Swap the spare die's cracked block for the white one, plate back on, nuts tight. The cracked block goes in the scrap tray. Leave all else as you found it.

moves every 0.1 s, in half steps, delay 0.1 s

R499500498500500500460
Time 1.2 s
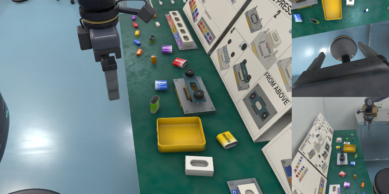C540 R477589369500600501524501403110e404489363

R511500508500516500460
R530500519499538498460
R553500534499562498460
R574502548500582500461
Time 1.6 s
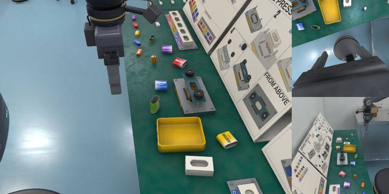C540 R481589372500600500504500400085e406489364

R587506557500590500500
R590510558500592500500
R590512558501594497500
R590516558501594497500
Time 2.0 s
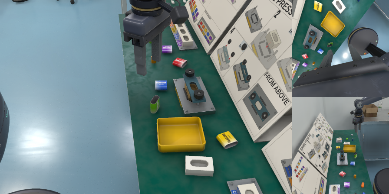C540 R500591385499600500440499420050e422497369

R587524557501594497500
R588534554501596497500
R583544552501594497500
R576556549501594497500
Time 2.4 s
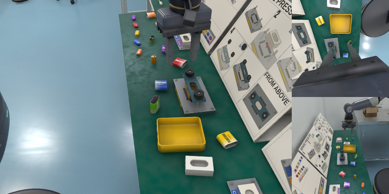C540 R517596396500600500405499470051e439511376

R563570540501590497500
R549582531501584497500
R532580519501562497500
R515566508501528497500
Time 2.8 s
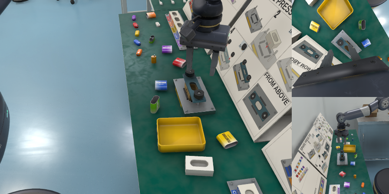C540 R532613406499600500409500542051e453530383

R504542503502508499500
R500518500
hold
hold
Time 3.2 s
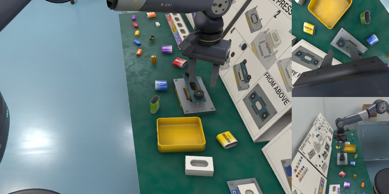C540 R534621407500600500413500549051e456537384

hold
hold
R496498497
R496496497
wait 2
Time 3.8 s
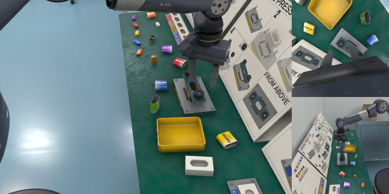C540 R533621407500600500413500548051e456536384

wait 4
R492514497500500500490
R488530495
R491538496
R495540498
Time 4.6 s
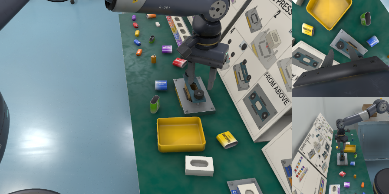C540 R533623407500600500413499548045e456536384

R497538499
R497530499
R499516498
hold
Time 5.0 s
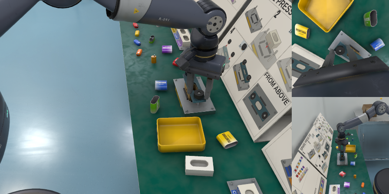C540 R532632406500600500413500549041e458540384

R499498498
R499498498500500500460
hold
hold
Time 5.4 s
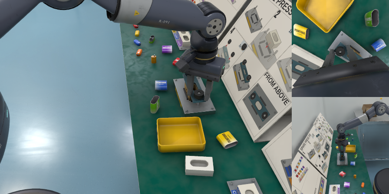C540 R532633406499600500413499549035e458540384

R497498499
hold
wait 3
R497498499500454500500
R497498499500410500500
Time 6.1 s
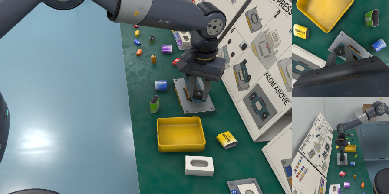C540 R532633406500600500413500549028e458540384

R497498499500392500500
R496498500501392502500
R496498500501394502500
R496498500501394502500
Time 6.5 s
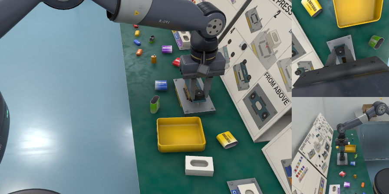C540 R532633406500600500401500487028e458540384

R496498500501394502500
R496498500501394502500
R496498500501394502500
R495498498501392502500
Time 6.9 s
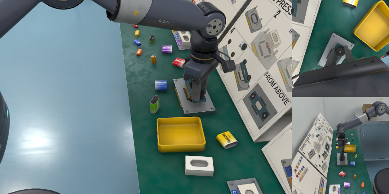C540 R532633406500600500448500415028e458540384

R495498498499394503500
R495498498499394503500
R495498498499392503500
R495498498498394501500
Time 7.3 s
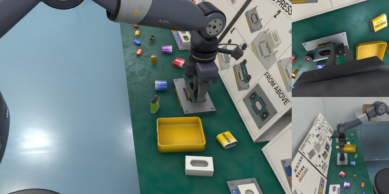C540 R532633406500600501516501401028e458540384

R495498498498396501500
R495498498498394501500
R495498498498392501500
R496498497498394501500
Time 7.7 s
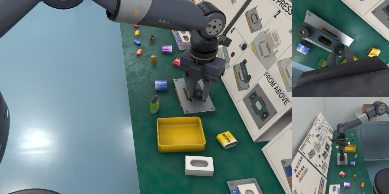C540 R532633406500600501582500443028e458540384

R496498497498392501500
R496498497498394501500
R496498497498394501500
R496498497498394501500
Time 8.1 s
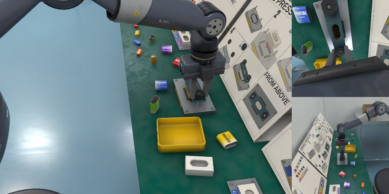C540 R532633407500600501596500530028e458540384

R496498497498392501500
R496498497500394500500
R496498497500394500500
R496498497500402500500
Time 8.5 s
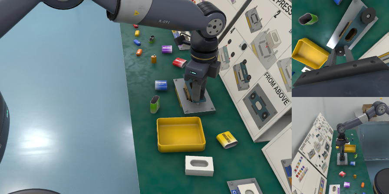C540 R532633406500600501545499589028e458540384

R497498499500438500500
R497498499500480500500
R497498499500496500500
hold
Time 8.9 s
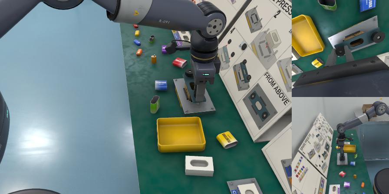C540 R532633406499600501500499600028e458540384

R497498499500500500510
hold
hold
R499498498
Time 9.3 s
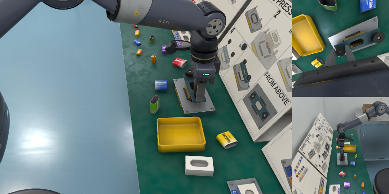C540 R532633406499600501499499600036e458540384

R499498498500508500500
R499498498500546500500
R499498498499584498500
R499498498499602498500
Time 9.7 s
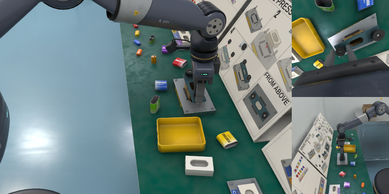C540 R532633406499600501513499599038e458540384

R499498498500606500500
R499500498500608500500
R497500499500606500500
R497498499500606500500
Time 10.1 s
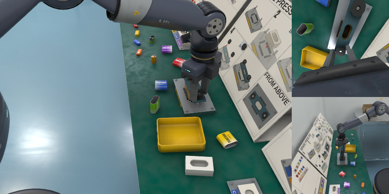C540 R532633406500600500574500568038e458540384

R499496498500606500500
R499498498500606500500
R497498499500608500500
R497498499500606500500
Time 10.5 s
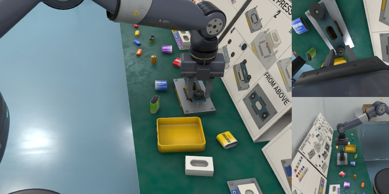C540 R532633406499600500599501484038e458540384

R499498498499604498500
R499498498499606498500
R498498501500608500500
R497498499500606500500
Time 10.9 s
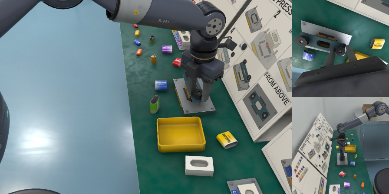C540 R532633406500600500564500424038e458540384

R499500498500606500500
R499498498502606499500
R499498498502606499500
R499498498500606500500
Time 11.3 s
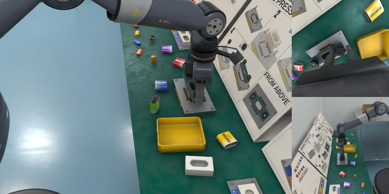C540 R532633406499600500489500401038e458540384

R497498499500606500500
R497498499499606498500
R499498498499604498500
R499500498500608500500
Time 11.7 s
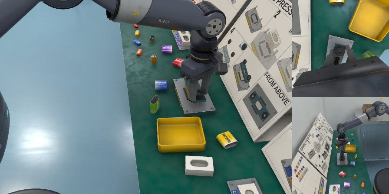C540 R532633406500600501421500439038e458540384

R499498498500608500500
R497498499500606500500
R497498499500606500500
R499498498499606498500
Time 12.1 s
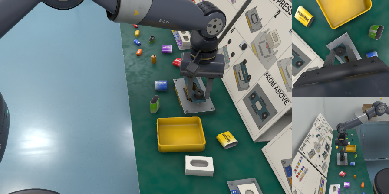C540 R532633406499600500403499525038e458540384

R499498498499600498500
R498498501500562500500
hold
hold
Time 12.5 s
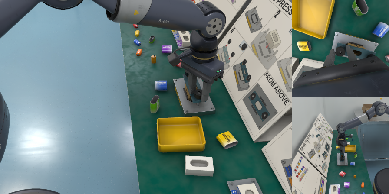C540 R532633406499600500439500580038e458540384

R499498498502500499462
hold
hold
R497498499
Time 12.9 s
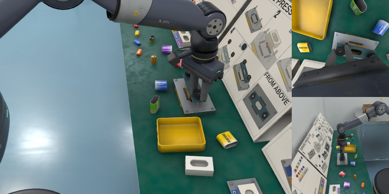C540 R532633406500600501441499580028e458540384

R497498499500492500500
R497498499500454500500
R497498499500414500500
R497498499500398500500
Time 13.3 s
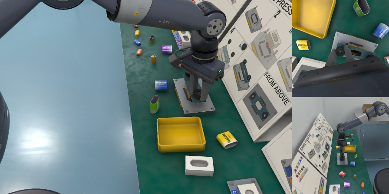C540 R532633406500600501429499571028e458540384

R497498499500396500500
R497498499500392500500
R497498499500392500500
R496498500500394500500
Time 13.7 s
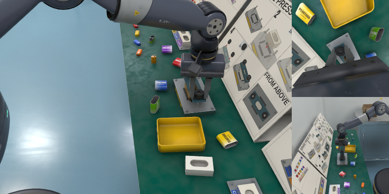C540 R532633406500600500400500500028e458540384

R496498500500394500500
R496498500500392500500
R496498500500394500500
R496498500500392500500
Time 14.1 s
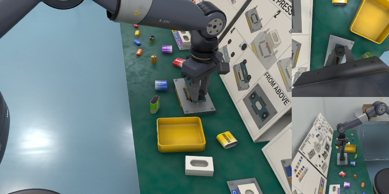C540 R532633406500600500430500428028e458540384

R496498500501392502500
R495498498501392502500
R495498498500392500500
R495498498498392501500
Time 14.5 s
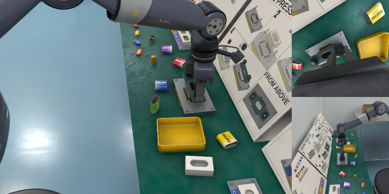C540 R532633406500600501505501400028e458540384

R495498498499392503500
R495498498501392502500
R495498498500392500500
R495498498498394501500
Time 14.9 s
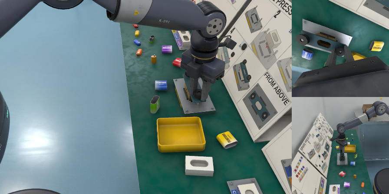C540 R532633406500600501568501427028e458540384

R496498497498394501500
R496498497498392501500
R496498497498392501500
R496498497498392501500
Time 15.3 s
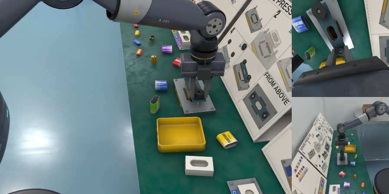C540 R532633407500600501600500509028e458540384

R496498497498394501500
R496498497498394501500
R496498497500394500500
R496498497500396500500
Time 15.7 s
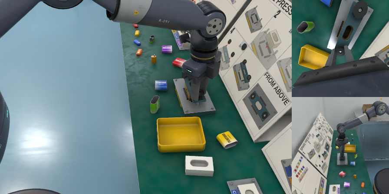C540 R532633406500600501562499579028e458540384

R496498497498400501500
R497498499498438501500
R497498499500478500500
hold
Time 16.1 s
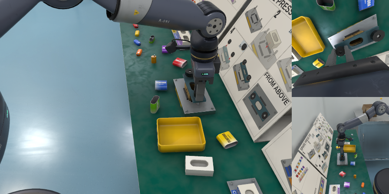C540 R532633406500600501501499600028e458540384

hold
R497498499500500500510
hold
R499498498
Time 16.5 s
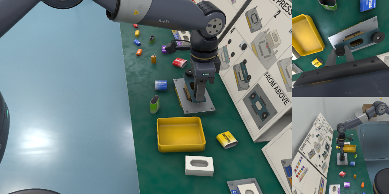C540 R532633406500600501499499600033e458540384

hold
R499498498500508500500
R499498498500548500500
R499498498500588500500
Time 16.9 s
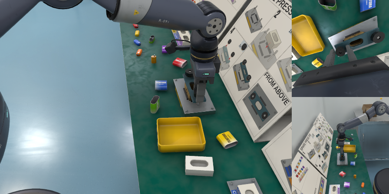C540 R532633406500600501499499600038e458540384

R497498499500606500500
R497498499500608500500
R499498498500610500500
R499498498500610500500
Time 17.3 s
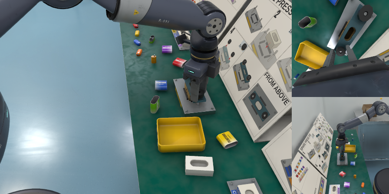C540 R532633406500600501568500573038e458540384

R499498498500610500500
R497498499500612500500
R497498499500610500500
R499498498500610500500
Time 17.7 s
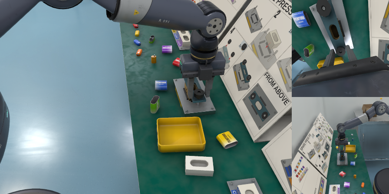C540 R532633406500600501600500498038e458540384

R499500498500612500500
R499500498500610500500
R497498499500608500500
R497498499500612500500
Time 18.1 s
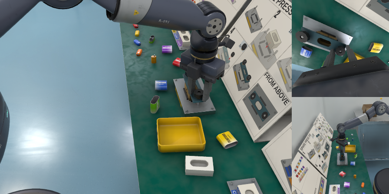C540 R532633406500600501566501425038e458540384

R499498498500610500500
R499498498500612500500
R497498499500608500500
R497498499500610500500
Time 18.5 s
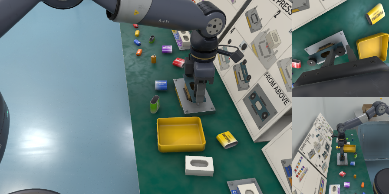C540 R532633406500600500488500401038e458540384

R499498498500612500500
R499498498500612500500
R499498498499610498500
R497498499499608498500
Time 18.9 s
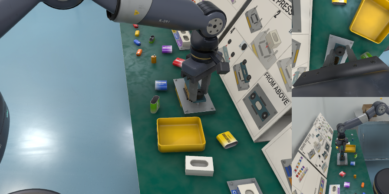C540 R532633406499600500418500443038e458540384

R498498501500610500500
R500498500500602500500
R499500498500564500500
hold
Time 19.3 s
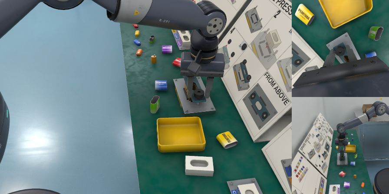C540 R532633406499600500401499512038e458540384

hold
R499498498499500498462
hold
hold
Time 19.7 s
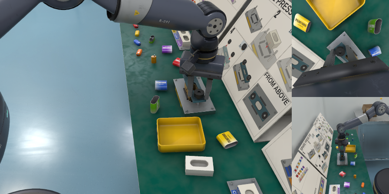C540 R532633406500600500405500530032e458540384

hold
R497498499500492500500
R497496499501452502500
R497496499501412502500
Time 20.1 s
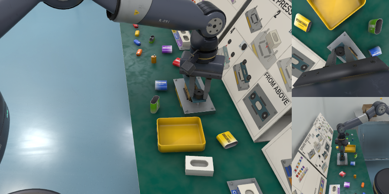C540 R532633406500600500405500530028e458540384

R496496500501392502500
R496496500501388502500
R496496500501390502500
R496496500501390502500
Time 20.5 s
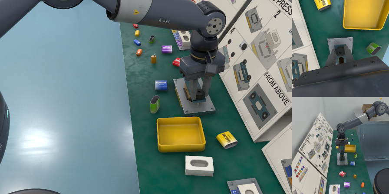C540 R532633406500600500406500466028e458540384

R496496500501390502500
R496496500501390502500
R495496498499388503500
R495496498499390503500
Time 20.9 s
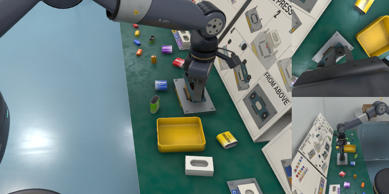C540 R532633406500600501473501404028e458539384

R495496498499390503500
R495496498498388501500
R495496498498388501500
R495496498498388501500
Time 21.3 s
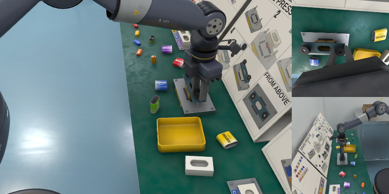C540 R532633406500600501553501415028e458539384

R495496498498390501500
R496496497498392501500
R496496497498388501500
R496496497498388501500
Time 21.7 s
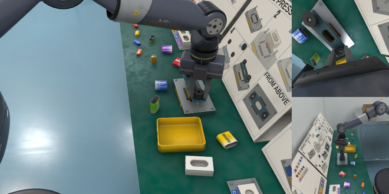C540 R532633407500600501598500482028e458540384

R496496497498390501500
R496496497499388498500
R496496497499390498500
R496496497500390500500
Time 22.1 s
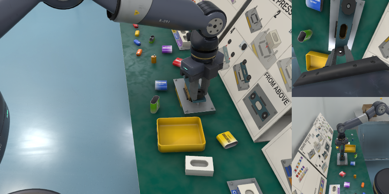C540 R532633406499600501584500554028e458540384

R496496497500390500500
R496496497500396500500
R497496499500436500500
hold
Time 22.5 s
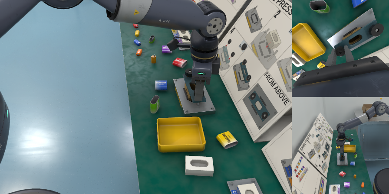C540 R532633406500600501509500600028e458540384

hold
R497498499500500500500
R497498499500500500510
hold
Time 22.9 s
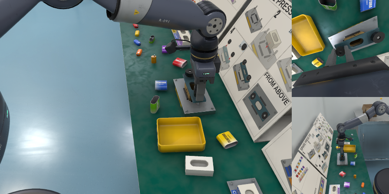C540 R532633406500600500499500600028e458540384

hold
R499498498
R499498498500508500500
R499498498500546500500
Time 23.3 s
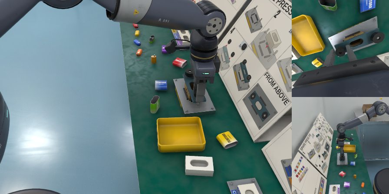C540 R532633406500600500499500600038e458540384

R499498498500588500500
R499498498500608500500
R499498498499612498500
R497498499499612498500
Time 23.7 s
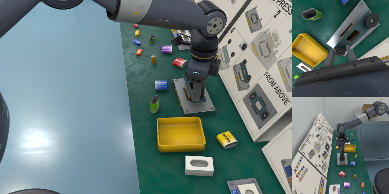C540 R532633406499600500551500586038e458540384

R497498499500610500500
R499498498500610500500
R499498498500610500500
R497498499500610500500
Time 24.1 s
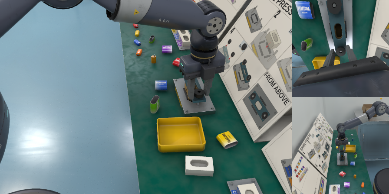C540 R532633406499600500598500519038e458540384

R497498499500612500500
R499498498499610498500
R499498498499610498500
R497498499502610499500
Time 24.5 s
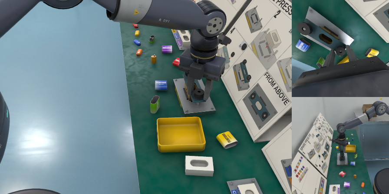C540 R532632406500600500580500440038e458540384

R497498499502610499500
R499498498500610500500
R499500498500612500500
R499500498500610500500
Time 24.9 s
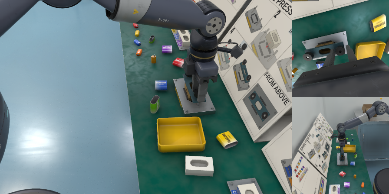C540 R532632406500600500509500400038e458539384

R497498499500608500500
R497498499500610500500
R499498498500610500500
R499498498499612498500
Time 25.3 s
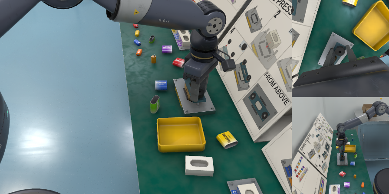C540 R532633406499600500440500420038e458540384

R499498498499612498500
R498498501502612499500
R499498498502602499500
R499498498500562500500
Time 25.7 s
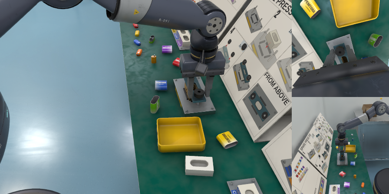C540 R532633406500600501400500502038e458540384

R497498499500522500500
R497498499500504500500
R499498498500500500462
hold
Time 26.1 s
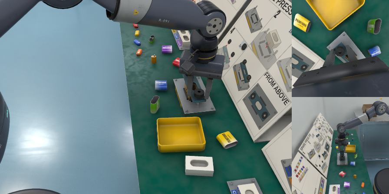C540 R532633406499600501405499530038e458539384

hold
hold
R497498499500492500500
R497498499500454500500
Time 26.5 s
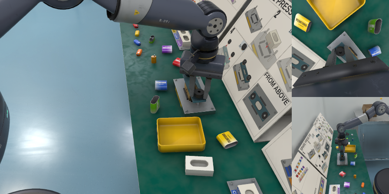C540 R532633406500600501405499530028e458540384

R497498499500412500500
R497498499500394500500
R496498500500390500500
R496498500500388500500
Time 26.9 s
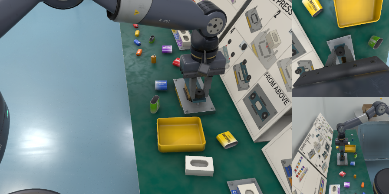C540 R532633406500600500401500486028e458540384

R496498500500388500500
R496498500500390500500
R496498500501390502500
R495498498501390502500
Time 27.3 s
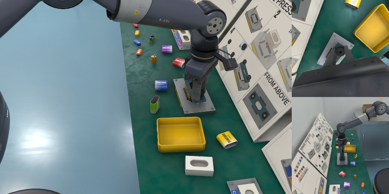C540 R532633406500600500444500417028e458540384

R495498498500390500500
R495498498501388502500
R495498498499388503500
R495498498498390501500
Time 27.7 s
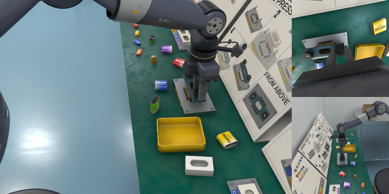C540 R532632406500600501534501406028e458539384

R495498498501388502500
R495498498499388503500
R496498497498388501500
R496498497498390501500
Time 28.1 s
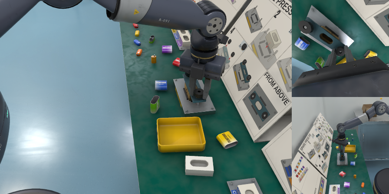C540 R532632406500600501593500463028e458539384

R496498497498390501500
R496498497498390501500
R496498497498388501500
R496498497500390500500
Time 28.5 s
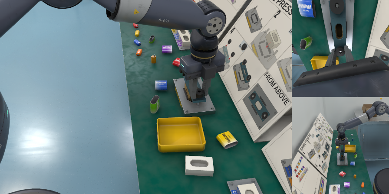C540 R532632406500600501590500544028e458539384

R496498497500388500500
R496498497498388501500
R496498497498396501500
R496498497500436500500
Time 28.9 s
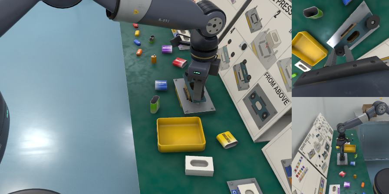C540 R532632406500600501528499596028e458539384

R497498499500476500500
hold
hold
R497498499500502500510
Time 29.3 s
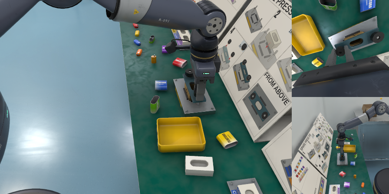C540 R532632406500600501499499600028e458539384

hold
hold
R499498498
R499498498500508500500
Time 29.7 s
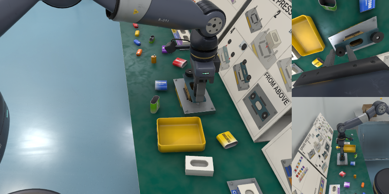C540 R532632406500600501499499600038e458539384

R499498498500546500500
R499498498500588500500
R499498498500606500500
R499498498500610500500
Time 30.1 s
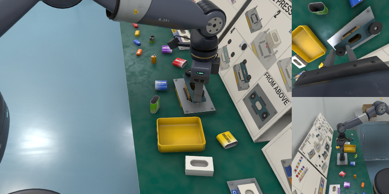C540 R532632406500600501523499597038e458539384

R497498499500610500500
R497498499500610500500
R499498498500610500500
R499498498500610500500
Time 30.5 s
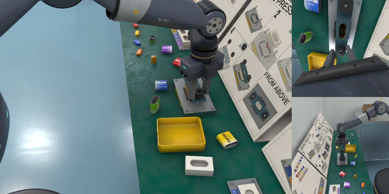C540 R532632406500600501588500548038e458539384

R499500498500612500500
R497498499500610500500
R497498499500610500500
R499498498500610500500
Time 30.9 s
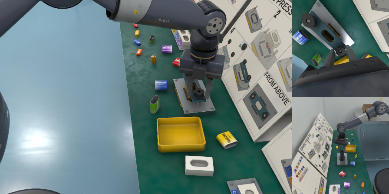C540 R532632406500600501591501458038e458539384

R499500498500608500500
R499498498500610500500
R497498499500610500500
R497498499500610500500
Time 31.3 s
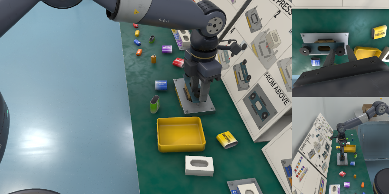C540 R532632406500600501529501404038e458539384

R497498499500610500500
R499498498500610500500
R499498498500610500500
R499498498499612498500
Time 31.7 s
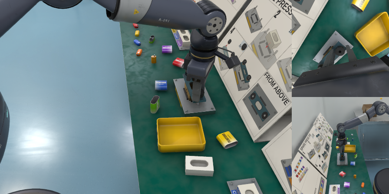C540 R532632406499600500449500414038e458540384

R499498498499610498500
R498498501500610500500
R497498499500610500500
R499498498499602498500
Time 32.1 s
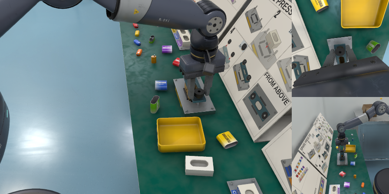C540 R532632406499600500402499481038e458540384

R499498498501562497500
R497500499502522499500
hold
R499498498500500500462
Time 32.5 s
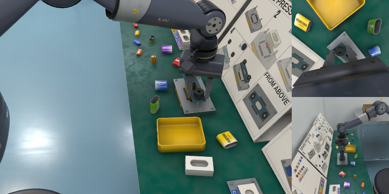C540 R532632406500600501405500530038e458539384

hold
hold
hold
R497498499500492500500
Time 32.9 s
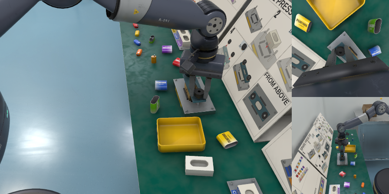C540 R532632406500600501405500530028e458539384

R497498499500454500500
R497498499500414500500
R496498500500396500500
R496498500500392500500
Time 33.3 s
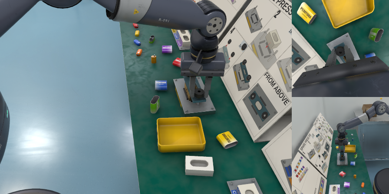C540 R532632406500600501400500498028e458539384

R496498500500392500500
R496496500500394500500
R496496500498394501500
R496496500498392501500
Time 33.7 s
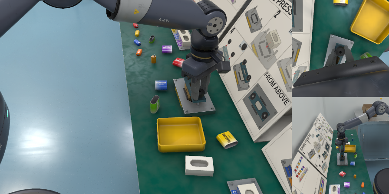C540 R532632406500600501432501427028e458539384

R495496498500394500500
R495496498498392501500
R495496498498392501500
R495496498499392503500
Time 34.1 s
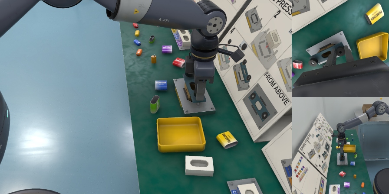C540 R532632406500600501506501400028e458539384

R495494498498394501500
R495494498498392501500
R495494498498392501500
R495494498498394501500
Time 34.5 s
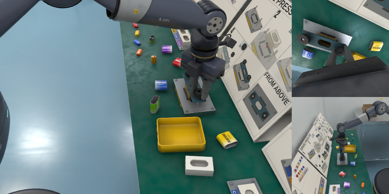C540 R532632406500600501576500435028e458539384

R496494496498394501500
R496494496498392501500
R496494497498394501500
R496492497498392501500
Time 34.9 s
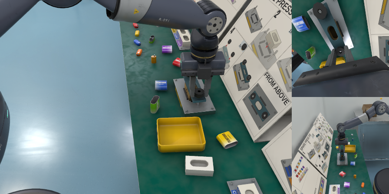C540 R532632407500600501600500509028e458539384

R496492497500394500500
R496492497500392500500
R496492497498392501500
R498496496500400500500
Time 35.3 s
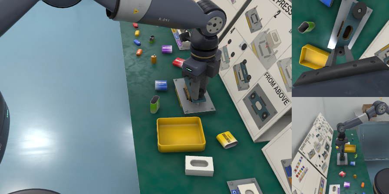C540 R532632406500600501562500579028e458539384

R499500498500440500500
R499498498500478500500
hold
hold
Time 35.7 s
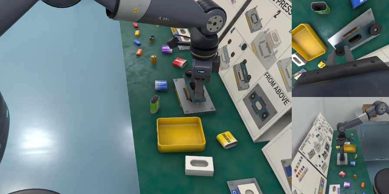C540 R532631406499600500519500598028e458539384

R499482498
R498468501500504500500
R494466510500526500500
R488476522500552500500
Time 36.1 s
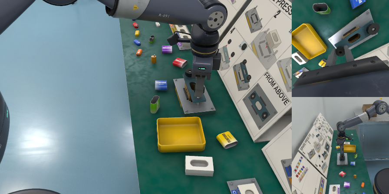C540 R532628406499600500520500598028e457538384

R481484537500578500500
R474490551499596498500
R472494559499606498500
R469498563500610500500
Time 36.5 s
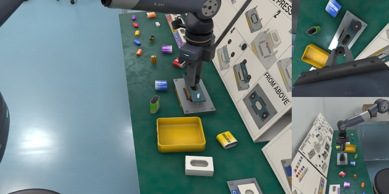C540 R529625413499600500560500580028e454535388

R468502565502608499500
R470504565502606499500
R470506565500610500500
R469512563500610500500
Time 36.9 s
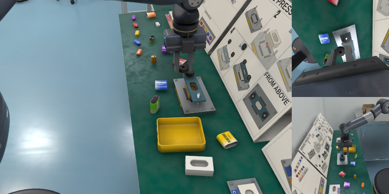C540 R522625429500600500600500501028e451534395

R468516561502608499500
R470520560502604499500
R474528558502590499500
R476538550500566500500
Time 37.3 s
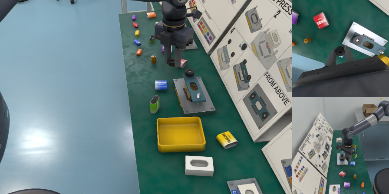C540 R515629442500600500569500428028e448537402

R481554537501538502500
R489560519
R495550507
R498532501
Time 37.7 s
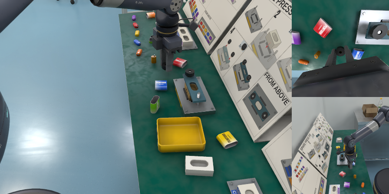C540 R511638451499600500543500410028e449544408

R499516498
R498506496501500497513
hold
R499500498500500500500
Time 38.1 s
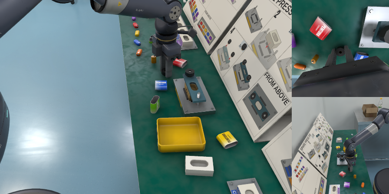C540 R511645451500600501543501410031e449547409

hold
hold
hold
R498486496500528500503
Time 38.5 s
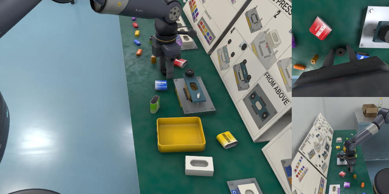C540 R511645451500600500543500410041e449547409

R498474496500558500500
R499464498500582500500
R501458497500598500500
R505448493500606500500
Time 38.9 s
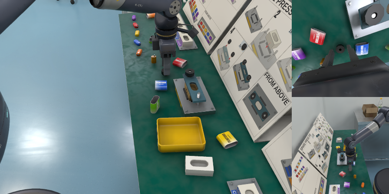C540 R511640451500600500496500400044e449544408

R512442483500606500500
R522442473502606499500
R531450464502606499500
R538462456500606500500
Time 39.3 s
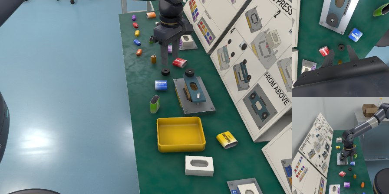C540 R515628447500600501425500434044e448539405

R542474450500606500500
R542484450500606500500
R538494456500602500500
R530502467500588500500
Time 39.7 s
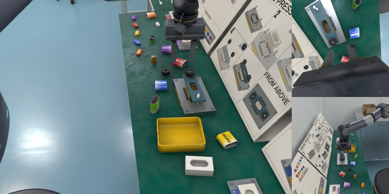C540 R524623437499600501400499508044e452541400

R521506476499570498500
R509506487499538498500
R502502495500512500500
hold
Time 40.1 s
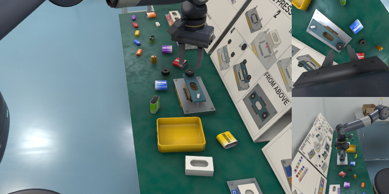C540 R529624433500600500412500548044e455544397

hold
hold
R499510498500500500496
R499520498
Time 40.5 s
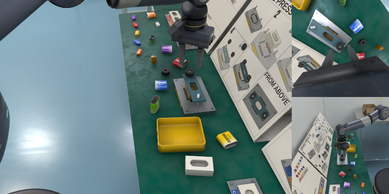C540 R529625433499600500412499548043e455545397

R499526498
R499526498
R499524498
R497520499
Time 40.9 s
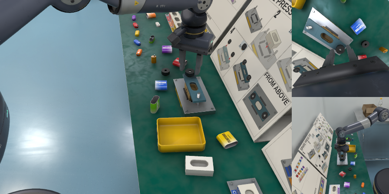C540 R529630433499600500412499548040e456548398

R497512499
hold
hold
R499496498502500499460
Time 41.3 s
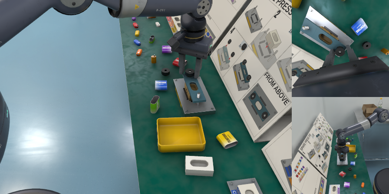C540 R529633433499600500412499548040e456549398

hold
hold
hold
hold
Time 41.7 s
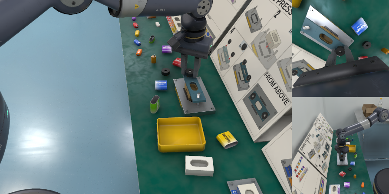C540 R529633433500600501413499548028e456549398

hold
R496498497500454500500
R497498499500408500500
R497498499498390501500
R497498499500388500500
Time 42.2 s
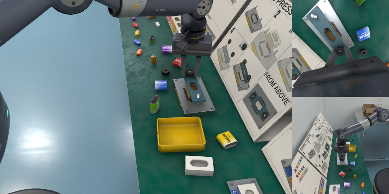C540 R529633433500600501400500507028e456549398

R497498499500388500500
R497498499500392500500
R497498499500390500500
R497498499500390500500
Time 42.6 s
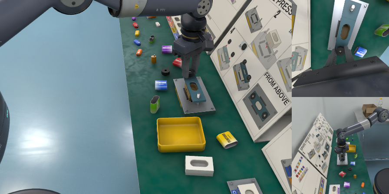C540 R529633433500600501428500431028e456549398

R497498499500392500500
R497498499500392500500
R497498499500390500500
R497498499500390500500
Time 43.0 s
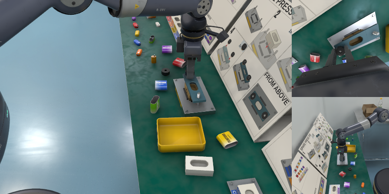C540 R529633433500600501502501400028e456549398

R497498499500390500500
R497498499500390500500
R497498499500392500500
R497498499500390500500
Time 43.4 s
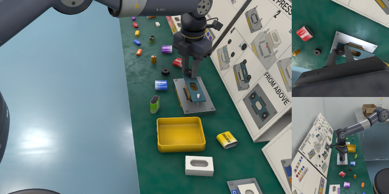C540 R529633433500600501575501434028e456549398

R497498499500392500500
R497498499500392500500
R497498499500390500500
R497498499500392500500
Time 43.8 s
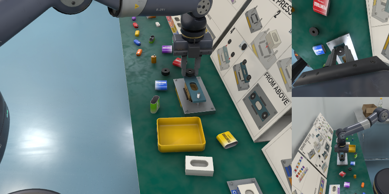C540 R529633433500600501599500511028e456549398

R497498499500390500500
R497498499500390500500
R497498499500392500500
R497498499500390500500
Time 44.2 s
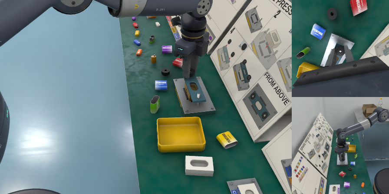C540 R529633433500600501559500580028e456548398

R497498499500390500500
R497498499500398500500
R497498499500438500500
R497498499500476500500
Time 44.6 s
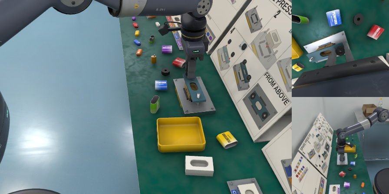C540 R529633433500600501488499599028e456548398

hold
hold
R497498499500502500510
hold
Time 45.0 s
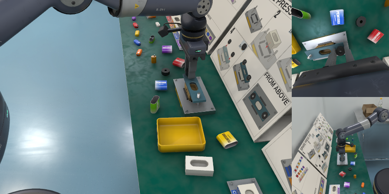C540 R529633433500600501483499598028e456548398

hold
hold
R498498496500508500500
R498498496500544500500
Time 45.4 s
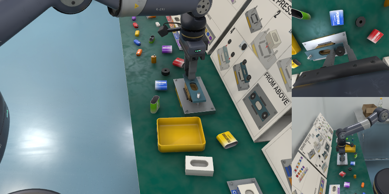C540 R529633433500600501484499599038e456548398

R499498498500584500500
R499498498500602500500
R497498499500606500500
R497498499500608500500
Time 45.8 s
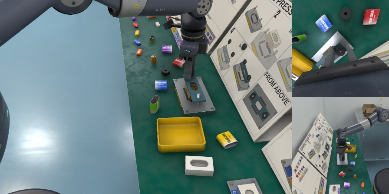C540 R529633433499600500545500590038e456549398

R499498498500606500500
R499498498499606498500
R499498498499606498500
R497498499500606500500
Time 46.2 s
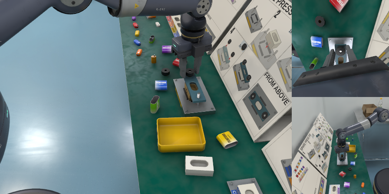C540 R529633433500600500592500539038e456548398

R498498496500604500500
R499498498502606499500
R499498498502606499500
R499498498500606500500
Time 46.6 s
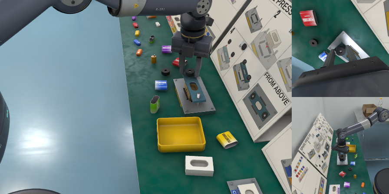C540 R529633433500600500592500460038e456548398

R499498498500606500500
R497498499500606500500
R496498497500608500500
R499498498500606500500
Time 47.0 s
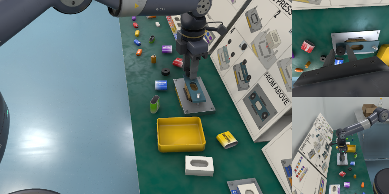C540 R529633433500600500525500403038e456549398

R499498498502606499500
R499498498502604499500
R499498498500608500500
R499500498500608500500
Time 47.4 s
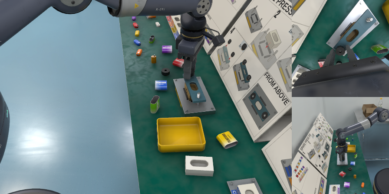C540 R529633433500600501448500415038e456548398

R497498499499606498500
R497496499500606500500
R499498498500606500500
R499500498500606500500
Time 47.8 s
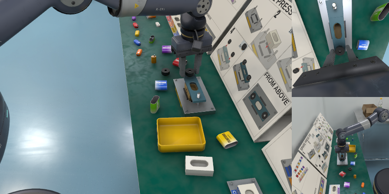C540 R529633433499600500402499479038e456549398

R499498498501608497500
R499498498501606497500
R499496498500598500500
R496498497500564500500
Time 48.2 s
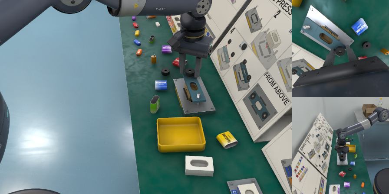C540 R529633433500600501417500555038e456548398

hold
R499498498500502500500
R499500498500500500462
hold
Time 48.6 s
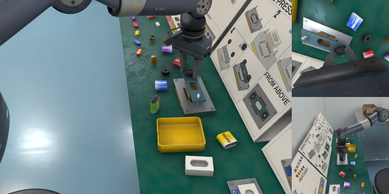C540 R529633433500600500429500570038e456548398

hold
hold
R497496499501492502500
R497496499501454502500
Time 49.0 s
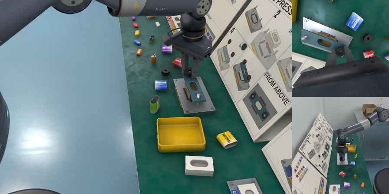C540 R529633433500600500428500570028e456548398

R497496499500414500500
R497496499500398500500
R497496499500394500500
R497496499500392500500
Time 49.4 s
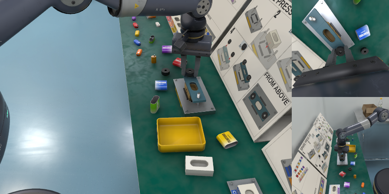C540 R529633433500600500403500525028e456548398

R497496499500392500500
R497496499500394500500
R496496500500394500500
R496496500498392501500
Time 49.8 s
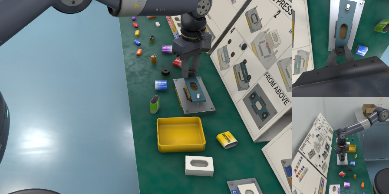C540 R529633433500600501422501438028e456548398

R496496500498394501500
R496496500500392500500
R495496498498394501500
R495496498498394501500
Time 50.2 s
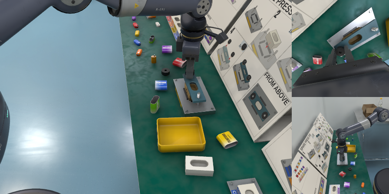C540 R529633433500600501490501400028e456548398

R495496498498392501500
R495496498498392501500
R495496498498394501500
R495496498498392501500
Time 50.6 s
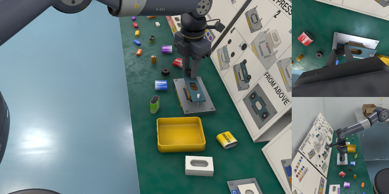C540 R529633433500600501557501418028e456548398

R496496497498394501500
R496496497498394501500
R496496497498394501500
R496496497498394501500
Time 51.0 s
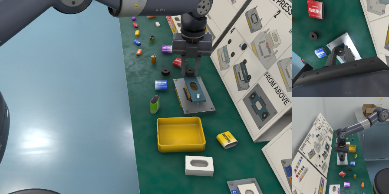C540 R529633433500600501600500496028e456548398

R496496497500394500500
R496496497499396498500
R496496497499396498500
R496496497500392500500
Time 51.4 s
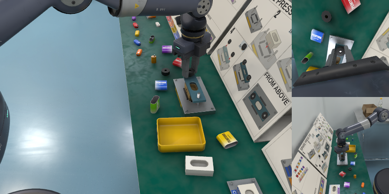C540 R529633433500600501573500568028e456548398

R496496497500394500500
R497496499500392500500
R497496499500400500500
R497496499500438500500
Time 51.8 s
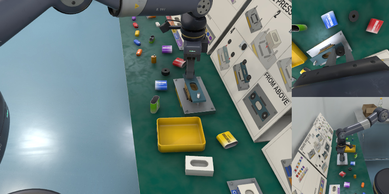C540 R529633433499600501501499600028e456548398

R497496499500478500500
hold
hold
R497496499500502500510
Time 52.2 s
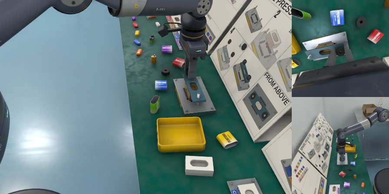C540 R529633433500600501483499598028e456548398

hold
hold
hold
R499500498500508500500
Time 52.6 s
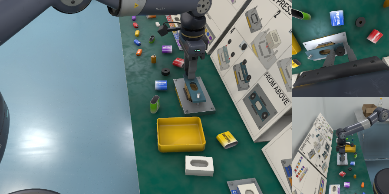C540 R529632433499600501483499599038e456548398

R499500498500546500500
R499498498500588500500
R499498498499606498500
R498498496499610498500
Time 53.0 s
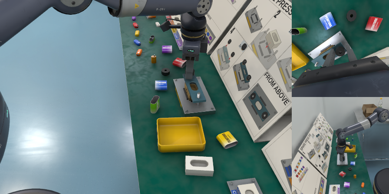C540 R529633433499600500517500598038e456549398

R499496498500610500500
R499498498502612499500
R499500498502610499500
R498496496500608500500
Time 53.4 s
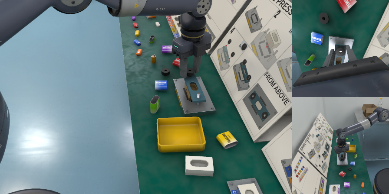C540 R529633433500600500585500552038e456548398

R496498497500610500500
R497498499500610500500
R499498498500612500500
R499500498500612500500
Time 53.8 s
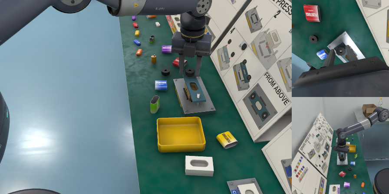C540 R529632433500600500596500473038e456548398

R499498498500608500500
R499498498500608500500
R499498498502612499500
R497498499502612499500
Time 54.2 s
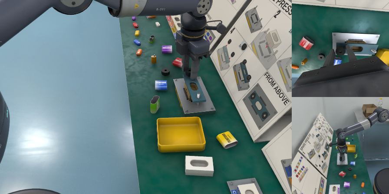C540 R529633433499600500534500406038e456549398

R497496499500610500500
R499498498500610500500
R499498498500610500500
R499498498500608500500
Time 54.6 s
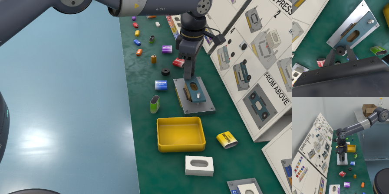C540 R529633433500600500453500412038e456548398

R499498498499610498500
R499498498499608498500
R497498499502612499500
R499498498502602499500
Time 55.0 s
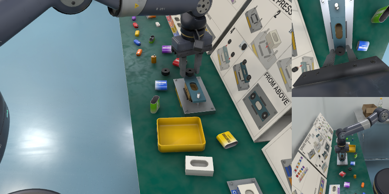C540 R529633433500600500403500475038e456549398

R498498496500564500500
R498498496500522500500
R499498498
R499498498500500500462
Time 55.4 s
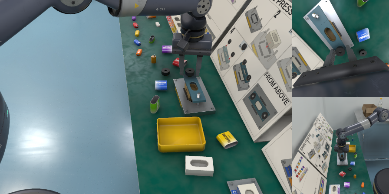C540 R529632433500600500401500515038e456548398

R497498499
hold
hold
R497498499500492500500
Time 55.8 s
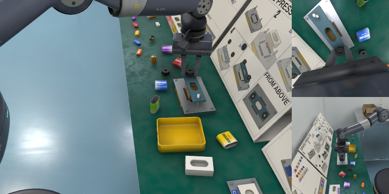C540 R529633433500600500401500515028e456549398

R497498499500454500500
R497496499500412500500
R497496499500392500500
R497496499500388500500
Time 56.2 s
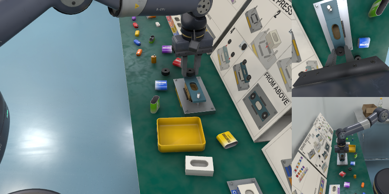C540 R529633433500600500404500471028e456549398

R496496500500388500500
R496498500500388500500
R496498500501388502500
R496498500501388502500
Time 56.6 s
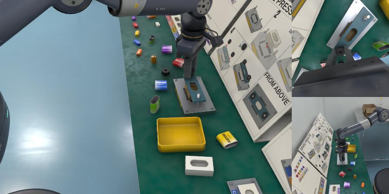C540 R529633433500600500448500414028e456548398

R495498498500388500500
R495498498501386502500
R495498498499388503500
R495496498498388501500
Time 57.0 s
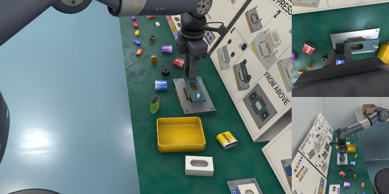C540 R529633433500600501539500408028e456548398

R495496498501390502500
R495496498499388503500
R496496497498388501500
R496496497498390501500
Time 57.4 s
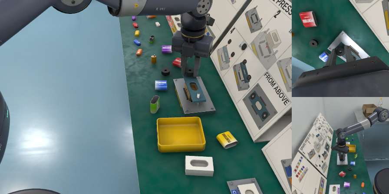C540 R529632433500600501591500458028e456548398

R496498497498388501500
R496498497498388501500
R496498497498390501500
R496498497500388500500
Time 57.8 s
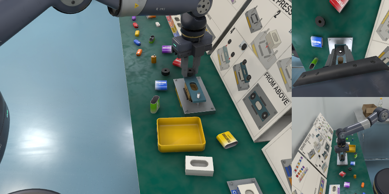C540 R529632433500600501588500548028e456548398

R496498497500388500500
R496498497498390501500
R497496499500388500500
R497496499500398500500
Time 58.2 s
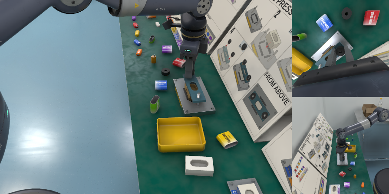C540 R529632433500600501532499595028e456548398

R497498499500436500500
R497498499500478500500
hold
hold
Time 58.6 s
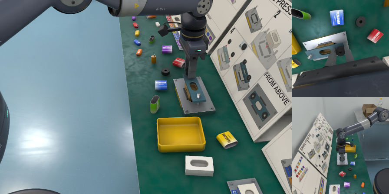C540 R529632433500600501483499599028e456548398

R497498499500500500510
hold
hold
hold
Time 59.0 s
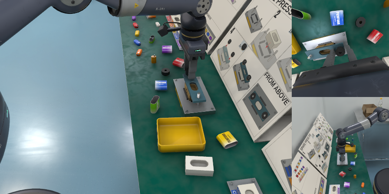C540 R529632433500600501483499598038e456548398

R498498496500508500500
R498498496500548500500
R499498498500588500500
R499498498500606500500
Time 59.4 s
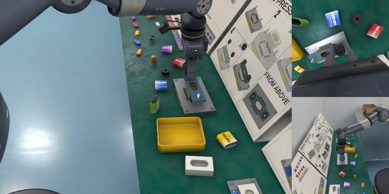C540 R529632433499600501507499600038e456548398

R499498498500612500500
R499496498499612498500
R499498498499610498500
R497498499500610500500
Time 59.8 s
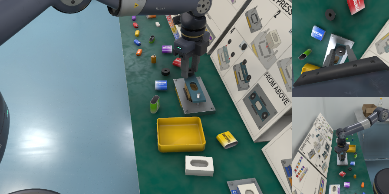C540 R529632433500600500579500562038e456548398

R497498499500612500500
R499498498500610500500
R499498498502610499500
R499498498502610499500
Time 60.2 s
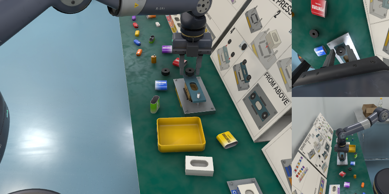C540 R529632433500600500598500482038e456548398

R499498498500610500500
R498500496500610500500
R497498499500610500500
R497496499500610500500
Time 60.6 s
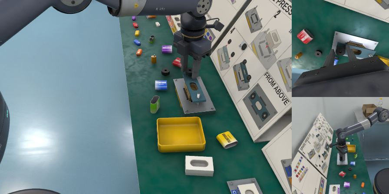C540 R529632433500600500553500415038e456548398

R499498498500610500500
R499498498502610499500
R499498498502610499500
R499498498500610500500
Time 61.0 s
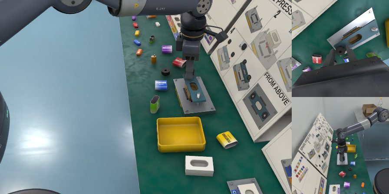C540 R529632433500600501472500404038e456548398

R499498498500608500500
R499498498500610500500
R497498499500610500500
R496498497499610498500
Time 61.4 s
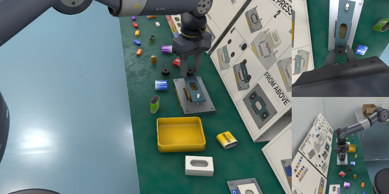C540 R529632433499600500415500447038e456549398

R499498498499602498500
R499498498502564499500
hold
R499496498500504500500
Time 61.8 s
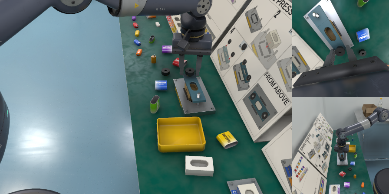C540 R529632433500600501401500514038e456548398

R499498498500500500462
hold
hold
hold
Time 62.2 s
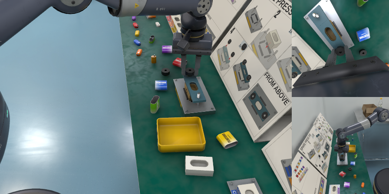C540 R529632433500600501401500515028e456548398

R497498499500492500500
R497498499500454500500
R497498499500412500500
R496498497500394500500
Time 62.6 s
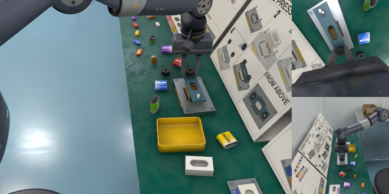C540 R529632433500600501400500491028e456548398

R496498497500388500500
R496498497500390500500
R497498499500390500500
R497498499500390500500
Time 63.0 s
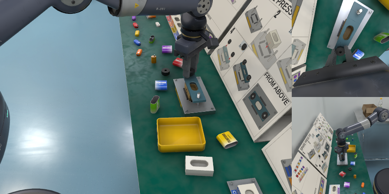C540 R529632433500600501432500426028e456548398

R497498499500388500500
R497498499500388500500
R497498499500390500500
R497498499500390500500
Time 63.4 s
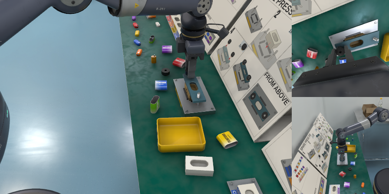C540 R529632433500600501519501402028e456548398

R497498499500390500500
R497498499500388500500
R497498499500390500500
R497498499500390500500
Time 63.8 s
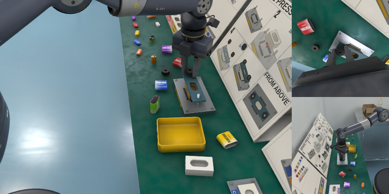C540 R529632433500600501586500449028e456548398

R497498499500388500500
R497498499500388500500
R497498499500390500500
R497498499500390500500
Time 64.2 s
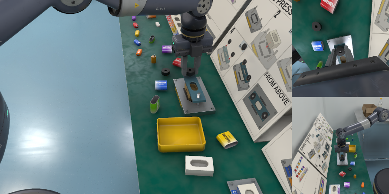C540 R529632433500600501596500530028e456548398

R497498499500388500500
R497498499500388500500
R497498499500388500500
R497498499500390500500
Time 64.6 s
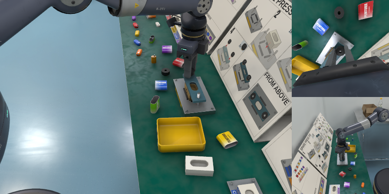C540 R529632433500600501542500591028e456548398

R497498499500398500500
R497498499500436500500
R497498499500476500500
hold
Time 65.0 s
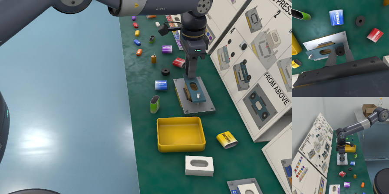C540 R529632433500600501485499599028e456548398

hold
R497498499500502500510
hold
hold
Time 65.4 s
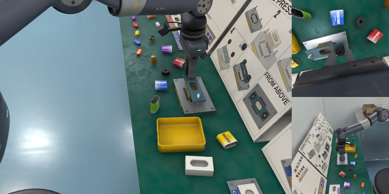C540 R529632433500600501483499599034e456548398

hold
R498498496500508500500
R498498496500546500500
R499498498500588500500
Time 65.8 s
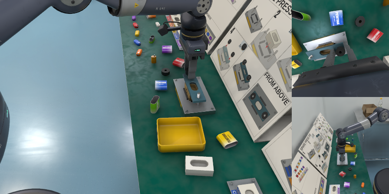C540 R529632433500600500485499599038e456548398

R499498498500608500500
R497498499500610500500
R499496498499610498500
R499498498499610498500
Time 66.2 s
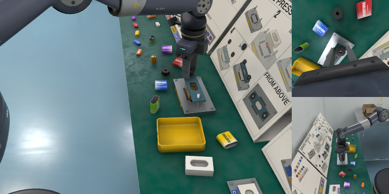C540 R529632433499600500564500576038e456548398

R497498499500610500500
R497498499502610499500
R499498498502610499500
R498498496500610500500
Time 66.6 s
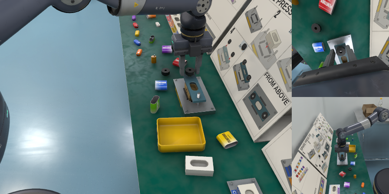C540 R529632433500600501600500504038e456548398

R498500496500610500500
R499498498500610500500
R497498499500610500500
R497498499500610500500
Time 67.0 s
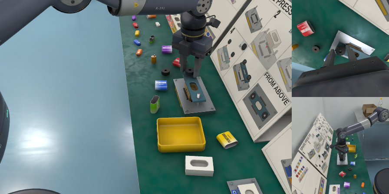C540 R529632433500600500577500436038e456548398

R499498498502610499500
R499498498502612499500
R499498498500610500500
R499498498500610500500
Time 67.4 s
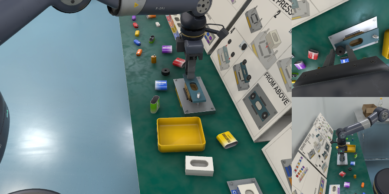C540 R529632433500600501493501400038e456548398

R499498498500610500500
R499496498500610500500
R497498499500610500500
R497498499501610497500
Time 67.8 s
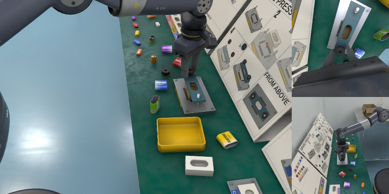C540 R529632433499600500428500430038e456549398

R499498498501610497500
R499498498500604500500
R498500496500564500500
hold
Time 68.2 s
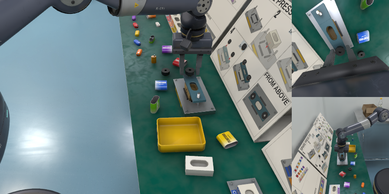C540 R529632433499600500401499511038e456548398

hold
R497498499500500500462
hold
R499498498
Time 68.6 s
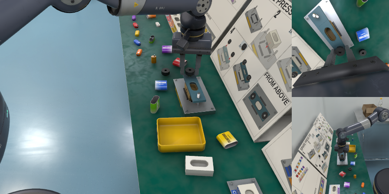C540 R529632433500600500401500515030e456548398

hold
R497498499501492502500
R497498499501456502500
R497498499500418500500
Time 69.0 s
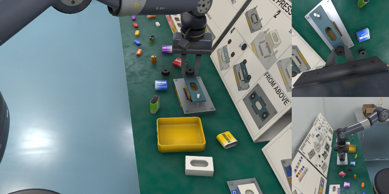C540 R529632433500600500400500508028e456548398

R497498499500400500500
R497498499501398502500
R497496499501398502500
R497496499500396500500
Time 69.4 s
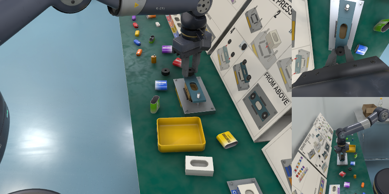C540 R529632433500600501415500447028e456548398

R497496499500398500500
R496496497498400501500
R496496497498396501500
R496496497498396501500
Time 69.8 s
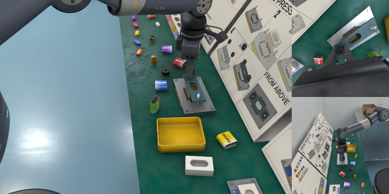C540 R529632433500600501486501401028e456548398

R496496497498396501500
R496494497498398501500
R496494497498398501500
R496494497498398501500
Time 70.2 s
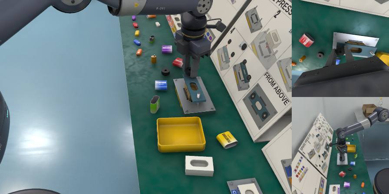C540 R529632433500600501552501415028e456548398

R496494497497398499500
R496494497499396498500
R496494497500398500500
R496494497498398501500
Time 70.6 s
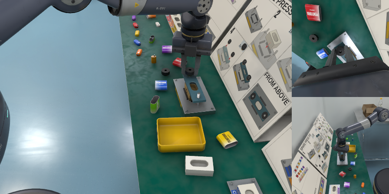C540 R529632433500600501599501485028e456548398

R496494497499398498500
R496492497500398500500
R496492497500398500500
R497492499500396500500
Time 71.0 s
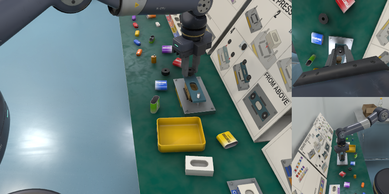C540 R529632433499600501581500559028e456548398

R497492499500398500500
R497496499500406500500
R499498498500440500500
R499498498500478500500
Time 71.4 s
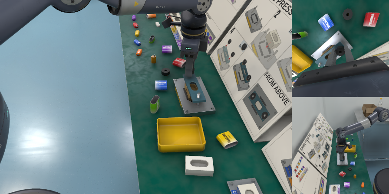C540 R529631433500600500528500596028e456548398

hold
hold
R496482497
R494466496500504500500
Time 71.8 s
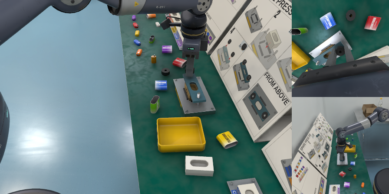C540 R529631433500600500519500598028e456548398

R475466490500516500500
R452474484500530500500
R425484475500540500500
R406496469500544500500
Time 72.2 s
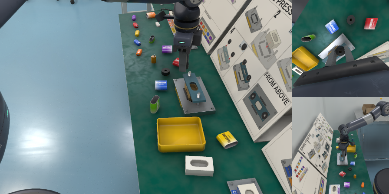C540 R522625431500600500534500594028e452537396

R400508466500544500500
R398520467500546500500
R403536468501542502500
R417550473501534502500
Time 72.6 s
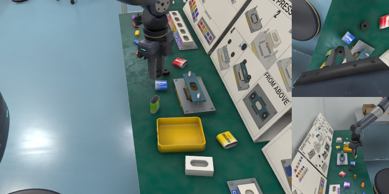C540 R503627425501600500561499579028e441519393

R445562481499520503500
R472566489
R488554495500500500500
R496532497
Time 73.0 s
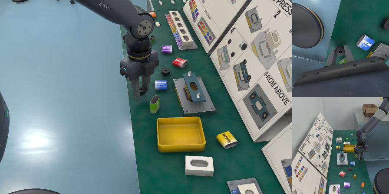C540 R490642420499600500573501568028e440519394

R499516498
R499506498500500500513
hold
hold
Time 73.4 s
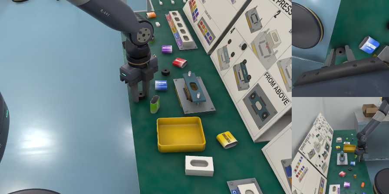C540 R490645420499600500573500568037e442521395

hold
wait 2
R499480498500508500513
R500458500500518500500
R511440499502526499500
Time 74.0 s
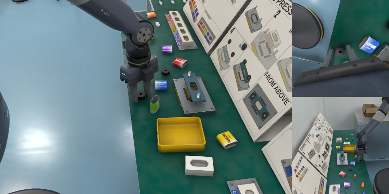C540 R490644420499600500575500566045e442521394

R523434497500530500500
R552438496500530500500
R579446496500530500500
R594462495500530500500
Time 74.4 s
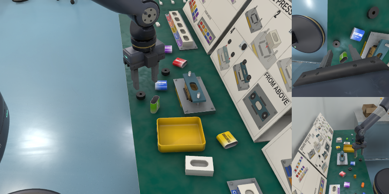C540 R496630420500600501587500549054e439516391

R597478496500530500500
R598488495500532500500
R594498495500530500500
R576506495499526498500
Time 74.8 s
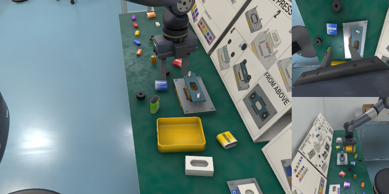C540 R518625420499600501596501528054e449527390

R553512498499520498500
R527508500501512497500
R508504498
R499500498
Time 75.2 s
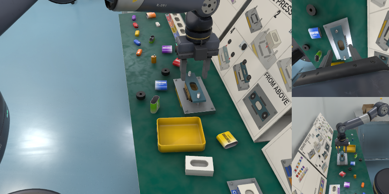C540 R530627420499600500599501512054e456540391

hold
hold
hold
R500514500
R500532500
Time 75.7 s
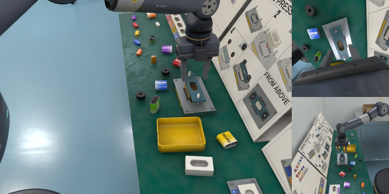C540 R530627420500600500599500512054e456540391

R499540498501500502500
R499532498
R499518498
hold
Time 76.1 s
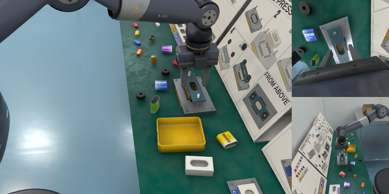C540 R531635420499600501599501512054e458545391

hold
R497498499502500499460
R497498499500500500460
R499498498500500500460
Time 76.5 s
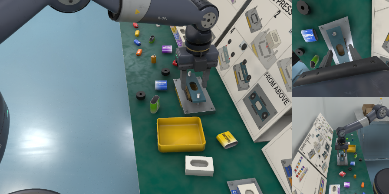C540 R530635420499600501599501512054e458545391

R499500498500500500460
R499498498500500500462
hold
hold
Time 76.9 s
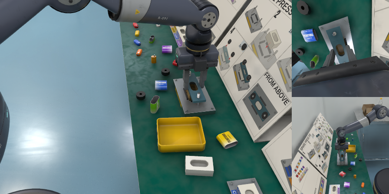C540 R530635420499600501599501512037e458545391

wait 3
R497484499
R497468499
R499460498
R497460499
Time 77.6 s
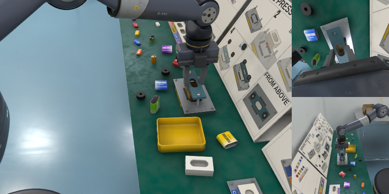C540 R530631420499600501599501512037e457543391

R486464507500502500500
R470470520500506500500
R445480537500508500500
R425488551500510500500
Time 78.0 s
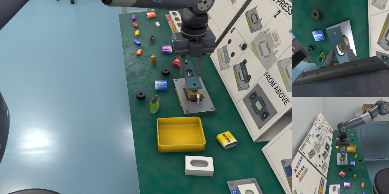C540 R527625422499600501599501510037e454537392

R416496560500510500500
R414504561500510500500
R415514559500510500500
R415522559501510502500
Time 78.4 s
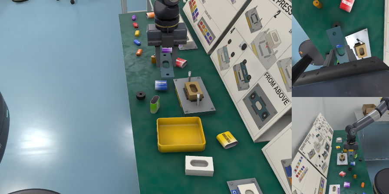C540 R510625434500600501600500503037e445527398

R420536554501510502500
R430550547502508499500
R455560530
R478564514
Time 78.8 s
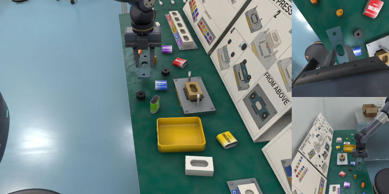C540 R492635447500600501600500495037e438524405

R492550502501500502500
R497530499
R499514498
R499506498500500500515
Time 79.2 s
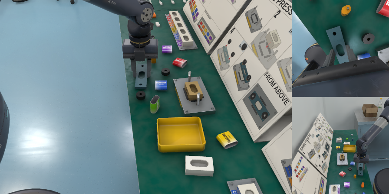C540 R490644449499600501600501495037e440530409

hold
hold
hold
hold
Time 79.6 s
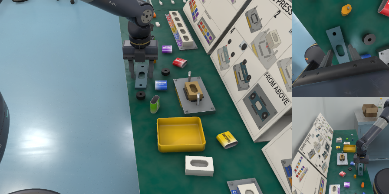C540 R490645449499600501600501495052e440531409

hold
R498478496
R502458495500500500504
R517440485
R535434471500498500500
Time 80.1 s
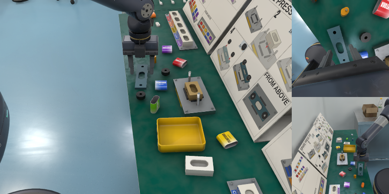C540 R491639448499600501600501495056e439528408

R554442457500494500500
R568456448500492500500
R577470441500490500500
R579480440500490500500
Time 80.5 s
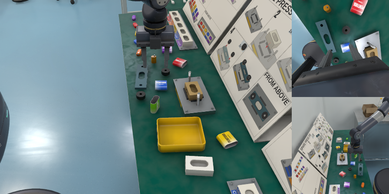C540 R504628439499600501600501500056e442526401

R579488440499490498500
R581492439499490498500
R576502441500490500500
R566510449502490499500
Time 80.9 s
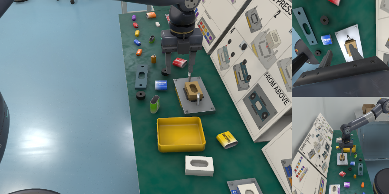C540 R522626426499600501600501508056e450533394

R541518466
R517522485499496498500
R504518496
hold
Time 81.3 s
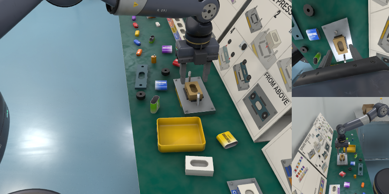C540 R530630420499600501599501512056e456542391

R499500498
hold
hold
R499516498
R499532498
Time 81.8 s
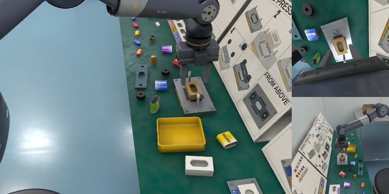C540 R531631420500600501599500512056e457542391

R499538498
R497530499
R497518499
hold
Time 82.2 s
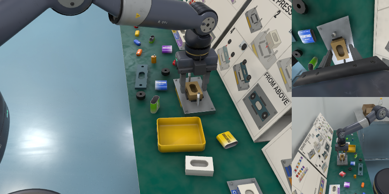C540 R530639420500600501599500512056e458546391

hold
R499498498500500500460
R499498498500500500460
R499500498500500500460
R499498498500500500460
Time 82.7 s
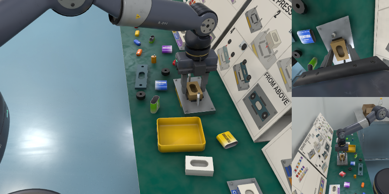C540 R531639420500600501599500512048e458547391

R499498498500500500490
R497498499500500500490
R497498499500500500490
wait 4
R499482498
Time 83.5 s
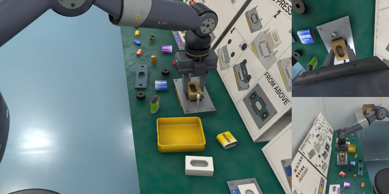C540 R530639420499600501599501512039e458547391

R499464498
R499450498
R498448496502502499500
R496450493500508500500
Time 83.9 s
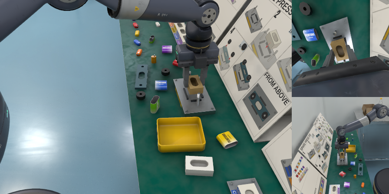C540 R530632420499600501599500512039e457544391

R492460484500518500500
R485470461500548500500
R478482435501578502500
R471490416501592502500
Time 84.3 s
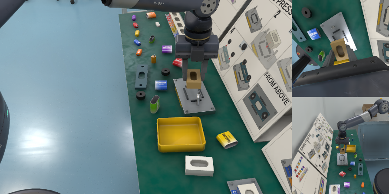C540 R528624414500600501599500486039e455536388

R467496409500596500500
R466502407498596501500
R466508407498594501500
R468518411498594501500
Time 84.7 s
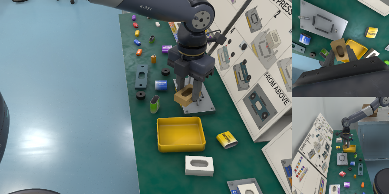C540 R523624397500600501571501430039e451525378

R473526420500590500500
R479532441500572500500
R486530464500550500500
R492520484500526500500
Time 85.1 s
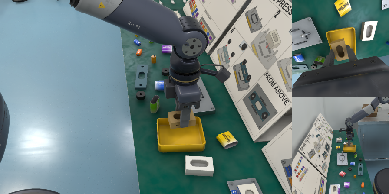C540 R517631379500600501509501400039e450521370

R497508495
R497500499
R497498499500500500500
hold
hold
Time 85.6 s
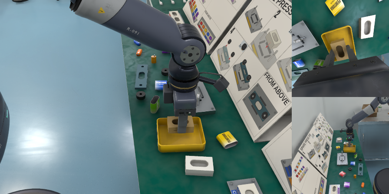C540 R516633378500600501502501400039e450522369

R498516501
R498534501
R497542499
R497536499
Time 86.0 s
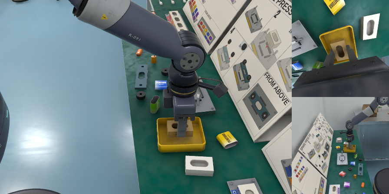C540 R516638378500600501502501400039e452524369

R497524499
R498510501500500500513
hold
R499500498
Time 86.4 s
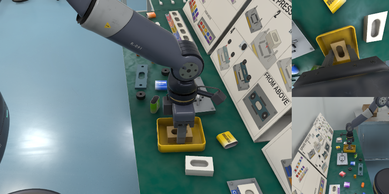C540 R516642378499600501502501400049e454527370

hold
hold
hold
R497482499
R499464498500500500506
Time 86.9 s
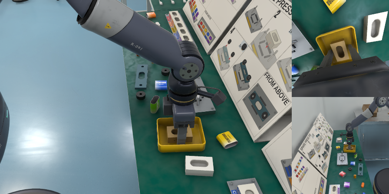C540 R516643378499600501502501400052e454527370

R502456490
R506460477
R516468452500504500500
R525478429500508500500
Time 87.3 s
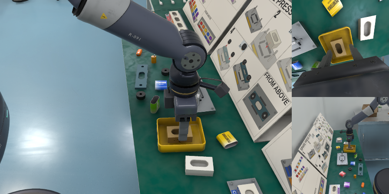C540 R517635376499600501502501400058e451523368

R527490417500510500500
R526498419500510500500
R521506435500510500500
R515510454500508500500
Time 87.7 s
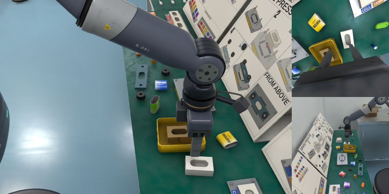C540 R522632361500600501496501400058e454526359

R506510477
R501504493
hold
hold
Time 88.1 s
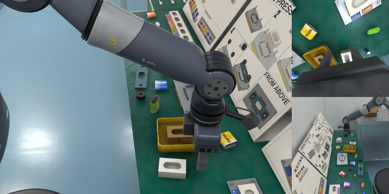C540 R526634353499600502491502400058e455529356

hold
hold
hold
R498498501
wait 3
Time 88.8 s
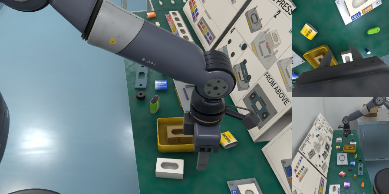C540 R526634353499600501491501400058e455529356

R484492499500502500500
R465488498500504500500
R443490498
R428496496500502500500
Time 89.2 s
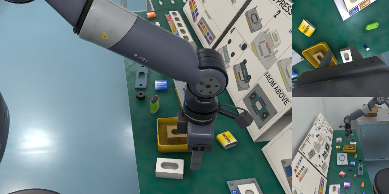C540 R521633353499600501490501401058e453525356

R435502495500504500500
R453508497
R474508497500502500500
hold
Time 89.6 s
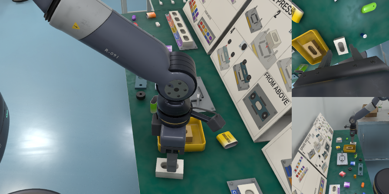C540 R509633352500600501488501401058e447517356

R497500499
hold
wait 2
R497510499500500500497
R497522499500500500497
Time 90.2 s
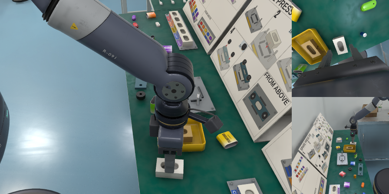C540 R508634352500600501487501401057e447517356

R497530499
R500530500
R498528501
R498522501
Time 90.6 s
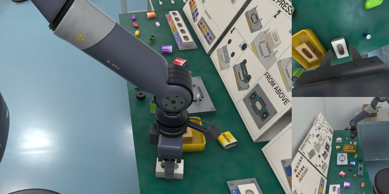C540 R508641352499600501487501401055e450521355

R497512499
hold
hold
R500498500500500500460
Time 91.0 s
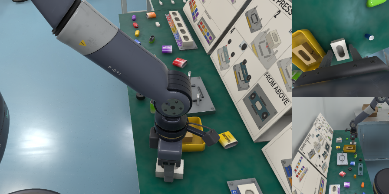C540 R508643352499600501487501401055e451522355

R500498500500500500460
R497498499500500500460
R497498499500500500460
R499498498500500500490
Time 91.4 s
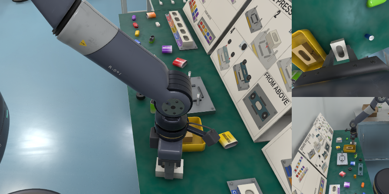C540 R508643352499600501487501401040e451522355

R500498500500500500490
R498498501500500500490
hold
hold
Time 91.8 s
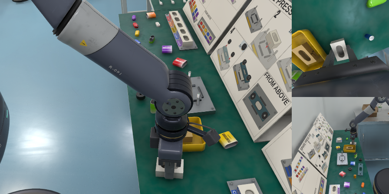C540 R508643352499600501487501401039e451522355

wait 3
R499478498
R498456501
R504442516
R511438535500494500500
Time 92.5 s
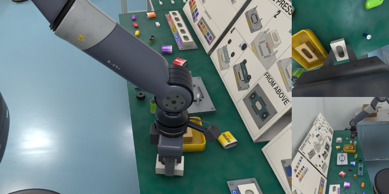C540 R508639352499600501487501401039e449520356

R520444562500470500500
R527458585500444500500
R531470596502428499500
R533476600502420499500
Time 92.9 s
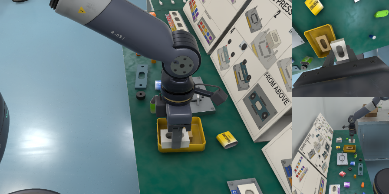C540 R511628362499600501503501400039e446516363

R533482600502418499500
R534488602502416499500
R533492600501418497500
R534494602501416497500
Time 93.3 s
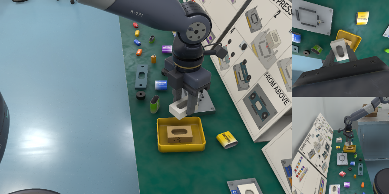C540 R520624387499600501566502425039e449521373

R532498598500418500500
R532502598500416500500
R529508588502422499500
R525514572502432499500
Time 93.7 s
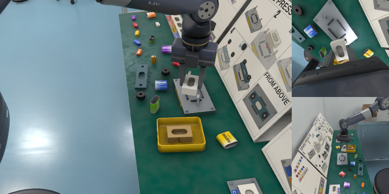C540 R527624410499600500598501479039e453532385

R514528540502460499500
R504540516502484499500
R499544503
R499542498
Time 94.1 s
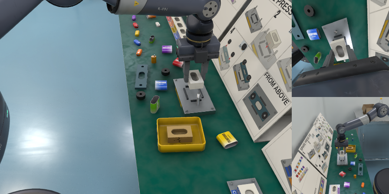C540 R530630420499600501599501512039e457542391

R498528496
hold
hold
hold
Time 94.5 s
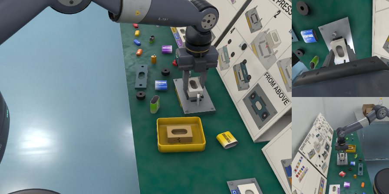C540 R530636420499600501599501512039e458545391

R499498498
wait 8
R498502496
R498506496
R499510498
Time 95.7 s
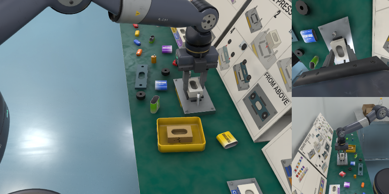C540 R530637420499600501599501512039e458545391

R499510498
R499508498
R499508498
hold
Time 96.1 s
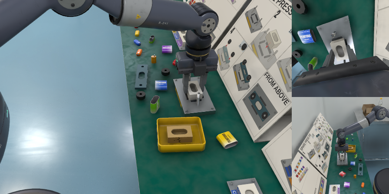C540 R531639420499600501599501512039e458547391

hold
R497502499500500500515
hold
hold
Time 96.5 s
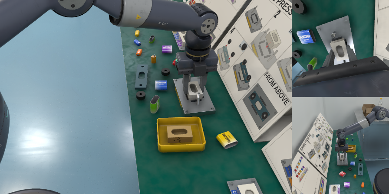C540 R531640420499600501599501512043e458547391

R499498498
R499494498
R499476498
R497456499
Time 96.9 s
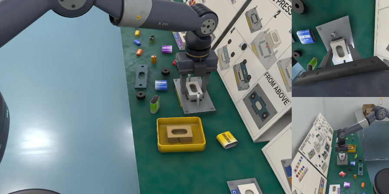C540 R531639420499600501599501512054e458547391

R497446499
R491448505
R470460520500504500500
R443476538500508500500
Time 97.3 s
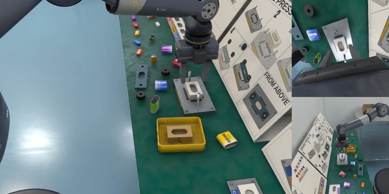C540 R529629421499600501599501511054e456541391

R425488551500510500500
R414494561500510500500
R409500564500510500500
R409508564500510500500
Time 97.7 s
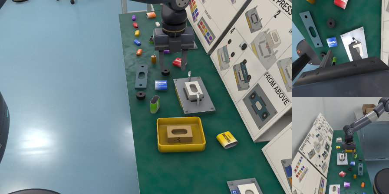C540 R512626433500600501600500504054e448530396

R409516564502510499500
R417524558503510501500
R437532543501506502500
R460536527500504500500
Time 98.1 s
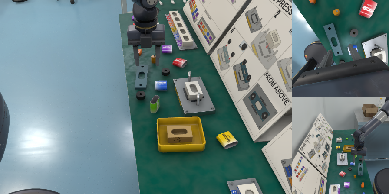C540 R496630445500600501600500497054e439524404

R480524510
R492508502
hold
hold
hold
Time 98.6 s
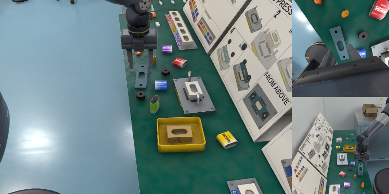C540 R490636449500600501600500495054e437525407

hold
hold
R501498497
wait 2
R498498496
hold
R499500498500500500497
R499510498
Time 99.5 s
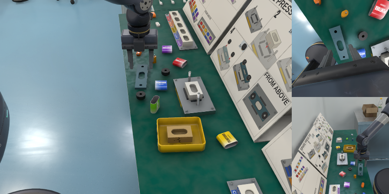C540 R490636449500600501600500495054e437525407

R498522496
R498528496
R499530498
R499528498
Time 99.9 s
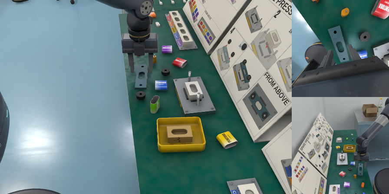C540 R490640448500600501600500495051e439528408

R499522498
R499512498
hold
hold
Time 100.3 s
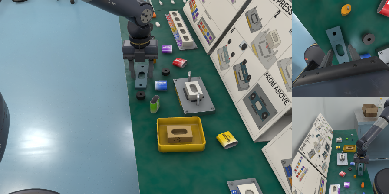C540 R490645448500600501600500495051e440531409

R496496497500500500460
R496498497500500500460
R499498498500500500460
R499498498500500500462
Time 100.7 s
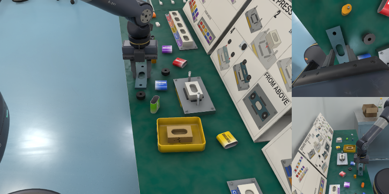C540 R490645448500600501600500495038e440530409

hold
hold
R499480498
R501460497
R507444492
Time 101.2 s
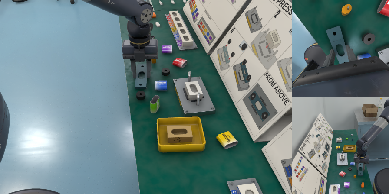C540 R490645448500600501600500495037e440530409

R517436485
R538438469500498500500
R560448454500494500500
R572464443501492502500
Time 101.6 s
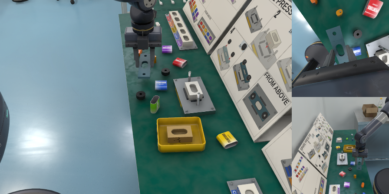C540 R493633446500600501600500496037e439524404

R577474441500490500500
R579484440500490500500
R579488440500490500500
R578496438499490498500
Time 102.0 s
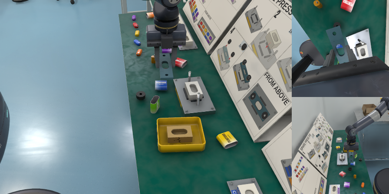C540 R512625433499600501600501503037e446528397

R574502442499490498500
R558508455500492500500
R540512468502494499500
R520508483501496497500
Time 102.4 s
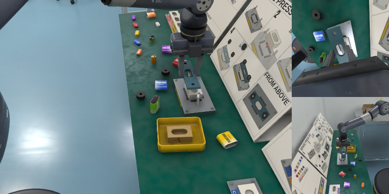C540 R528626422499600501599501510037e455538391

hold
R499498498
hold
hold
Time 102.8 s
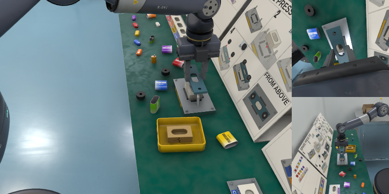C540 R531627420500600501599500512037e456541390

hold
hold
R498498501
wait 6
R497502499
R497506499
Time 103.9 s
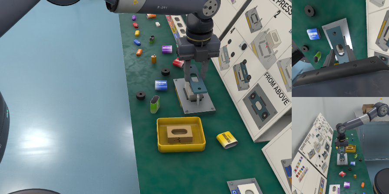C540 R531628420500600501599500512037e456541391

R497510499
R499510498
R499508498
R499506498
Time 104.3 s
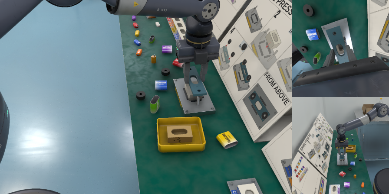C540 R531630420500600501599500512037e457542391

hold
R499500498
hold
hold
R497506499
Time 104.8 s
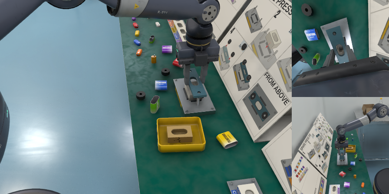C540 R531631420500600501599500512037e457543391

R497514499
R497518499
R499516498
R499512498
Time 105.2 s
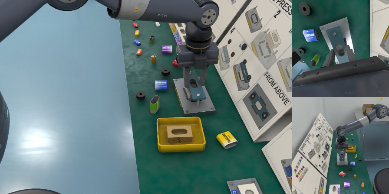C540 R531634420500600501599500512037e457544391

R499516498500500500515
hold
hold
hold
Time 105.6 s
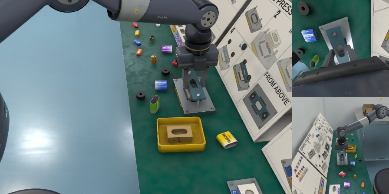C540 R531636420500600501599500512047e458545391

hold
hold
hold
R497478499
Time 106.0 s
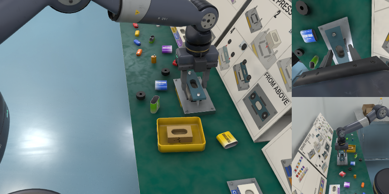C540 R531636420500600501599500512052e458545391

R495458498500498500492
R486454498500492500500
R470462497500484500500
R439472499500472500500
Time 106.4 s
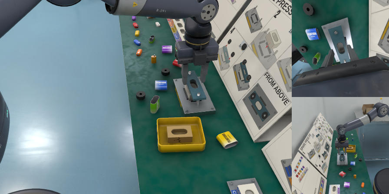C540 R530630420500600501599500513044e456540391

R411486501500462500500
R395498502500456500500
R393506501500456500500
R394518500501456502500
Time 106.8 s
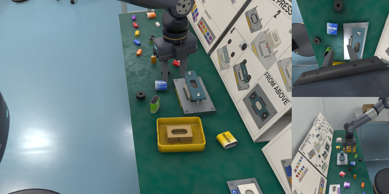C540 R512626420500600501592499540044e446523390

R402530501501458502500
R428538500500468500500
R457536499500482500500
R481526498499492503500
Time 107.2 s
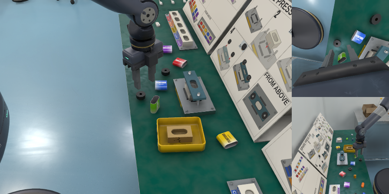C540 R493631420500600501577499564044e438515392

hold
R499500498500500500500
R499498498
hold
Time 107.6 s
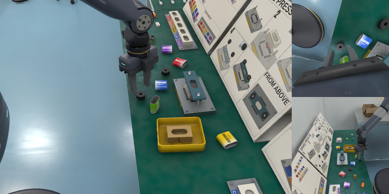C540 R490636420499600501573500568044e439516392

hold
R497516499500500500497
R497534499
R499540498
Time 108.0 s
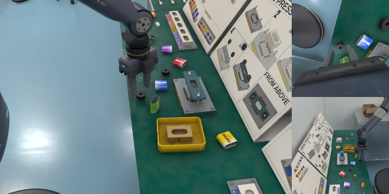C540 R490639420499600501573500568041e439517393

R499534498
R499520498
hold
hold
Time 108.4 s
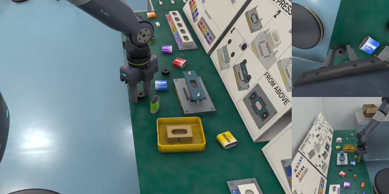C540 R490645420499600501573500568041e442521394

R499498498502500499460
hold
hold
R497498499
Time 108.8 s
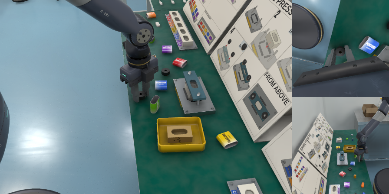C540 R490645420500600501573499568030e442521394

hold
hold
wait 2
R499478498
R502458499
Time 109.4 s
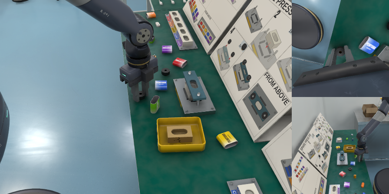C540 R490644420499600501573500568028e442521394

R512440501500498500500
R526432507500494500500
R553438516500474500500
R576452522500450500500
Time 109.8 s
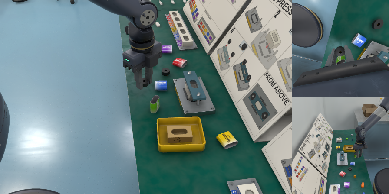C540 R494631422500600501570499572028e439516392

R590466526500440500500
R595478528499436498500
R595490528499434498500
R591498528502436499500
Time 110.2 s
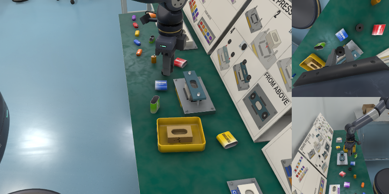C540 R514625428499600500530500595028e446526394

R572506522502442499500
R552512514501450497500
R526508507501472497500
R508504503
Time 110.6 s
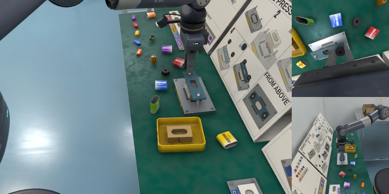C540 R528627433499600501493499600028e455544397

hold
hold
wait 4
R499502498
R499506498
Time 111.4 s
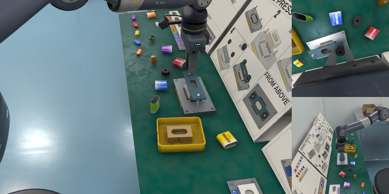C540 R529628433499600501489499599028e456546398

R499510498
R499512498
R499516498
R498520496
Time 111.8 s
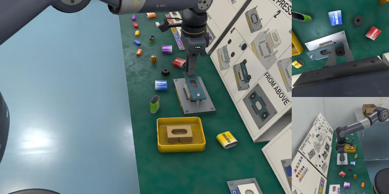C540 R529630433499600501489499599028e456548398

hold
R497506499
hold
hold
R499506498500544500500
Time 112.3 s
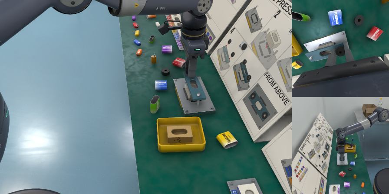C540 R529632433500600501489499599028e456549398

R499506498500588500500
R497506499501604502500
R497506499501608502500
R497506499500610500500
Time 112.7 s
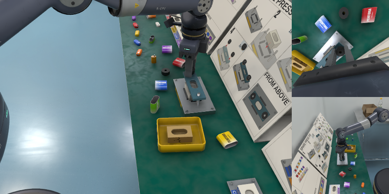C540 R529632433499600501548499587028e456549398

R496506497500608500500
R496506497500608500500
R498506496501608502500
R497506499501608502500
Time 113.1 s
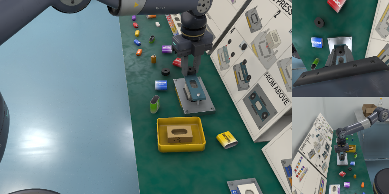C540 R529632433500600501594500535028e456548398

R497504499501606502500
R496504497500606500500
R496504497500608500500
R497504499501608502500
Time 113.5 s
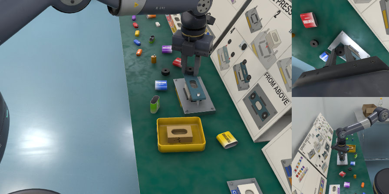C540 R529632433500600501585500447028e456548398

R497504499501606502500
R497504499501608502500
R497504499500606500500
R496504497500604500500
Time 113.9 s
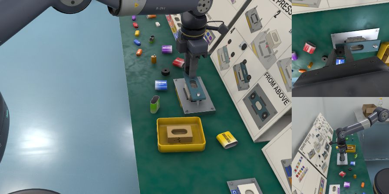C540 R529632433500600501529501404028e456548398

R496504497501606502500
R497504499501608502500
R497504499500606500500
R497504499500606500500
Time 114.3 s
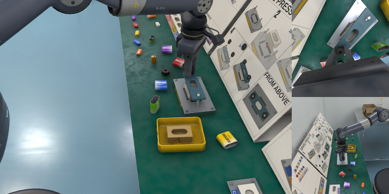C540 R529632433500600501443501418028e456548398

R497504499501606502500
R498498501501608502500
R498496501501608502500
R498496501500606500500
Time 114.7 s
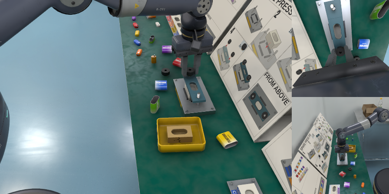C540 R529632433500600501403500475028e456549398

R498496501500604500500
R498496501503606501500
R498496501502598499500
R498496501500562500500
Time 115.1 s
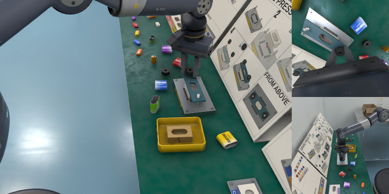C540 R529632433500600501420499560028e456548398

R498496501501522502500
hold
R500496500502500499500
hold
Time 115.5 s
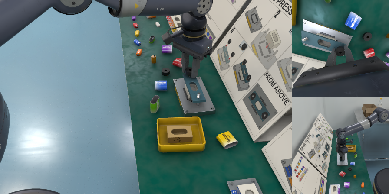C540 R529632433500600501432499574028e456549398

hold
R498496501502500499510
hold
hold
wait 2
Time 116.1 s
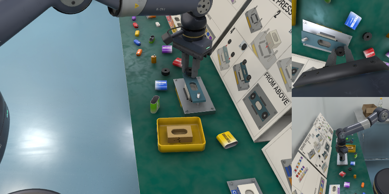C540 R529632433500600501433499574028e456548398

hold
R499498498500492500500
R498498496500452500500
R499498498500410500500
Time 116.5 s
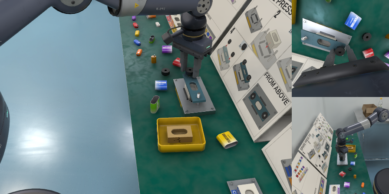C540 R529632433500600501431499572038e456548398

R499496498500394500500
R499498498500392500500
R499498498502390499500
R499498498502390499500
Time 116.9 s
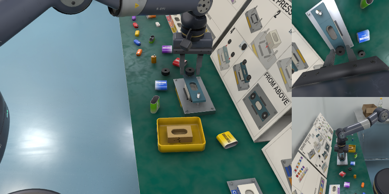C540 R529632433500600501400499506038e456549398

R498498496500392500500
R498498496500390500500
R499498498500390500500
R499498498500392500500
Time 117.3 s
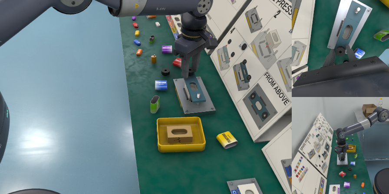C540 R529632433499600501436500423038e456548398

R497498499500390500500
R497498499502388499500
R499498498502390499500
R498498496500392500500
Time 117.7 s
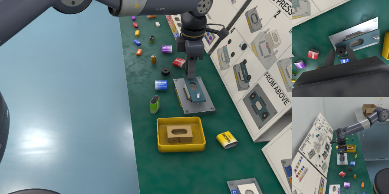C540 R529632433499600501515502401038e456548398

R499498498499390498500
R499498498499390498500
R497496499500390500500
R497498499500390500500
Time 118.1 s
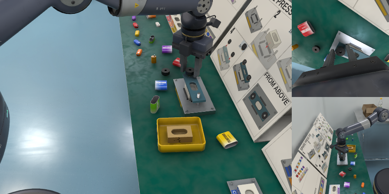C540 R529632433500600501583501444038e456548398

R499498498500388500500
R499498498500388500500
R499498498502390499500
R498498496502392499500
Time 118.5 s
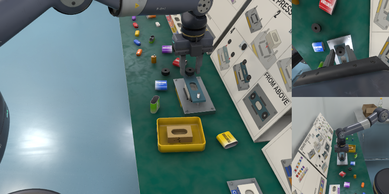C540 R529632433499600501597500525038e456549398

R498498496500390500500
R499498498500398500500
R497498499500436500500
hold
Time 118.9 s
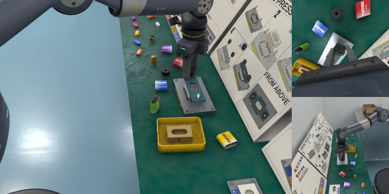C540 R529632433499600501557500582038e456549398

R499498498502496499500
R499498498502500499462
hold
hold
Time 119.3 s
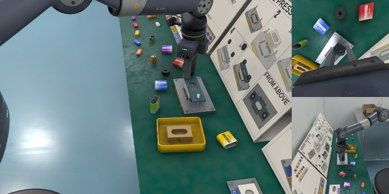C540 R529632433499600501549499587036e456548398

hold
R499498498500508500500
R499498498500546500500
R499498498500588500500
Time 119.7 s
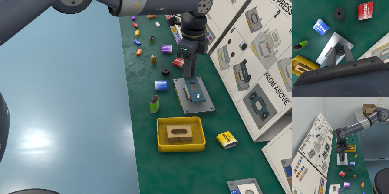C540 R529632433499600501551499586028e456548398

R499498498498606501500
R499498498498608501500
R499498498500610500500
R499498498498612501500
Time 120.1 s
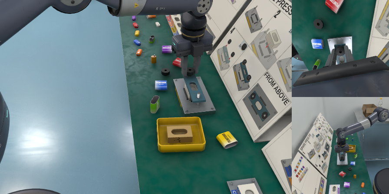C540 R529632433500600501598500519028e456548398

R497498499499610503500
R497498499501610502500
R497498499501610502500
R497498499501610502500
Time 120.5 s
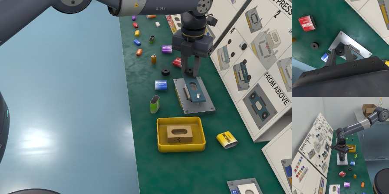C540 R529632433500600501586501448028e456548398

R497498499501610502500
R497498499501610502500
R497498499501612502500
R497498499501612502500
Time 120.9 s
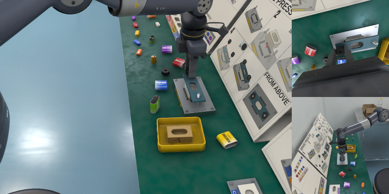C540 R529632433500600500509500400028e456548398

R497498499503610501500
R497498499502610499500
R497498499503610501500
R497498499503610501500
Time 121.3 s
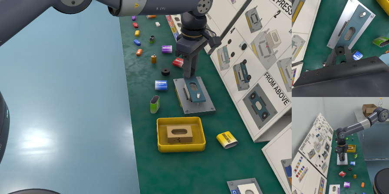C540 R529632433500600500432500426028e456548398

R497498499500612500500
R498498501500610500500
R498498501502610499500
R498498501502610499500
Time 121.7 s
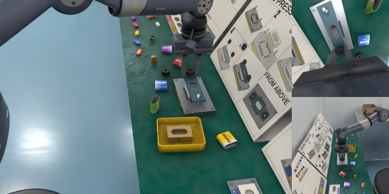C540 R529632433499600501400499491028e456549398

R498498501500612500500
R498498501500602500500
R498498501500564500500
hold
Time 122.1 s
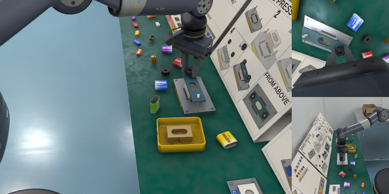C540 R529632433499600501429499571028e456548398

hold
R498498501500500500500
hold
R498498501500500500510
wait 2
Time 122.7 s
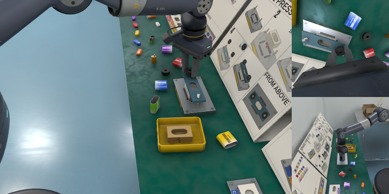C540 R529632433499600501433499574028e456548398

hold
R498498496502490499500
R498498496502452499500
R501498497500412500500
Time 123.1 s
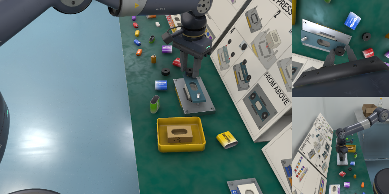C540 R529632433499600501430499572038e456548398

R499500498500394500500
R499498498500390500500
R499496498500390500500
R499498498502390499500
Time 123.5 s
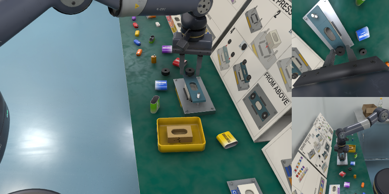C540 R529632433499600501401499517038e456549398

R496498497502390499500
R498498496500390500500
R499498498499388498500
R499500498500388500500
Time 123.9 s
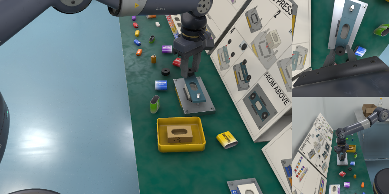C540 R529632433499600501428500431038e456548398

R497496499500390500500
R499498498502390499500
R499498498502390499500
R499498498500390500500
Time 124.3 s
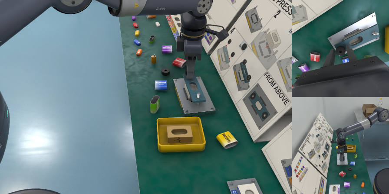C540 R529632433499600501493501400038e456548398

R497498499500392500500
R497498499500390500500
R498498496499390498500
R499498498499390498500
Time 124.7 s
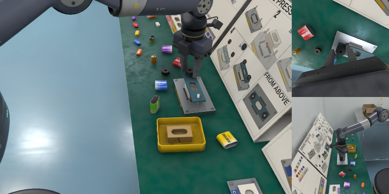C540 R529632433499600501577501436038e456549398

R499498498502388499500
R499500498500388500500
R499498498500390500500
R497498499500390500500
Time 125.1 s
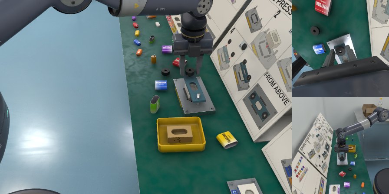C540 R529632433500600501599500514038e456548398

R499498498502388499500
R499498498502396499500
R499498498500436500500
hold
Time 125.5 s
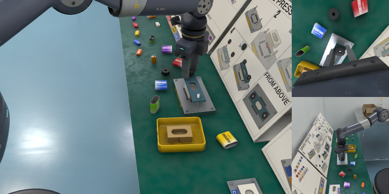C540 R529632433499600501557499582038e456549398

hold
R496498497500500500462
hold
R499496498
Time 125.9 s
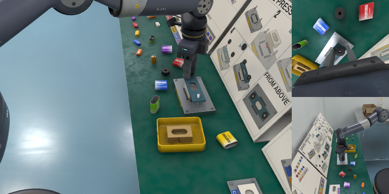C540 R529632433499600501549500587037e456549398

hold
R499496498501508497500
R499496498500546500500
R499498498500588500500
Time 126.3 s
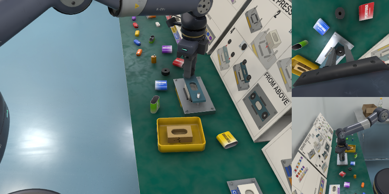C540 R529632433499600501551499586028e456548398

R499498498500608500500
R499498498500610500500
R499498498500610500500
R499496498500608500500
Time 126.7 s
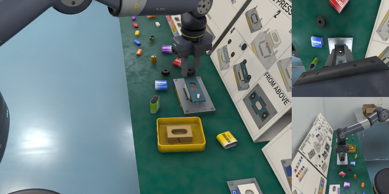C540 R529632433500600501596500529028e456548398

R498496496500612500500
R498498496500612500500
R496498497500610500500
R496498497501610502500
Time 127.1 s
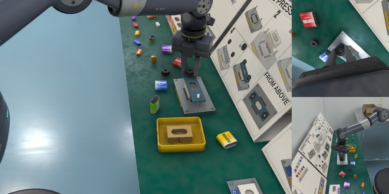C540 R529632433500600501586501448028e456548398

R496498497501610502500
R496498497501610502500
R497498499501612502500
R497498499501612502500
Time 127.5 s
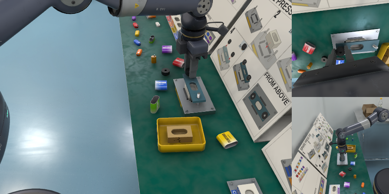C540 R529632433500600501520501402028e456548398

R496498500501610502500
R496498500501610502500
R496498500501610502500
R496496500501610502500
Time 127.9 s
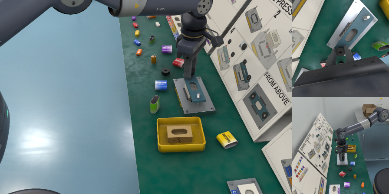C540 R529632433500600501448500414028e456548398

R497496499503610501500
R498498501502610499500
R498498501500612500500
R498498501503610501500
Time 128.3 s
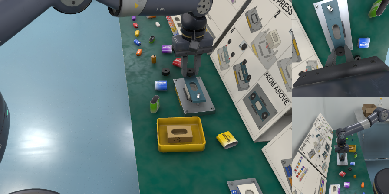C540 R529632433500600500400500491028e456548398

R498498501502610499500
R498498501500602500500
R498496501500564500500
R498496501502524499500
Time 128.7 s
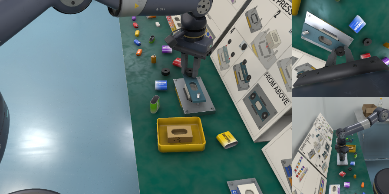C540 R529632433499600501425499566028e456548398

hold
hold
R500496500500498500510
hold
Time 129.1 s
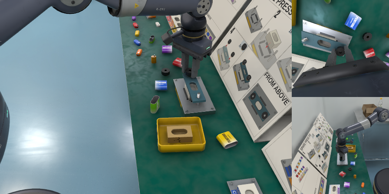C540 R529632433500600501433499574028e456548398

hold
hold
R499500498502492499500
R497500499502454499500
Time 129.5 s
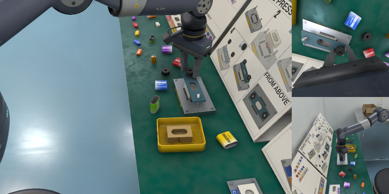C540 R529632433500600501432499573038e456549398

R499498498500412500500
R499498498500394500500
R498498496500390500500
R498496496500390500500
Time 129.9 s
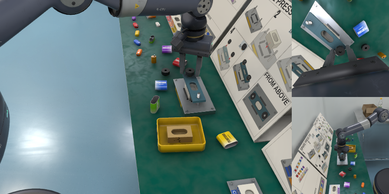C540 R529632433499600501404499527038e456549398

R499498498500390500500
R497500499502390499500
R497498499502392499500
R499496498500390500500
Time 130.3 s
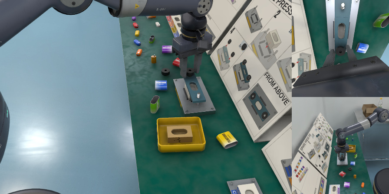C540 R529632433499600501411500455038e456548398

R499498498500390500500
R499500498500390500500
R498498496500390500500
R497498499500388500500
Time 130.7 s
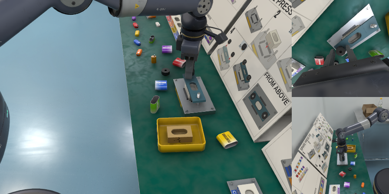C540 R529632433499600501473501404038e456549398

R497498499502388499500
R499498498502390499500
R499496498499390498500
R499498498499390498500
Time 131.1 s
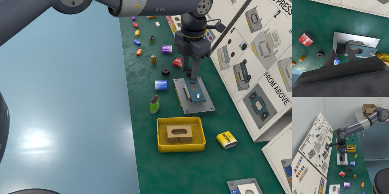C540 R529632433499600501554502416038e456548398

R499498498500390500500
R498498496500390500500
R499498498500390500500
R499498498500390500500
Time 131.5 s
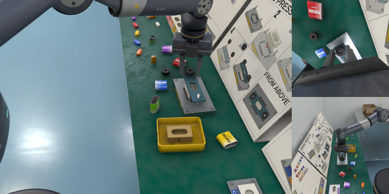C540 R529632433499600501600501494038e456549398

R497500499502388499500
R497498499502390499500
R499496498500398500500
R499498498500438500500
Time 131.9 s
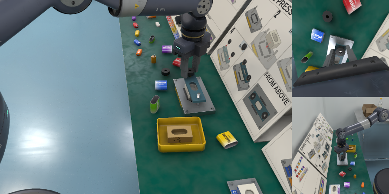C540 R529632433499600501571500570038e456548398

hold
hold
R498498496499500498462
hold
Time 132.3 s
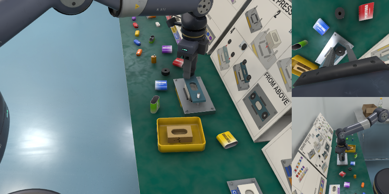C540 R529632433499600501549499587038e456549398

hold
hold
R499498498500508500500
R499498498500546500500
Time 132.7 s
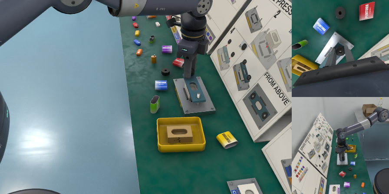C540 R529632433500600501549500587028e456548398

R499498498500588500500
R499498498500606500500
R499498498500610500500
R497498499500612500500
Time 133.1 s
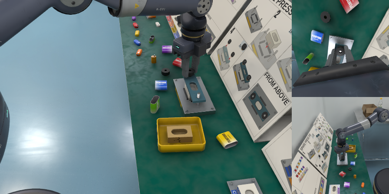C540 R529632433500600501582500558028e456549398

R497498499500610500500
R497498499500610500500
R497498499500610500500
R497498499500612500500
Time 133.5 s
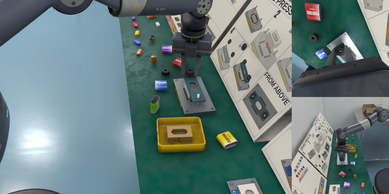C540 R529632433500600501595500468028e456549398

R497498499500610500500
R497498499502610499500
R497498499500610500500
R497498499500610500500
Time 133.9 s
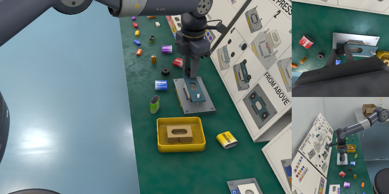C540 R529633433500600501539501408028e456548398

R497498499500610500500
R497498499500610500500
R497498499500610500500
R497498499500612500500
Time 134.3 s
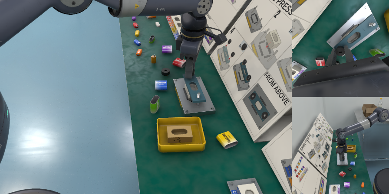C540 R529633433500600501468501405028e456549398

R497498499500612500500
R497498499500612500500
R497498499500612500500
R498498501500608500500
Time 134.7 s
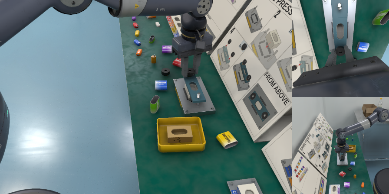C540 R529633433500600501404500471028e456549398

R498498501500610500500
R498498501500612500500
R498498501500604500500
R498498501500566500500
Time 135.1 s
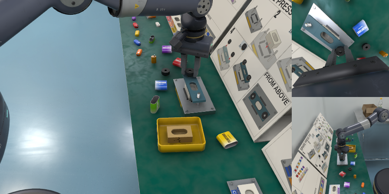C540 R529633433500600501414499551028e456549398

hold
hold
hold
R498498501502500499510
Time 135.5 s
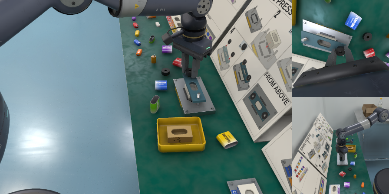C540 R529633433500600501432499574028e456549398

hold
R499498498
hold
R498498496500474500500
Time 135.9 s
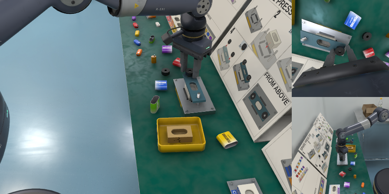C540 R529633434500600501432499574038e456548398

R498498496500430500500
R499498498500400500500
R499498498500390500500
R497498499500390500500
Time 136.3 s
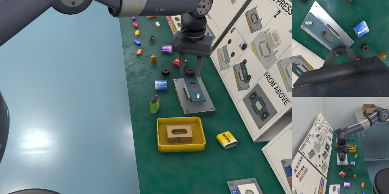C540 R529633433500600501404499528038e456549398

R499498498500388500500
R499498498500388500500
R499498498502390499500
R497498499502390499500
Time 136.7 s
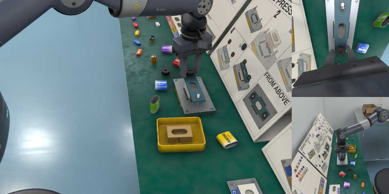C540 R529633433499600501415500447038e456549398

R499498498500390500500
R499498498500390500500
R499498498500390500500
R498498496502388499500
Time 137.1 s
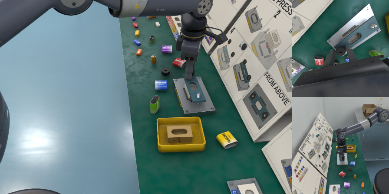C540 R529633433499600501483501401038e456549398

R496498497502388499500
R499498498499390498500
R499498498499390498500
R497498499500390500500
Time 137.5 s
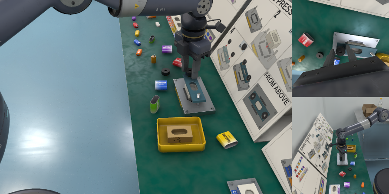C540 R529633433500600501562501422038e456548398

R499496498500390500500
R499498498500390500500
R499498498500388500500
R497498499502390499500
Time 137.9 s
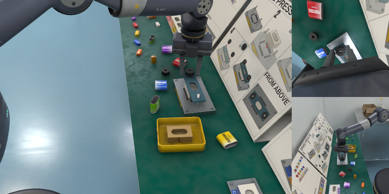C540 R529633433499600501600501494038e456549398

R497498499502392499500
R498498496499390498500
R499498498499390498500
R499498498500416500500
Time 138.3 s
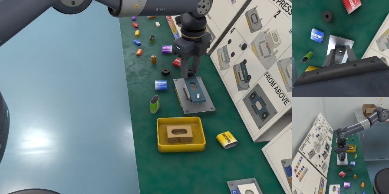C540 R529633433500600501571500570038e456548398

R499498498500460500500
R499498498
hold
R499498498500500500462
hold
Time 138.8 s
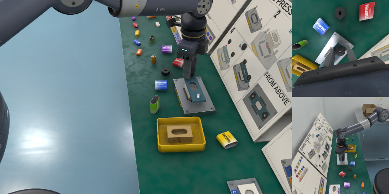C540 R529633433500600501549500587038e456549398

hold
hold
hold
hold
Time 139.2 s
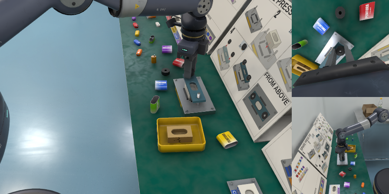C540 R529633433499600500549500587028e456549398

R497498499502526499500
R497498499502570499500
R497498499502600499500
R497498499500610500500
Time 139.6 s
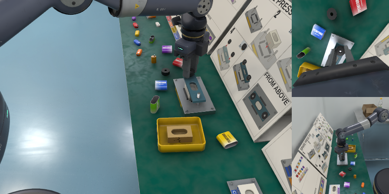C540 R529633433499600501575500566028e456549398

R497498499500612500500
R497498499500610500500
R497498499500612500500
R497498499500610500500
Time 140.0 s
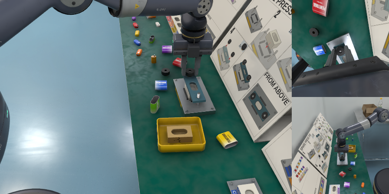C540 R529633433499600501599501488028e456549398

R497498499500610500500
R497498499500612500500
R497498499500608500500
R497498499500608500500
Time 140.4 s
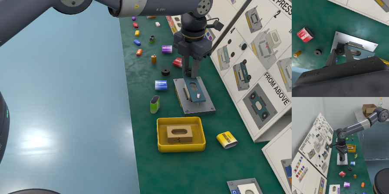C540 R529633433500600501557501418028e456548398

R497498499500610500500
R497498499500610500500
R497498499500612500500
R497498499500612500500
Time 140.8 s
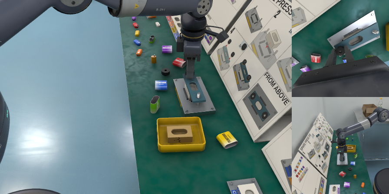C540 R529633433500600501478501402028e456548398

R497498499501610502500
R497498499501610502500
R497498499500610500500
R497498499500610500500
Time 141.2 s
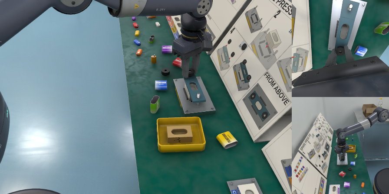C540 R529633433500600501418500442028e456548398

R497498499501610502500
R497498499501610502500
R497498499501586502500
R497498499500542500500
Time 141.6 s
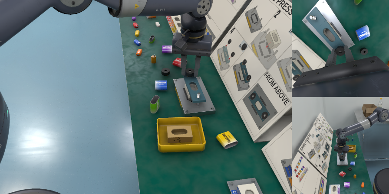C540 R529633433500600501402500522028e456549398

hold
hold
R497498499501498502513
hold
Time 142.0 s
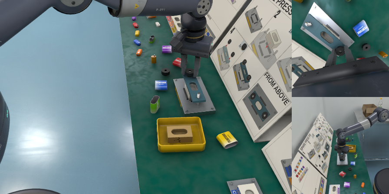C540 R529633433500600501408499540028e456548398

R499498498500500500500
hold
R499496498500496500503
R499488498502472499500
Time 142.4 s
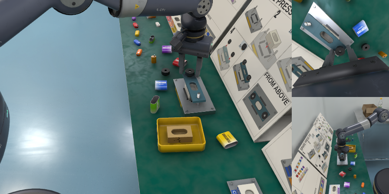C540 R529633433499600501408499539044e456549398

R499480498502446499500
R496474500500422500500
R491474505500406500500
R481480516500400500500
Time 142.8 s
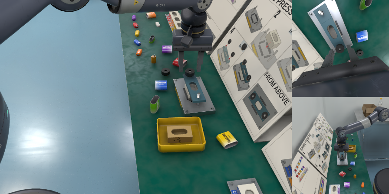C540 R528629434499600501400499494044e456547398

R472488528499398498500
R463496537500398500500
R456500542500398500500
R454508546502398499500
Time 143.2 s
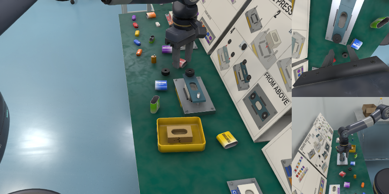C540 R522627440499600501433500426044e452542401

R455516543502398499500
R461524538500398500500
R470530529500402500500
R481528516500416500500
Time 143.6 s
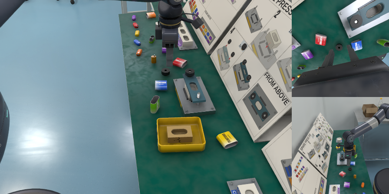C540 R513631450500600501503501400044e448540406

R490522507500432500500
R494514501500462500500
R497506499
hold
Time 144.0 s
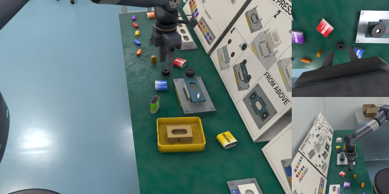C540 R511636452500600501542501409044e448542408

R499498498500500500500
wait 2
R499516498
R498534496
R498540496
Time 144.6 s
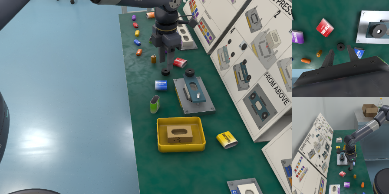C540 R511637452500600501542501409044e448543408

R499532498
R499520498
hold
hold
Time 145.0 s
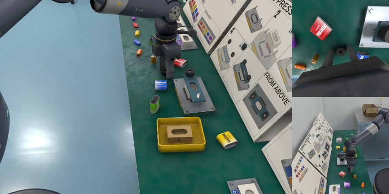C540 R511645452499600501542501409044e449547409

R499498498502500499460
R499498498502500499460
R499498498500500500460
R499496498500500500466
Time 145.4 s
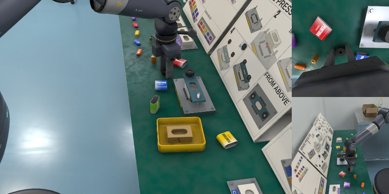C540 R511645452500600501542501409034e449547409

hold
hold
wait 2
R499478498
R500456496
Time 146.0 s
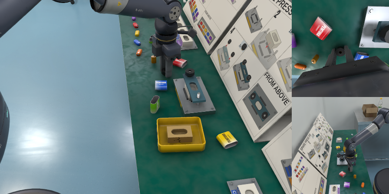C540 R511645452500600501542501409028e449547409

R503440485
R509438473500492500500
R518446460500462500500
R520460447498430501500
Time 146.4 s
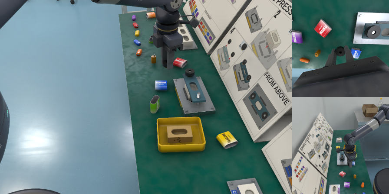C540 R513634449500600501545501411028e448540406

R526470440500408500500
R526478437500398500500
R527484435500392500500
R528486436499392498500
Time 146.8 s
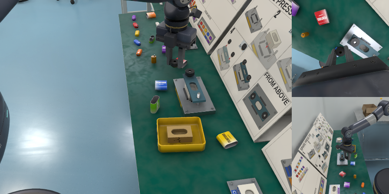C540 R518627437499600501590501455028e450535399

R528488436499392498500
R526492435500392500500
R526496433500390500500
R527498435500390500500
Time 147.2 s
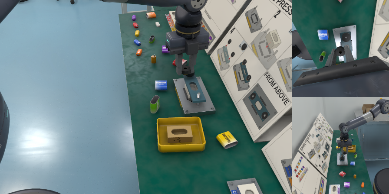C540 R525625423499600501594500535028e453535392

R526502440500390500500
R522506446501392497500
R516508461501408497500
R511508472500428500500
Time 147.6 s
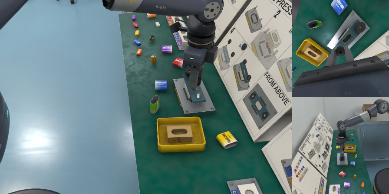C540 R530626410499600501538499592028e456536385

R505506484500460500500
R501502493500486500500
hold
hold
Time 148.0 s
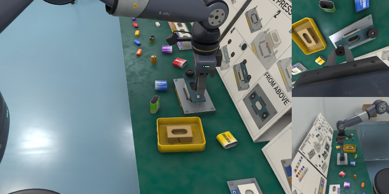C540 R532627406499600501505499600028e457537384

hold
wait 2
R497504499
R497508499
R497510499
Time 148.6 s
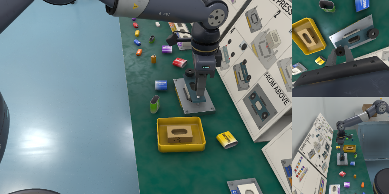C540 R532628406499600501505499600028e457538384

R499510498
R499516498
R499520498
hold
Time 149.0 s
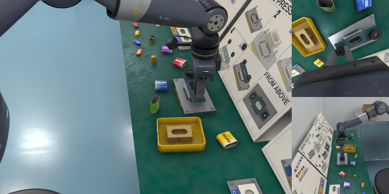C540 R532631406499600501505499600028e458539384

R499502498
hold
hold
R499500498502544499500
R499500498500590500500
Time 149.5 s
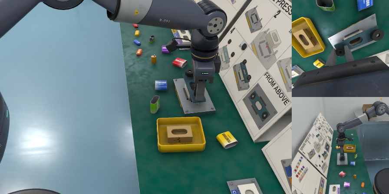C540 R532632406499600501505499600028e458540384

R499500498500606500500
R499500498500606500500
R499500498500606500500
R499500498500608500500
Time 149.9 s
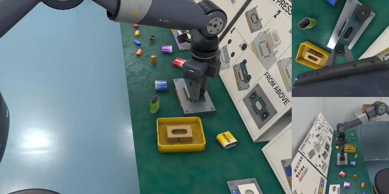C540 R532632406499600501570500572028e458540384

R499500498500606500500
R499500498500606500500
R499500498498606501500
R498500496498606501500
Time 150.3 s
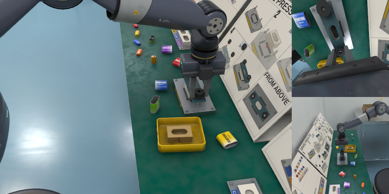C540 R532632407500600501600500498028e458540384

R496500497500608500500
R496500497500606500500
R496500497499606503500
R496500497501608502500
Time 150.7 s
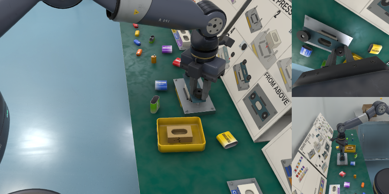C540 R532632406500600501568501427028e458539384

R497500499501608502500
R497500499501608502500
R497500499501606502500
R496500500501606502500
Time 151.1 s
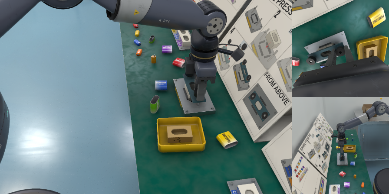C540 R532632406500600501494501400028e458540384

R496500500501606502500
R496500500501606502500
R496500500501606502500
R496500500501608502500
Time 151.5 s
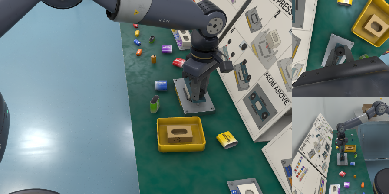C540 R532632406500600501424501435028e458540384

R498500501501606502500
R498498501501606502500
R498498501501608502500
R498498501501606502500
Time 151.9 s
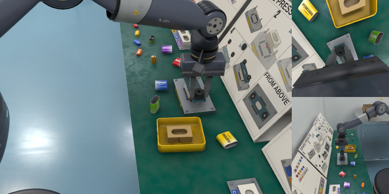C540 R532632406500600501401500511028e458540384

R498498501501606502500
R498498501500598500500
R498498501502562499500
hold
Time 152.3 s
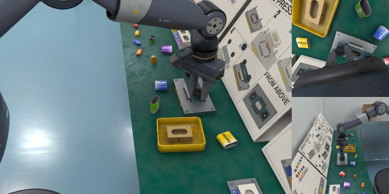C540 R532633406500600500437499578028e458540384

hold
hold
R498498501500500500510
hold
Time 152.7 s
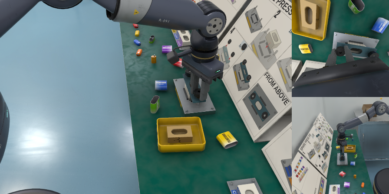C540 R532633406500600501445499583028e458540384

hold
hold
R499498498502474499500
R499498498502430499500
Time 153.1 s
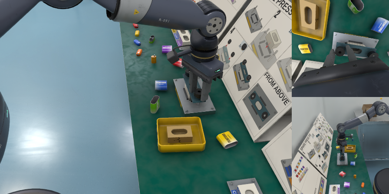C540 R532632407500600500445499583038e458540384

R499498498500400500500
R499498498500392500500
R499500498500390500500
R499498498500390500500
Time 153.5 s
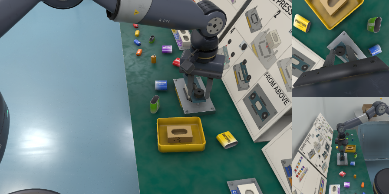C540 R532632407500600501403499523038e458540384

R497498499500390500500
R497498499502390499500
R497498499502388499500
R499498498500390500500
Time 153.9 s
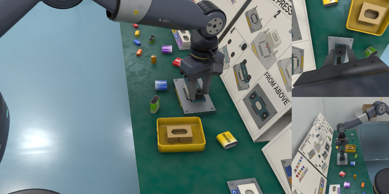C540 R532632407500600501418501443038e458540384

R499498498500388500500
R499498498500390500500
R499498498500388500500
R497498499500388500500
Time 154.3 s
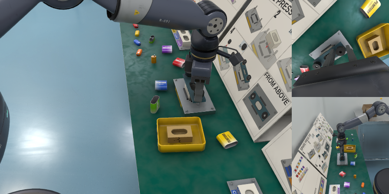C540 R532632406499600501477501403038e458540384

R497498499502388499500
R499498498502390499500
R499498498499390498500
R497498499499390498500
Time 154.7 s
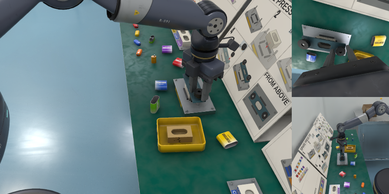C540 R532632406499600502557502418038e458540384

R497498499500390500500
R499498498500388500500
R499500498500390500500
R499498498502390499500
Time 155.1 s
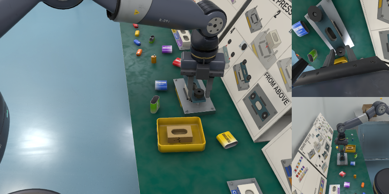C540 R532632406499600501600501498038e458540384

R497498499502388499500
R499498498500388500500
R499498498499416498500
R497498499500460500500
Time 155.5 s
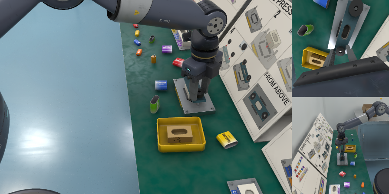C540 R532632406499600501570500572038e458540384

R497498499500490500500
hold
R499498498500500500462
hold
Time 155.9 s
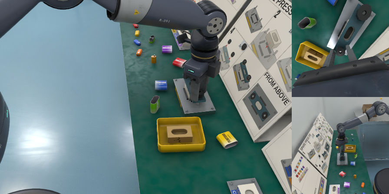C540 R532632406499600501562500579038e458540384

hold
hold
hold
hold
R497498499500526500500
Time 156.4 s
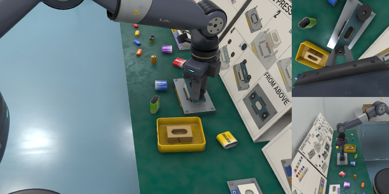C540 R532632406499600501562500579028e458540384

R497498499500570500500
R497498499500600500500
R497498499500610500500
R497498499500610500500
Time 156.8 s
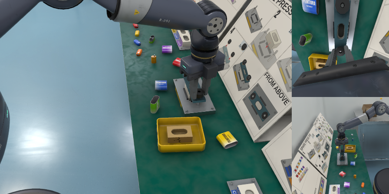C540 R532632406499600501590500544028e458540384

R497498499500612500500
R497498499500612500500
R497498499500610500500
R497498499500608500500
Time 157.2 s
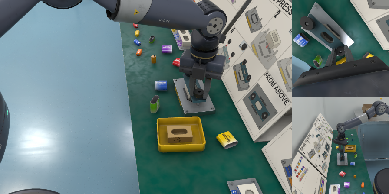C540 R532632406500600501588501453028e458539384

R497498499501610502500
R497498499501612502500
R497498499498612501500
R497498499501612502500
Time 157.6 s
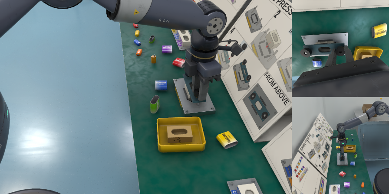C540 R532632406500600501524501403028e458539384

R497498499501612502500
R497498499501610502500
R497498499501608502500
R497498499501610502500
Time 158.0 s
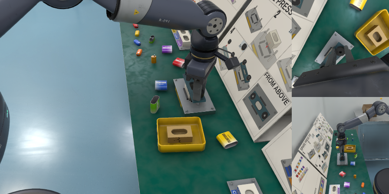C540 R532632406500600501444501417028e458540384

R497498499501612502500
R497498499501612502500
R497498499501610502500
R498498501501610502500
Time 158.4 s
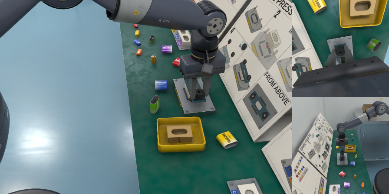C540 R532632406500600501401500487028e458540384

R498498501501610502500
R498498501501610502500
R498498501501610502500
R498498501500584500500
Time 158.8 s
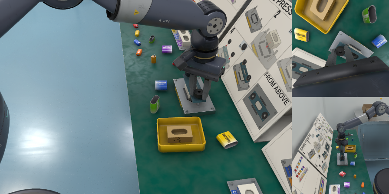C540 R532632406500600501424499565028e458540384

R498498501500540500500
hold
R497498499502502499500
hold
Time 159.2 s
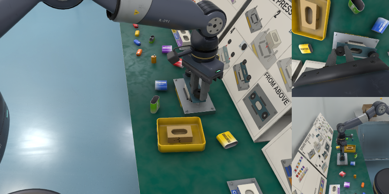C540 R532632406500600501445499583028e458540384

hold
R498498501501498502510
hold
hold
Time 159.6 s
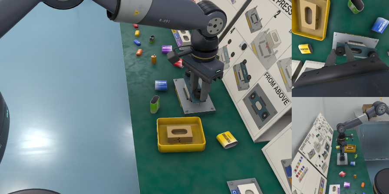C540 R532632407499600501445499583036e458540384

hold
R498500496502476499500
R499498498501430497500
R499498498499400498500
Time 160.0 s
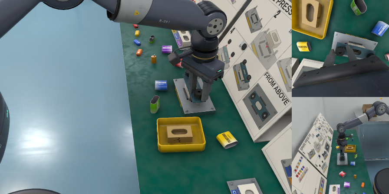C540 R532633407499600501439498579038e458540384

R499498498500390500500
R499500498500390500500
R499498498500390500500
R497498499500390500500
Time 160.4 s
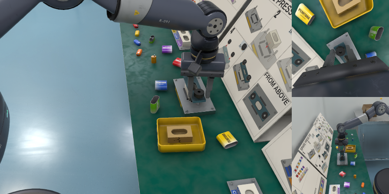C540 R532633406500600501400500501038e458540384

R497498499502390499500
R497498499502390499500
R499498498500390500500
R499498498500392500500
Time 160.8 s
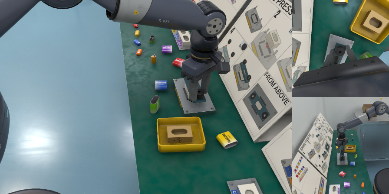C540 R532633406500600501432501426038e458540384

R497498499500392500500
R499498498500390500500
R499498498500388500500
R499498498502390499500
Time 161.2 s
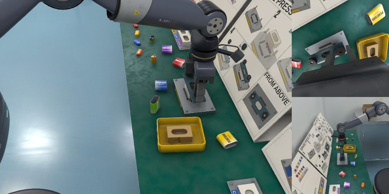C540 R532633406499600501509501400038e458540384

R497498499502390499500
R497498499500388500500
R499498498499390498500
R499500498500390500500
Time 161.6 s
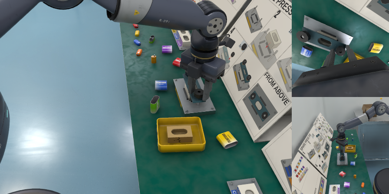C540 R532632406499600501580501440038e458540384

R497498499500390500500
R497498499502390499500
R499498498502390499500
R499498498500390500500
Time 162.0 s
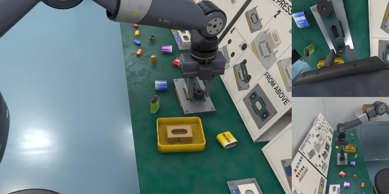C540 R532632406499600501598500520038e458540384

R499498498499390498500
R498498501501414497500
R497498499500458500500
hold
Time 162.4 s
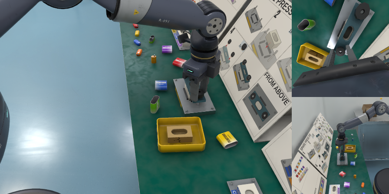C540 R532632407500600501563499578038e458540384

hold
R499498498502502499462
hold
R499498498500500500500
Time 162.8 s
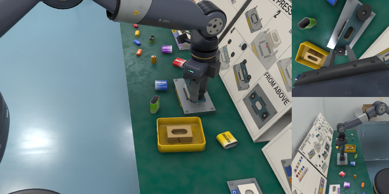C540 R532632406500600501562499578033e458540384

hold
hold
hold
R497500499500524500500
R497500499500570500500
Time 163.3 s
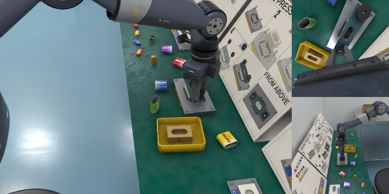C540 R532632406500600501562499578028e458540384

R497500499500600500500
R497500499498608501500
R497500499499612503500
R497500499501612502500
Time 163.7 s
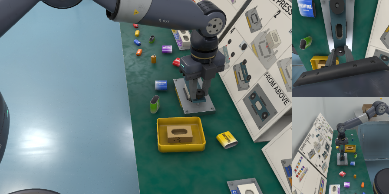C540 R532632406500600501597500525028e458540384

R497500499501610502500
R497500499501610502500
R497500499501610502500
R497500499501608502500
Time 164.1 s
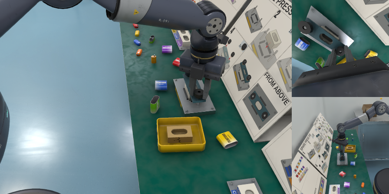C540 R532633406500600501582500443028e458539384

R497500499501610502500
R497500499501612502500
R497500499501612502500
R497500499501610502500
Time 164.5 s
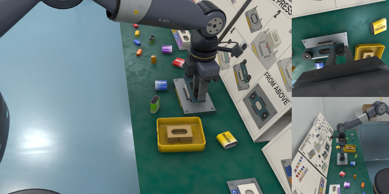C540 R532633406500600500514500401028e458540384

R497500499501610502500
R496500500503610501500
R496500500503610501500
R497500499503610501500
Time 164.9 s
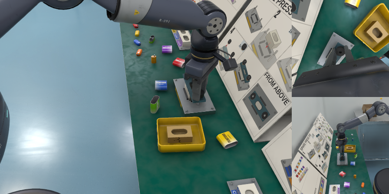C540 R532633406500600500435500424028e458540384

R497500499503610501500
R498500501502610499500
R498500501500612500500
R498500501500610500500
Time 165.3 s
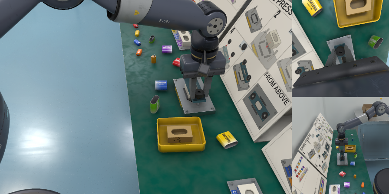C540 R532633406500600501400500497028e458540384

R498500501500612500500
R498500501500612500500
R498500501500584500500
R498500501500540500500
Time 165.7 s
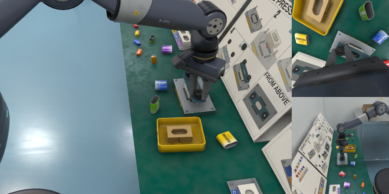C540 R532633406500600501424499565028e458540384

hold
hold
R498500501500500500510
hold
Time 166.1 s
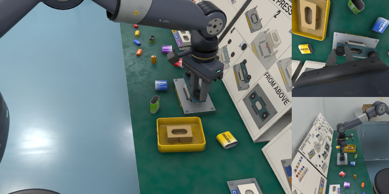C540 R532633406500600501445499584028e458540384

R499498498
hold
R499496498500492500500
R499498498502452499500
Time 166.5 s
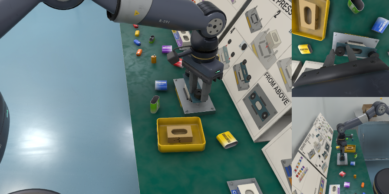C540 R532633406499600501445499584038e458540384

R499498498502410499500
R499498498500394500500
R497498499500392500500
R497498499500390500500
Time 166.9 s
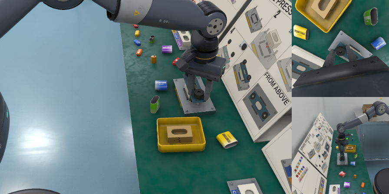C540 R532633406499600501409499542038e458540384

R499498498502390499500
R499498498502388499500
R499498498500390500500
R497498499499390498500
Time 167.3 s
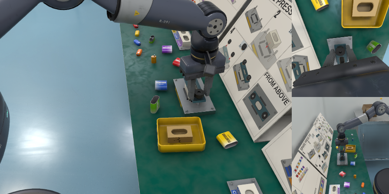C540 R532633406499600501408500460038e458540384

R497500499502390499500
R499498498500390500500
R499498498500390500500
R498498501500392500500
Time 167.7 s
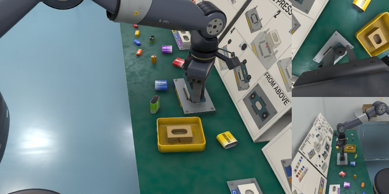C540 R532633406500600501468501405038e458540384

R499498498500390500500
R499498498502390499500
R497498499502390499500
R497498499500390500500
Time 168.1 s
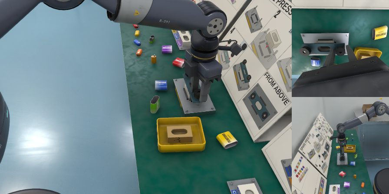C540 R532633406499600501549501413038e458540384

R499498498499388498500
R499500498500390500500
R497498499500390500500
R497498499502392499500
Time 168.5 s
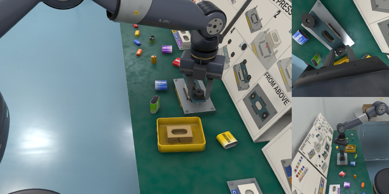C540 R532633406499600501598501478038e458540384

R499498498502390499500
R499498498499390498500
R499498498499398498500
R497498499500436500500
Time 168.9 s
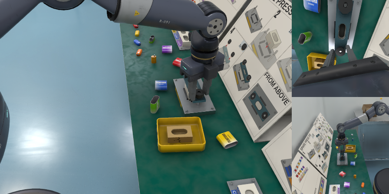C540 R532633406499600501582500557038e458540384

R499500498500478500500
hold
R499498498500500500462
R497498499
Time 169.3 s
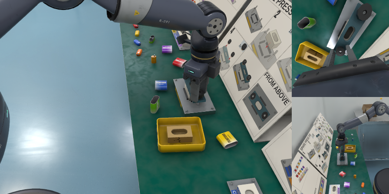C540 R532633406500600501562500578038e458540384

hold
hold
R497498499502508499500
R497498499500546500500
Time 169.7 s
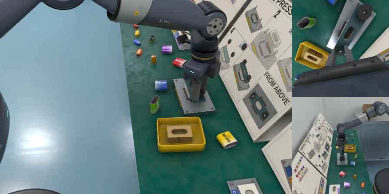C540 R532633406499600501562500578028e458540384

R497498499500588500500
R497498499500608500500
R497498499500612500500
R497498499500610500500
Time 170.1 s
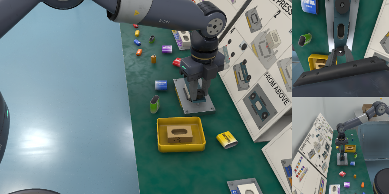C540 R532633406500600501594500534028e458540384

R497498499500610500500
R497498499500612500500
R497498499501612502500
R497498499501610502500
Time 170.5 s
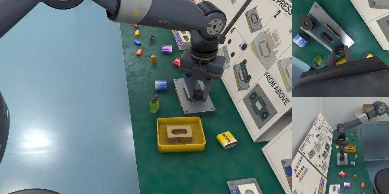C540 R532633406500600501588501452028e458540384

R497498499501610502500
R497498499501610502500
R497498499501612502500
R497498499501610502500
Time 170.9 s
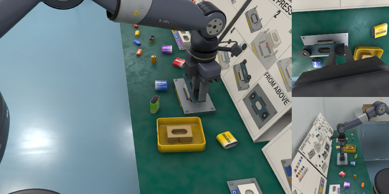C540 R532633406500600501524501403028e458540384

R497498499501610502500
R497498499501610502500
R497498499501610502500
R497498499501612502500
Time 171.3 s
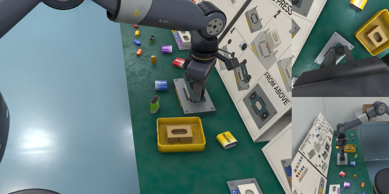C540 R532633406500600501444500417028e458540384

R497498499501612502500
R497498499500610500500
R498498501500610500500
R498498501500612500500
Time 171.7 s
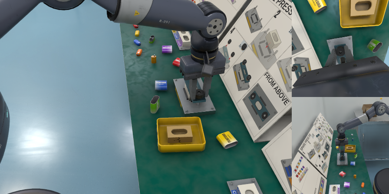C540 R532633406500600501401500486028e458540384

R498498501500610500500
R498498501500610500500
R498498501500604500500
R498498501500562500500
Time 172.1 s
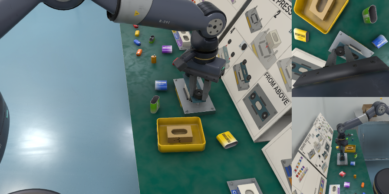C540 R532633406500600501417499556028e458540384

R498498501500522500500
hold
hold
R498498501502500499510
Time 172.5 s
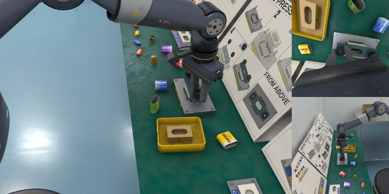C540 R532633406500600501445499583028e458540384

hold
hold
R499498498
R498498496500492500500
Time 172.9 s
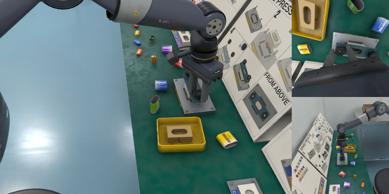C540 R532633407500600501445499584038e458540384

R498498496500454500500
R499498498500414500500
R499498498500396500500
R497498499500394500500
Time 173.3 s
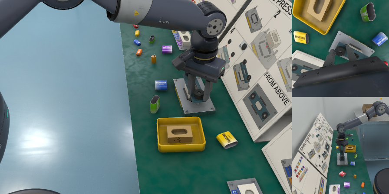C540 R532633406500600501421499561038e458540384

R497498499500396500500
R499498498502394499500
R499498498502394499500
R499498498500394500500
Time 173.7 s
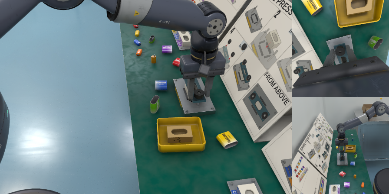C540 R532633406499600501403500475038e458540384

R498498501500394500500
R497500499500394500500
R499498498502394499500
R499498498502392499500
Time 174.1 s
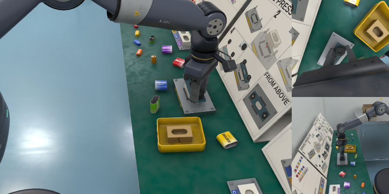C540 R532633406499600501451500413038e458540384

R499498498500392500500
R497498499499394498500
R497498499500394500500
R499498498500394500500
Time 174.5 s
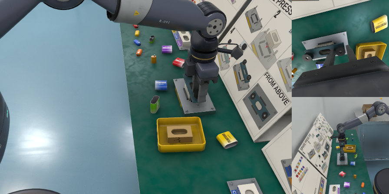C540 R532633406500600501520501402038e458540384

R499500498502394499500
R497498499502394499500
R499498498500394500500
R499498498499392498500
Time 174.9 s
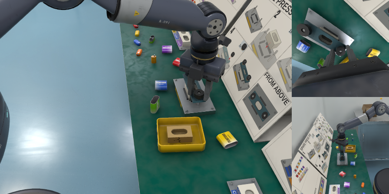C540 R532633406499600501589501455038e458540384

R497498499500394500500
R497498499500396500500
R499500498502394499500
R499498498502394499500
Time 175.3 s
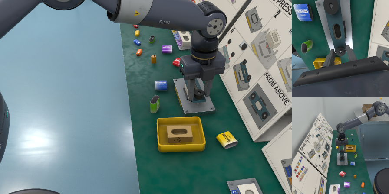C540 R532633406499600501594500533038e458540384

R499496498500394500500
R497498499499392498500
R497500499502394499500
R499498498502400499500
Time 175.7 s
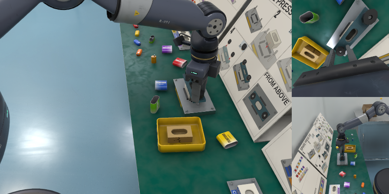C540 R532633406499600501550500587038e458540384

R499498498500438500500
R499498498500478500500
hold
R499498498500500500462
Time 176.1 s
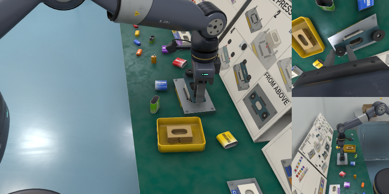C540 R532633406499600501504499600038e458540384

hold
hold
hold
R497498499500508500500
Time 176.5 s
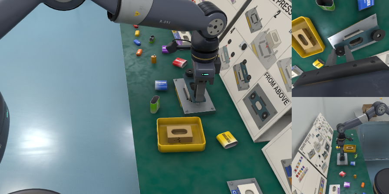C540 R532633406499600501504499600028e458540384

R497498499500546500500
R497498499500584500500
R497498499500602500500
R497498499500606500500
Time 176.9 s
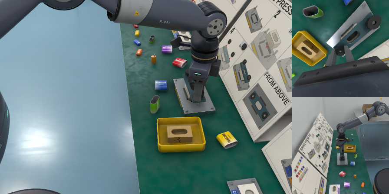C540 R532633406499600501545499589028e458540384

R497498499500606500500
R497498499500604500500
R497498499498604501500
R497498499498604501500
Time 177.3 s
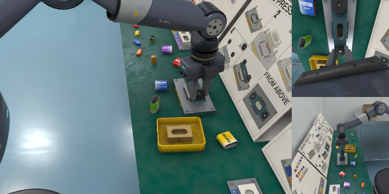C540 R532633406500600501596500529028e458540384

R497498499498606501500
R497498499499606503500
R497498499501604502500
R497498499501606502500
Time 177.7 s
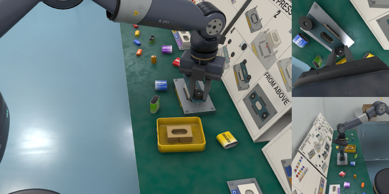C540 R532633406500600501592500461028e458540384

R497498499501606502500
R497498499501606502500
R497498499501604502500
R497498499501606502500
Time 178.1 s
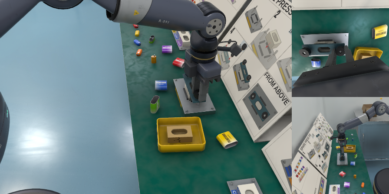C540 R532633406500600501527501404028e458540384

R497498499501604502500
R497498499501606502500
R497498499501606502500
R497498499503606501500
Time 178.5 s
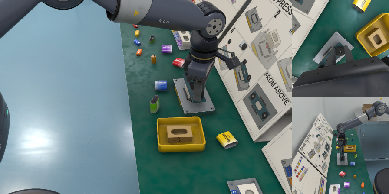C540 R532633406500600500450500414028e458540384

R497498499503606501500
R497498499503606501500
R497498499503594501500
R497498499500584500500
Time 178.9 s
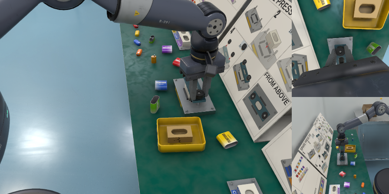C540 R532633406500600501406500466028e458540384

R497498499500572500500
R497498499500560500500
R497498499500546500500
R497498499500530500500
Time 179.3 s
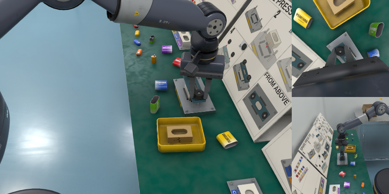C540 R532633406500600501403499525028e458540384

R497498499500516500500
hold
hold
R497498499500544500500
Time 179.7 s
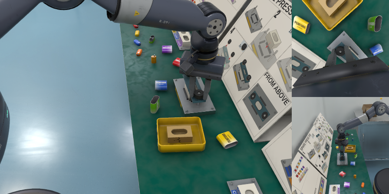C540 R532633406500600501406499535028e458540384

R497498499500582500500
R497498499500560500500
R497498499500520500500
hold
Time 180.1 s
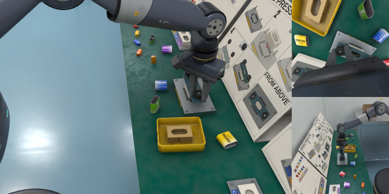C540 R532633406500600501426499567028e458540384

hold
R497498499500524500500
R497498499500544500500
R497498499500534500500
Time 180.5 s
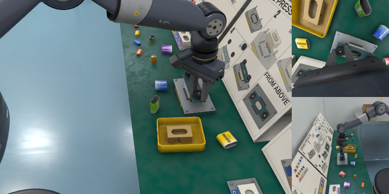C540 R532633406500600501435499576028e458540384

hold
hold
R497498499500502500513
hold
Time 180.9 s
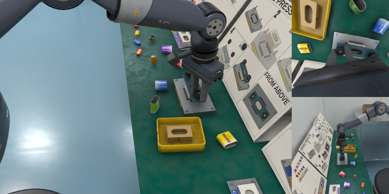C540 R532633406500600501443499582028e458540384

hold
hold
R499496498500496500500
R499484498500470500500
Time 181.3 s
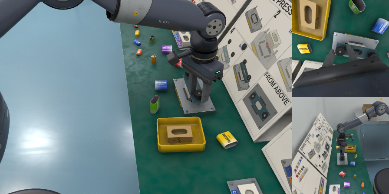C540 R532633406500600501443499582041e458540384

R498472501500442500500
R496466506500422500500
R497468517500408500500
R495476538500404500500
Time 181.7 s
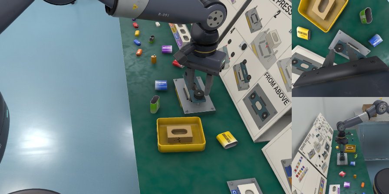C540 R532628408500600501412499548041e457538384

R492486560502400499500
R490494573502402499500
R490498577500404500500
R491502574500402500500
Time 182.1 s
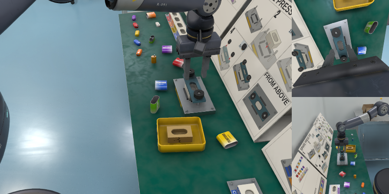C540 R531625419500600501401500484041e456539390

R491508561500410500500
R493518539502436499500
R497526520502466499500
R498528505500488500500
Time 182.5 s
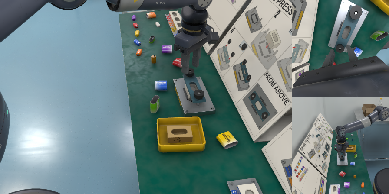C540 R529628433500600501432500427041e455546397

R500524500500498500460
R498514496
hold
hold
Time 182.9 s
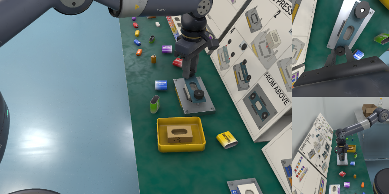C540 R529633433499600501434500425030e456549398

hold
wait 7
R499496498500518500500
R499496498500536500500
R499496498500542500500
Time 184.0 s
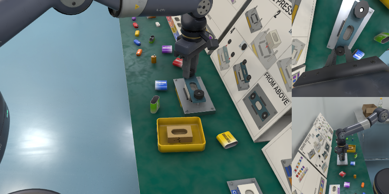C540 R529633433499600501430500429028e456549398

R498496496500544500500
R498496496500544500500
R498496496500544500500
R498496496500544500500
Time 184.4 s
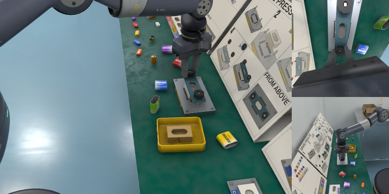C540 R529633433499600501411500455028e456549398

R498496496500542500500
R498496496500544500500
R498496496500540500500
R498496496500524500500
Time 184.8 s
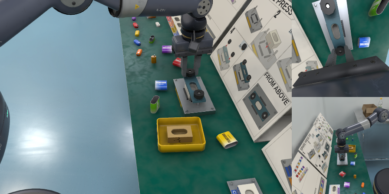C540 R529633433499600501401500486028e456549398

hold
R498496496500502500500
hold
R498496496500508500500
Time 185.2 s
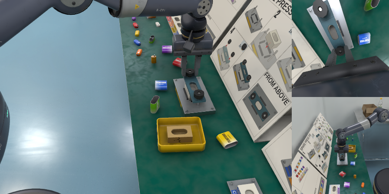C540 R529633433499600501400499497028e456549398

R498496496500544500500
R498496496500576500500
R498496496500558500500
R498496496500522500500
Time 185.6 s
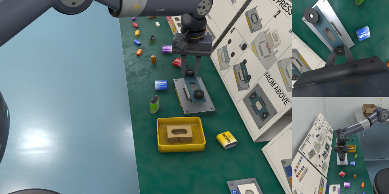C540 R529633433500600501404499527028e456549398

hold
hold
R498496496500524500500
R498496496500542500500
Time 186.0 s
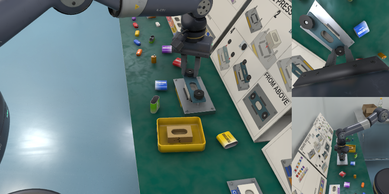C540 R529633433500600501407499536028e456549398

R498496496500532500500
hold
hold
R498496496500500500510
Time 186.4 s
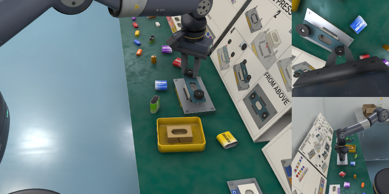C540 R529633433500600501416499555028e456549398

hold
hold
R497498499
R497498499500494500500
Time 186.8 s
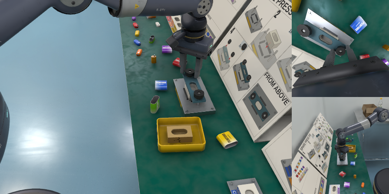C540 R529633433500600501416499555038e456548398

R497498499500458500500
R499498498500420500500
R499500498500404500500
R499498498500402500500
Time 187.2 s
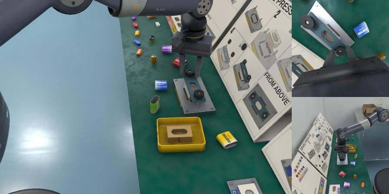C540 R529633433499600501406499535038e456549398

R499498498502400499500
R497498499502400499500
R498498496500402500500
R499498498500402500500
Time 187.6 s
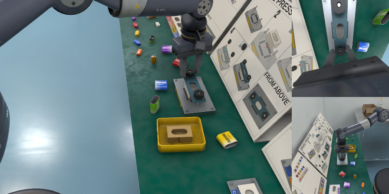C540 R529633433499600501408500462038e456548398

R499498498500400500500
R497498499500408500500
R497498499502442499500
hold
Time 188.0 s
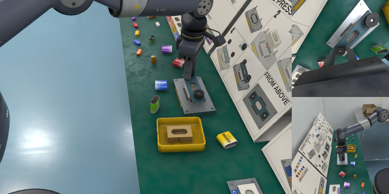C540 R529633433499600501465500406038e456549398

R498496496500498500500
R498498496500500500462
hold
R499498498
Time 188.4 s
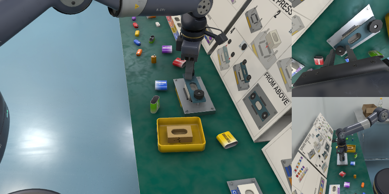C540 R529633433499600501474501403038e456548398

hold
R499498498500508500500
R499498498500546500500
R499498498498578501500
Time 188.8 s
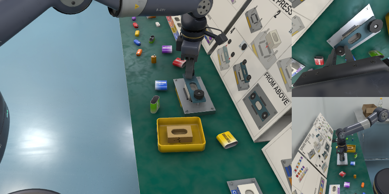C540 R529633433499600502472501404028e456548398

R499498498498558501500
R499498498500520500500
hold
hold
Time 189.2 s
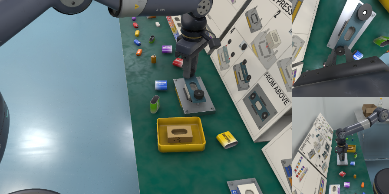C540 R529633433500600501438501421028e456549398

R499498498500524500500
R499498498500544500500
R499498498500532500500
hold
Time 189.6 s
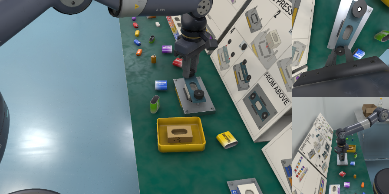C540 R529633433500600501426501432028e456548398

hold
R499498498500524500500
R499498498500544500500
R499498498500532500500
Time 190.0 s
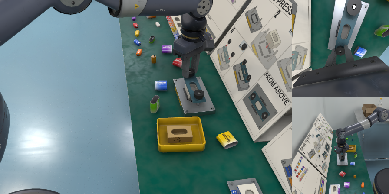C540 R529633433500600501419501441028e456548398

hold
hold
R499498498500524500500
R499498498500544500500
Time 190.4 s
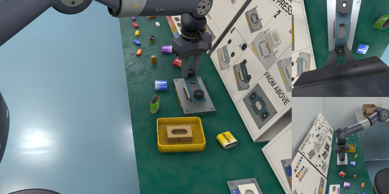C540 R529633433500600501412500453028e456548398

R499498498500532500500
hold
R499498498500504500500
hold
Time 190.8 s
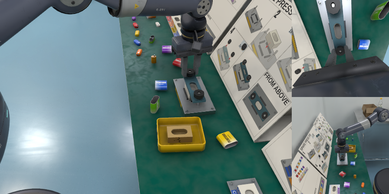C540 R529633433500600501404500472028e456548398

hold
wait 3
R499500498500500500500
hold
hold
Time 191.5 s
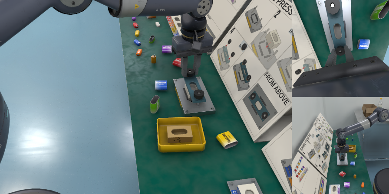C540 R529633433500600501404500473028e456549398

R499500498500544500500
R499500498500582500500
R499500498500562500500
hold
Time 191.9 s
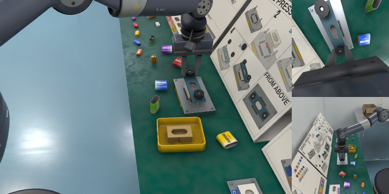C540 R529633433500600501400500494028e456549398

hold
hold
R499500498500524500500
R499500498500544500500
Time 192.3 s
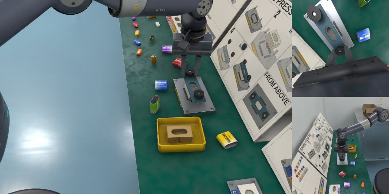C540 R529633433500600501401500512028e456549398

R499500498500532500500
R499500498500512500500
R499500498500504500500
hold
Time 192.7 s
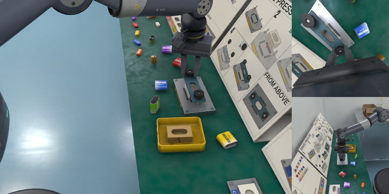C540 R529633433500600501405499532028e456549398

R499500498500506500500
R499500498500524500500
R499500498500540500500
R499500498500532500500
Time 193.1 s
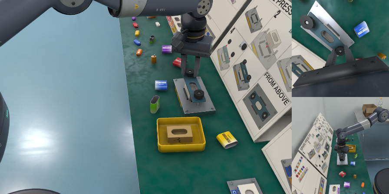C540 R529633433500600501408499539028e456549398

hold
hold
R499500498500526500500
R499500498500544500500
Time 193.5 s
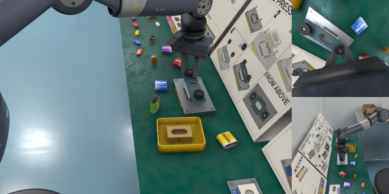C540 R529633433500600501414499551028e456549398

R499500498500534500500
hold
hold
R499500498500502500510
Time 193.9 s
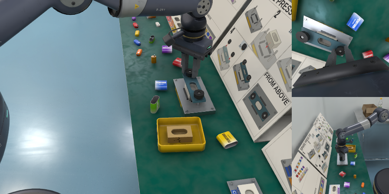C540 R529633433500600501427499568028e456549398

hold
hold
hold
R497496499502494499500
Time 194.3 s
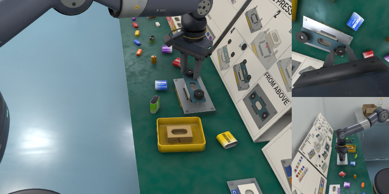C540 R529633433500600501427499569038e456549398

R497496499502458499500
R499498498500420500500
R499500498500404500500
R499498498500402500500
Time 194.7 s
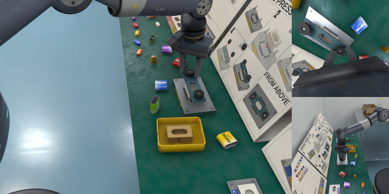C540 R529633433500600501410499543038e456549398

R499496498500402500500
R499498498500400500500
R497498499500400500500
R496498497500400500500
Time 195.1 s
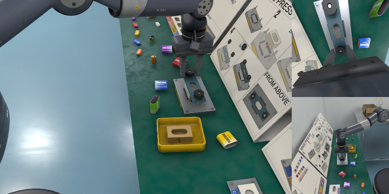C540 R529633433499600501405500470038e456549398

R499498498502400499500
R499498498502408499500
R499498498500442500500
hold
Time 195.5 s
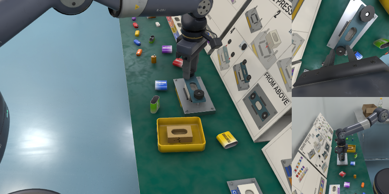C540 R529633433500600501450501414038e456549398

hold
R498498496500500500462
hold
R499498498
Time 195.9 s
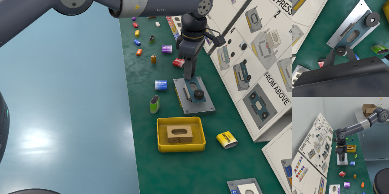C540 R529633433499600501457501409033e456549398

hold
R497498499500504500500
R497498499500524500500
R497498499500542500500
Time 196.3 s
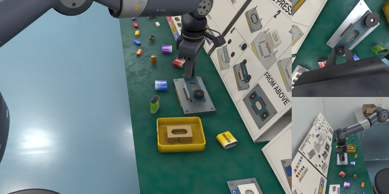C540 R529633433499600501457501410028e456549398

R497498499500532500500
R497498499500512500500
hold
hold
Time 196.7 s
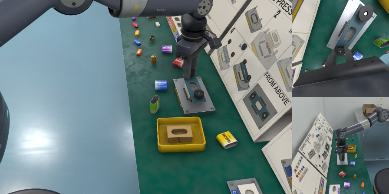C540 R529633433499600501440500420028e456549398

R499498498500526500500
R499498498500546500500
R497498499500534500500
hold
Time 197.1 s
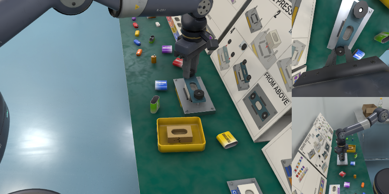C540 R529633433499600501428500431028e456549398

hold
R497498499500526500500
R497498499500544500500
R499498498500534500500
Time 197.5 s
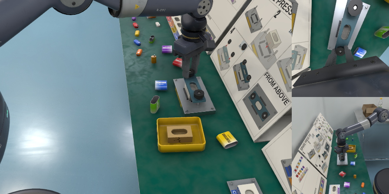C540 R529633433499600501421500439028e456549398

hold
hold
R499498498500504500515
hold
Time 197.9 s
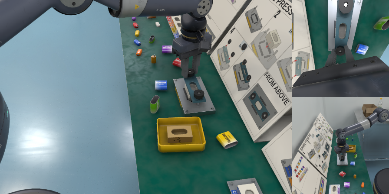C540 R529633433499600501413500450029e456549398

hold
hold
R499494498
R499478498
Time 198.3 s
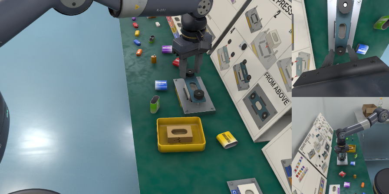C540 R529633433499600501412500452044e456549398

R496460497502500499540
R488440495502500499540
R478426488500500500540
R457424477498500501540
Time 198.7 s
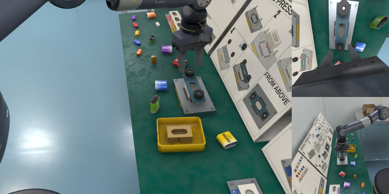C540 R529627433500600501412500452051e455543397

R435430468500500500540
R417442461500500500536
R411454458
R411470458
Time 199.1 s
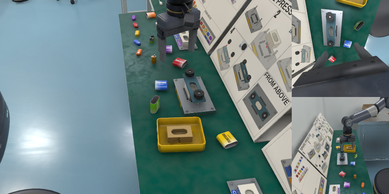C540 R515610427500600501412501452092e444522392

R414480458
R431488466
R455494478
R476498488
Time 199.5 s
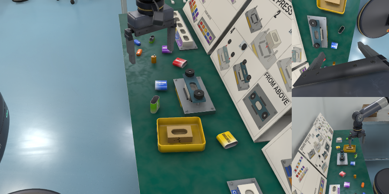C540 R498606418500600501412501452110e431506386

hold
hold
hold
hold
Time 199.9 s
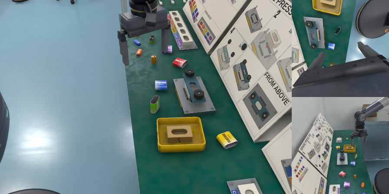C540 R495606417500600501412500452110e429505385

hold
hold
hold
hold
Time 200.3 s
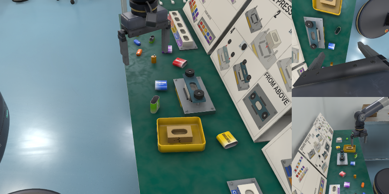C540 R495605417500600501412500452110e429505385

hold
hold
hold
hold
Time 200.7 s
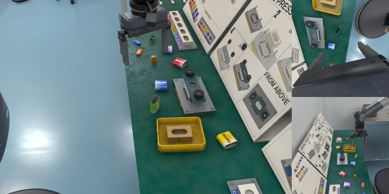C540 R495606417500600501412500452110e429505385

done
